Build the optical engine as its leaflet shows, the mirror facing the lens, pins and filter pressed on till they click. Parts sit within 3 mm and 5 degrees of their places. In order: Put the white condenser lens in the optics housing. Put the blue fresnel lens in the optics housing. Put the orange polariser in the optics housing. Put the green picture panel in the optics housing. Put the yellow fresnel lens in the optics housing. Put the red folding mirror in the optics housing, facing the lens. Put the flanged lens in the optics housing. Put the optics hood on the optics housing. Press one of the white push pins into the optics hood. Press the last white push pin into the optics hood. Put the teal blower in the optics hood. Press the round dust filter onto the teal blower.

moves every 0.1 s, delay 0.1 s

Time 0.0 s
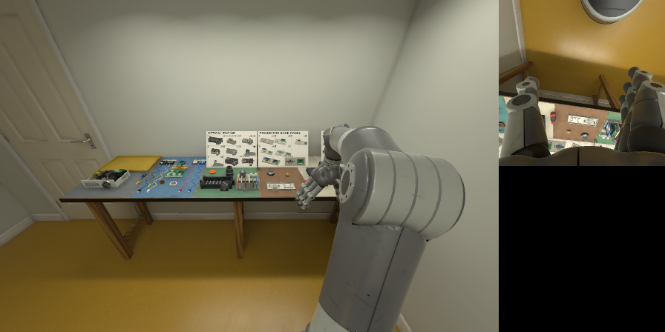C531 R579624387500600500401500485152t500408676i530590678m500590678r470590678e548537294

hold
B502500500
B509500501
B517500503
B525500505
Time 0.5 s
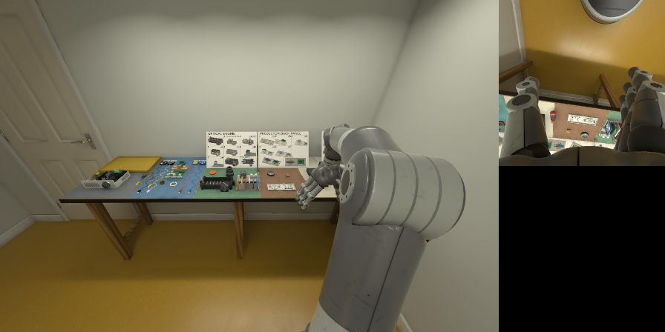C531 R579623387500600501401500485152t500408676i530590678m500590678r470590678e548537294

B533500506
B541500507
B548500508
B554501510
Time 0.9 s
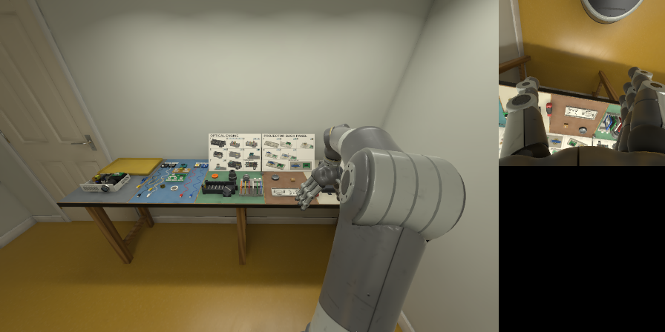C531 R579623387500600500401500485152t500408676i530590678m500590678r470590678e548537294

B558501511
B562501509
B565501509
B568501510
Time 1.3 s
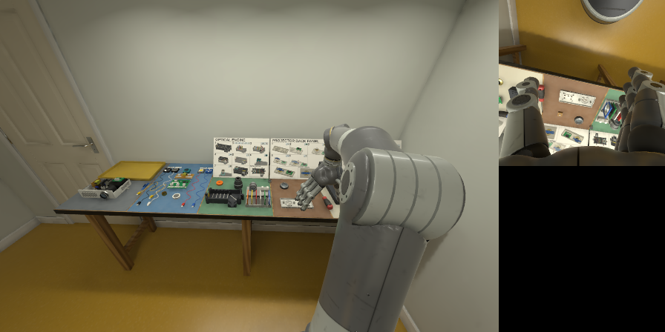C531 R579624387500600500401500485152t500408676i530590678m500590678r470590678e548537294

B569501511
B568501511
B566501511
B564501510
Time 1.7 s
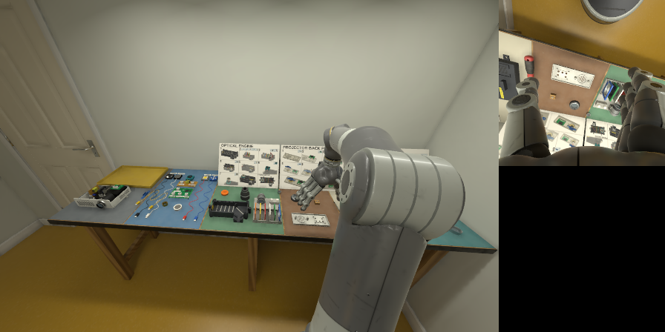C531 R579624386500600500401500485152t500408676i530590678m500590678r470590678e548537294

B561500509
B557500508
B551500510
B545500509
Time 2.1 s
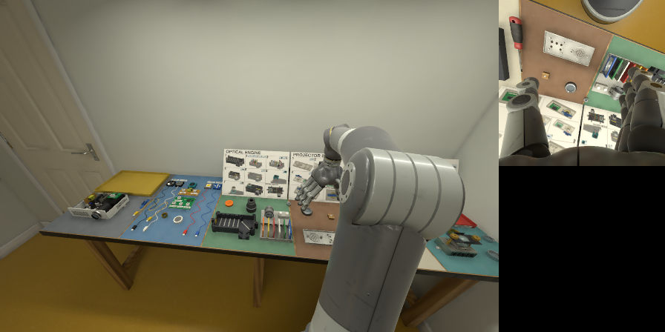C531 R579624386500600500401500485152t500408676i530590678m500590678r470590678e548537294

B538500507
B531500506
B523500504
B514500503
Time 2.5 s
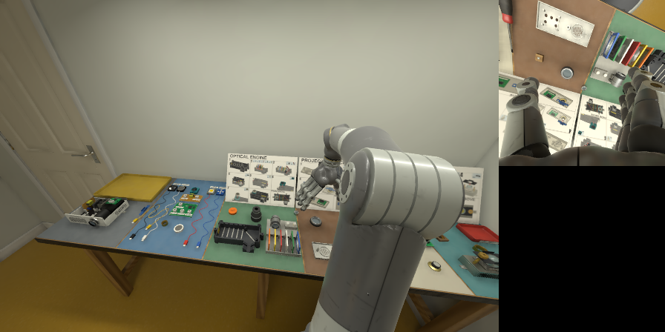C531 R579624386500600500401500485152t500408676i530590678m500590678r470590678e548537294

B506500501
hold
hold
hold
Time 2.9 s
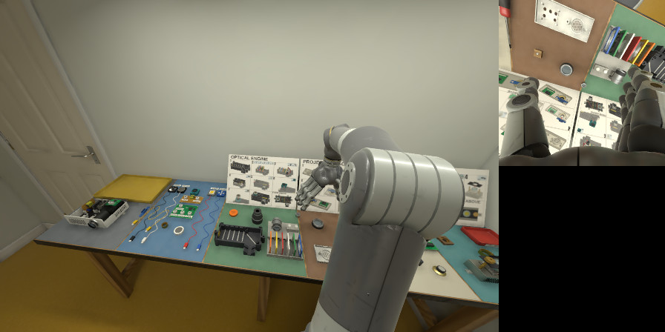C531 R579624387500600500401500485152t500408676i530590678m500590678r470590678e548537294

hold
Ri500505498r500505498
Ri500516492r500516492
Ri500522488r500522488
Ri500523486r500523486
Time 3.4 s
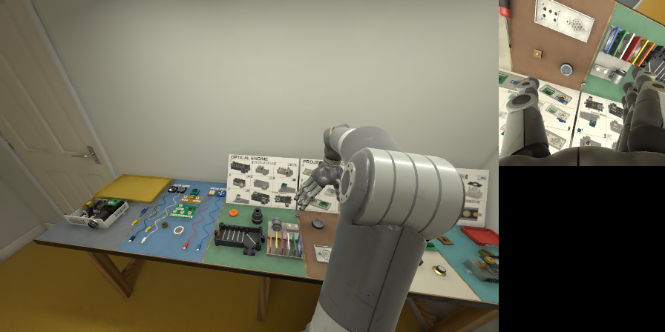C531 R579624387500600500401500485152t500408676i530603672m500590678r470603672e548537294

Ri500516489r500516489
Ri500513490r500513490
Ri500509493r500509493
hold
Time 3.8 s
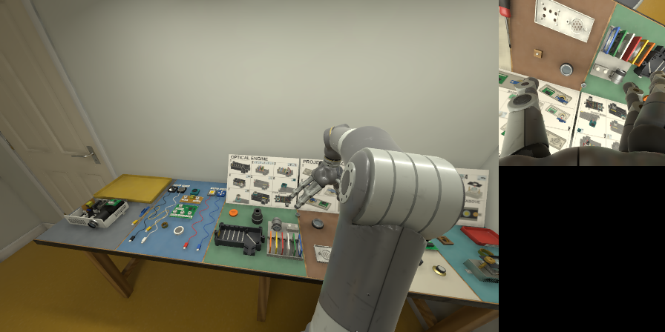C531 R579624387500600500401500485152t500407676i530622659m500590678r470622659e548537294

R499500499500501500500t500504500m500497500
R493503496500511500500t500512500m500489500
R486506492500523500500m500488500
R482506490501528500500t500510499m500489499
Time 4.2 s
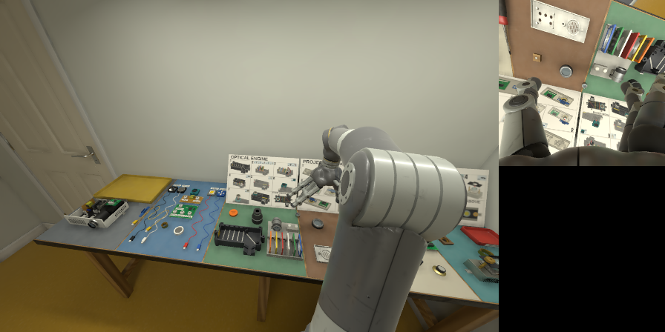C531 R577625385500600500400500498145t500415677i530625657m500583679r470625657e547536293

R482506490501528501500t500508499m500490499
R483507490501528501500t500507500m500496500
R483507490500528501500t500507500m500495500
R481507490500528501500t500501501m500496501
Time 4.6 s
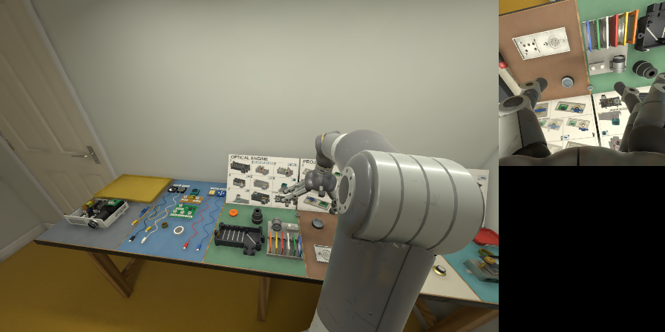C531 R568628380499600502411499546124t500425676i530625657m500572678r470625657e543534287

R482507490501528500500t500505502i500497502m500480501r500497502
R482507490500528501500t500501500i500499500m500498500r500499500
R482506490500528501500t500503499i500501499r500501499
R483507490501528501500
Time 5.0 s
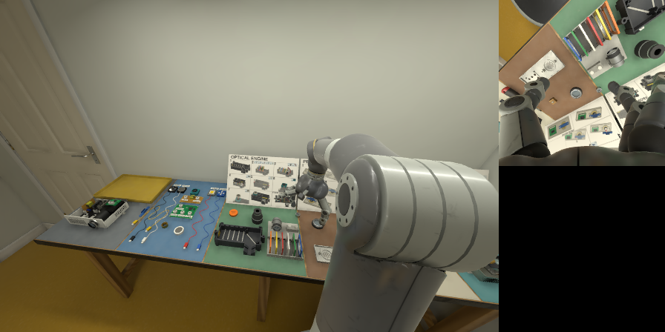C531 R560631376500600502440498580113t500428677i530623658m500565679r470623658e540533282

R484507490501528501500
R486507492500528501500
R487507494500528501500
R489508494501528500500
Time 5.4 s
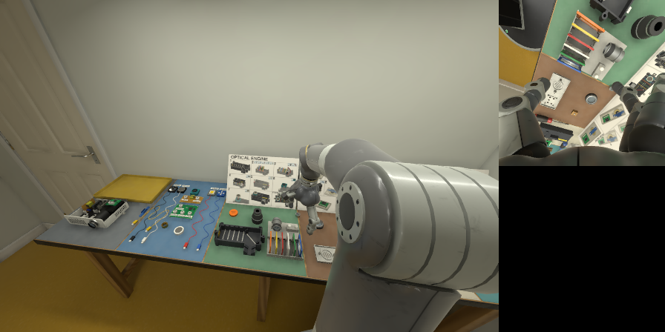C531 R553635372500600504480497598116t500429676i530625657m500568678r470625657e538532278

R490509494501527500500
R488516493500521501500
R485524492500513501500
R487530493500506500500
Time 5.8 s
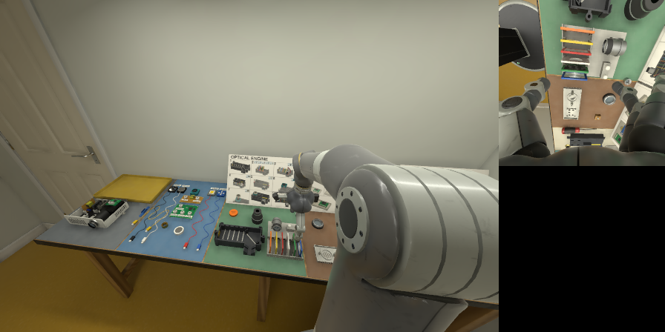C531 R549640370501600504511496599116t500429676i530625657m500568678r470625657e538532277

R492531495
R497526498
R499519499
R500510499
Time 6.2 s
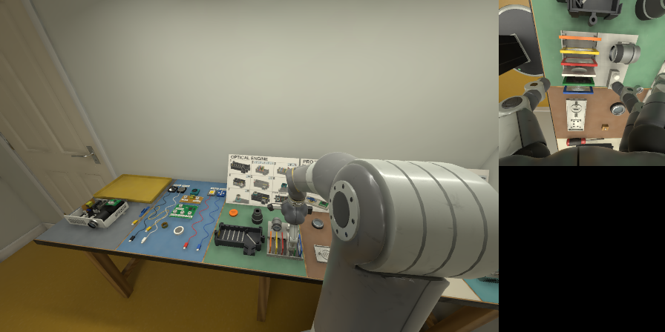C531 R545654368501600504514496599116t500429676i530625657m500568678r470625657e538533282

hold
hold
hold
R500509499501500500500t500503500m500497500
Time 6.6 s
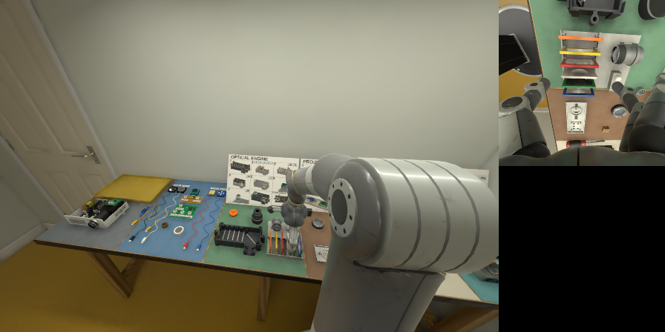C531 R545654368501600504514496599116t500429676i530625657m500568678r470625657e538533282

R500519498t500511500m500489500
R500522498t500511500m500488500
R500520499t500510500m500488500
R500514500t500506500m500488500
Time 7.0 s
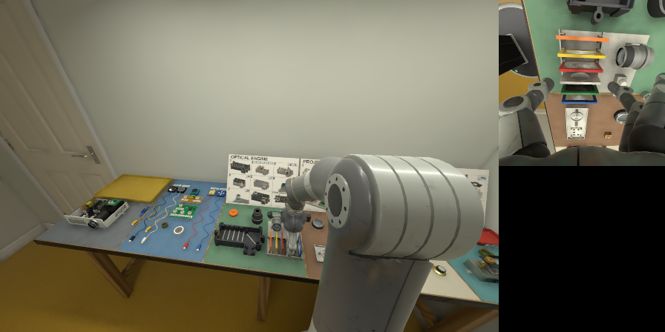C531 R545663367501600504514495599095t500439676i530625657m500557678r470625657e538534286

R500508500t500505500m500490500
Rt500506500m500495500
Rt500508500m500497500
Rt500509500m500498500
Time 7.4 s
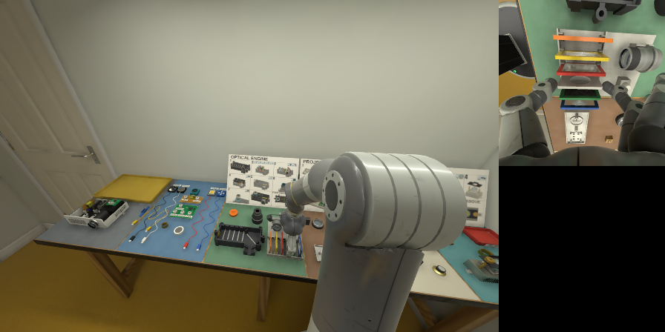C531 R545665367501600505514495599081t500444676i530625657m500548678r470625657e539534288

R500497500t500501500i500499501m500492499r500499501
R500485500t500505500i500494505m500482498r500494505
R499472500t500510499i500493506m500474495r500493506
R495462501t500513499i500493506r500493506
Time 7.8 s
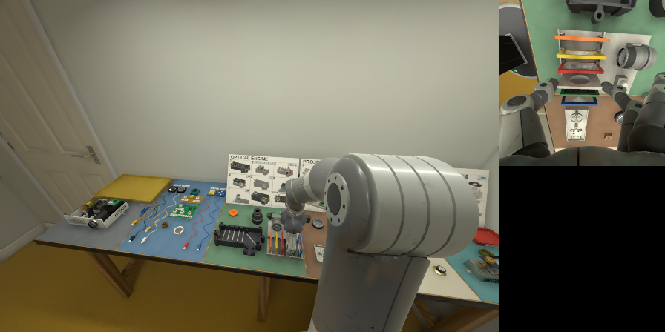C531 R545661367501600505514495599077t500445676i530622659m500545678r470622659e538534285

R488460503t500517498i500492506m500476495r500492506
R472474507i500492506m500477496r500492506
R458490510i500492506r500492506
R451500512t500516499i500492505r500492505
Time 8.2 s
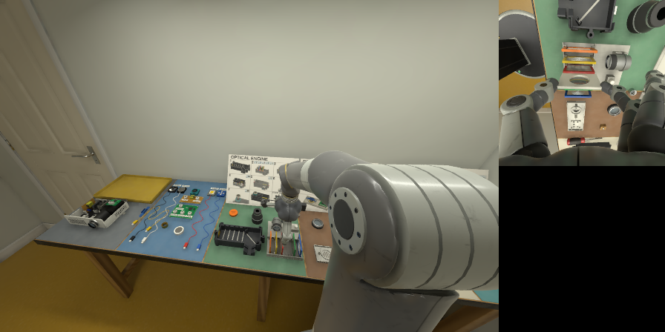C531 R534647370501600505514495599076t500445676i530612667m500545678r470612667e536532279

R451503511i500492505r500492505
R452503511500500501500
R451504511i500493504r500493504
R451504511
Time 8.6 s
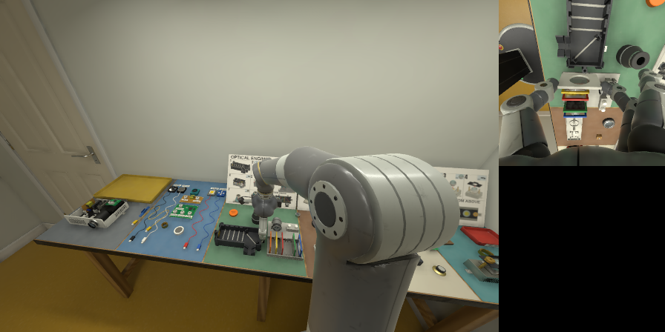C531 R512649375501600504514496599076t500445676i530604672m500545678r470604672e533534287

R452503511
R452503510
R452503510i500498501r500498501
R454503511
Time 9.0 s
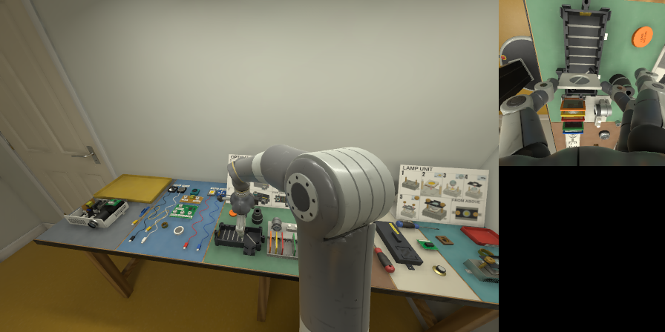C531 R490650380501600504514496599076t500445676i530600675m500545678r470600675e528537297

R457503510
R463504508
R470506506
R481509504e494507514
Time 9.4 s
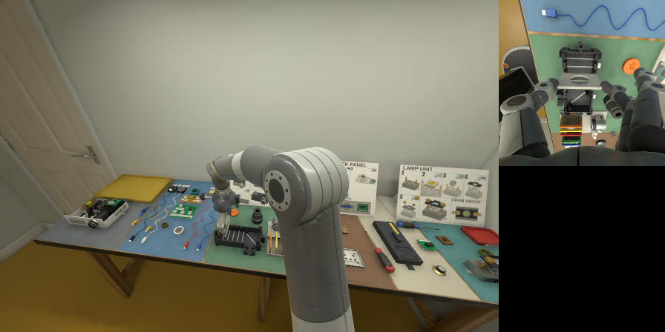C531 R473652384501600504514496599076t500445676i530599675m500545678r470599675e521542305

R489510503
R496506502
hold
hold
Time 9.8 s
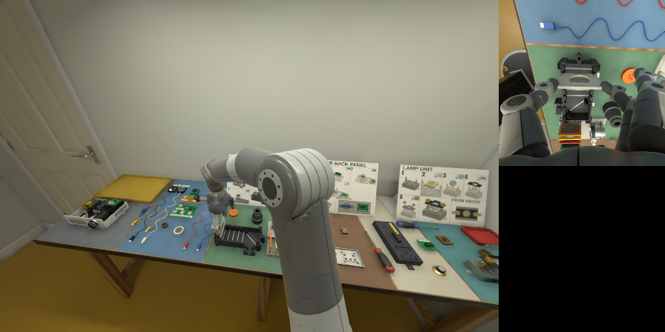C531 R470655385500600504514496599076t500445676i530599675m500545678r470599675e521543308

hold
R501504500499500499500
R500510499
R500514500
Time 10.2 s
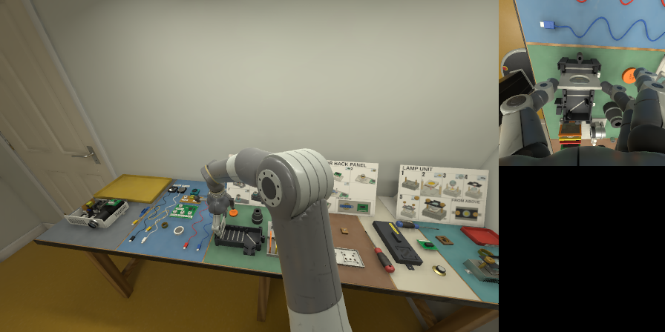C531 R470657384501600504514496599076t500445676i530599675m500545678r470599675e520544309

R500516500
R500515500
R500513500
R501509500
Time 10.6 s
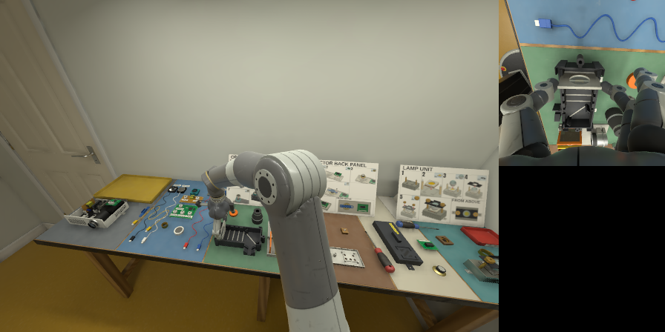C531 R470663384501600503514496599076t500445676i530599675m500545678r470599675e519545312

R501506499
hold
hold
hold
R500500500t500508500m500488499
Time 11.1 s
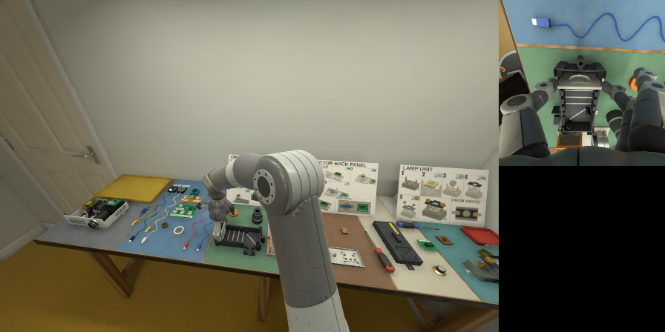C531 R470666384501600504514496599076t500445676i530599675m500545678r470599675e519546313

R500501500t500501500m500499500
Rt500498500m500501500
Rt500497500m500502500
R500500501t500496500m500503500
R501498500t500492500i500507496m500512500r500507496
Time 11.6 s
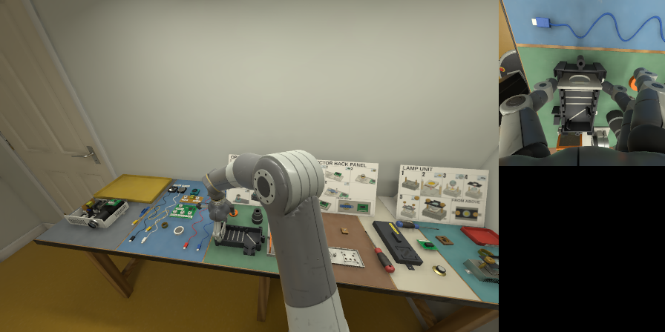C531 R470666384501600504514496599081t500443676i530599675m500547678r470599675e519546313

R501490500t500489500i500515491m500516500r500515491
R504483499t500492500i500520487m500513500r500516490
R519484496t500498500m500506500r500515490
R535488492i500511491r500512491
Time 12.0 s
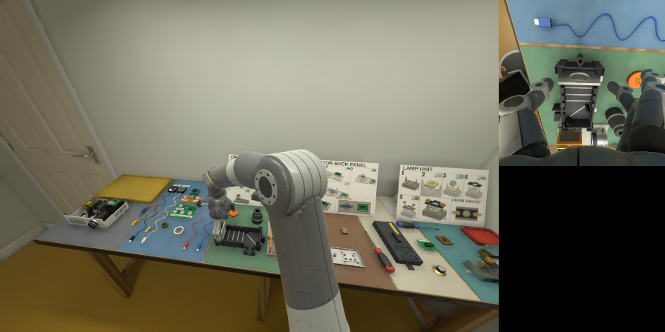C531 R472661384501600504514496599105t500434676i530615665m500562678r470613667e521543309

R545493491i500507494r500509492
R549498490i500505495r500506495
R551501489i500503497r500504496
R552500489
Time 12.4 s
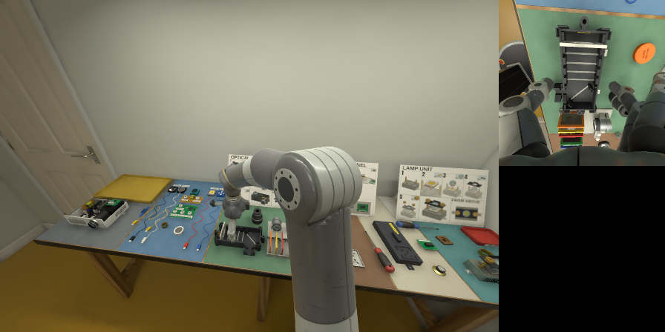C531 R493659380501600504514496599103t500435676i530623658m500562678r470621660e529538299

R551500489
R551500489r500504496
R551500489
R551500489500500500500
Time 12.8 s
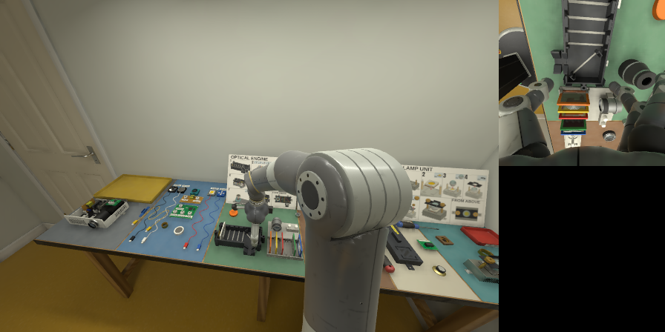C531 R516659375501600504514496599104t500435676i530624657m500562678r470621660e534535291

R551500489
R551500489
R549500490
R546500491
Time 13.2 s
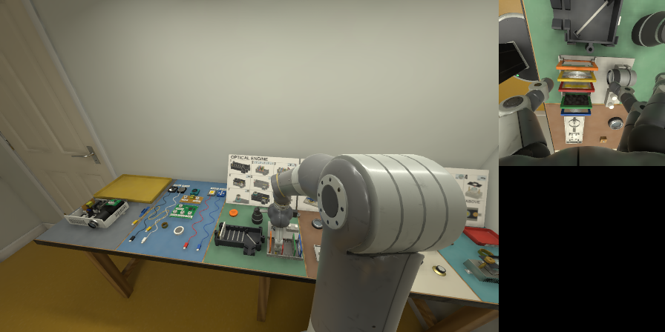C531 R536659370500600505514496599104t500435676i530624657m500562678r470621660e537534286

R540500491
R533501493
R525502495
R517502497
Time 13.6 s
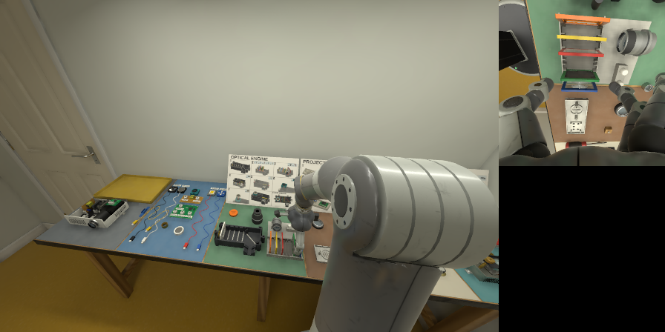C531 R555659366500600504514496599104t500435676i530624657m500562678r470621660e540533284

R509501498
hold
hold
hold
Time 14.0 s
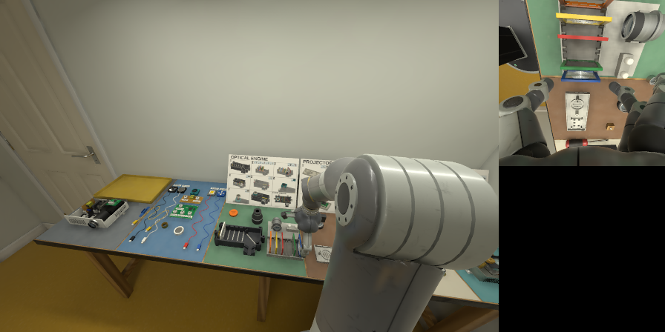C531 R559660365501600504514496599104t500435676i530624657m500562678r470621660e541533284

hold
R499510500t500504500m500497500r500503497
R499518501t500512500m500489500
R499516501
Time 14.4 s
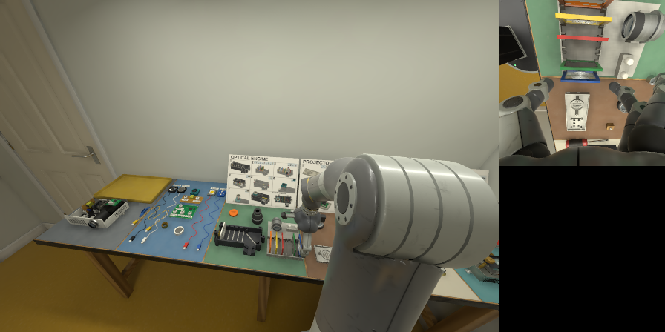C531 R558663365501600504514496599101t500437676i530624657m500561678r470621660e541534287

R500508500t500509500m500489500
R500503499t500505500m500496500
Rt500504500m500495500
Rt500499500
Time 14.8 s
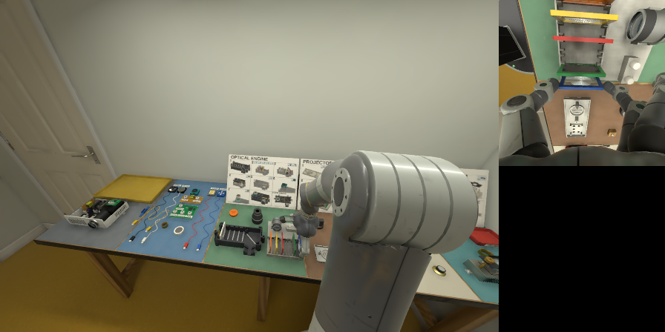C531 R558666366501600504514496599081t500446676i530624657m500550678r470620661e542534288

R500497500t500503500i500498502m500491499r500503497
R500484500t500510499i500494505m500483497r500499500
R499469500t500515498i500493506m500477496r500495504
R493460501t500516498i500492506m500479496r500494505
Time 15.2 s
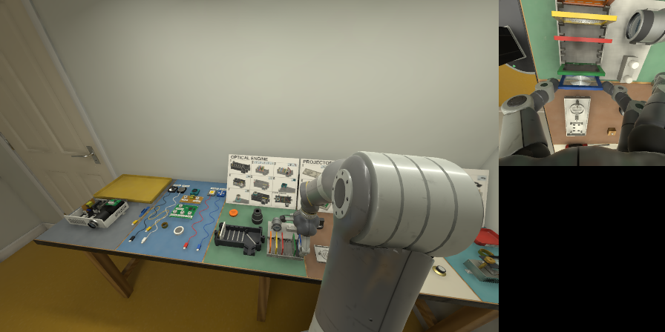C531 R558661365501600504514496599077t500447676i530621660m500547678r470617663e540533283

R483460504t500518498i500492506m500477496r500495504
R467475507i500492506r500496503
R454493510i500492505
R448502512i500492505r500497502
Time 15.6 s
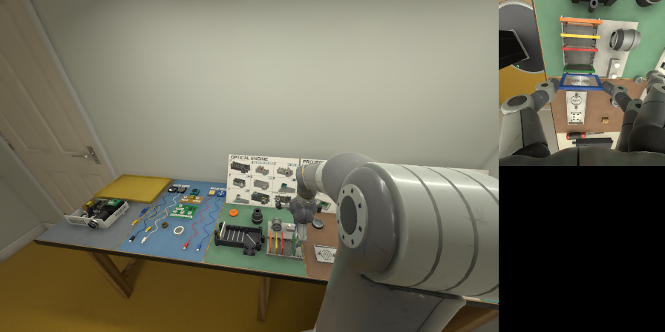C531 R547647368501600505514495599076t500448676i530612667m500547678r470611669e537532279

R448503512i500492505
R448503510i500492505
R448503511i500492504
R448504511i500493504r500499501
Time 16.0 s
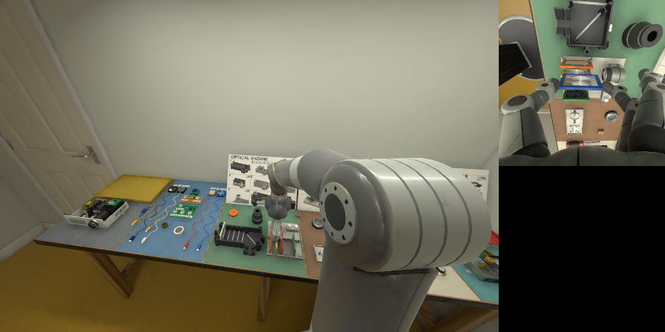C531 R524649373501600504514496599076t500448676i530602673m500547678r470608670e535533285

R448503511
R448503511501500501500i500496502r500499500
R448503511
R450503511e491509523
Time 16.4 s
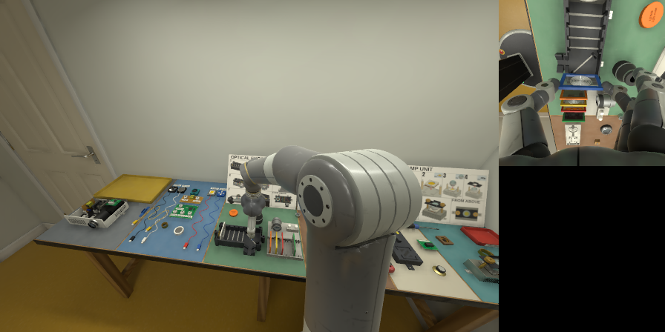C531 R501650378501600504514496599076t500448676i530596676m500547678r470605672e530536294

R453503510
R460504508
R467505506
R478508505
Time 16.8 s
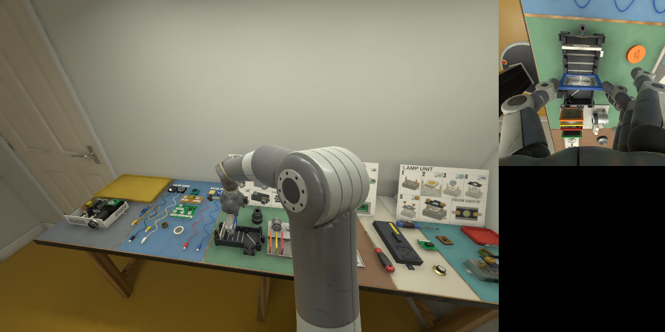C531 R481652382501600504514496599076t500448676i530595677m500547678r470601674e525540304

R488510503
R495507501
hold
hold
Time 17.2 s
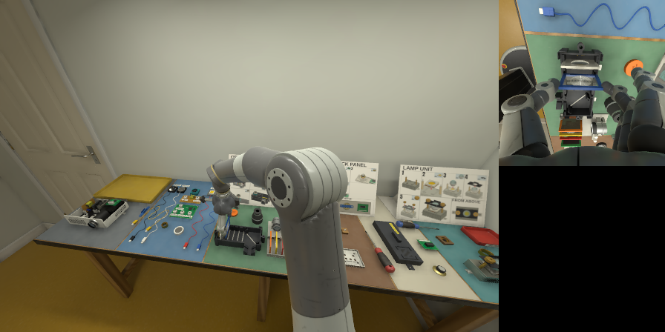C531 R476655383501600504514496599076t500448676i530595677m500547678r470601674e524542306

hold
R500505500499500499500
R500511500498500499500
R499515500
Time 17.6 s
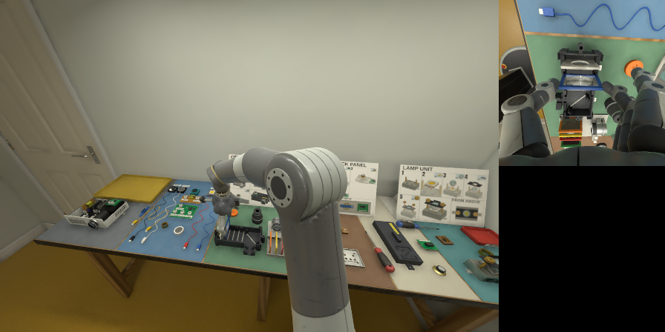C531 R476657383501600503514496599076t500448676i530595677m500547678r470601674e523543308

R500516500
R500515499
R500513500
R500509500
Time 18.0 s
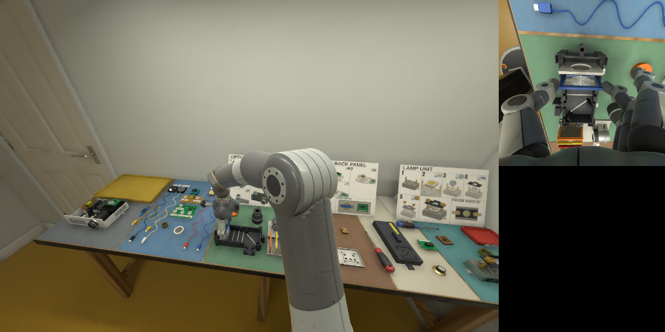C531 R476664383501600503514497599076t500448676i530595677m500547678r470601674e522544311

R500505500
R501502500
hold
hold
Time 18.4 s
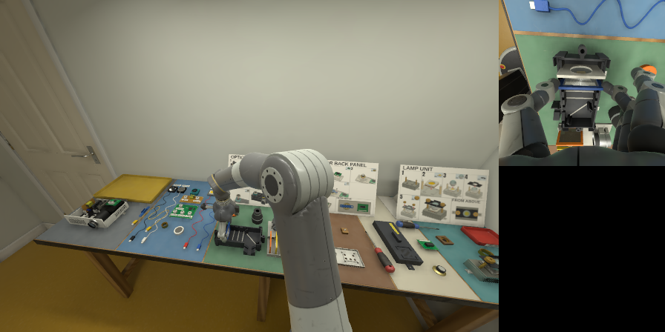C531 R476666383501600503514497599076t500448676i530595677m500547678r470601674e522545312

R500500500
Rt500512499m500482498r500505497
Rt500504500m500494500r500502499
R500501500t500499500m500501500r500501500
Rt500498500m500502500r500499500
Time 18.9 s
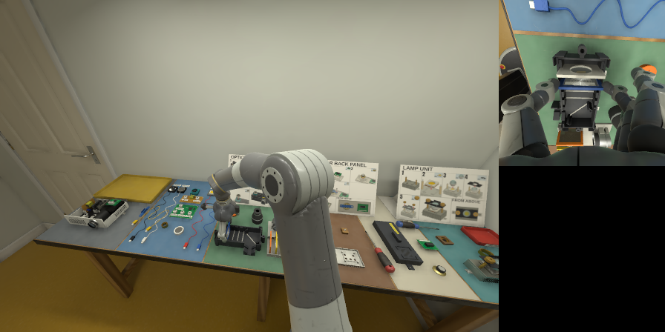C531 R476666383501600503514497599078t500447676i530595677m500548678r470602674e522545312

Rt500497500m500503500
R500500500t500496500m500503500r500498501
R500497500t500488500i500515492m500513500r500510494
R501490500t500490500i500517491r500516489
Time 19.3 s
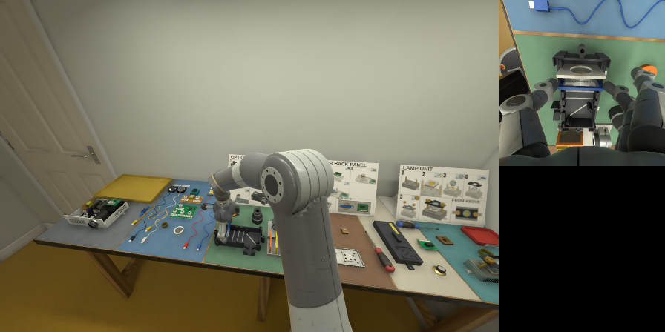C531 R476666383501600503514497599088t500442676i530597675m500553678r470602674e522545311

R504484499t500493500i500517490r500517488
R516483496i500515489r500514489
R530486492i500513490r500510492
R542493489i500510492
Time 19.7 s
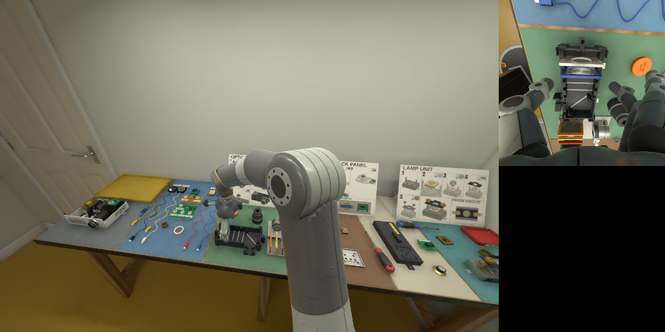C531 R481659382501600503514497599104t500435676i530616664m500562678r470620661e524542308

R548498488500500500500i500506495r500503497
R549500487r500501499
R549500487500500500500
R547501488r500501499
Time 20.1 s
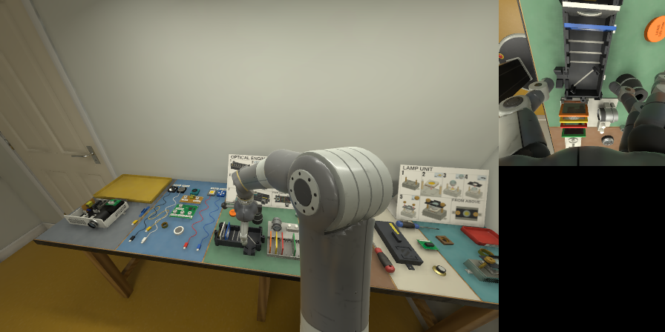C531 R505658376501600504514496599103t500436676i530624657m500562678r470624657e532536295

R544501488
R538500490500500500500
R531500492
R524502494
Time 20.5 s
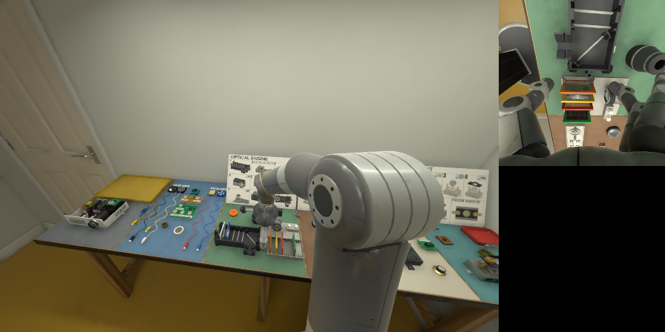C531 R522659371500600505514496599103t500436676i530624657m500562678r470624657e535534288

R516503496
R508502498
hold
hold
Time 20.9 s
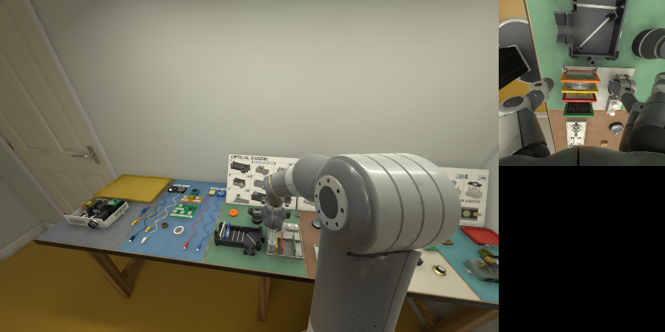C531 R526659370500600504514496599103t500436676i530624657m500562678r470624657e536534287

hold
R500509500t500508500m500491500
R500517499t500512500m500488500
R500515500500501500500m500488500
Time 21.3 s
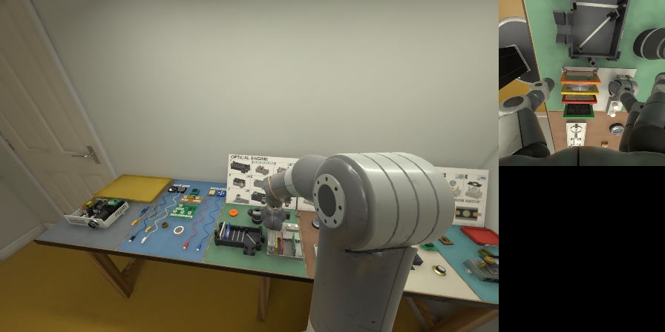C531 R526663370501600504514496599092t500441676i530624657m500556678r470624657e536534289

R500508500m500495500
Rt500504500m500495500
Rt500504500m500496500
Rt500501500m500495500
R500497500t500507500i500495504m500487499r500495504
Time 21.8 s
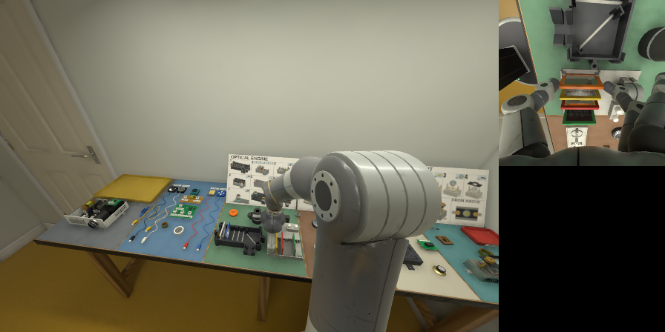C531 R526665370501600504515496599079t500447676i530624657m500550678r470624657e536535290

R500485500t500513499i500493506m500479497r500493506
R499471500t500515498i500492506m500478496r500493506
R494460501t500517498i500492506m500476496r500492506
R485460505t500517498i500492506r500492506
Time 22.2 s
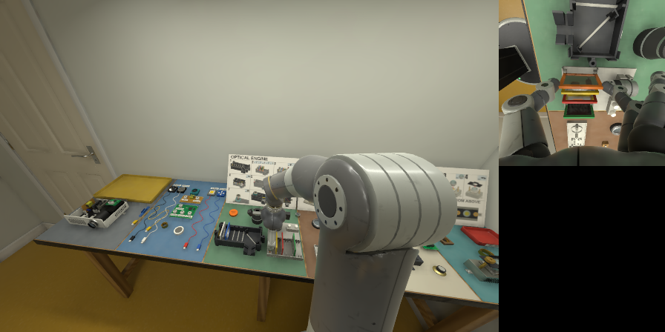C531 R526656370501600504515496599076t500448676i530617663m500547678r470618663e536533284

R470477509i500492505r500492506
R456495513i500492505r500492505
R450504514i500492505r500492505
R450506514i500492505r500492505
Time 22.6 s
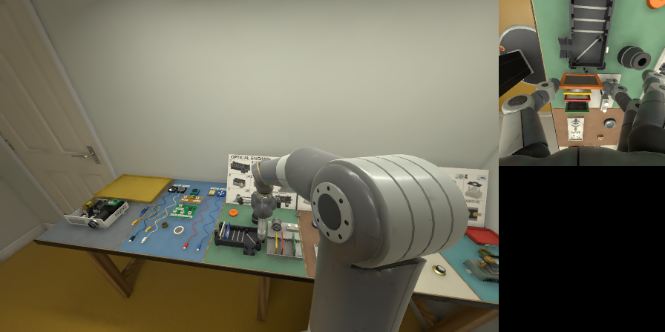C531 R511648374501600504515496599076t500448676i530607669m500547678r470608670e533534288

R452506513i500492505r500492505
R455506513i500492504
R461506511
R470507508e494507519
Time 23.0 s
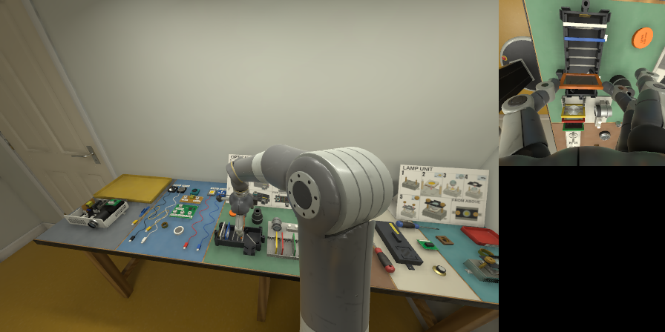C531 R490651380501600504515496599076t500448676i530598675m500547678r470600675e528538300

R480510505i500497501
R489511503
R495507501
hold
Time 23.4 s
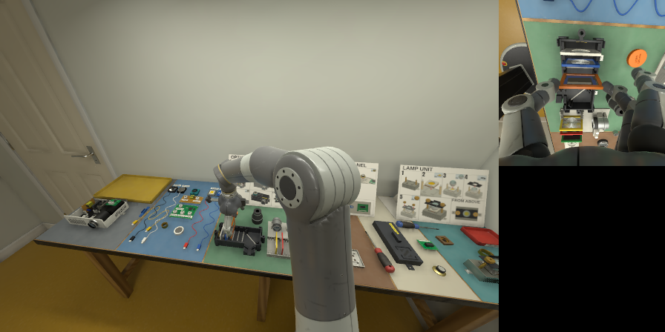C531 R482655382501600504515496599076t500448676i530594676m500547678r470599675e527541305

hold
hold
R500503500500499500500
R501508499
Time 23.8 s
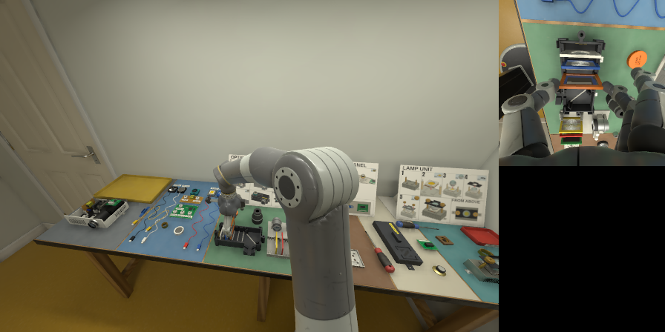C531 R482656382501600504514496599076t500448676i530594676m500547678r470599675e527541305

R501513499
R500516500
R500516500
R500514499
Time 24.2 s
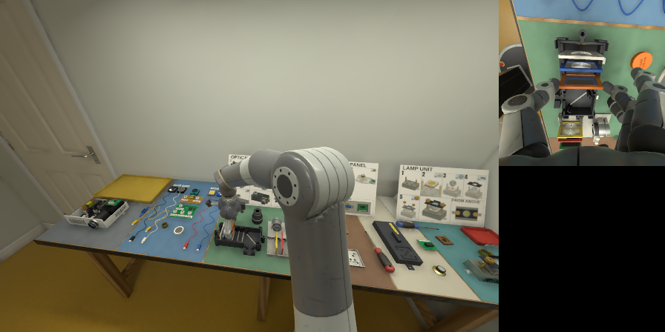C531 R482662382501600504514496599076t500448676i530594676m500547678r470599675e526542308

R500509499
R500505500
hold
hold
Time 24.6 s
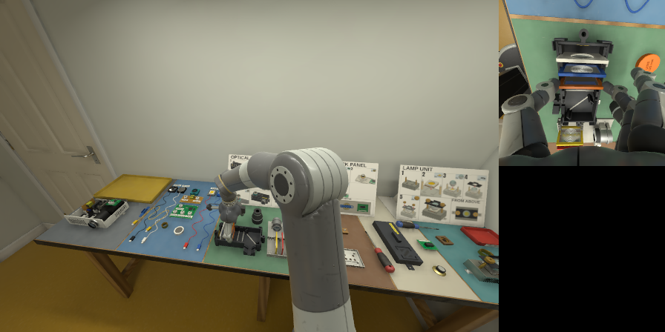C531 R482666382501600504514496599076t500448676i530594676m500547678r470599675e526543309

hold
R501500500t500508500m500488499
R501501500t500500499m500499500
R500501500t500499500m500501500
Rt500497500m500502500
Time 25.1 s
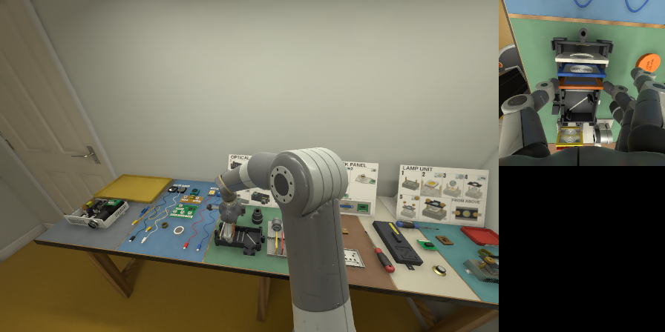C531 R482666382501600504514496599079t500447676i530594676m500549678r470599675e526543309

R500499500t500496500m500503500
R500497500t500492500i500509496m500509500r500507496
R501491500t500487500i500517491m500513500r500514491
R504485499t500491500i500517491r500515491
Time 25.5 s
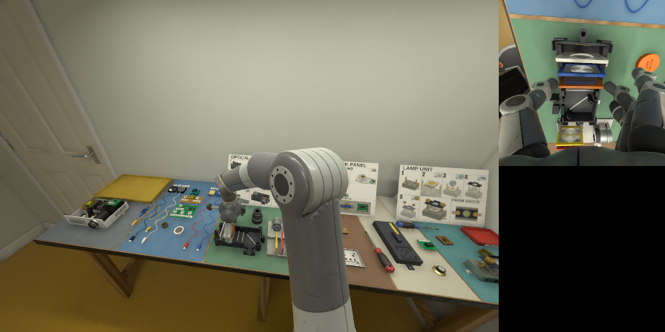C531 R482664382501600504514496599093t500440676i530602673m500557678r470605672e526542308

R516484496t500495500i500516489m500506500r500514490
R529487493i500515489r500513490
R540493491i500512491r500510492
R546498490r500507494
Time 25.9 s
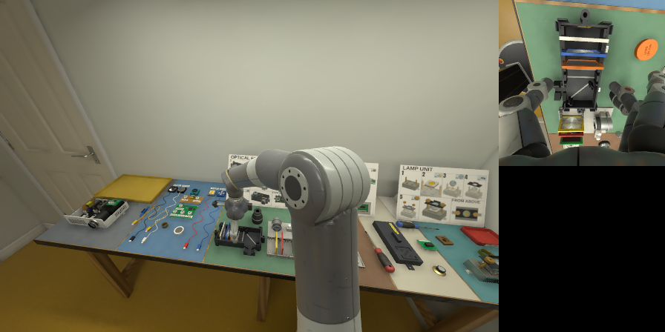C531 R494659379500600504514495599105t500435676i530622659m500563678r470622660e530538300

R548501490i500502498
R548501489i500502498
R548500489r500503497
R548500489
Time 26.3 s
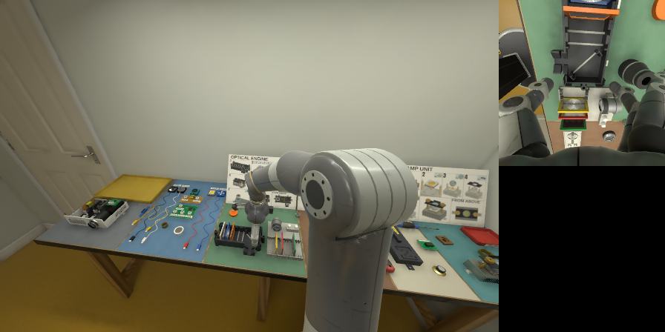C531 R516659375500600504514496599104t500435676i530622659m500563678r470622659e535535292

R548500490
R547500490
R545500490i500503497
R542500490
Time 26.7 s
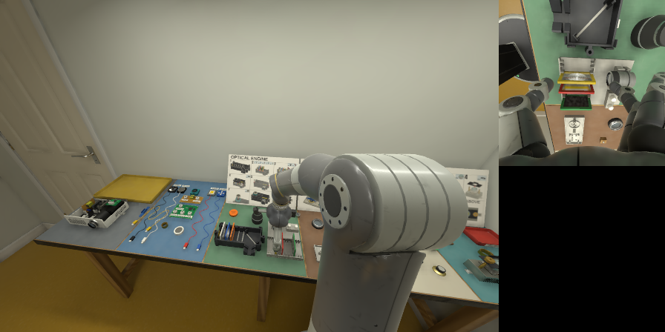C531 R536659370500600504514496599104t500435676i530622659m500563678r470622659e538534286

R536500492
R529501493
R522502495
R515502497
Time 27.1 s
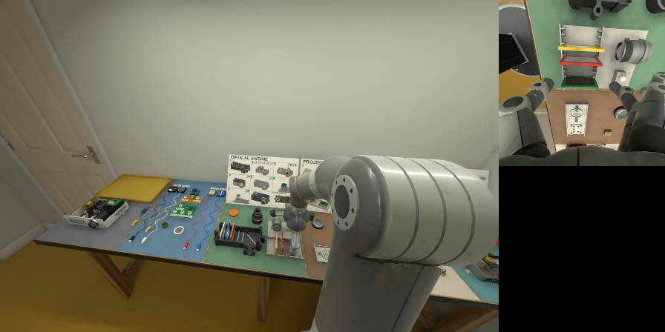C531 R550659367500600504514496599104t500435676i530622659m500563678r470622659e540533284

R508501499
hold
R500500500
hold
R500502500t500504500i500503497m500496500r500502498
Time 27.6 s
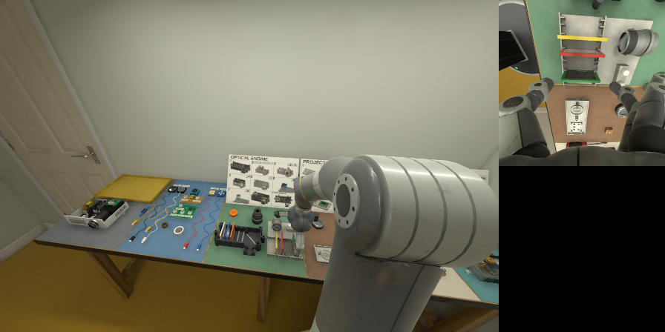C531 R552660366501600504514496599104t500435676i530622659m500563678r470622659e540533284

R499509500t500512500m500489500
R499517500m500489500
R500515500t500509500i500503497m500488500r500503497
R500508500t500505500m500495500
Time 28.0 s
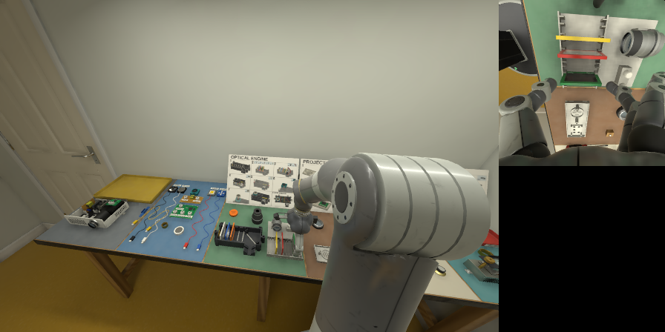C531 R552665366501600504514496599085t500445676i530622660m500553678r470621660e541534287

R500503499501501500500t500504500m500495500
Rt500494500m500499500
Rt500499500i500502498m500490499r500502498
R500497500t500505500i500498501m500481497r500498502
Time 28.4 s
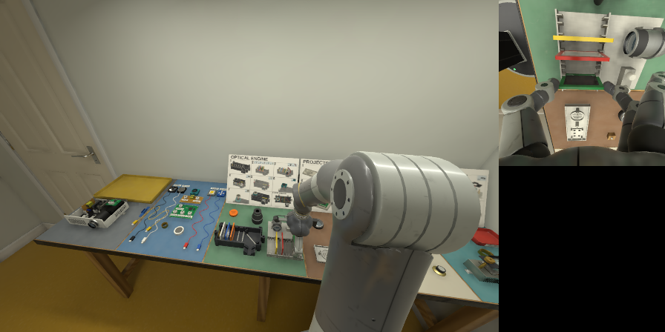C531 R552666366501600505515495599081t500445676i530621660m500550678r470621660e541534287

R500485500t500515499i500494505m500474495r500494505
R499472500i500493505r500492506
R495461501t500517498i500495504m500477496r500492506
R488460503i500495503r500494505
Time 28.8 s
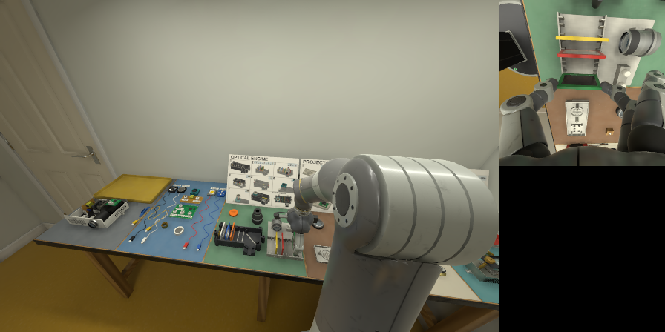C531 R552659366501600505515495599076t500445676i530614666m500544677r470616665e540533283

R472474507i500494504r500494504
R458491511m500476496r500496503
R452501512i500494503r500498501
R451504512
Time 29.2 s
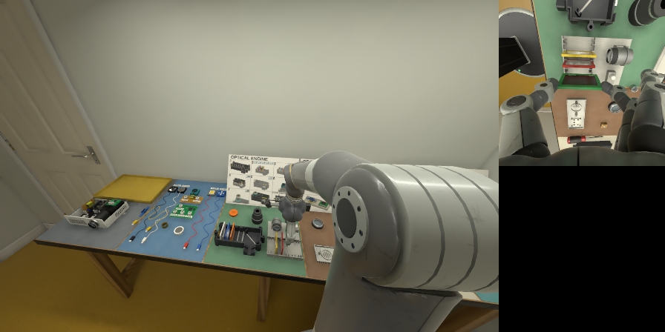C531 R538648370501600505515495599076t500446676i530607671m500545678r470606672e537533280

R451504511i500496502
R451504511t500515499i500494503
R452504511
R453504511500499501500
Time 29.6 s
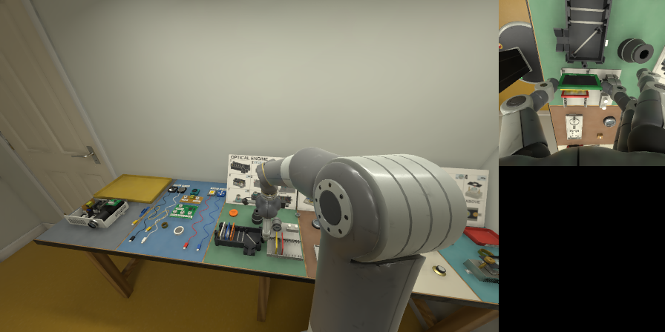C531 R516650375501600504515496599076t500446676i530600674m500545678r470603673e534534288

R454503511i500496501
R457503511
R463505509e495508520
R471507507
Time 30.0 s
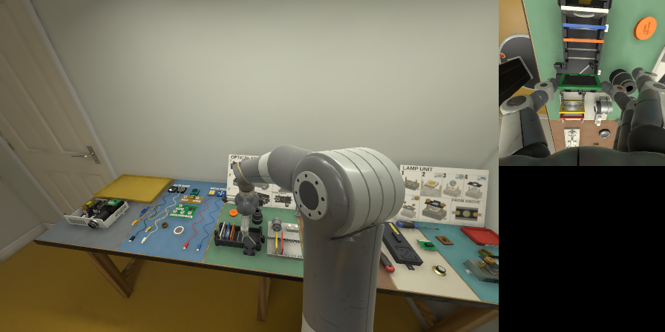C531 R496651380501600504514496599076t500446676i530595676m500545678r470603673e531538298

R482508505
R489509502
R495506500
R499502500
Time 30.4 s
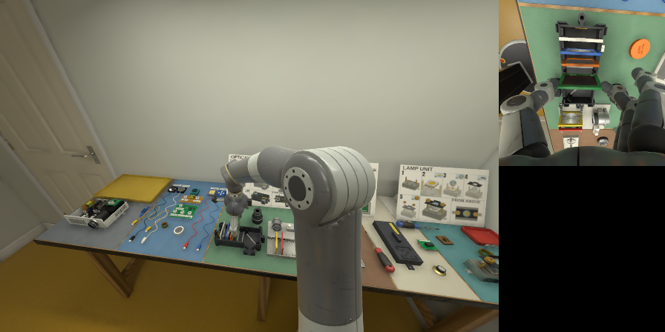C531 R488655382501600504514496599076t500446676i530595676m500545678r470603673e530539302

hold
hold
R500505501499500500500
R500511502
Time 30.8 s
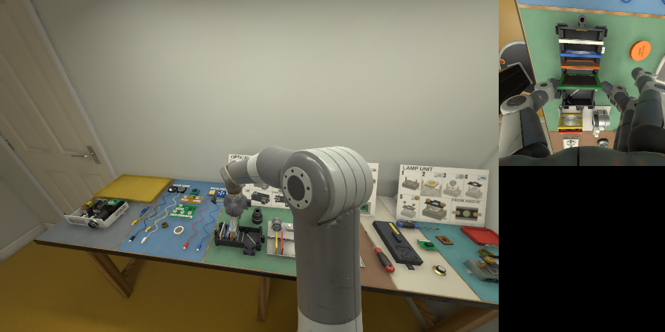C531 R488655382500600504514496599076t500446676i530595676m500545678r470603673e530539302

R500515502499500499500
R500516500
R500515500
R500513499
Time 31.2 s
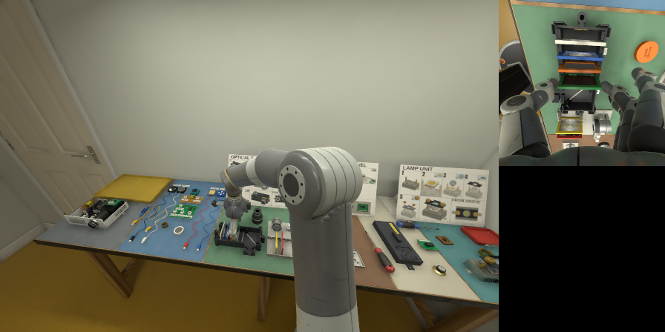C531 R488662382501600503514497599076t500446676i530595676m500545678r470603673e529542307

R500509499
R500505500
R501502500
hold
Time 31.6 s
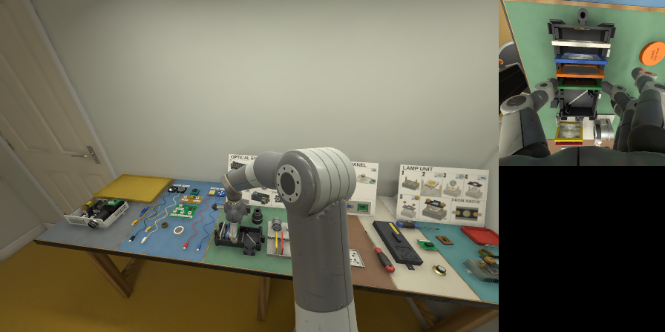C531 R488666382501600503514497599076t500446676i530595676m500545678r470603673e528542309

hold
hold
R500501500t500508500m500488499r500503499
Rt500501500m500499500r500501500
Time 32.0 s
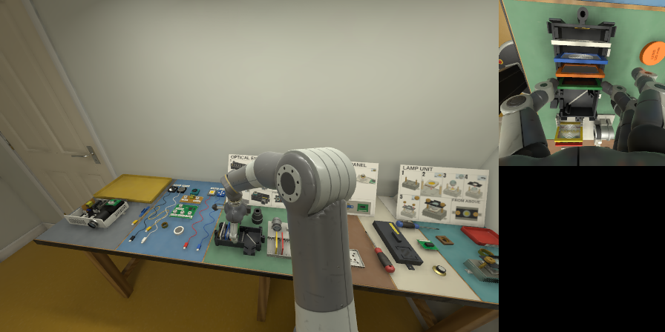C531 R488666382501600503514497599076t500446676i530595676m500545678r470603673e528542309

Rt500498500m500501500
Rt500497500m500502500
R500500500t500496500m500503500
R500498500t500492500i500508496m500511500r500506496
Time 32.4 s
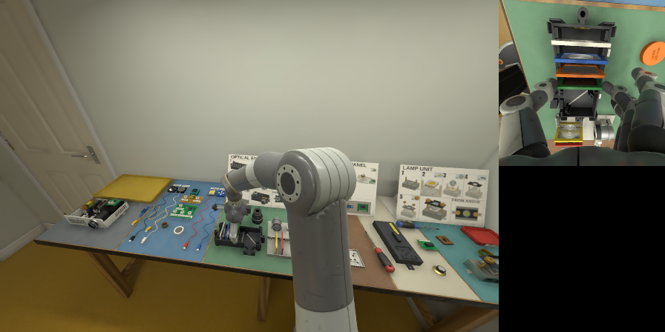C531 R488666382501600503514497599081t500443676i530595676m500548678r470603674e528542309

R500492500t500489500i500516492m500516500r500508495
R502485500t500493500i500522487m500512500r500515489
R513483496500500499500t500497500i500519488r500511492
R525486492500500498500i500514490r500514489
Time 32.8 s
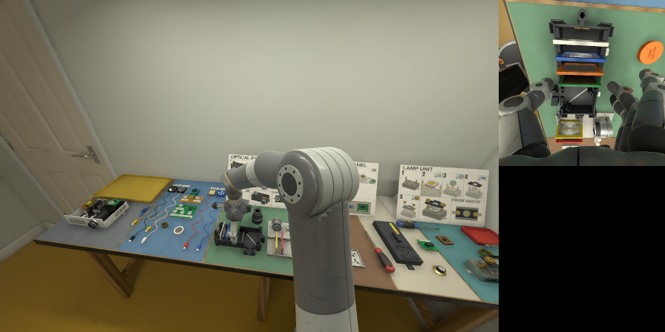C531 R489661382501600503514497599104t500435676i530613666m500562678r470610669e529540305

R536492489499500497500i500508494r500512490
R543497488499500496500
R545500488500500496500i500502498r500508493
R544500487500500496500r500505496
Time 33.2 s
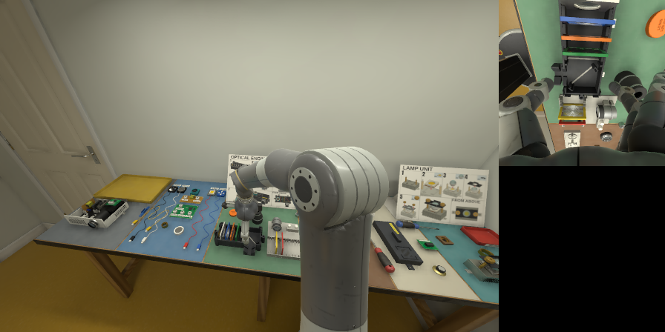C531 R506658377506600503514496599103t500435676i530623658m500562678r470619662e533537296

R542500487499500496500r500505496
R538500489499500496500
R533501491500500496500
R527501492500500496500r500502498
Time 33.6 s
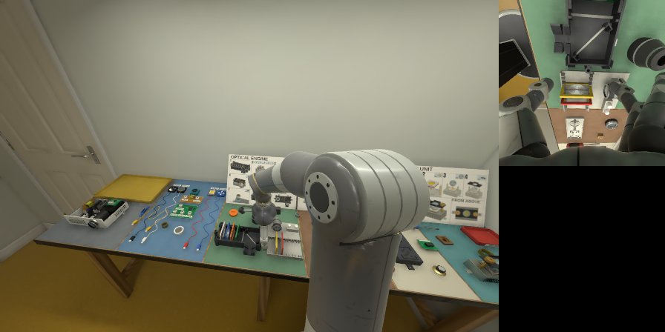C531 R524659372511599503513496599103t500435676i530624657m500562678r470623658e535535289

R520501494
R514502497
R507502498
hold
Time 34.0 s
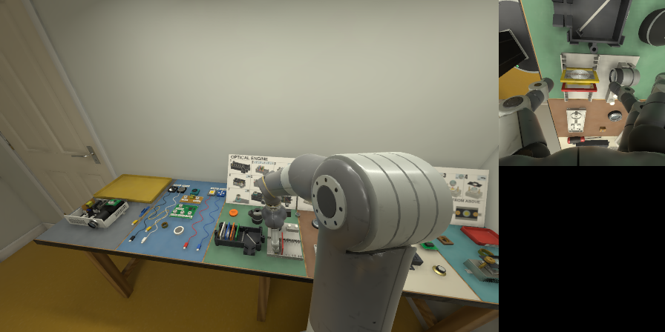C531 R532659369514599503513496599103t500435676i530624657m500562678r470623659e536534288

hold
R500510499500500499500t500504500m500496500r500502498
R500518499t500512500m500488500
R500515500
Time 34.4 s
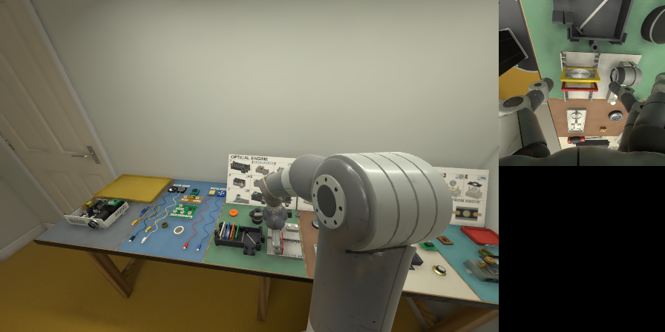C531 R532662369515599502513496599100t500437676i530624657m500560678r470623659e536535290

R500508500t500509500m500488500
Rt500506500m500495500
Rt500504500m500496500
Rt500496500m500496499r500502498
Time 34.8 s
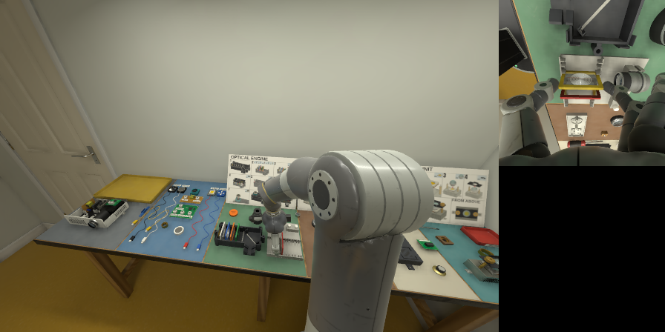C531 R532666369515599503513496599080t500446676i530624657m500549678r470622659e536535292

R501498500t500501500i500495504m500486498r500499500
R500486500t500508500i500493506m500478497r500495504
R499473500t500512499i500493506m500479497r500493506
R496463500t500517498i500492506m500477496r500494505
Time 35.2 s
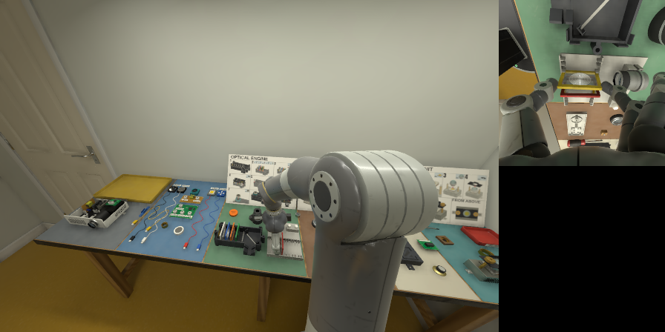C531 R532663369515599503513495599077t500444676i530621660m500545678r470618663e536535289

R490460503t500518498i500492506m500478496r500495503
R475474508i500492506r500495503
R461492513t500516499i500492505m500477496
R454503515i500492505r500501499
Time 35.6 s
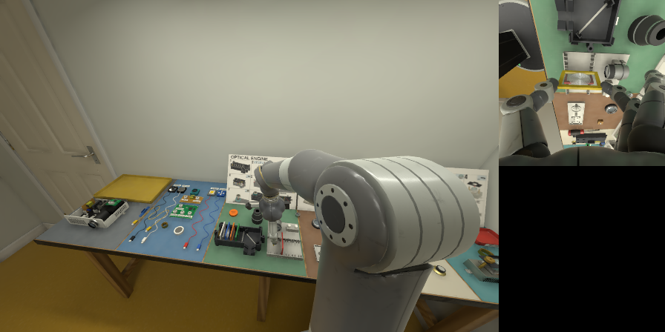C531 R524648372514599503513495599076t500446676i530611668m500545678r470605672e534534286

R454506515i500493504
R457506513i500492504
R460506512
R466506510i500494503
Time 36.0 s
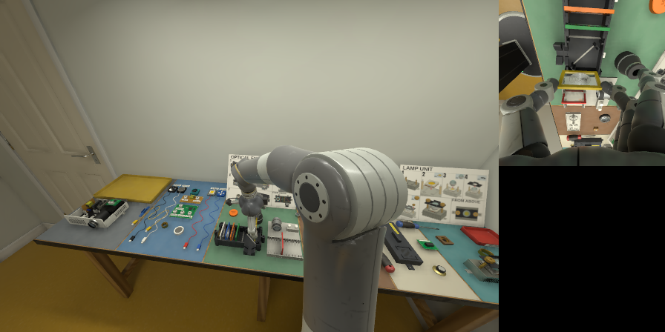C531 R505650378515599502513496599076t500445676i530601673m500545678r470602674e530537297

R473508508i500494502e496507518
R483510505
R491510503
R496506501
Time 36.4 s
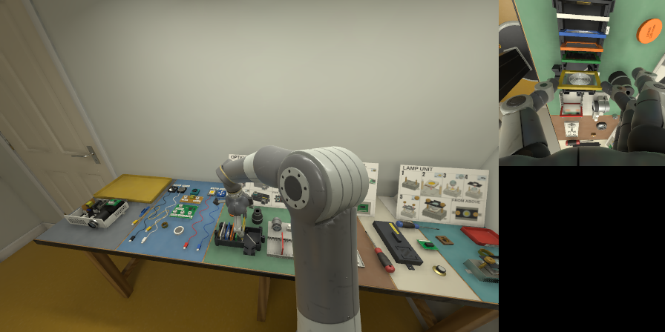C531 R494654381515599502513496599076t500445676i530594676m500545678r470602674e528540304

hold
hold
hold
R501504500499500501500
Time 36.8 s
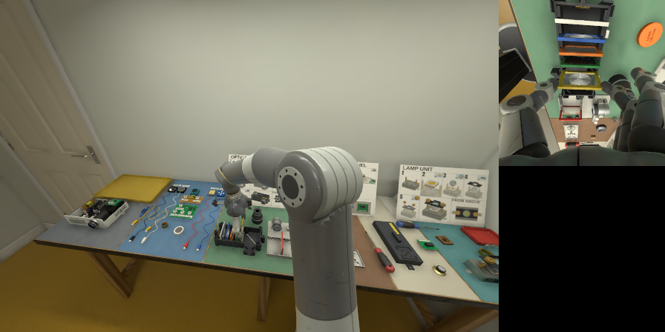C531 R494655381515599503513496599076t500445676i530594676m500545678r470602674e528540304

R501509501497501500500
R501514502
R500516501
R500515499
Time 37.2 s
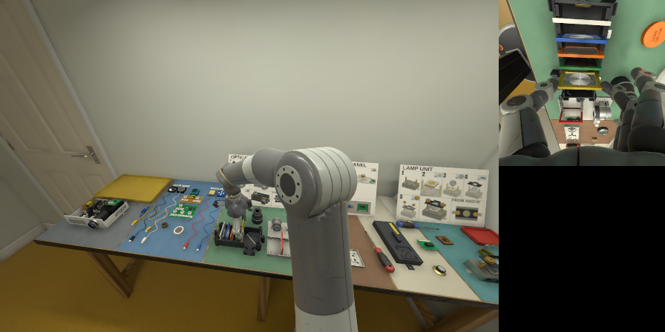C531 R494660381515599500514498599076t500445676i530594676m500545678r470602674e527542308

R500513500
R500510500
R500505500
R500501499
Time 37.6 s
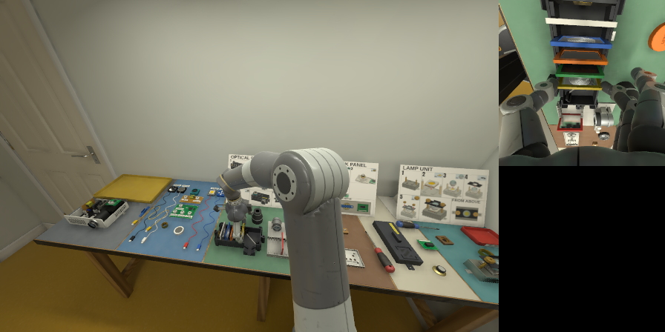C531 R494665381515599500514498599076t500445676i530594676m500545678r470602674e527543311

hold
R500500500
hold
Rt500512499m500482497r500505497
R500500500t500504500m500494500r500502499
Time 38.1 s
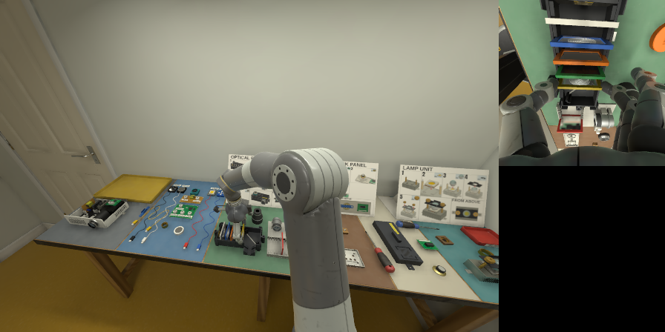C531 R494666381515599500514498599076t500445676i530594676m500545678r470603674e527543311

R500501500t500499500m500501500r500501500
Rt500498500m500502500r500499501
Rt500497500m500503500
Rt500496500m500504500
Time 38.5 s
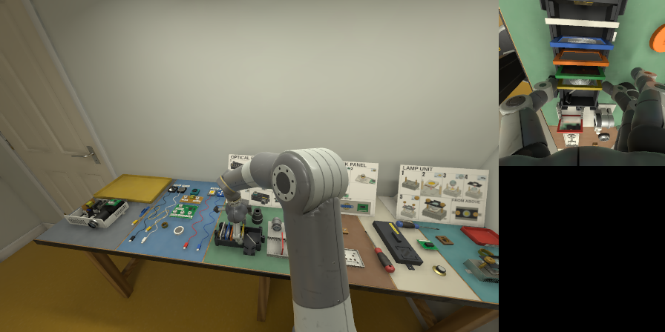C531 R494666381515599500514498599081t500443676i530594676m500548678r470603673e527543311

R500498500t500489500i500513493m500514500r500509494
R500493500t500492500i500522488m500512500r500513492
R500488500t500496500r500518487
R500486500t500501500i500513491r500511492
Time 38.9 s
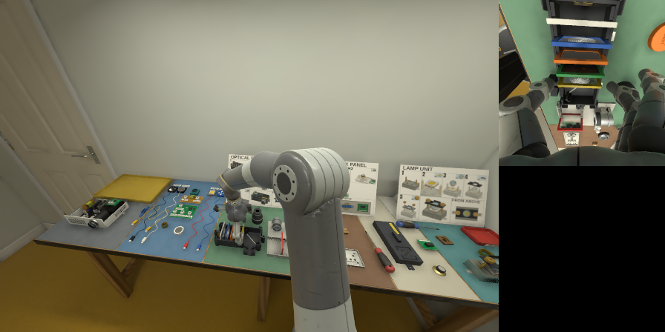C531 R494663381515599500514498599101t500436676i530612666m500559678r470612667e527543309

R500486500i500511492r500509492
R501491500i500509493r500507494
hold
Rr500505496
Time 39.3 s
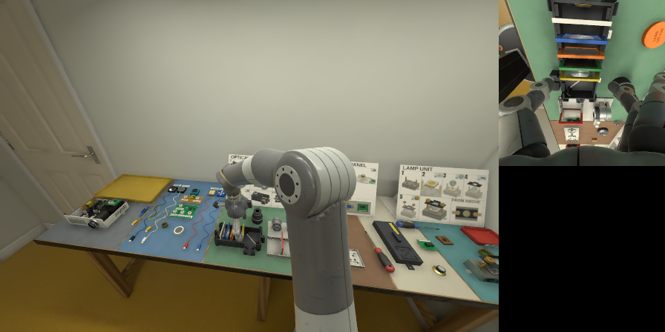C531 R494659381515599500514498599100t500437676i530624658m500560678r470620661e527542307

Ri500503497r500503497
R501499500t500504500i500503497m500496500
R505494498501505500500t500512500m500488500
R512490496501511501500r500501499
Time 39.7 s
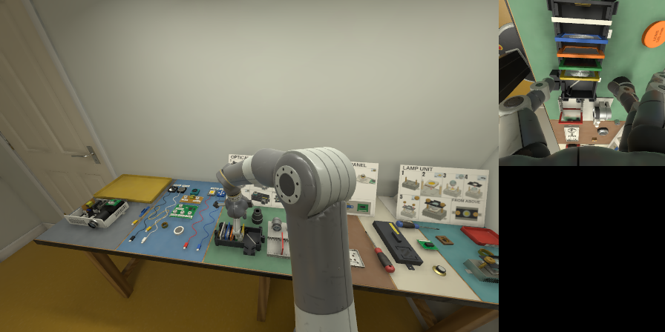C531 R495658381515599500517497598093t500440676i530621660m500556678r470624658e528541306

R519493494502518501500t500509500m500488500
R524498493503524501500t500506500m500488500
R527500493502527501500t500506500m500488500
R528500492502527501500t500511500m500488500
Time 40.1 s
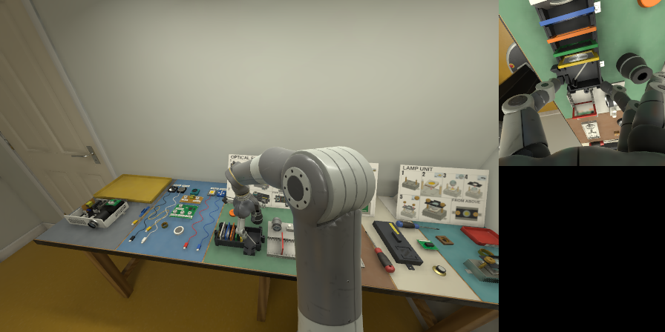C531 R505656378513599499550495587068t500450676i530621660m500541678r470624657e530538300

R528500492503527500500t500512500m500488500
R528499492503528500500t500512500m500488500
R527500492503527501500t500512500m500488500
R528500492503527501500t500512500m500489500
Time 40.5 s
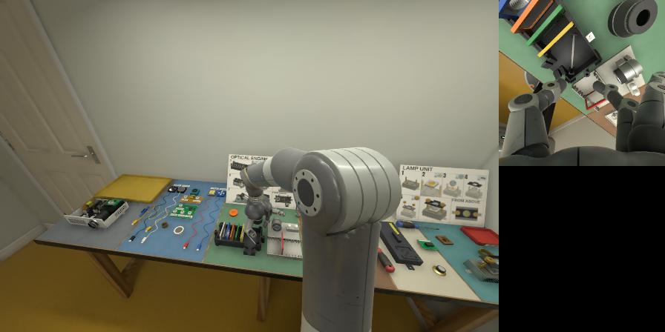C531 R516656375511599498578492562045t500461676i530621660m500529678r470624657e532537296

R528500492503527500500t500512500m500494500
R527500492502527500500t500505500m500498500
R528500492502527501500t500504499i500503498m500492498r500498501
R527500492503527501500t500503500i500504497m500499500r500501500
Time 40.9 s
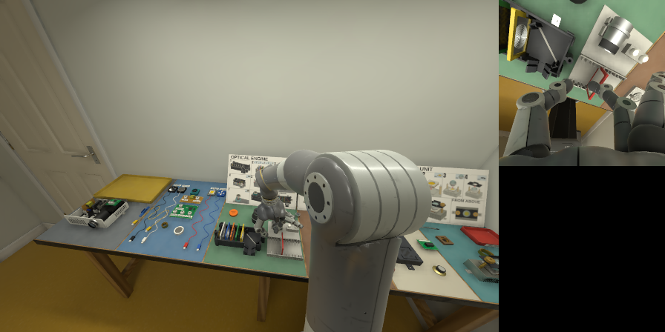C531 R530656371509600498598492518025t500472676i530621660m500521678r470624658e535535289

R523500493503525500500t500505500
R517501495502522500500
R512506497501513500500t500503499m500495498r500499501
R509509498t500507497i500497502m500487495r500494505
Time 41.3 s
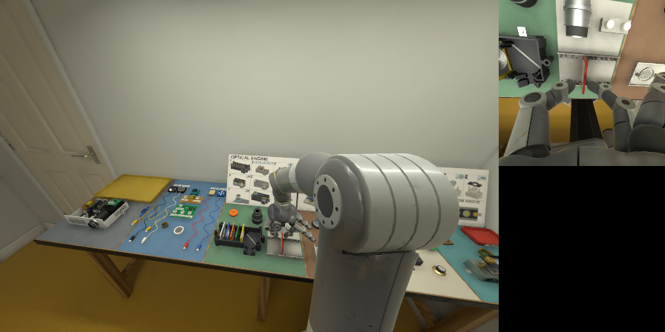C531 R538657368507600499599493486020t500476676i530623658m500519678r470625657e536534287

R505507499t500501500i500501498m500501500r500500501
R502502499500500500500t500500501i500503497
R500500499i500505496
hold
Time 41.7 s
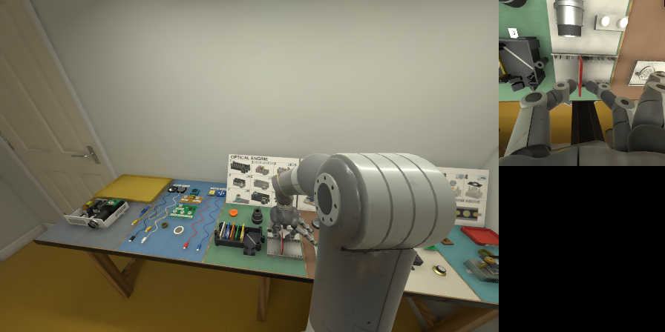C531 R539659368507600499599493486018t500478676i530621660m500519677r470624658e536534288

R500502500t500503500i500504496m500497500r500501499
R500508500t500505500i500502498m500496500
R500514499500500499500t500505500
R500514500t500505500m500496500
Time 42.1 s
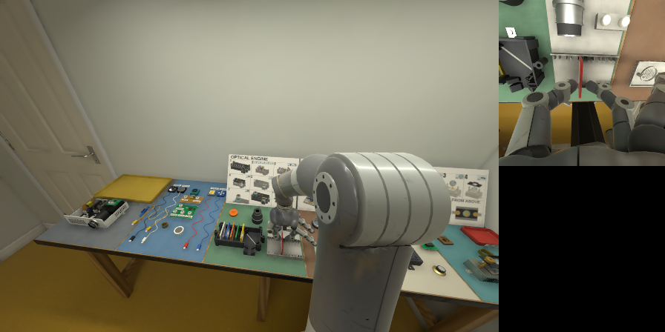C531 R539663368508600499599492486012t500481676i530624657m500516678r470624657e536535290

R500509500t500505500m500496500
R500505500t500505500m500496500
R500503500t500505500m500496500
Rt500505500m500496500
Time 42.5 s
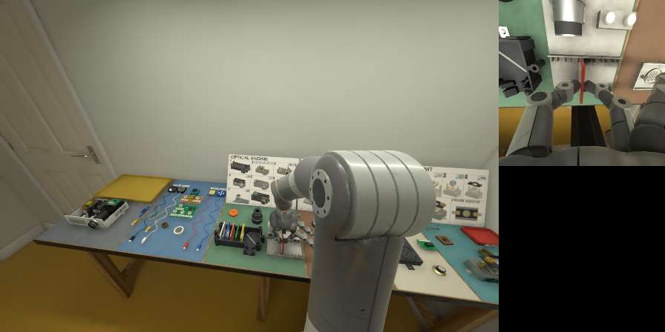C531 R539666368508600499599492486003t500486676i530625657m500513678r470625657e536535291

Rt500502499m500497499
Rt500506497i500495504m500489495r500495504
Rt500511494i500493506m500481490r500493506
Rt500513494i500493506m500479490r500492506
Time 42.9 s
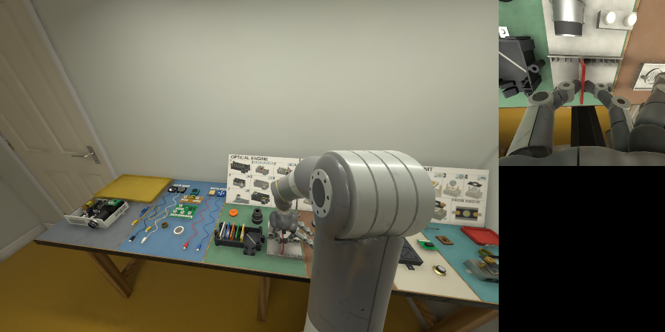C531 R539666368508600499599492486000t500488675i530621660m500511677r470621660e536535291

Rt500513494i500492506r500492506
Ri500492506r500492506
R500498500i500492506r500492505
R500486500i500492505r500492505
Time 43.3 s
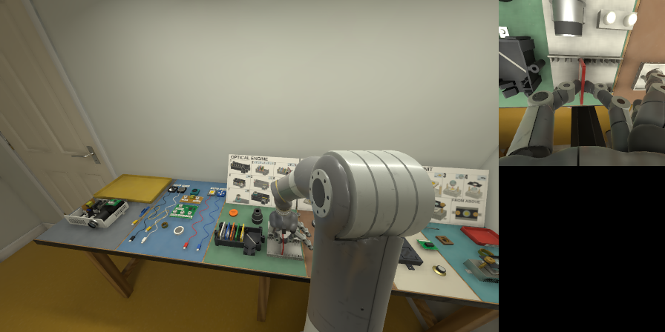C531 R539666368508600499599492486000t500488675i530613666m500511677r470613666e536535291

R499473500i500492505r500492505
R494466501500497500500i500492505r500492505
R488468504500493500500i500492505r500492504
R477481508499485500500r500492504
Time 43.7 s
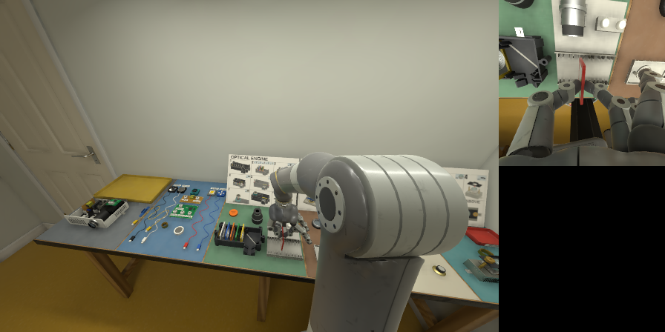C531 R536652369508600500599492491000t500488675i530603673m500511677r470602673e535533284

R467495510499477500500i500497502r500493504
R462502512499474500500
R462502512500474500500
R463502513500475501500i500501499
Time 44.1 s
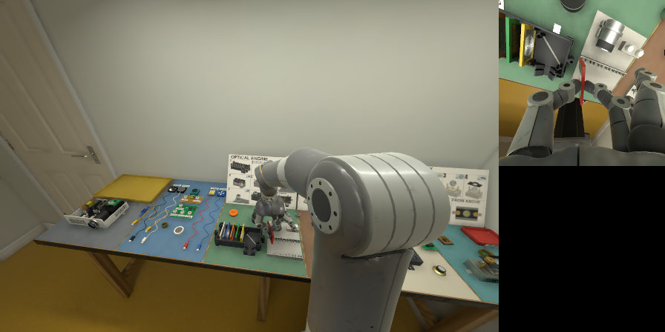C531 R521651374508600502595491528000t500488675i530600675m500511677r470595676e533534288

R464503511500476501500
R471503509500479501500
R478504507500483501500i500498500
R486508505501490501500
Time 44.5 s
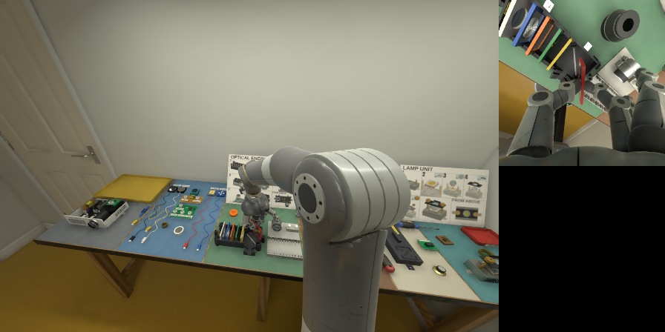C531 R507653378507600504581492558000t500488675i530600674m500511677r470595677e531536294

R492510503i500496501
R496506501i500496502
hold
hold
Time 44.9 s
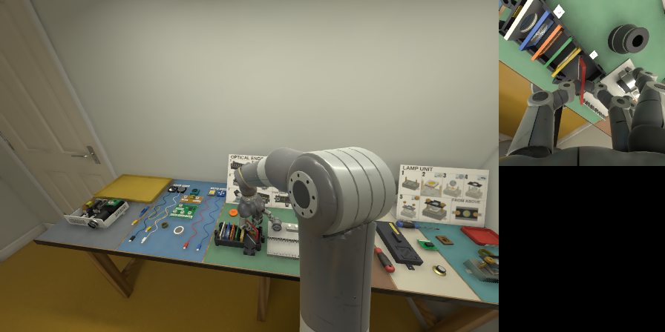C531 R505656379506600505580492560000t500488675i530595676m500511677r470595677e530537296

hold
R500504499501501499500
R499509498502501498500
R499514498501500498500
R500516500e501503510
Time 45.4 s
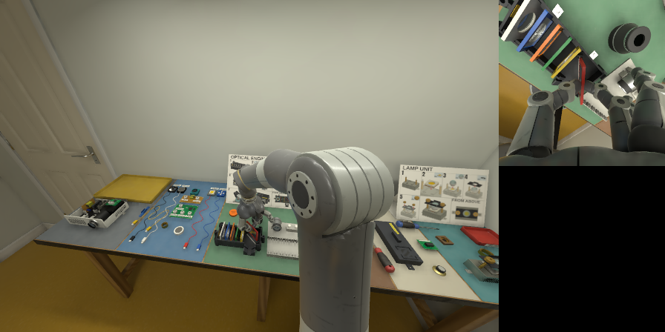C531 R505658379508599507580490559000t500488675i530594676m500511677r470595677e529537297

R500516501e502503509
R501513500e500503507
R500509499
R500505500
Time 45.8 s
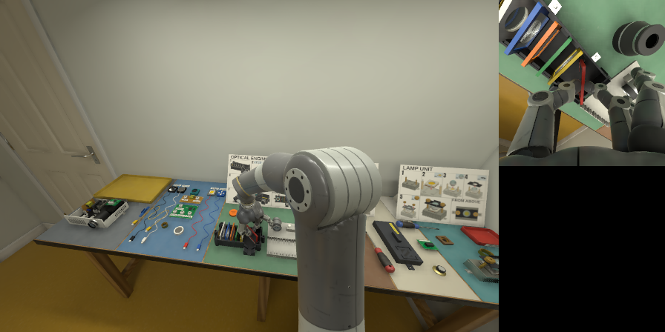C531 R505665379508599506580490559000t500488675i530594676m500511677r470595677e530538300

hold
R500500500
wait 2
R500501500t500506498m500490496
Rt500500499m500499500
Rt500498500m500501500
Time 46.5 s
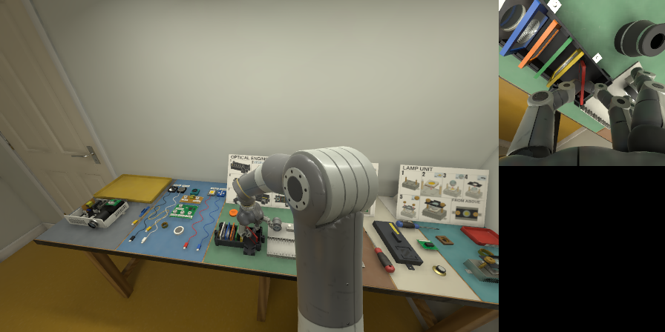C531 R505666379508599507580489559003t500486675i530594676m500512678r470595677e530538301

Rt500497500m500502500
R500500500t500496500m500503500
R500498500t500491500i500509496m500508500r500508496
R500491500t500483500i500517491m500517500r500517491
R502484501500501500500t500477500i500517490m500523500r500517490
R508482503500505500500t500480500i500516489m500519500r500516490
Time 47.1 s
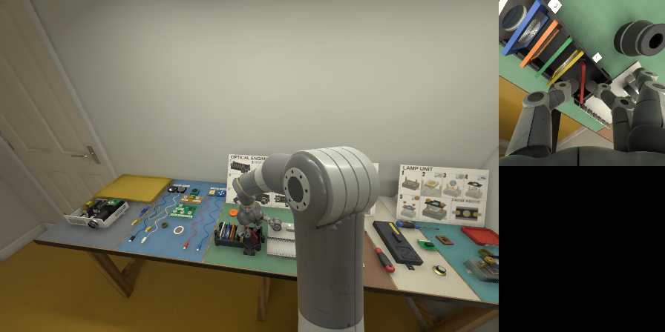C531 R505663379508599507580489559024t500476675i530606671m500523678r470606671e530538298

R516485507500511501500i500514489m500512500r500512491
R526491512499518502500t500493500i500512491r500511491
R534497515499523502500i500508494r500508493
R537501516499525502500
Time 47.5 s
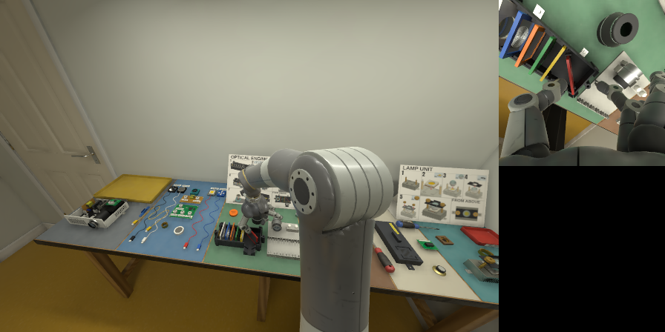C531 R514658383508600504591491541056t500459676i530623659m500539678r470621660e532538299

R537501516499526503500
R536501516500526503500
R533502514500524502500
R526506511499518501500
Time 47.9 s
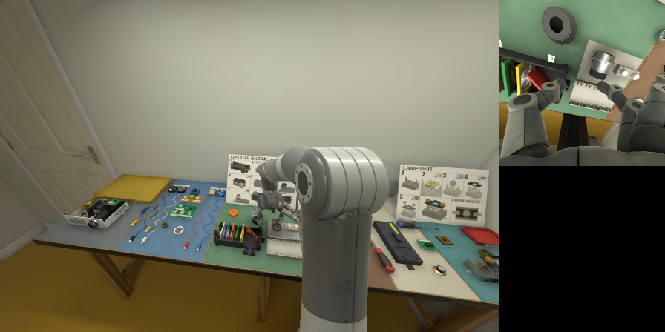C531 R530658389504600501600496502057t500459676i530624657m500539678r470624657e535540304

R519510509500512501500
R511513505500507500500
R505512502
R500508500
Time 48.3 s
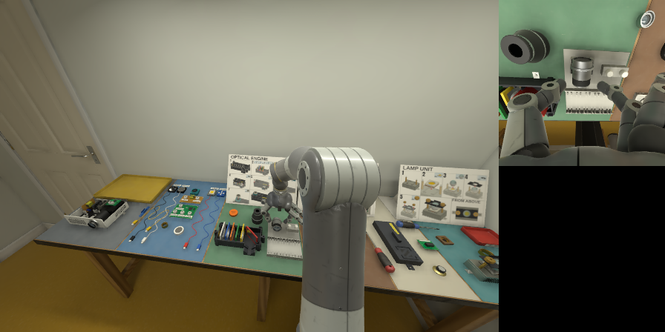C531 R537663393503600499599497485057t500459676i530624657m500539678r470624657e537542309

hold
hold
hold
R500510500t500504500m500496500
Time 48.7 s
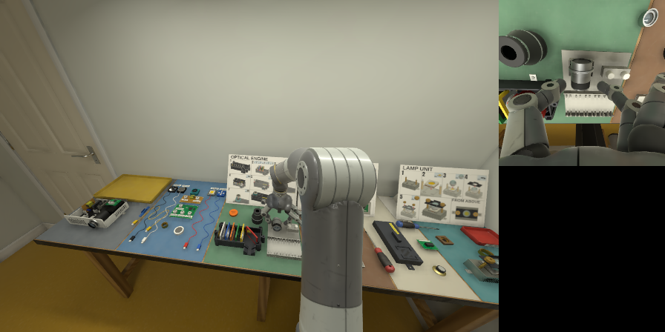C531 R537664393503600499599497486057t500459676i530624657m500539678r470624657e537542309

R500518499t500511500m500489500
R500515499500499501500t500512500m500489500
R500506500t500511500m500489500
R500501500501500500500t500505499i500499500m500493498r500499501
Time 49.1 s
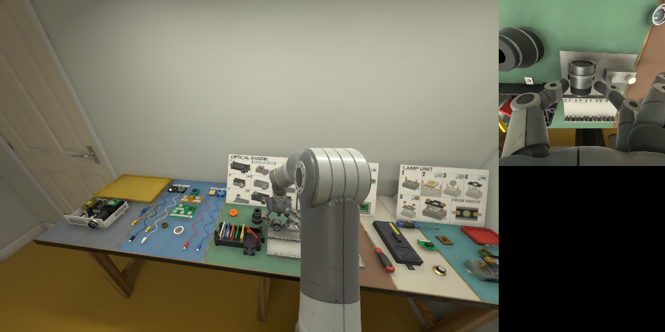C531 R537670392503600499599497486039t500467676i530624657m500530678r470624657e537544312

Rt500511496i500496503m500482494r500493506
Rt500520493i500493506m500470488
Rt500522492i500492506m500467486r500492506
Rt500524492i500492506m500466486r500492506
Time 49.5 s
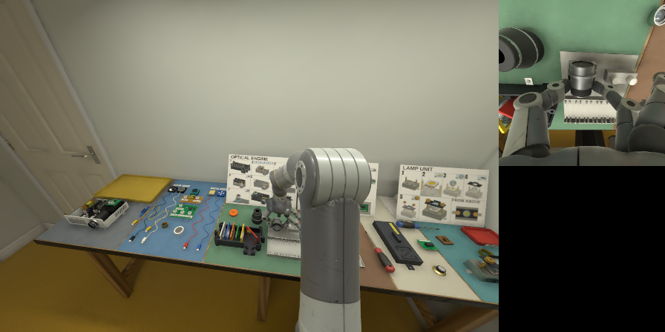C531 R537670392503600500599497486035t500469675i530620661m500527677r470619662e537544312

R500497500i500492506r500492506
R500485500i500492505r500492505
R500471499i500492505r500492505
R496461496i500492505r500492505
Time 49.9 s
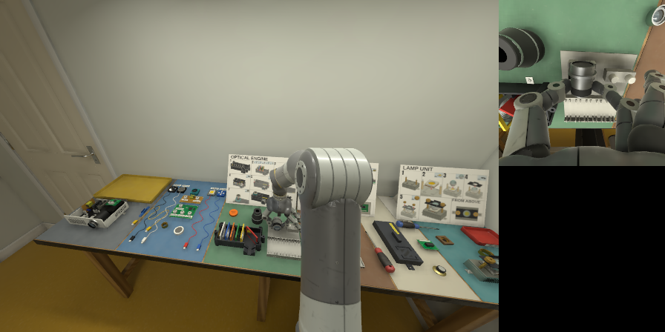C531 R537666392503600500599497486034t500470675i530609669m500527677r470609669e537542308

R489460491i500492505r500492505
R478475480i500492505r500492504
R468491470
R463499466
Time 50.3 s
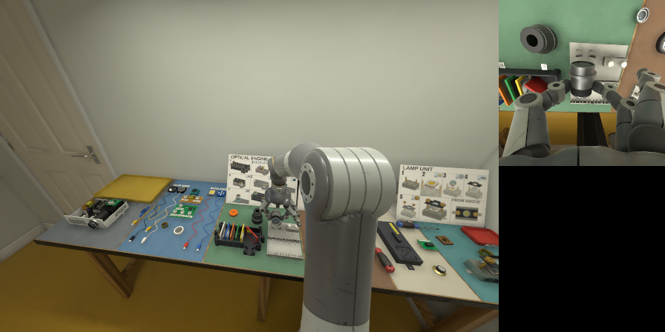C531 R530652386503600500599497486034t500470675i530600674m500527677r470599674e534537297

R463501465r500496502
R464501466
R464501466499500500500
R465503468
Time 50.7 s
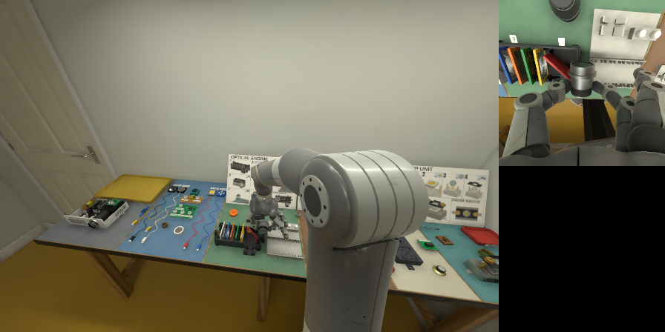C531 R513653370503600500599497486034t500470675i530598675m500527677r470595676e532534286

R469507471
R480515481
R490523491
R496523497
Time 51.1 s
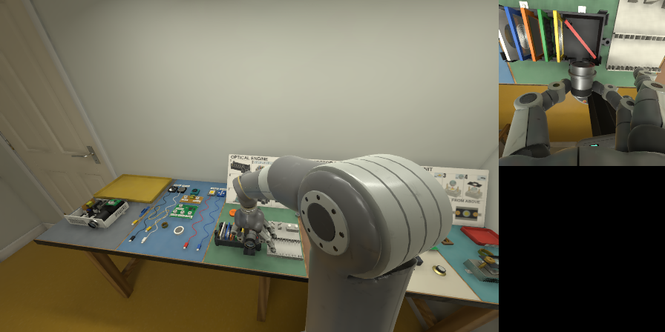C531 R502658360503600500599497486034t500470675i530598675m500527677r470594677e530534285

R499516499
R501508499
R501502500
hold
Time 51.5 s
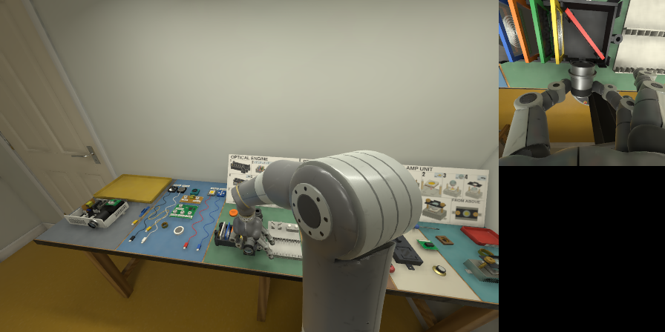C531 R502664359503600499599497486034t500470675i530598675m500527677r470594677e529534287

hold
R500504500501501500500
R501508500
R501510499
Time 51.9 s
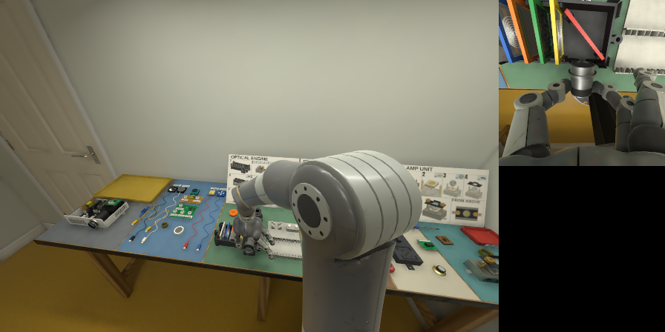C531 R501665359503600500599497485034t500470675i530598675m500527677r470594677e529534288

R500510499
R500509500
R500506500
R500503500
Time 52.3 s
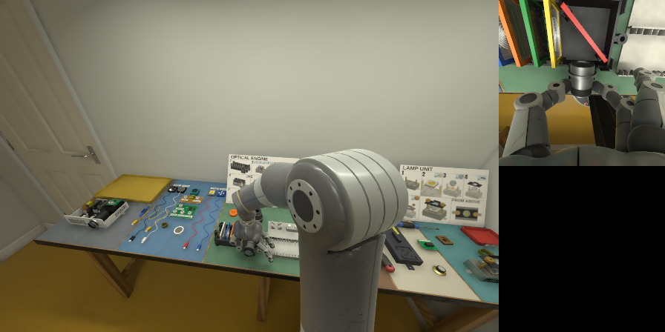C531 R502669359503600500599497485034t500470675i530598675m500527677r470594677e528535291

hold
hold
R500501500t500512497m500482495
Rt500499500m500499500
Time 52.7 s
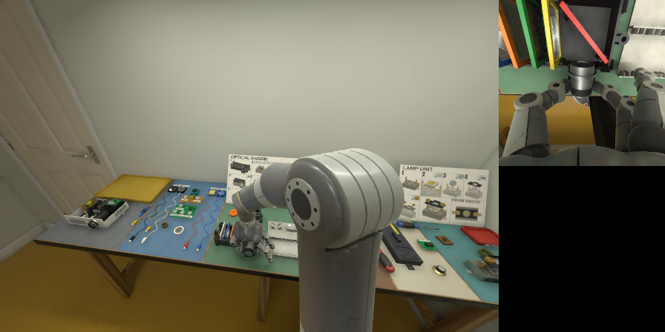C531 R502670359503600500599497485034t500470675i530598675m500528677r470594677e528535291

Rt500498500m500501500
Rt500497500m500502500
R500500500t500497500m500503500
R500498500t500492500i500508496m500508500r500509496
R500490500t500491500i500515491m500509500r500517491
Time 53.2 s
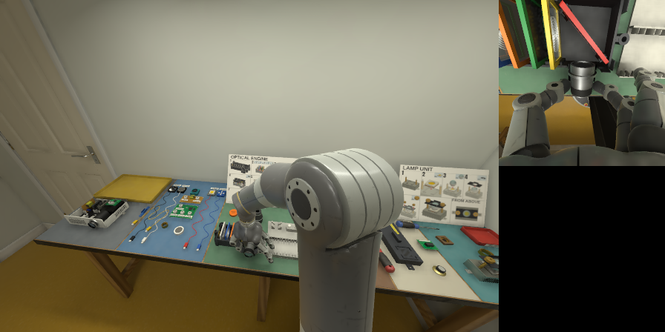C531 R502670359503600500599497485042t500466675i530598675m500531678r470595677e528535291

R501480500t500493500i500519488r500517490
R505469500i500515489r500515490
R511463501500498500500i500510492r500513490
R522472502500489499500i500508493r500512491
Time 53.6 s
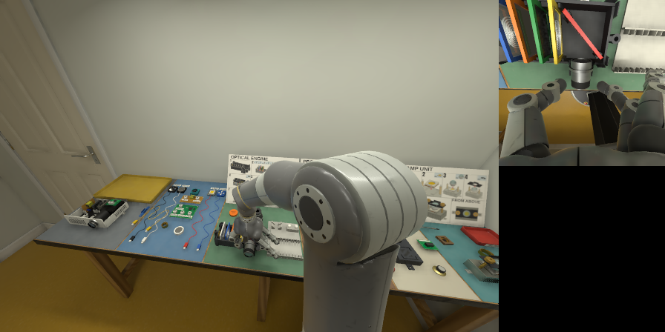C531 R503659359503600501599497486057t500459675i530618663m500539678r470614666e531533282

R533486503500479499500r500508493
R544497505499474500500
R552501505499473500500i500502498r500502498
R554502505500472499500
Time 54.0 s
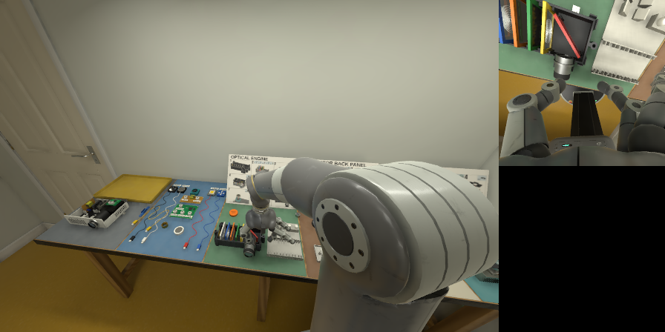C531 R520654361503600502598497518057t500459675i530624658m500539678r470623658e534532277

R554501504500471499500
R554501504500471499500
R554502505500472499500
R554502505501472499500
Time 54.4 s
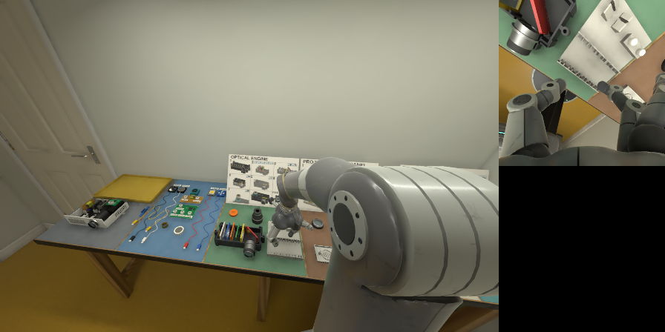C531 R544654363502600503581497559057t500459675i530624657m500539678r470625657e537532278

R554501505501471499500
R555501505500471499500
R555502505500472499500
R554502505500472499500
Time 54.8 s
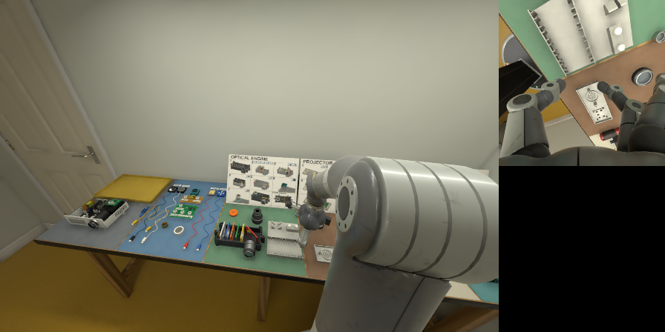C531 R568655365501600504547496588057t500459675i530625657m500539678r470625657e541533284

R554501505501472499500
R554502505501472499500e521506517
R554502505501472499500
R555501505501472499500
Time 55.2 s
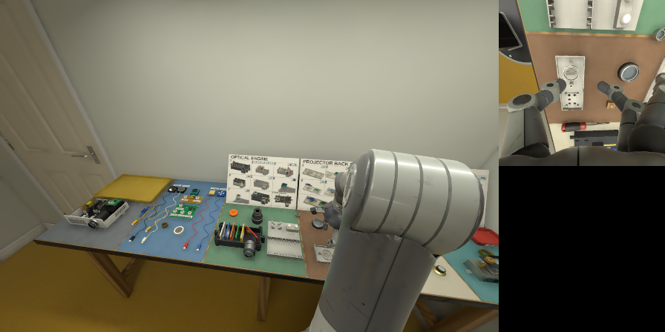C531 R593656367499600505505495600057t500459675i530625657m500539678r470625657e551537292

R554501505501471499500
R554502505501471500500
R555502505500472500500
R555502505500472499500
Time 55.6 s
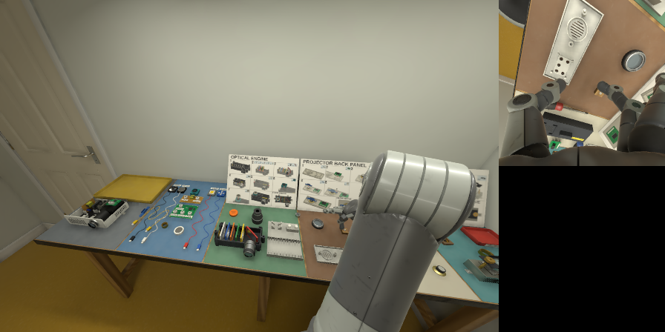C531 R617657369496600505462494592057t500459675i530625657m500539678r470625657e564543301

R554502505501472499500
R554502505501472500500
R554502505501472500500
R554502505501472500500
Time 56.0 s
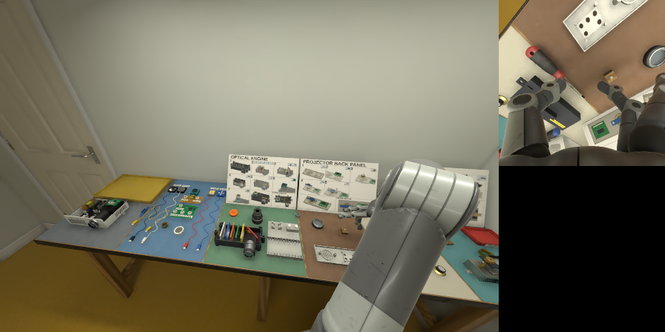C531 R641657371494600503426493567057t500459675i530625657m500539678r470625657e581553307

R553501505501472499500
R549502504501472499500
R542503504501474500500
R534505504501480499500
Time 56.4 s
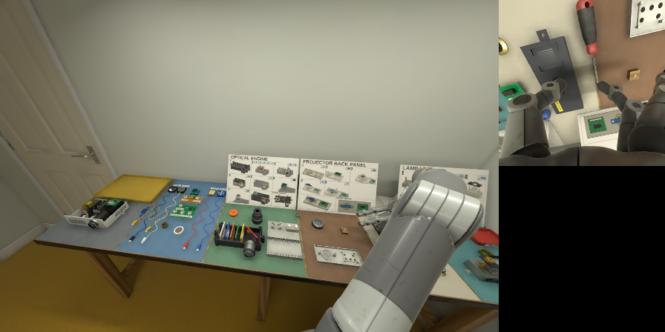C531 R664658373493600501405492529057t500459675i530625657m500539678r470625657e597569311

R525507503501487499500
R516510502500494499500
R509512501
R503509501
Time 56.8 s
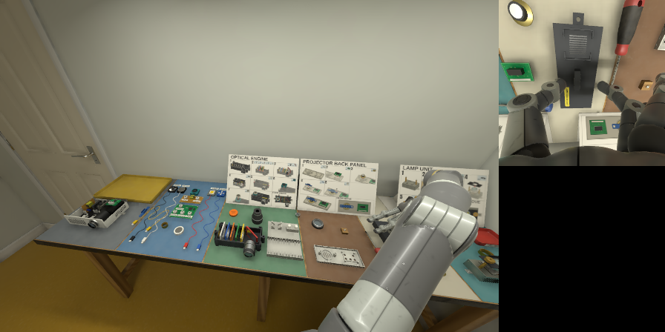C531 R674662374493600500401493512057t500459675i530625657m500539678r470625657e603578313

hold
hold
hold
R501502502t500503500m500496500
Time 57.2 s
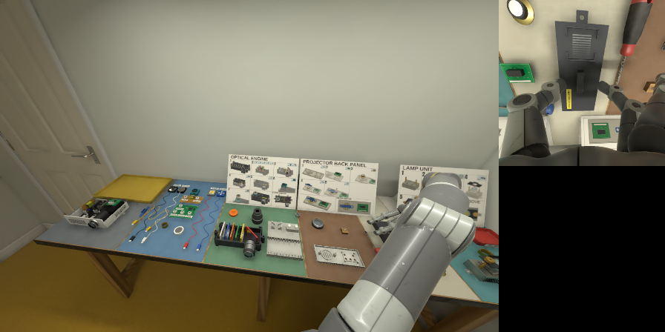C531 R674664374493600501401493513057t500459675i530625657m500539678r470625657e603578313

R502504503t500511500m500488500
R501507502500501500500
R501509501t500511500m500488500
R500509500t500511500m500488500
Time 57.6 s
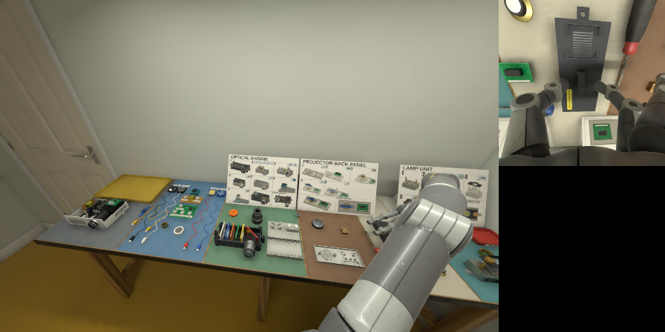C531 R675666375493600501401493514039t500467675i530625657m500529678r470625657e604580314

R500509500t500511500m500488500
R500507500t500511500m500489500
R500504500t500510500m500495500
R499503500t500504501m500500499
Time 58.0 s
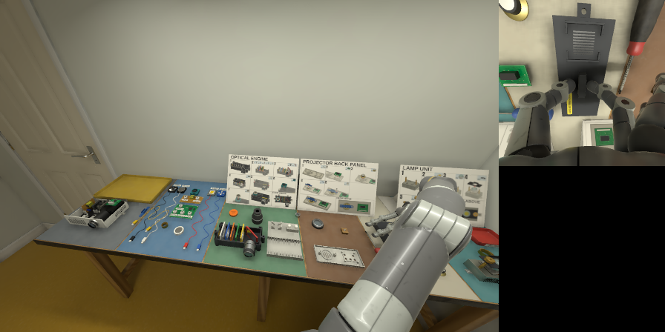C531 R675669375493600501401493514015t500479675i530625657m500517678r470625657e604581314

Rt500504501m500501500
Rt500502499i500499501m500493498r500499501
Rt500508496i500495504m500481493r500494505
Rt500515493i500493506m500472487r500493506
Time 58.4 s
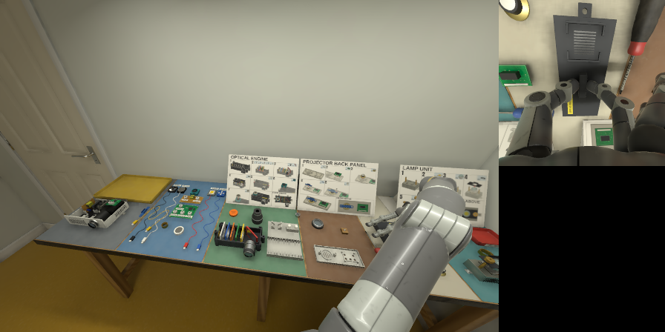C531 R675669375494600501401494514011t500483675i530624657m500517678r470624657e604580314

R499500500t500516493i500492506m500471486r500492506
R500486500t500516493i500492506r500492506
R499469500i500492506r500492506
R496453500i500492505m500473487r500492505
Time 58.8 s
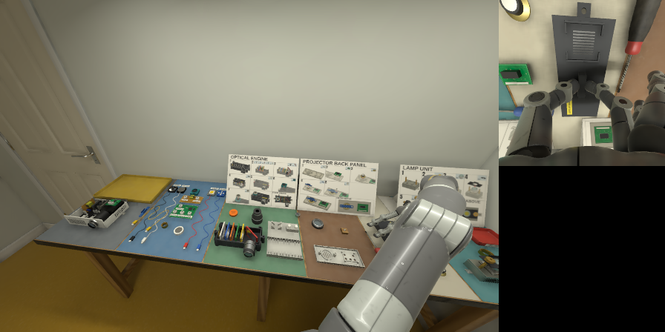C531 R675663375493600501401493514008t500484675i530614665m500515677r470613666e603579314

R490449500500501500500i500492505r500492505
R474464500500506501500i500492505r500492505
R458482500500511501500i500492505r500492505
R447493501500513500500i500492504r500492505
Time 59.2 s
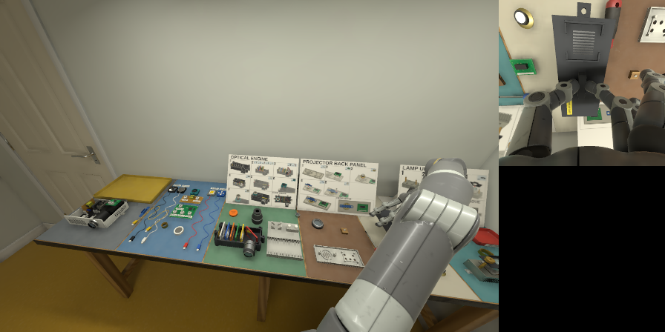C531 R664648376493600502403493522008t500484675i530604671m500515677r470604672e594566311

R441497502499514500500i500492504r500492504
R439499502499515500500i500493504
R439499501500515501500
R439499501500515501500r500498501
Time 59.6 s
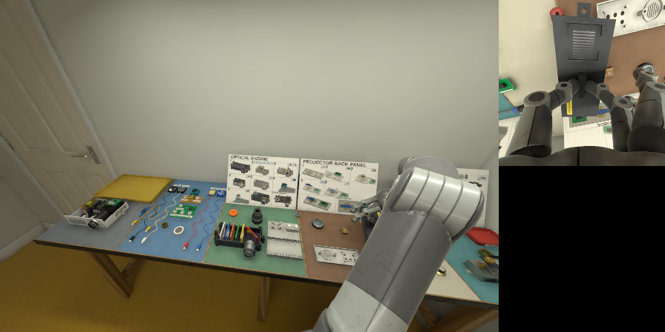C531 R637647376494600504410493544008t500484675i530596676m500515677r470596676e576550305

R440500501500515501500
R439500502500514501500
R440499501499514501500
R440499501499515501500
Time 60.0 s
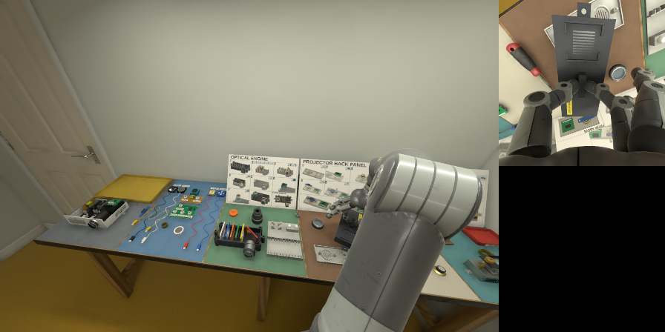C531 R610647377495600505423493563008t500484675i530595677m500515677r470595676e561541299

R440500502500515500500
R439500502500514500500
R439500501500514501500
R440500501500515501500
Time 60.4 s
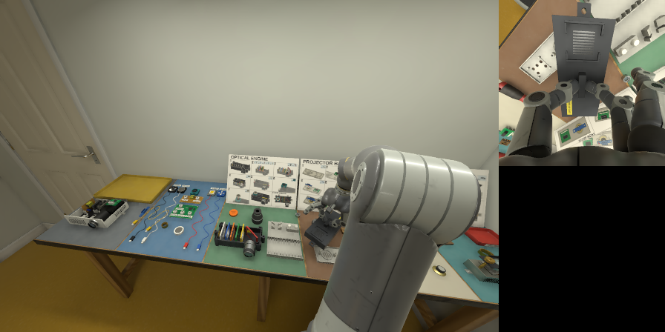C531 R583647378497600506440493579008t500484675i530595677m500515677r470595676e549536292

R440500502500515501500
R440500502500514501500
R439500501499514501500
R439500501500515501500
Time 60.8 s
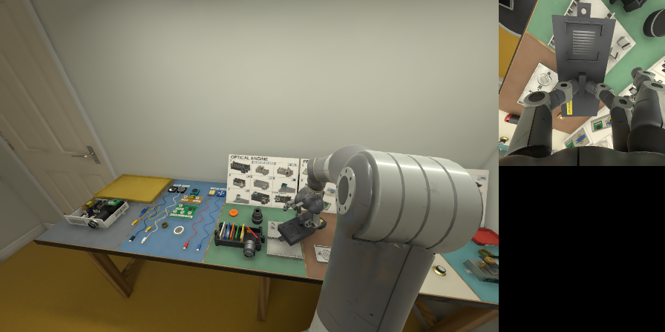C531 R556648379498600506459493591008t500484675i530595677m500515677r470595676e542534288

R440500502500515500500
R440500502500515500500
R440500502500515501500
R439500501500515501500
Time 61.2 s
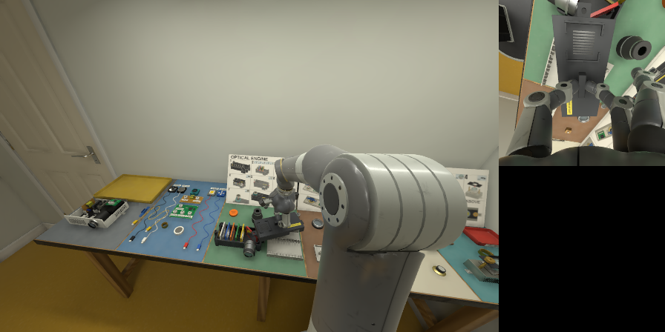C531 R529648380499600507482493598008t500484675i530595677m500515677r470595676e537534287

R439500501500514501500
R443500502500513501500
R448500502500513501500
R456501502501512500500
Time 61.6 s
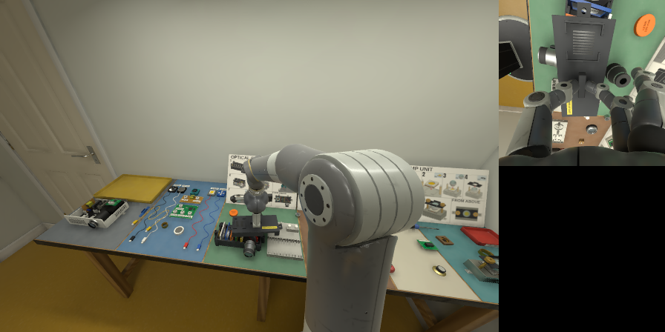C531 R503648381501600507503493600008t500484675i530595677m500515677r470595676e531535292

R463502501501511500500
R473505500500507501500
R484508500
R493506500
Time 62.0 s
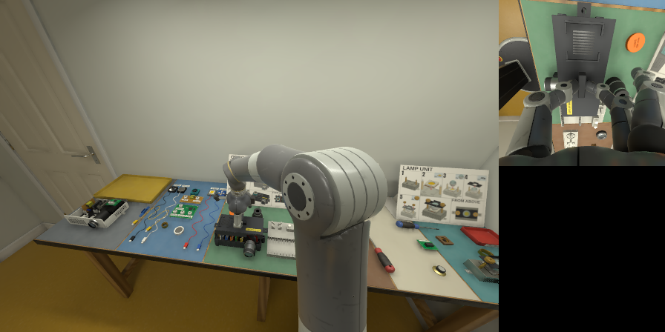C531 R491651381501600507514493599008t500484675i530595677m500515677r470595676e528537297

R497502500
hold
hold
R501503500
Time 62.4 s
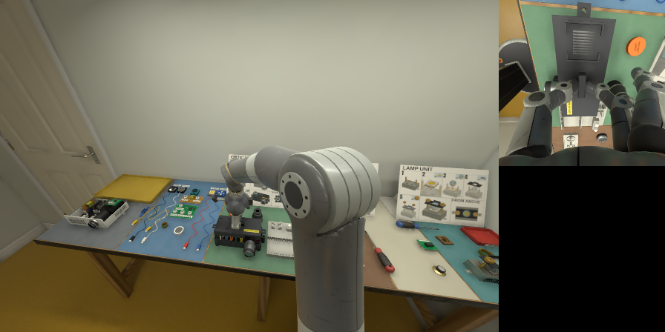C531 R490651381501600507514493599008t500484675i530595677m500515677r470595676e528537297

R501507499499501501500
R501510499
R501512500500500500500
R500511500
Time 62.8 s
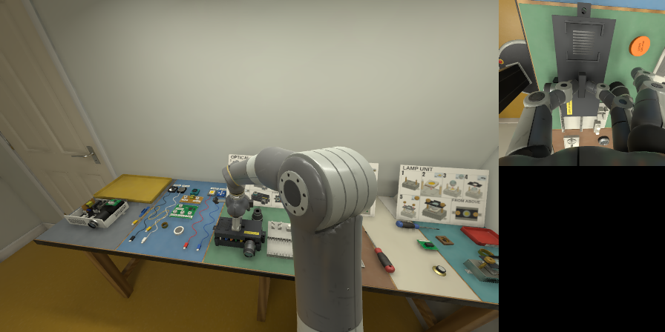C531 R490656381500600506515494599008t500484675i530595677m500515677r470595676e527538299

R500509500
R500507500
R500505500
hold
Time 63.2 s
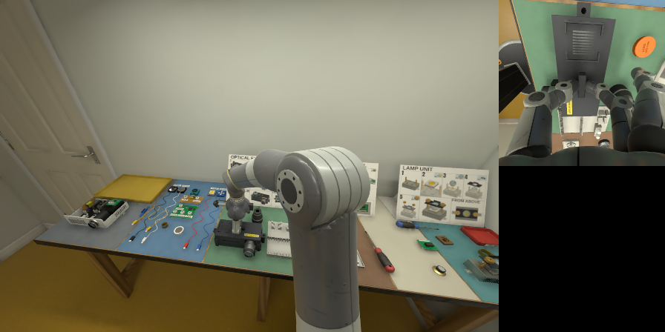C531 R490659381501600506515494599008t500484675i530595677m500514677r470595676e527539301

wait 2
R500501500t500508497m500486494
Rt500501500m500499500
Rt500498500m500501500
Rt500497500m500502500
Rt500496500m500503500
R501498500t500491500i500509496m500509500r500508496
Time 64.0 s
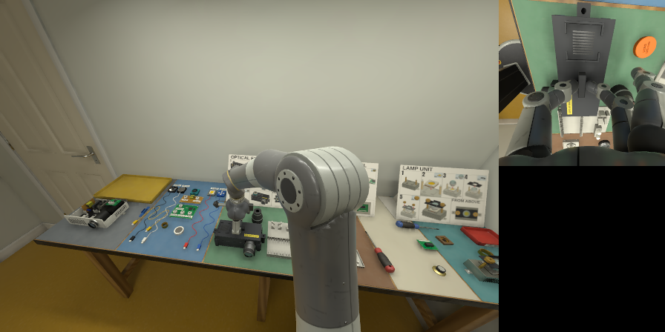C531 R490659381500600506514494599012t500481675i530595677m500517678r470595676e527539301

R503491500t500489501i500517491r500517491
R508485502t500492501i500521487r500517490
R522489505500500498500t500497501i500517488r500516489
R537496508499500496500i500514489r500513490
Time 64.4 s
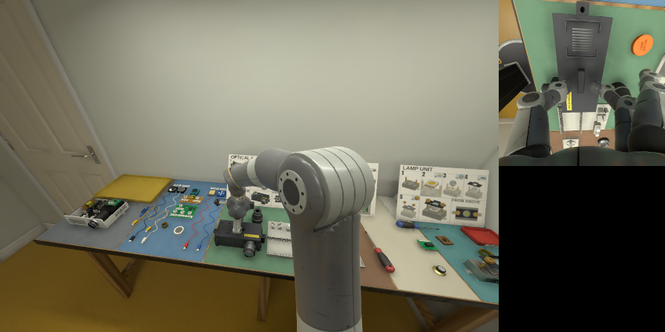C531 R493655382501600507514493599029t500472676i530612667m500525678r470611668e528538298

R546501509499500496500r500511491
R550503510499500496500i500506495r500508494
R551504510499500496500
R551505511499500495500
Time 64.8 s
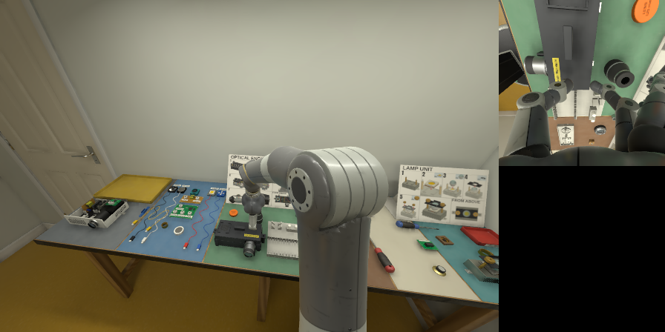C531 R514655386507600505514494599030t500472676i530624658m500526678r470624658e532538300

R551505511500500495500
R551504510500500495500e513503508
R549503510500500495500e513504509
R546505510500500496500e509505510
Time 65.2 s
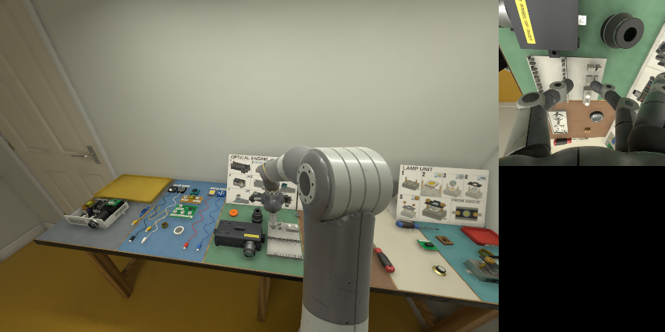C531 R537658390514599504513494599030t500472676i530625657m500526678r470625657e537539303

R536511508500500497500
R525517505500500497500
R514519502
R505516501
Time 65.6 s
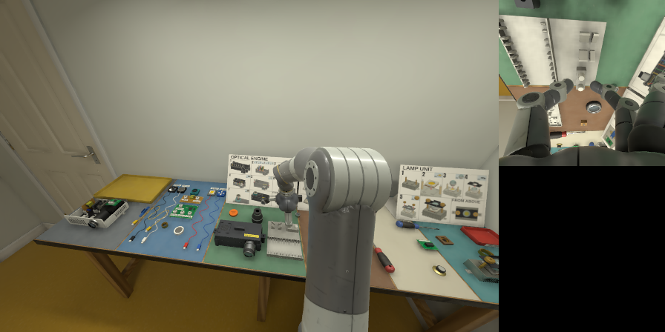C531 R552663393518598504513494599030t500472676i530625657m500526678r470625657e540542308

R501509500
hold
hold
hold
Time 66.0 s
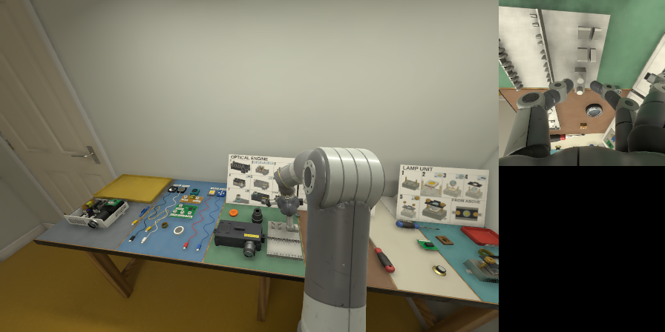C531 R552667393518598504513494599030t500472676i530625657m500526678r470625657e540542309

R499508500t500509500m500492500
R498515500t500512500m500488500
R499512500t500503499m500496499
R500505500t500511496i500497502m500484494r500497502
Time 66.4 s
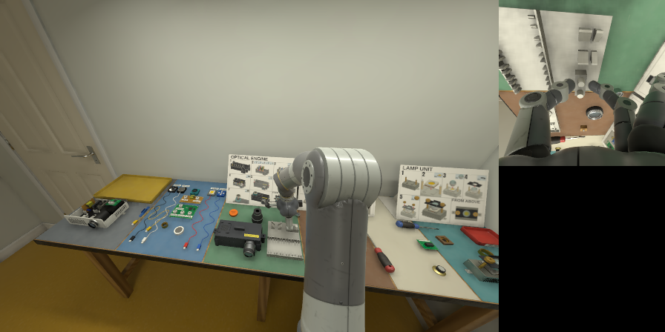C531 R552671393518598504513494599015t500480676i530625657m500518678r470625657e540544312

Rt500503499i500500499m500497499r500500499
Rt500512496i500498501m500483494r500498502
Rt500521491i500493505m500471486r500493505
Rt500526488m500463480
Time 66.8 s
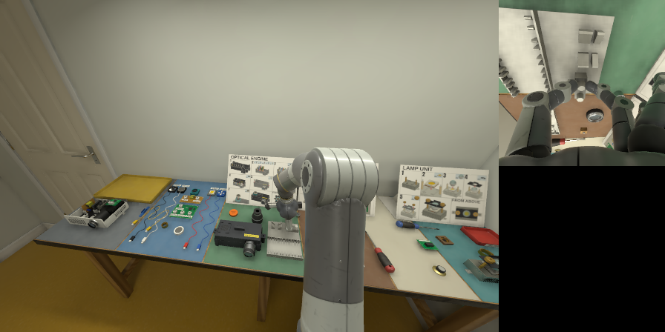C531 R552671393518598504513494599010t500482675i530623658m500515677r470623658e540544312

Rt500525488i500492506r500492506
R500497500i500492505r500492505
R499484500i500492505r500492505
R497470499i500492505r500492505
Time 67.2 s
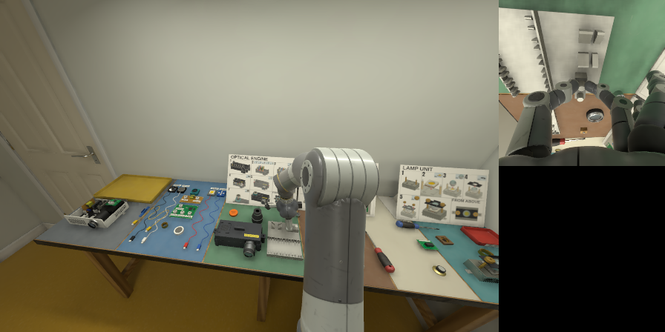C531 R552671393518598504513494599008t500483675i530614665m500514677r470614665e540544311

R485464498i500494504r500492505
R471467497499500500500i500495504r500493504
R459478496i500494503r500493504
R451490496i500493504r500493504
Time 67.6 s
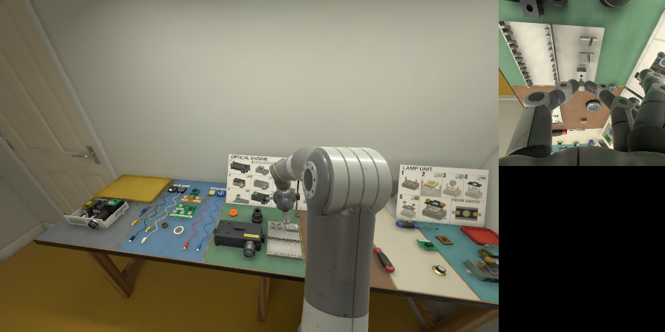C531 R543655392518598504513494599008t500483675i530605671m500514677r470603672e536539303

R448496495i500493504r500494503
R448497495r500494503
R448497495i500495503
R448497495
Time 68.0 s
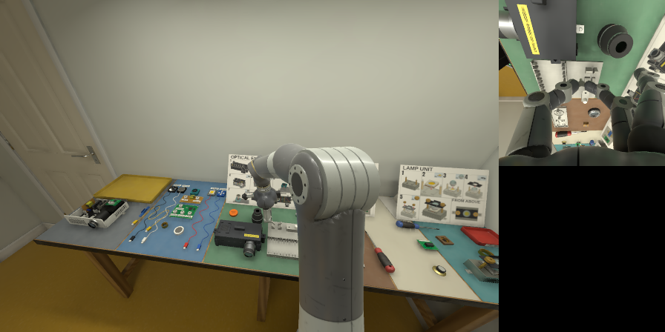C531 R520653390518598503513494599008t500483675i530598675m500514677r470596675e530540304

R448498496
R448499495
R448499496
R448499496
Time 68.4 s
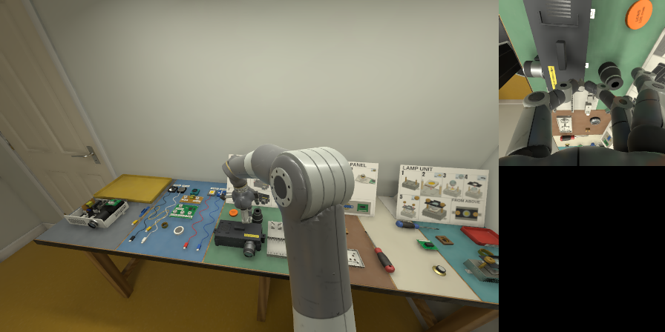C531 R496652388518598503513494599008t500483675i530595676m500514677r470594676e522542307

R448500496
R448500496
R450500496e483511512
R455502496
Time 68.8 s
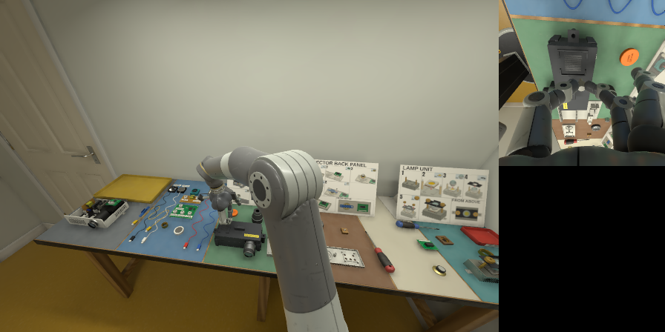C531 R473652386518598503513494599008t500483675i530595676m500514677r470594676e514547312

R468511498
R482520498
R493522500
R499517500
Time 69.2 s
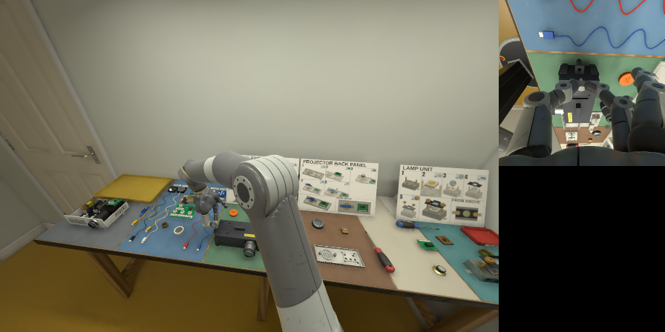C531 R461658385519598503513495599008t500483675i530595676m500514677r470594676e508551316

R500509500
hold
hold
hold
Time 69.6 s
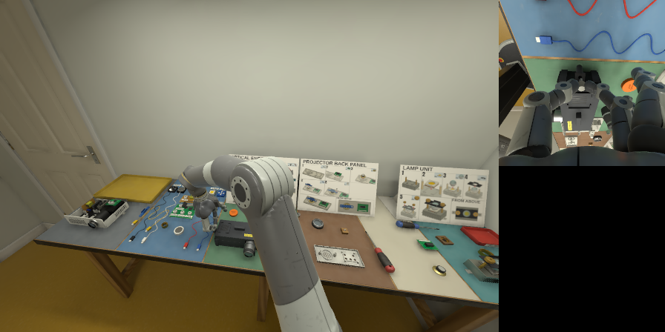C531 R460662386518598503513494599008t500483675i530595676m500514677r470594676e508552317

hold
R500505499501500498500
R500509498502500497500
R499511498
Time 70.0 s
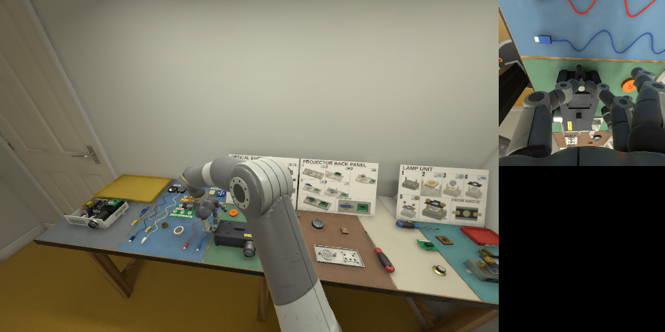C531 R460664385520598505513493599008t500483675i530595676m500514677r470594676e507552317

R500510499
R501511500
R501511501
R501512500
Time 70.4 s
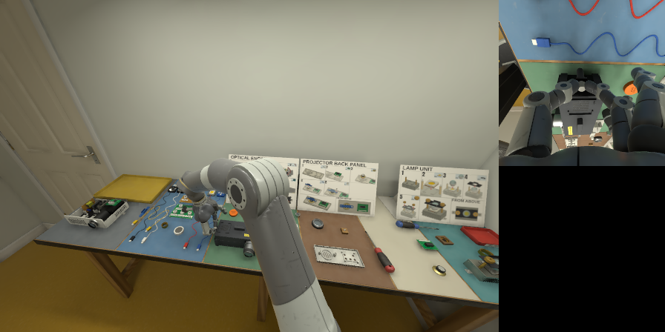C531 R460666385520598505513492599008t500483675i530595676m500514677r470594676e506553318

R502513500
hold
hold
R502503501
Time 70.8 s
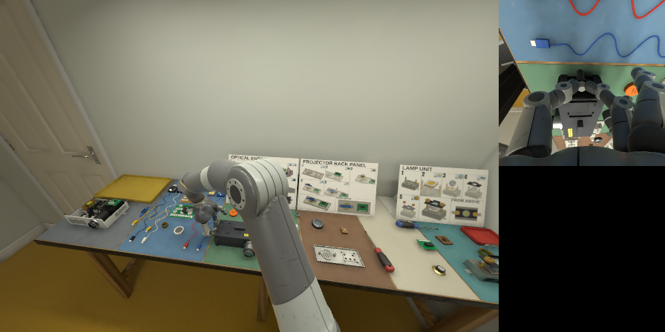C530 R460667385520598506513492599008t500483675i530595676m500514676r470594676e505553318

R502498501
R502497501
hold
hold
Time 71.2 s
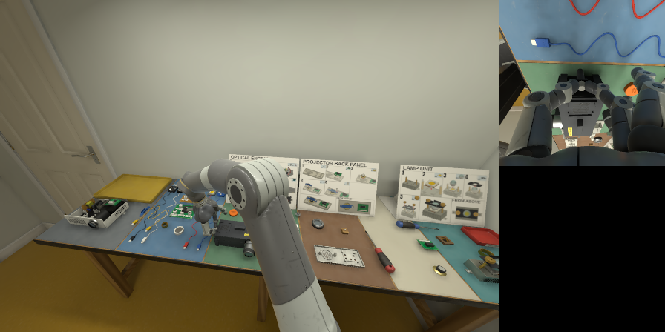C531 R460667385521598505513492599008t500483675i530595676m500514677r470594676e506553318

Rt500518492m500472486
Rt500506498m500490497
Rt500499500m500501500
Rt500498500m500502500
Rt500497499m500503499
Rt500497499m500503499
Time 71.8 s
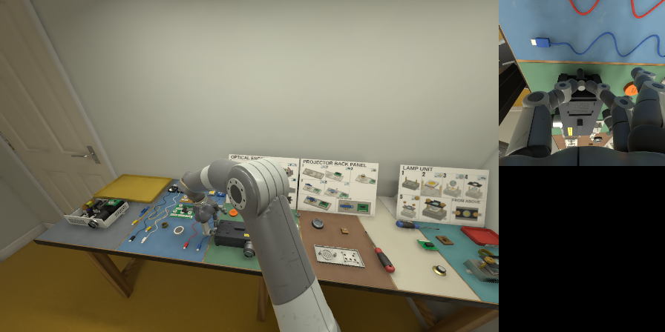C531 R460667385521598505513492599013t500480675i530595676m500517677r470594676e506553318

Rt500492500i500515492m500508500r500514493
Rt500492501i500517491m500507501r500520489
Rt500495501i500520487r500522486
Ri500515489m500503501r500516489
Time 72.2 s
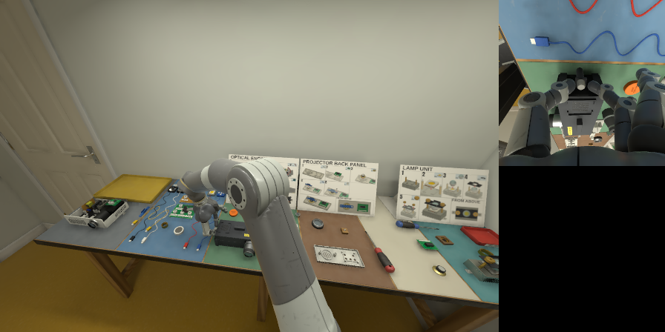C531 R461666385521598505513492599026t500474675i530608669m500523677r470609669e506553318

R500498499t500498501i500513490r500512491
R500485499t500497501
R502471500i500505496r500503497
R513466501501500501500t500499500r500501499
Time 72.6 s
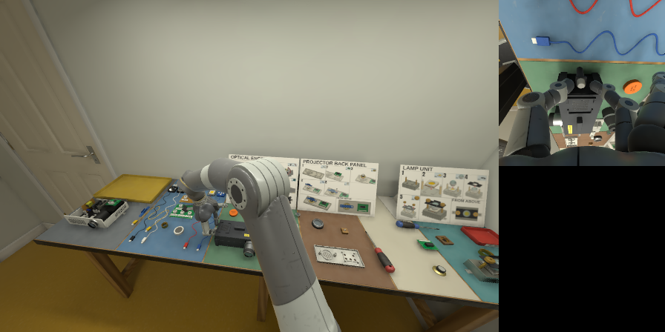C531 R461662385520598505513492599030t500472676i530623658m500525678r470624658e507551315

R526471502501501503500r500501499
R539483502500501505500
R548497503500501506500
R552503504501502506500
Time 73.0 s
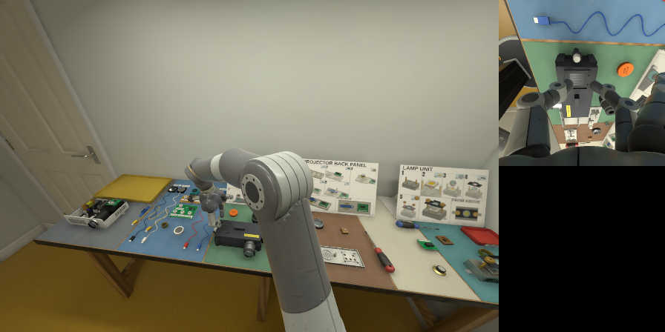C531 R474652386515599506514492599030t500472676i530624657m500525678r470625657e518543308

R552503504501502506500
R552503503501502507500
R552503503501501507500
R552503503501501506500
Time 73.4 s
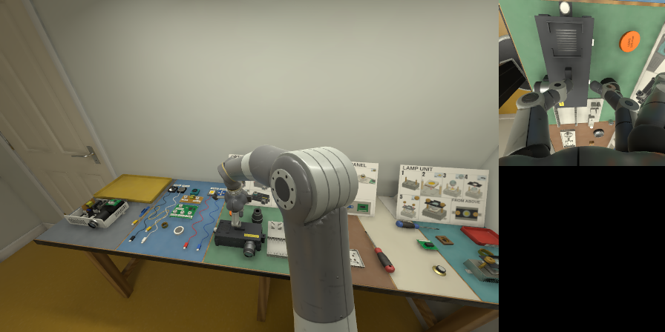C531 R497654387505600508517491598030t500472676i530624657m500525678r470625657e529539301

R552503503501502506500
R552503503502502507500
R552504503502501507500
R552503504501501506500
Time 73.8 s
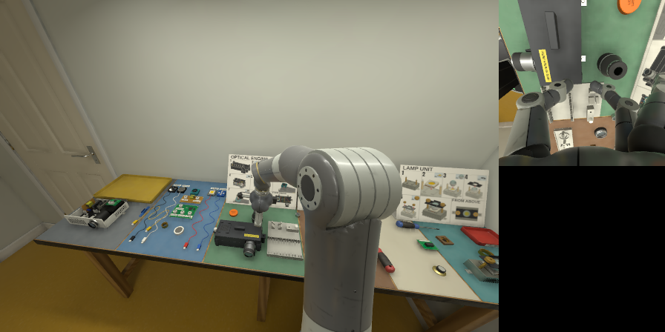C531 R520655389495599510520491598030t500472676i530624657m500525678r470625657e537537297

R551504504501502506500
R551504504501502507500
R552503503501502507500
R550504503502502507500
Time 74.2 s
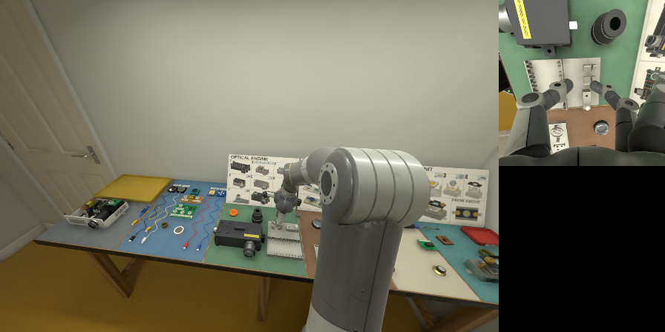C531 R543657391485598512523491597030t500472676i530624657m500525678r470625657e545538298

R545506503502502507500
R535512502501501505500e522508510
R523519501
R511520501
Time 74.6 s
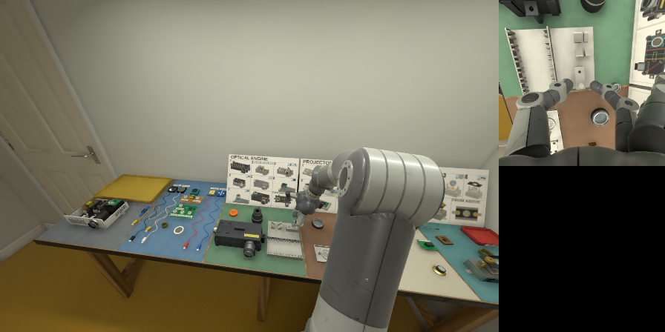C531 R560661392476596514525492596030t500472676i530624657m500525678r470625657e554541303

R503516501
R501509500
hold
hold
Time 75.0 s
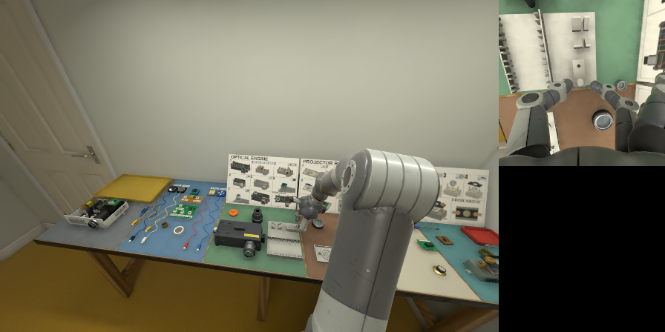C531 R562667392477596514526492596030t500472676i530624657m500525678r470625657e555542305

hold
R499509499t500504500m500496500
R499516499500500499500t500512500m500488500
R499512499t500509500m500492500
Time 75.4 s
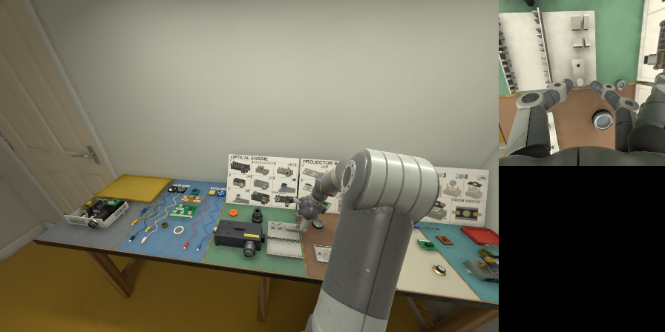C531 R562669392477596514526492596027t500473676i530624657m500524678r470625657e556543307

R499504500t500507498i500498502m500490497r500498502
R500500500t500501500i500500499m500497500r500500499
Rt500509497i500498502m500486495r500498502
Rt500518493i500495504m500473488r500495504
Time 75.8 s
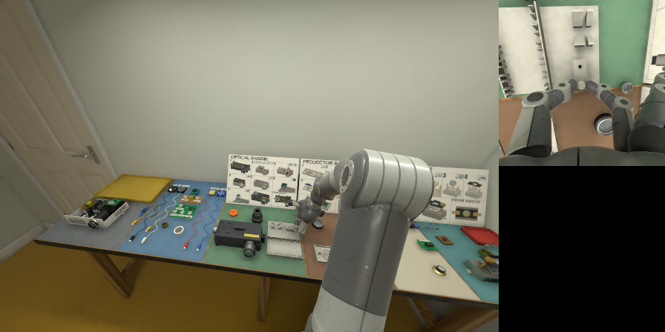C531 R562671392478596514526491596013t500480676i530623658m500516677r470624658e556543307

Rt500526488i500492506m500463479r500494505
R500500500i500492506r500491507
R500498500i500492506m500465480r500492506
R499484499t500523489i500492505m500466481r500492506
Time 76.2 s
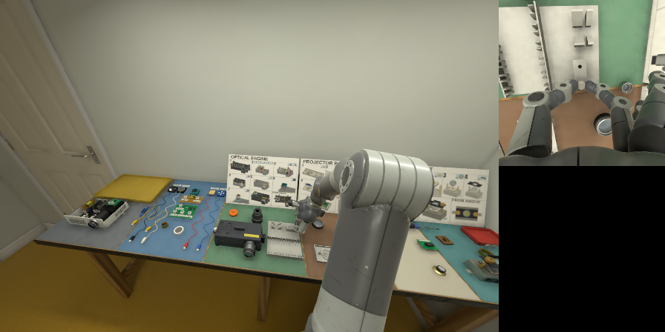C531 R562671392478596514526491596009t500482675i530616664m500514677r470615665e556543307

R495471498i500492505m500466482r500492505
R478473492t500522490i500492505m500467482
R462483487i500492505
R453492484i500492505m500468483r500495503
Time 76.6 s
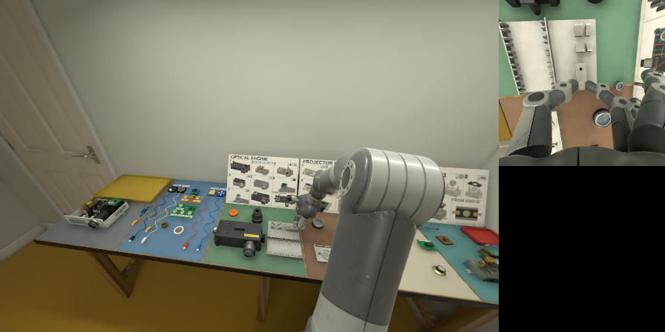C531 R555661389478596515526491596009t500482675i530606670m500514677r470606671e549538299

R450497482i500491504r500494503
R451499482
R454498483t500521490i500495502
R460499486r500496502
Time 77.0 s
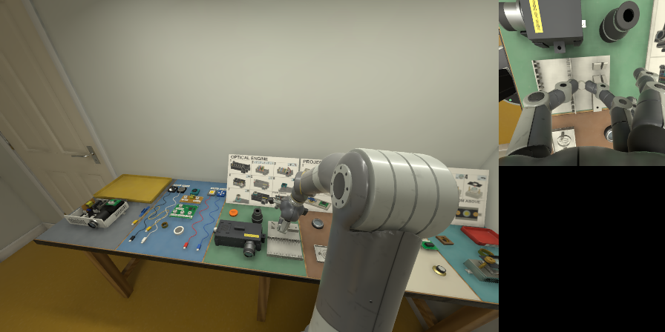C531 R534660382478596515526491596009t500482675i530596675m500515677r470600674e542535290

R467501488500500501500
R477505492
R486506495
R494505497
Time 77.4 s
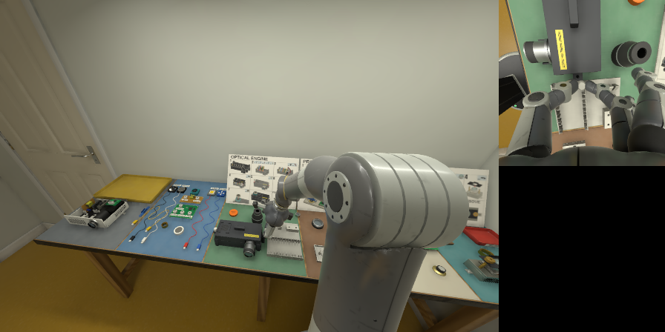C531 R521661377478596515526491596009t500482675i530595676m500515677r470597676e539534288

hold
hold
R499504501
R498509501500500499500
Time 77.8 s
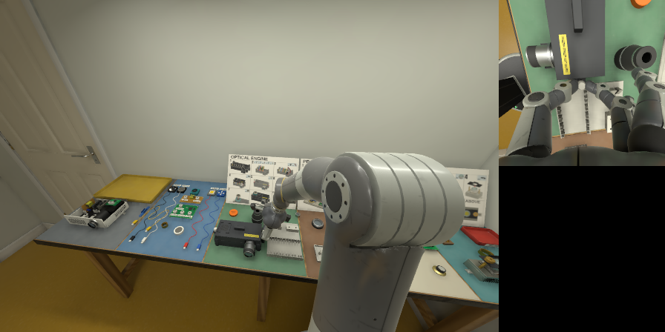C531 R520661377477596515526491596009t500482675i530595676m500515677r470597676e539534288

R499510501
R499510500
R500511500
R500512501t500522490m500466481r500499500
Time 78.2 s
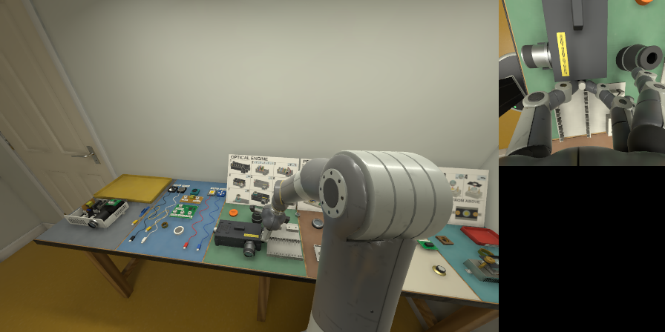C531 R519666377478596515526491596009t500483675i530595676m500515677r470597676e539535292

R500511500
R499512500t500522490m500464480r500498500
R500509500
Rt500524489m500463480
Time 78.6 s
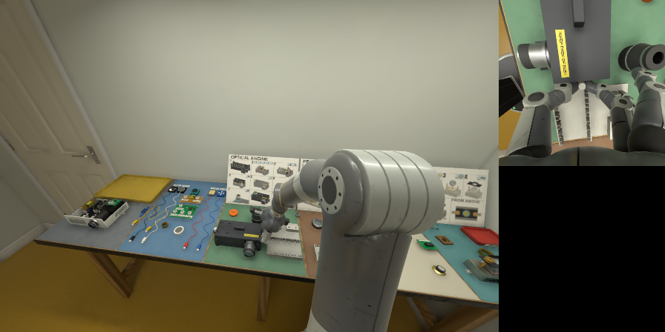C530 R519667377478596515526491596008t500483675i530595676m500515677r470595676e540536293

hold
Rm500463479
R499508501
R499503501
R500498501
R500497501
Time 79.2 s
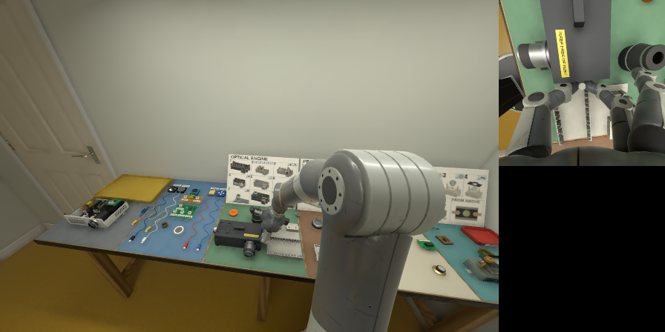C531 R519667377478596515526491596009t500483675i530595676m500514677r470594676e540535292

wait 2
Rt500513495m500481492
Rt500501500m500499500
Rt500499500m500501500
Rt500497500m500502500
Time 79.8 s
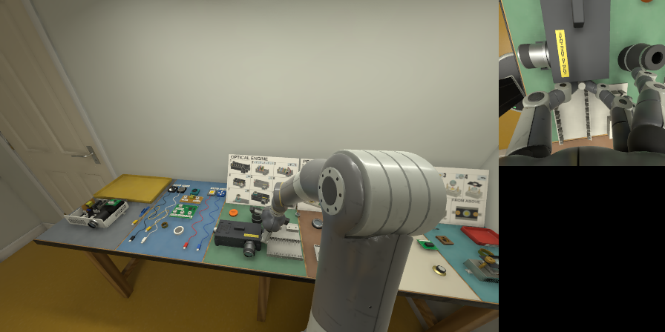C531 R520667377478596515526491596012t500481676i530595676m500516678r470594676e539535292

R499499500t500497499m500503499
Rt500492500i500508496m500508500r500509496
Rt500491500i500519490m500508500r500516491
Rt500490500i500520488r500517491
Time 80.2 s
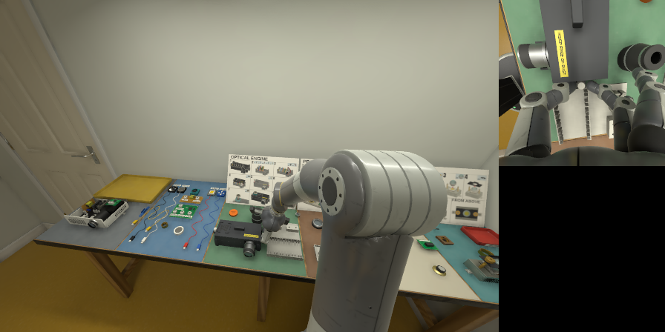C531 R520666377478596515526491596023t500476675i530603672m500522678r470602673e539535292

Rt500491500i500518488r500516490
Rt500491501i500513490r500513491
R499495498i500509493r500512491
R499485498t500492502i500505496
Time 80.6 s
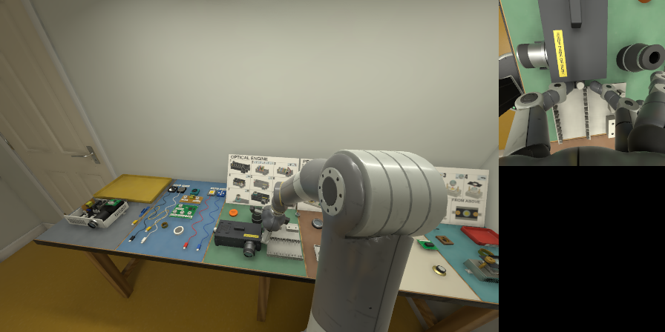C531 R520666377478596515526491596030t500472674i530622659m500525678r470620661e539535291

R499475499t500493502
R498466500t500496502i500501499r500501499
R498464500
R500468499t500504500
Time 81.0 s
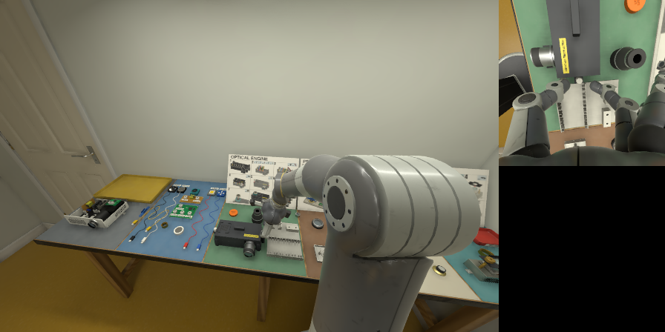C531 R519652377478596515526491596036t500465677i530624657m500525678r470623658e538533283

R501478500t500506499r500502498
Rt500506499
hold
R500500500
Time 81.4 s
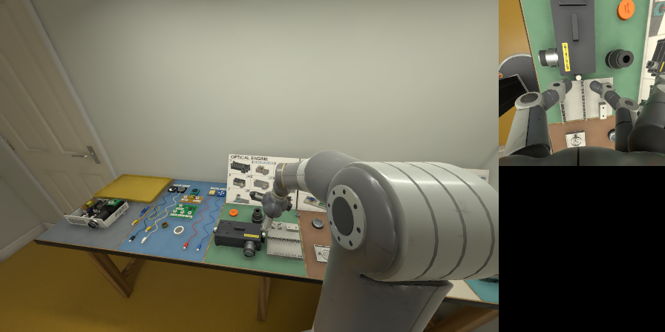C531 R519647377478596515526491596031t500471676i530624657m500525678r470623659e537533280

Rr500503497
R500500500t500501500 B498500502
B493500510
B486500521
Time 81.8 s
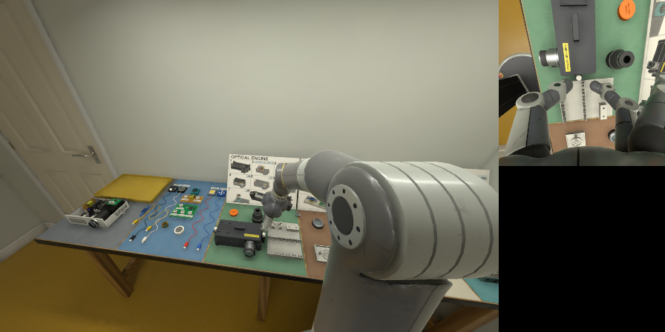C531 R519647377478596515526491596030t500472676i530624657m500525678r470622659e537533280

R499499498 B478499532
B471499543
B465498550
B459498558
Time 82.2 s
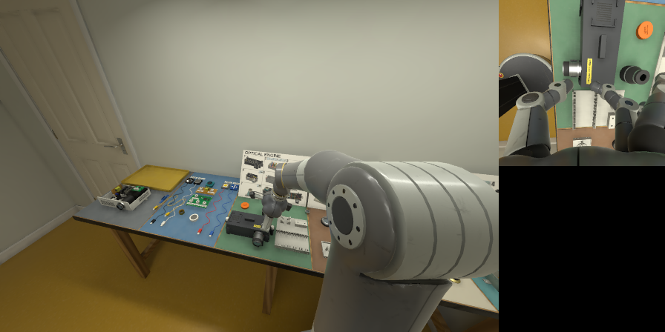C531 R519647377478596515526491596030t500472676i530624657m500525678r470622659e537533280

B454497564
R500500499 B451497571
R499500500 B449496574
B447496576
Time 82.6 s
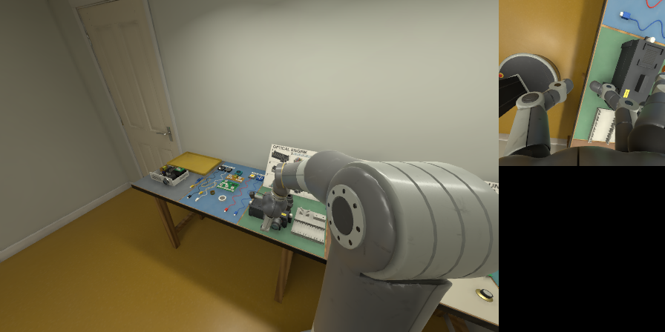C531 R519647377478596515526491596030t500472676i530624657m500525678r470622659e537533280

R500499499 B447496574
B448496574
B450496572
B452497567
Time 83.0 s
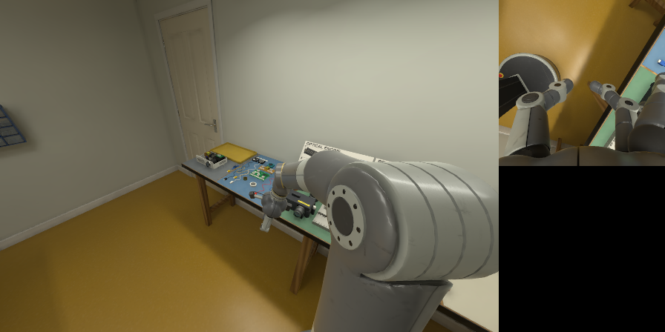C531 R519646377478596515526491596030t500472676i530624657m500525678r470622659e537532280

B456497560
B462498555
B468498546
R501501502 B474499537
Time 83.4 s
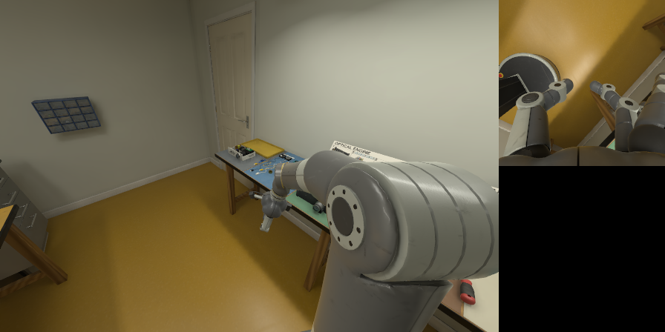C531 R519646377478596515526491596030t500472676i530624657m500525678r470622659e537532280

B481499526
R502500501 B489499516
B496499507
B504499503
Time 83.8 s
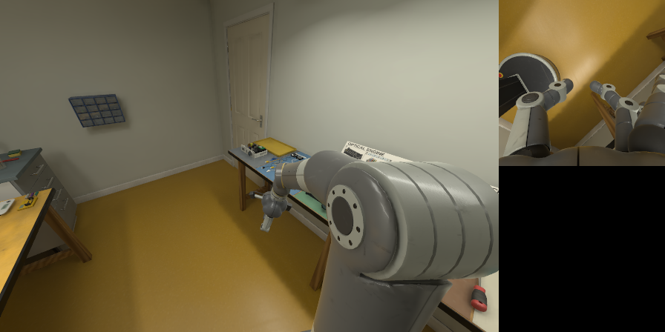C531 R519646377478596515526491596030t500472676i530624657m500525678r470622659e537533280

B511499502
B518499503
B525500504
B531500506
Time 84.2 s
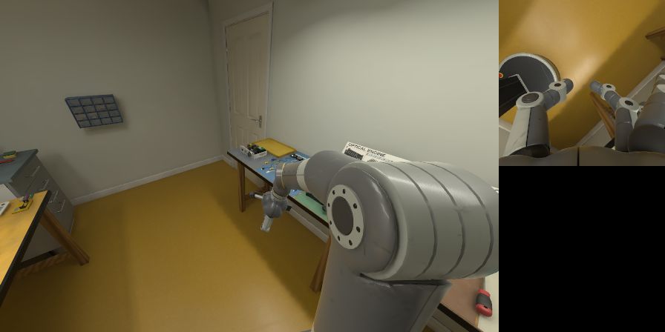C531 R519646377478596515526491596030t500472676i530624657m500525678r470622659e537533280

B537500505
B543500503
B548500503
B553500503
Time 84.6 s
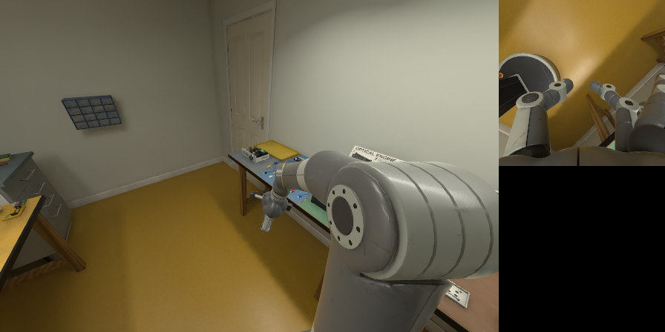C531 R519646377478596515526491596030t500472676i530624657m500525678r470622659e537533277

B558500503
B562501503
B564501503
B567501501
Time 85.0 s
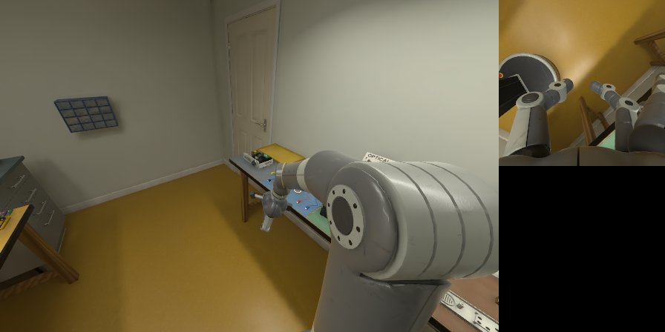C531 R519647377478596515526491596030t500472676i530624657m500525678r470622659e537533280

B569500500
B570500499
B571500500
B570501501
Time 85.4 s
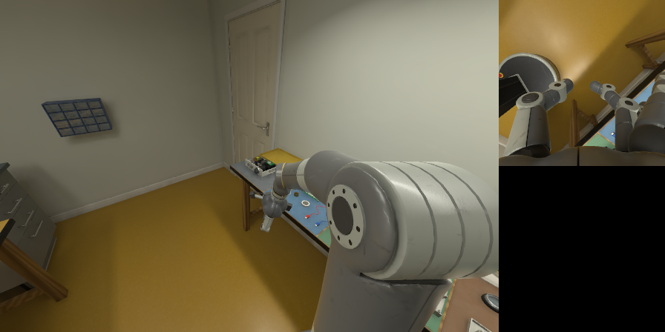C531 R519647377478596515526491596030t500472676i530624657m500525678r470622659e537533280

B569501500
B568500498
B565500498
B563500500
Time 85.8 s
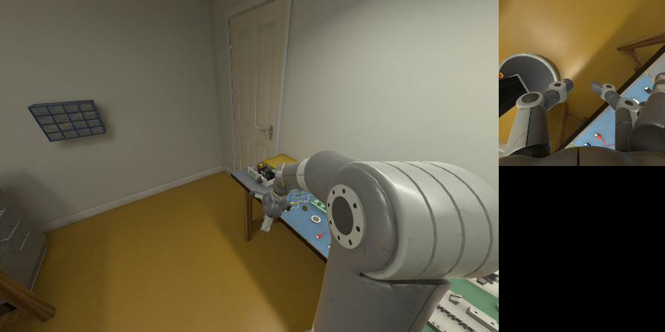C531 R519647377478596515526491596030t500472676i530624657m500525678r470622659e537533276

B559500500
B555500500
B550500500
B545500500
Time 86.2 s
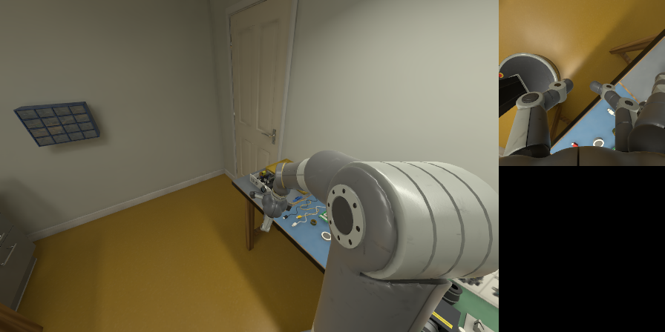C531 R519647377478596515526491596030t500472676i530624657m500525678r470622659e537533280

B539500500
B533500500
B526500499
B520500499
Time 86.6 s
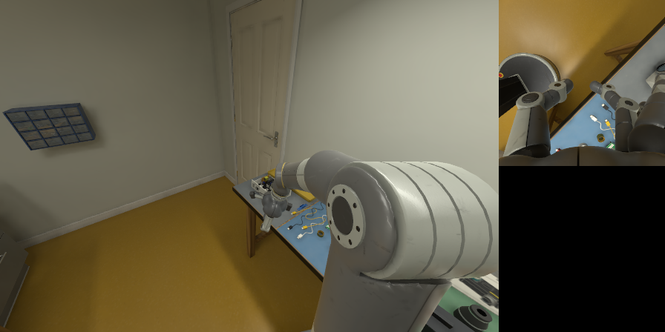C531 R519647377478596515526491596030t500472676i530624657m500525678r470622659e537533280

B513500500
B506500500
hold
hold
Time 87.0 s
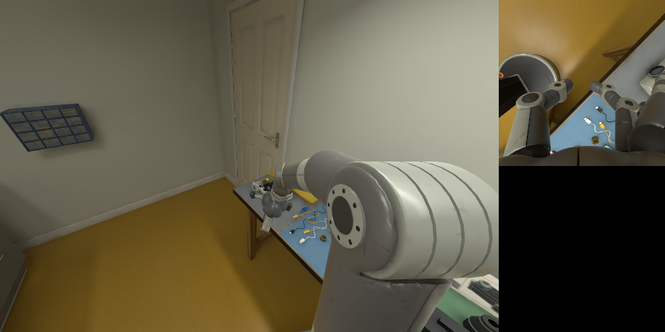C531 R519647377478596515526491596030t500472676i530624657m500525678r470622659e537533280

hold
hold
hold
R512500503500504500500t500494500m500507500
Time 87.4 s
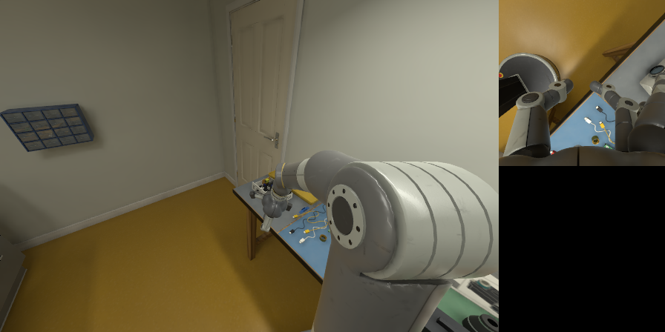C531 R519647377478596515526491596030t500472676i530624657m500525678r470622659e537533280

R525501506499509500500t500486500m500515500
R536502509499516500500t500484500m500517500
R544502511498523499500
R550502512498526499500t500493500
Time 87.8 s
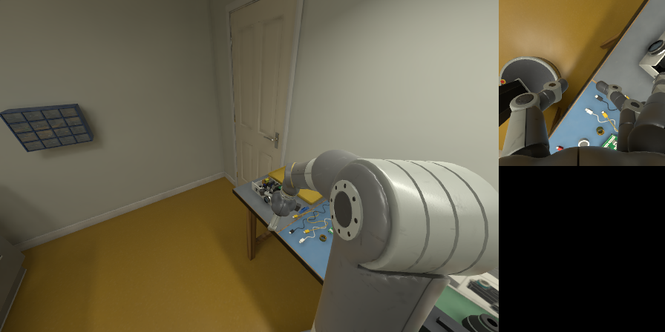C531 R535647381482597518548493587059t500458676i530624657m500541678r470622659e539533282

R554503514498527499500
R556503514498527499500
R556503514498527499500
R556503514499527498500
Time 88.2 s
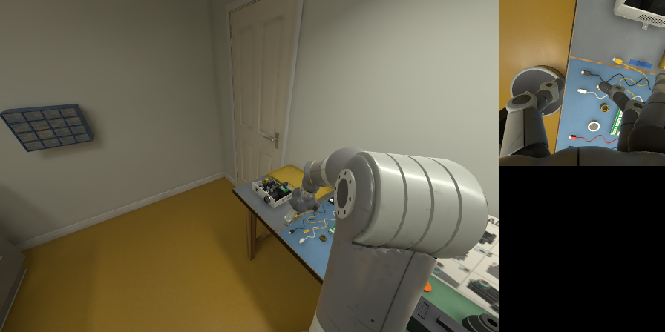C531 R559649387491598520580496560064t500455676i530624657m500543678r470622659e543535289

R557503515499527498500
R556502515498527499500
R556503515498527499500
R556503515499526499500
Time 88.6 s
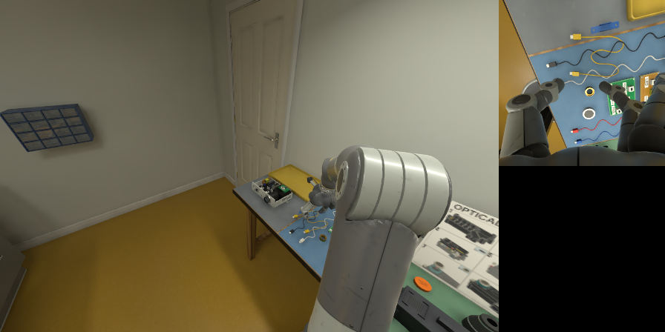C531 R585650393500598518597496522064t500455676i530624657m500543678r470622659e549539299

R556502514499526500500
R557502514499527500500
R557503515499527501500
R556503515499527501500
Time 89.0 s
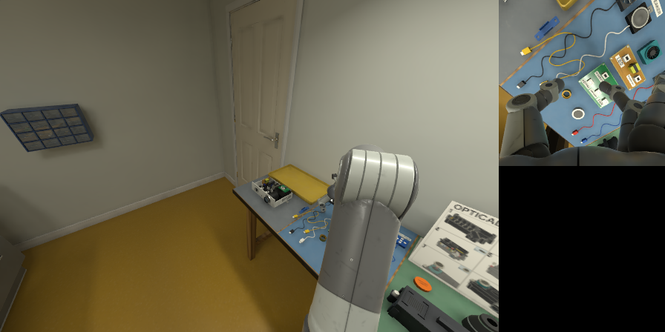C531 R611651399505599515598498481064t500455676i530624657m500543678r470622659e556547313

R556503515499527500500e524526529
R557503515499526500500e526530529
R556503514499526501500
R552504514499526501500
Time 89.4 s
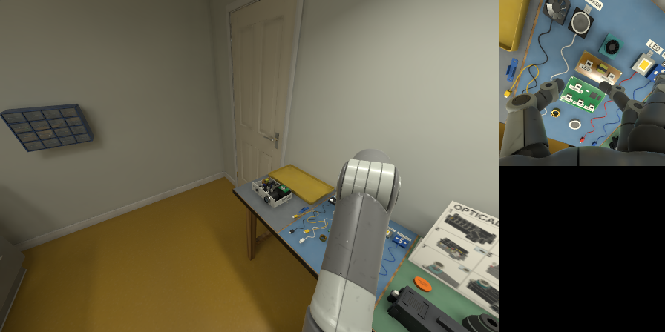C531 R636652406508599509582499442064t500455676i530624657m500543678r470622659e568561327

R547506512500525500500
R538513510500519500500
R528521507500511500500
R517528505500505500500
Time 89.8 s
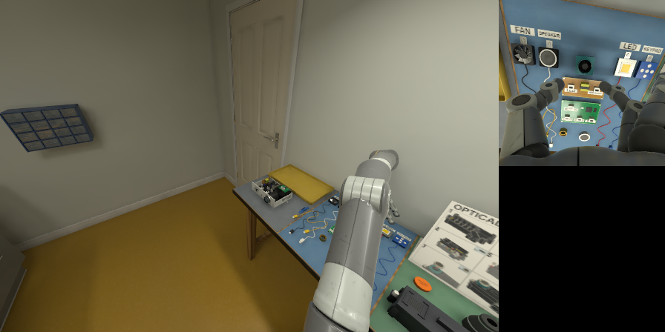C531 R653658410508600505561499421064t500455676i530624657m500543678r470622659e579579336

R507529502
R501525501501500499500
R499518500
R499509500
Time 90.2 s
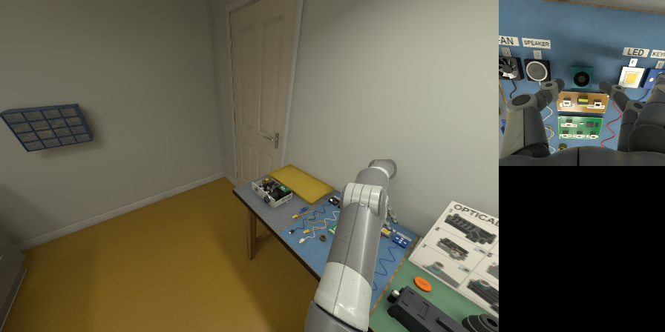C531 R655669410509599505560499420064t500455676i530624657m500543678r470622659e581583338

hold
R500500500
hold
hold
hold
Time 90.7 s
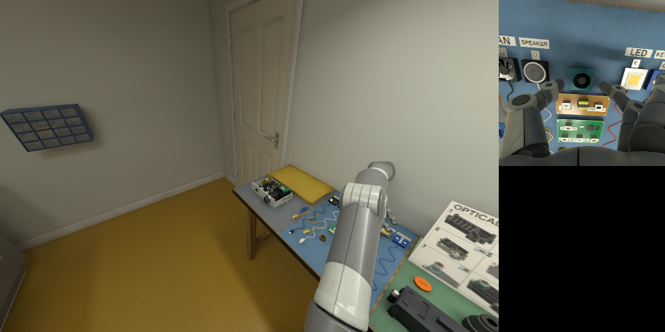C531 R655670411509599505560499420064t500455676i530624657m500543678r470622659e581583338

R499499500
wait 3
R501509500t500505500m500495500r500502498
R502517500
R502517500t500505500
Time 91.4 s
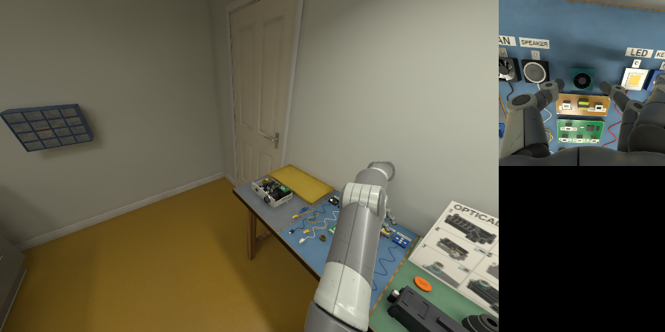C531 R655672411509599505560499420061t500457676i530624657m500541678r470622660e581585338

R501511500t500505500m500495500r500503497
R500505500t500505500m500495500
R500502500t500505500m500495500
Rt500506500m500495500
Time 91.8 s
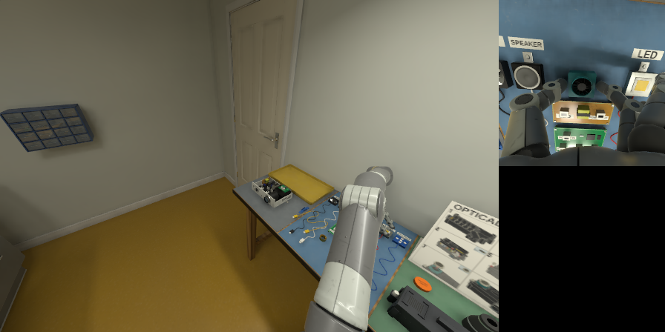C531 R656676411509599505560499420050t500462676i530624657m500535678r470621660e582585339

R500502499500500500500m500495500
Rt500502500m500499500
Rt500507498i500497502m500491498r500502498
Rt500512496i500493506m500483495r500498501
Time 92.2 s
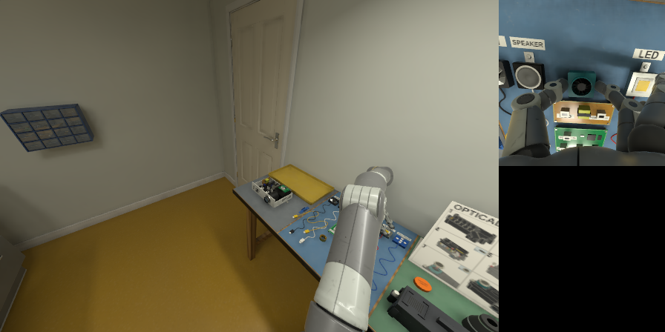C531 R655676411509599506560500420047t500463676i530624657m500534678r470621661e582585338

Rt500516495i500492506m500478493r500495504
Rt500515496i500492506r500493505
Rt500516496i500492506m500478493r500495504
R501501499i500492505r500497502
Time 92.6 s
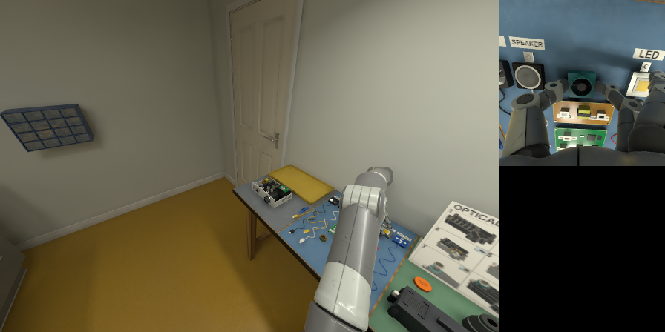C531 R655677411509599506560500420044t500464675i530616663m500532677r470612667e582585338

R501498499i500492505
R501485499i500492505m500478494r500500499
R500468500i500492505r500501499
R499453500i500492504
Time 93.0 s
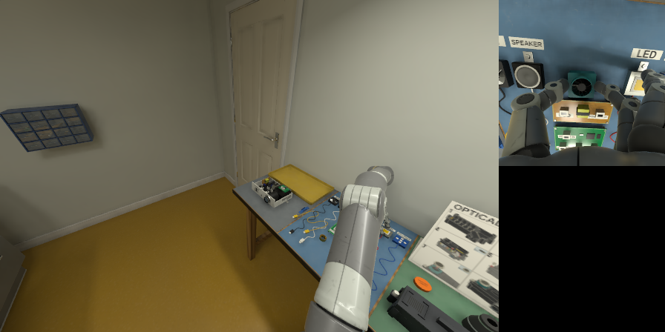C531 R656672410509599506560499420044t500465675i530606670m500532678r470605672e581583337

R498448497500498500500t500515496i500491504
R496456485500493500500i500493504m500477493
R494468470499487500500
R491482458499482501500
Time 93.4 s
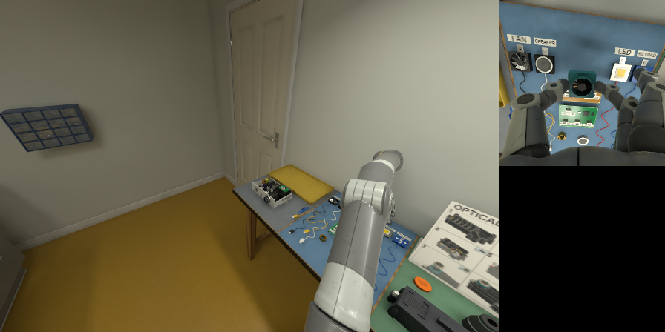C531 R654652406509599507566499425044t500465675i530597675m500532678r470603673e577571331

R490494452500479501500
R489500447500478500500
R488499444499477500500e491465458
R488499442499476501500
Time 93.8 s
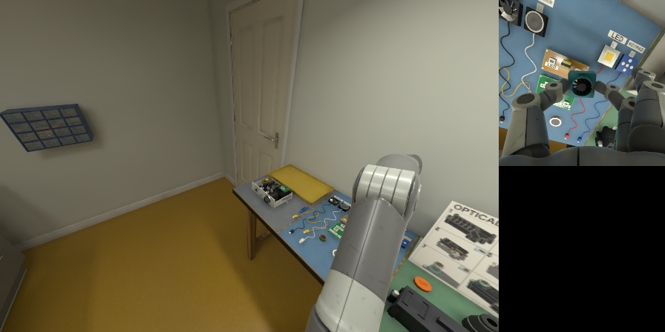C531 R650650384507599509587499450044t500465675i530595676m500532678r470603673e572553313

R489499442499475501500
R488500442499475501500
R488500442499476501500
R489499442499476501500
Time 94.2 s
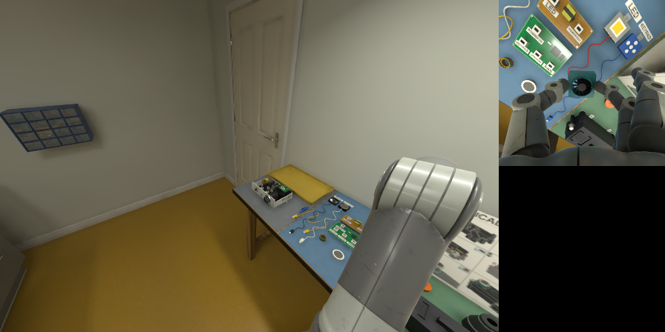C531 R644649358503599511599499487044t500465675i530595676m500532678r470603673e567542295

R489499442499476500500
R489500443499476500500
R489500443499476501500
R490500447499477501500
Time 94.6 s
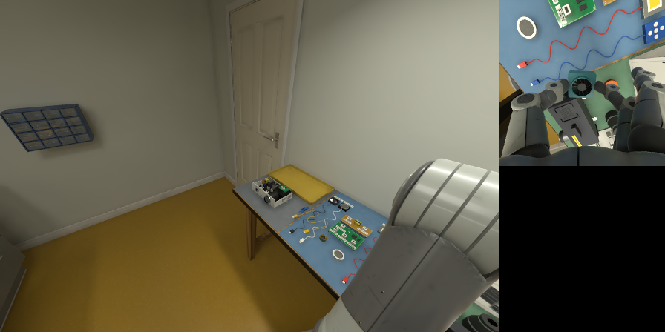C531 R640649335500599511598498520044t500465675i530595676m500532678r470603673e562537285

R491500453499478501500
R492503462499482501500
R495508470499487501500
R497512480499493501500
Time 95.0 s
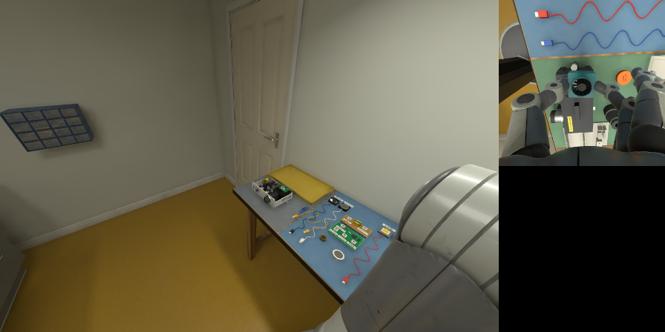C531 R635650313496599511585498553044t500465675i530595676m500532678r470603673e556534275

R498513490
R499510497499500500500
hold
R500500500
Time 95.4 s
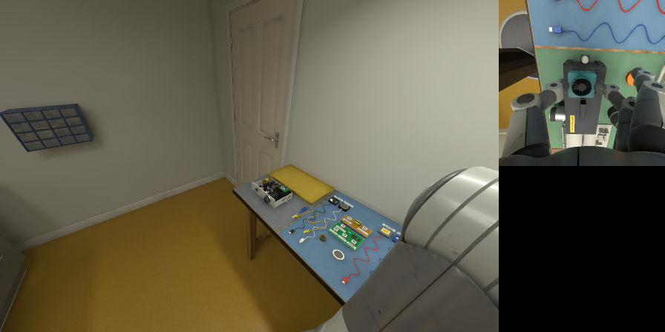C531 R634655309495599509582499557044t500465675i530595676m500532678r470603673e558534276

hold
hold
R503501500
R506502500500500499500
R506504500
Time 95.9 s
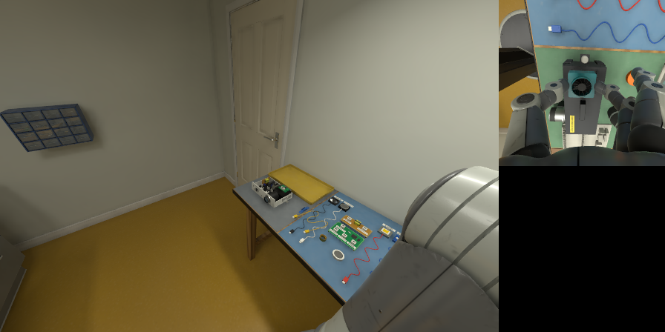C531 R635655309495599509582499557044t500465675i530595676m500532678r470603673e559535276

R503505500
R501506500
R500506500
R499505500
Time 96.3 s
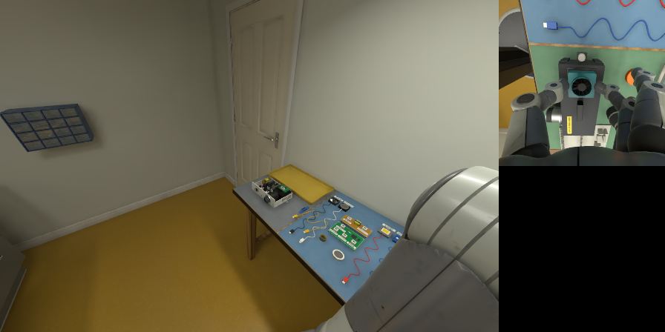C531 R636658309496599509582498557044t500465675i530595676m500532678r470603673e560535277

R499504500
R500502500
hold
hold
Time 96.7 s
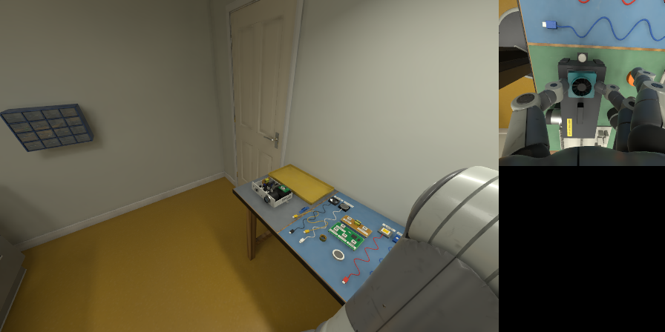C531 R636659309496599509582498557044t500465675i530595676m500532678r470603673e561535277

R500502500t500509498m500485496r500503498
Rt500502499m500496499r500501500
Rt500499500m500501500
Rt500497500m500502500
R500501499t500496500m500503500
R500499500t500494500i500504498m500505500r500502499
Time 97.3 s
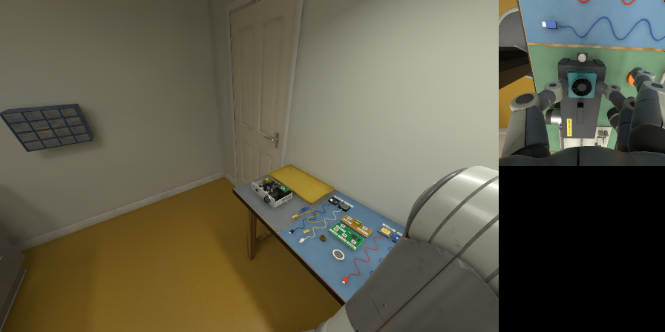C531 R636659309496599509582499557049t500463675i530595676m500535678r470604673e561535277

R500492500t500491501i500516491m500507500r500511492
R499483501500501499500t500494501i500520488m500505500r500515489
R494477507500504499500i500520487
R490477515500508500500t500499500i500515489r500509493
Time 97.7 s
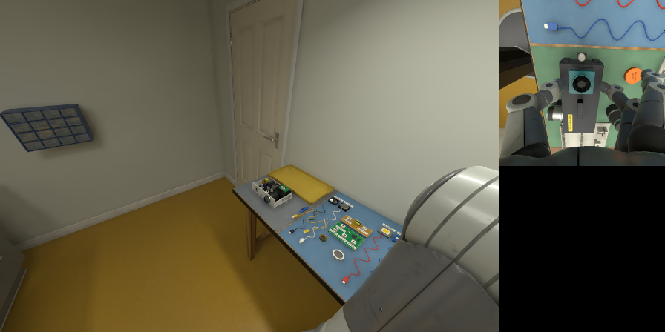C531 R635653310497600509584498554061t500456676i530614666m500541678r470613667e556534275

R486485521499516500500i500510492
R482495526498524500500i500506495r500505496
R479501530498527500500
R478503533498527500500r500505496
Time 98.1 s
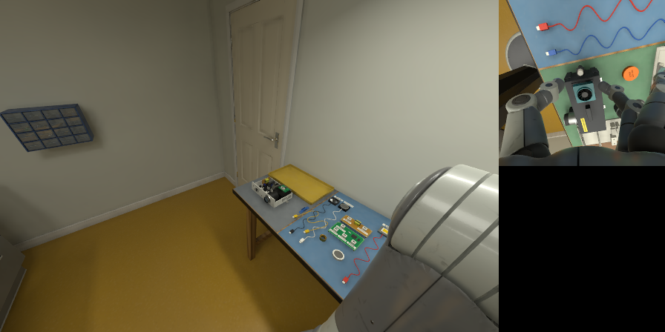C531 R627649321500600508597498524062t500456676i530624658m500541678r470616664e551533275

R477504534498527500500i500501499r500505496
R477504533498527500500r500505496
R477503533499527500500r500505496
R478503534499528501500r500505496
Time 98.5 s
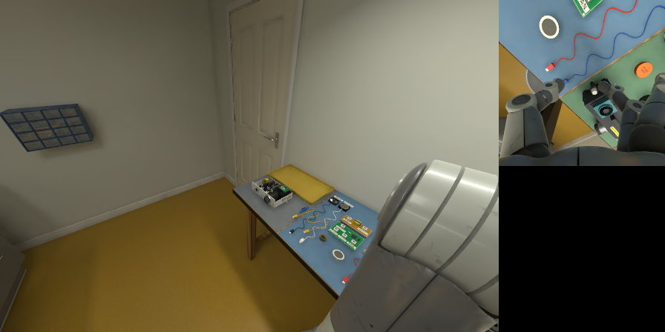C531 R617651336502600504598498482062t500456676i530624657m500541678r470621660e549533278

R477503534499528501500
R478504533499527501500
R479504531499527501500r500502498
R481508528499526501500
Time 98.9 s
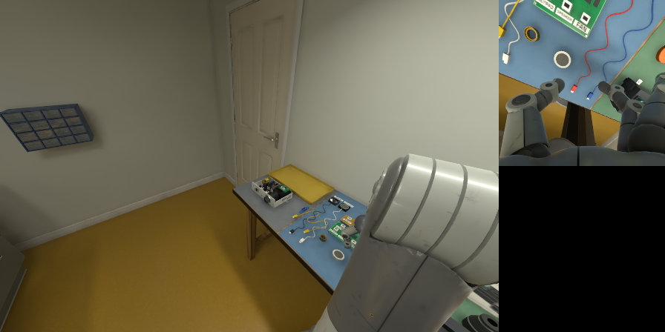C531 R609652349502600501585499447062t500456676i530625657m500541678r470623659e550534283

R484516524499520501500
R487524518499513501500e510506518
R493529510500506500500
R498529504
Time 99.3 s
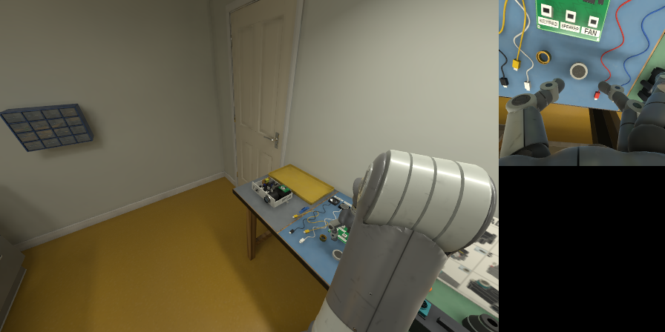C531 R602662359501600498567498426062t500456676i530625657m500541678r470623659e554537293

R499524501501500500500
R500518499
R500509499
hold
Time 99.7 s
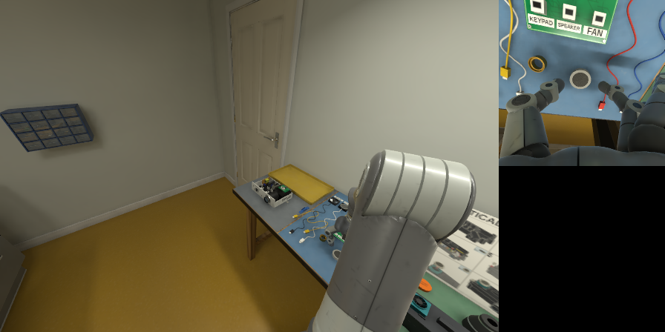C531 R602670359501600499567498426062t500456676i530625657m500541678r470623659e556539297

hold
hold
R499505499t500504500m500496500r500502498
R497509499t500505500m500495500
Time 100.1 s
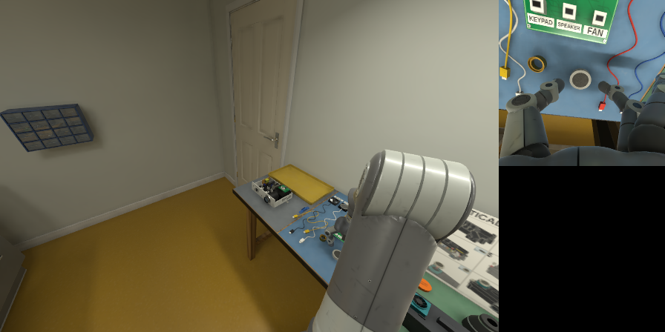C531 R601671359501600499567499426061t500456676i530625657m500541678r470623659e556539297

R498512500t500505500
R499513500t500505500m500495500
R500511500t500505500m500495500
R500508500t500505500m500495500
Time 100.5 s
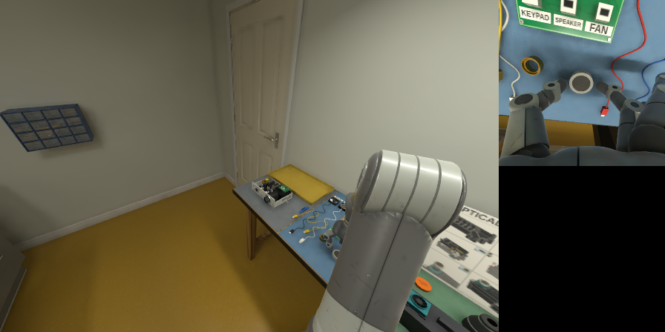C531 R601676359501600499567499426049t500462676i530625657m500535678r470622659e558541300

Rt500505500m500495500
R501503499500500500500t500505500m500496500
Rm500495500
Rt500503499i500499501m500496499r500502498
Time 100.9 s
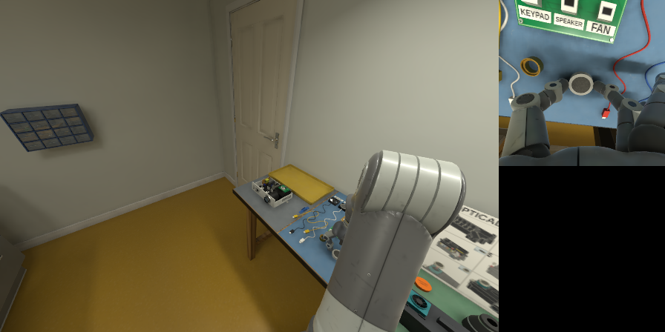C531 R601677359500600500567500426044t500463676i530625657m500531678r470622659e558541300

Rt500509498i500494505m500488497r500499501
Rt500515496i500493506m500480493r500495504
Rt500516496i500492506m500480494r500492506
Rt500517496i500492506r500491507
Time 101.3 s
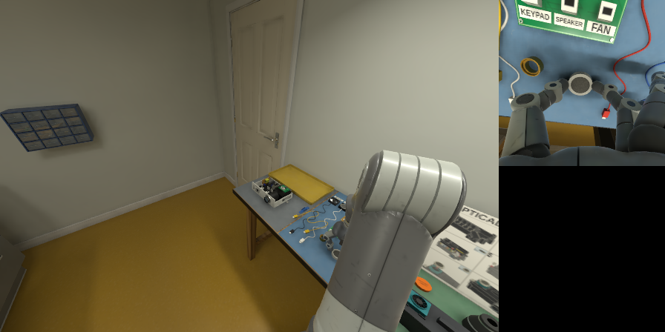C531 R601677359500600500567500426041t500464676i530618662m500528677r470617664e558541300

Rt500516496i500492506r500492506
R501499499i500492505m500481494r500492505
R501485499i500492505r500495503
R500466500t500516496i500492505r500496502
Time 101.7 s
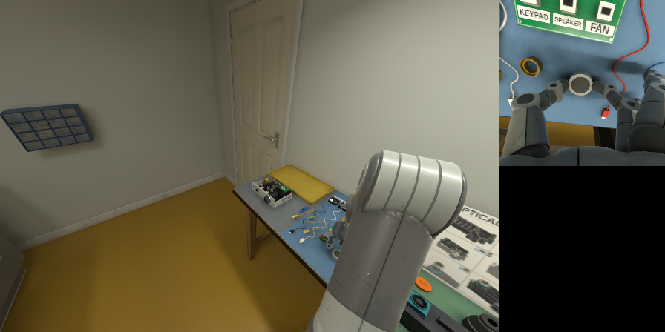C531 R601674359500600500567499426040t500465676i530608669m500528677r470607670e557540298

R500451499i500492505r500494503
R501447498500498500500i500492505r500494504
R508455489500491501500i500493504r500493503
R517467477499483500500
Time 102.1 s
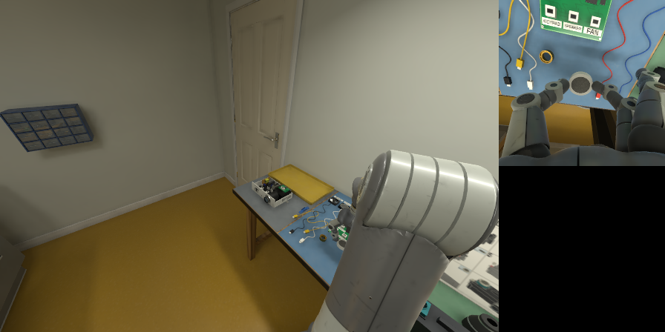C531 R602653357501600500572500430040t500465676i530599675m500529677r470601674e551535287

R524481467499476500500
R527491461499472501500r500496502
R529496458499470501500
R530496458499470500500
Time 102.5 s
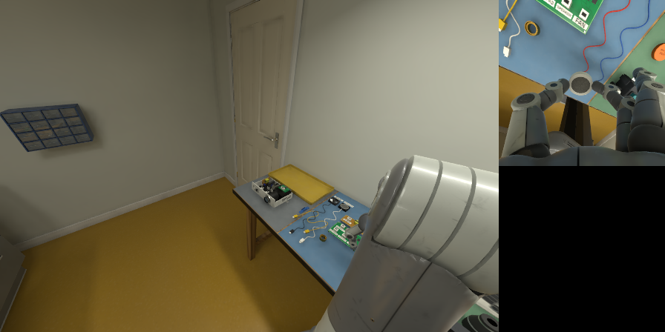C531 R614647340501600500594500465040t500465676i530597676m500529677r470596676e549533279

R529496459499470500500
R529496459500470500500
R528496460500471500500
R526496462499472499500
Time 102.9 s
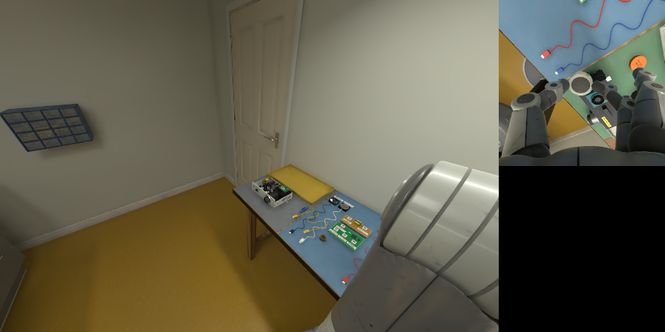C531 R627646322500600501599499510040t500465676i530597676m500529677r470595677e550533275

R522498468499474499500
R518500475499478500500
R513504483499487500500
R508507490
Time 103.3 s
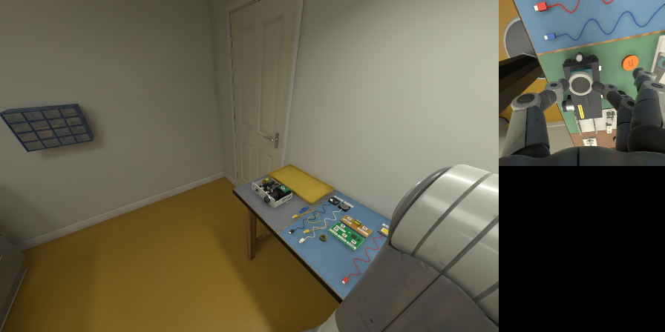C531 R635646310501600501591499541040t500465676i530597676m500529677r470594677e553533275

R503506495
hold
hold
hold
R501508500500500501500t500518495i500499500m500476492
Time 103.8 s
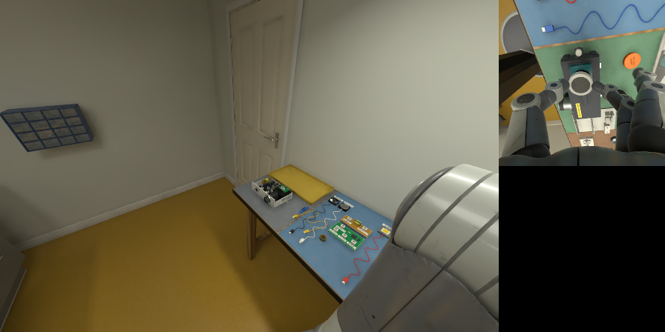C531 R636647309501600500591499541040t500465676i530597676m500529677r470594677e554534275

R502516501500500502500t500519494m500475491
R502516501i500499500
R501512500i500498500
R499510499t500519495
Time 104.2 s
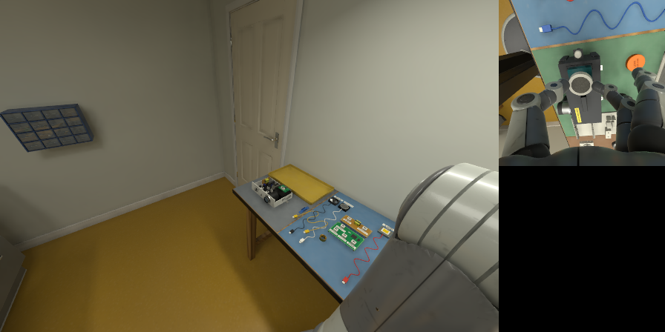C531 R636653309499600500591501541040t500465675i530596676m500529677r470594677e557535278

R499511500
R500511500
R500513500
hold
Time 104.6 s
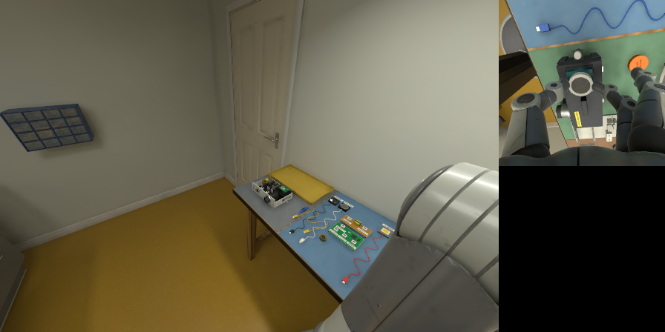C531 R637656309499600500591500541040t500465675i530594676m500529677r470594677e559535279

hold
R500501500
R500495500
R500495500
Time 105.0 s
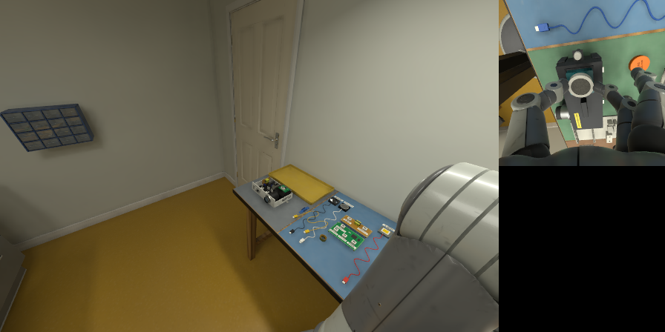C531 R636656309499600500591501541040t500465675i530594676m500529677r470594677e558535278

Rt500518495m500473491
hold
hold
hold
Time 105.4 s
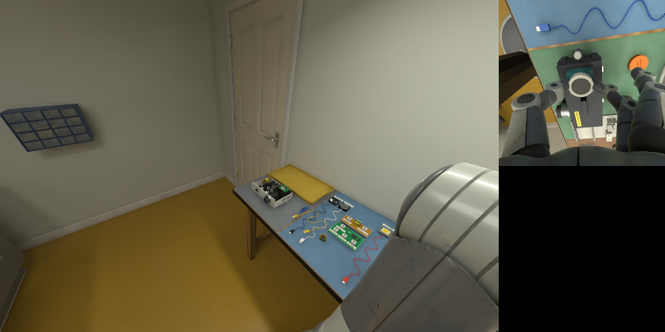C531 R636655309499600500591501541040t500466675i530594676m500529677r470594677e558535278

R500503500t500509498m500486496
R500505500t500499500m500499500
Rt500498500m500501500
R500501500t500498500m500503500
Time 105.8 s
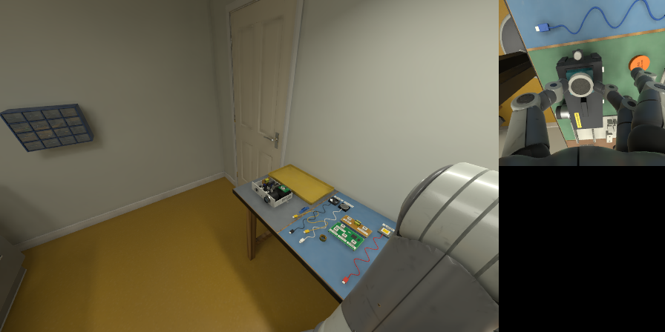C531 R636656309499600500591501541044t500463676i530594676m500530677r470594677e559535279

Rt500497500m500504500
R500498500t500493500i500509496m500510500r500509496
R500488500t500492500i500519490r500517491
R500478500t500495500i500518490r500517490
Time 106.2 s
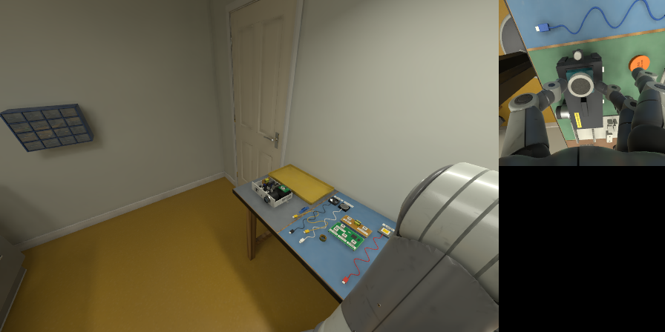C531 R636654309499600500591501541057t500458676i530602672m500538677r470602673e557535278

R500471500t500498500i500516490r500515490
R500467500i500513491m500502501r500513490
R500466500i500511492m500501501r500512491
R500467500i500507494r500508493
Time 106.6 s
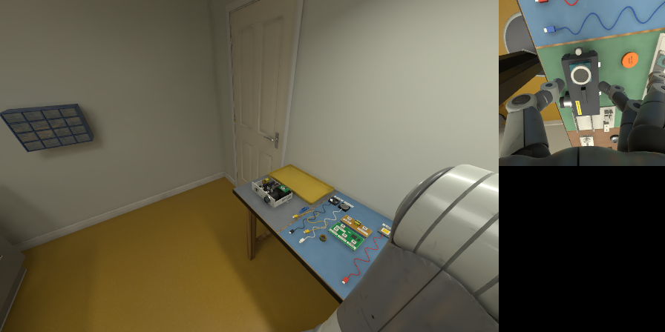C531 R636640309500600500591500541062t500456676i530622660m500542678r470620661e552533274

R500471501
R500477501i500502498r500502498
R500488500i500503497
R500497500
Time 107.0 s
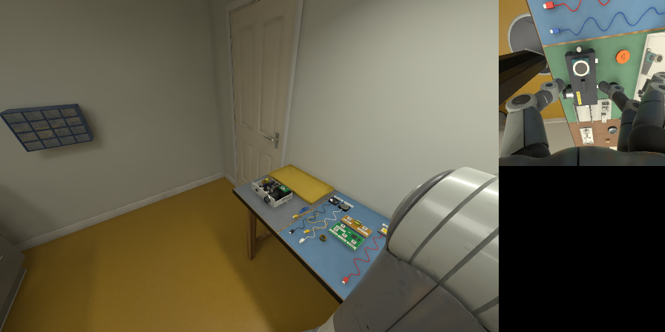C531 R636630309499600500591500541062t500456676i530622659m500542678r470624657e549533272

hold
Ri500504496
hold
hold
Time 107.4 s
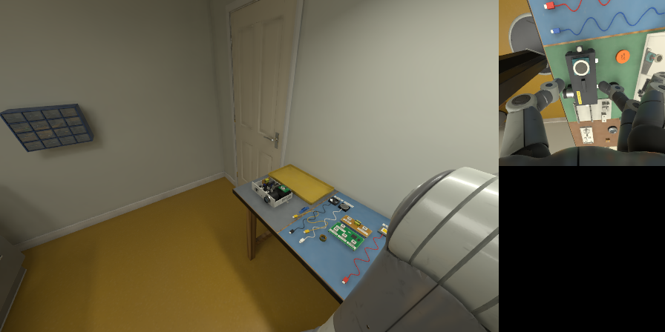C531 R636630309499600500591501541062t500456676i530622659m500542678r470624657e550533272

hold
hold
hold
hold
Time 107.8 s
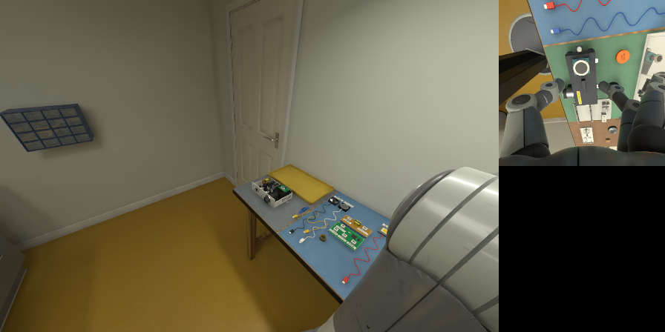C531 R636630309499600500591501541062t500456676i530622659m500542678r470624657e550533272

hold
hold
hold
hold
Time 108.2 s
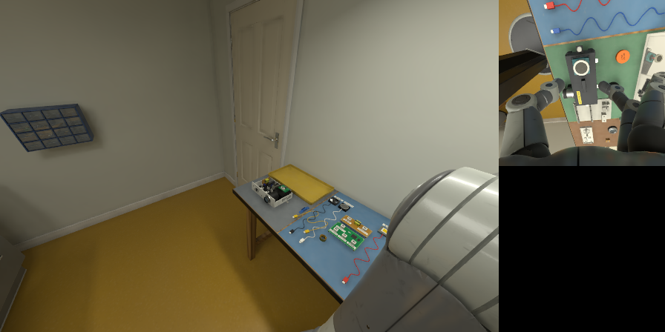C531 R636630309499600500591501541062t500456676i530622659m500542678r470624657e550533272

done
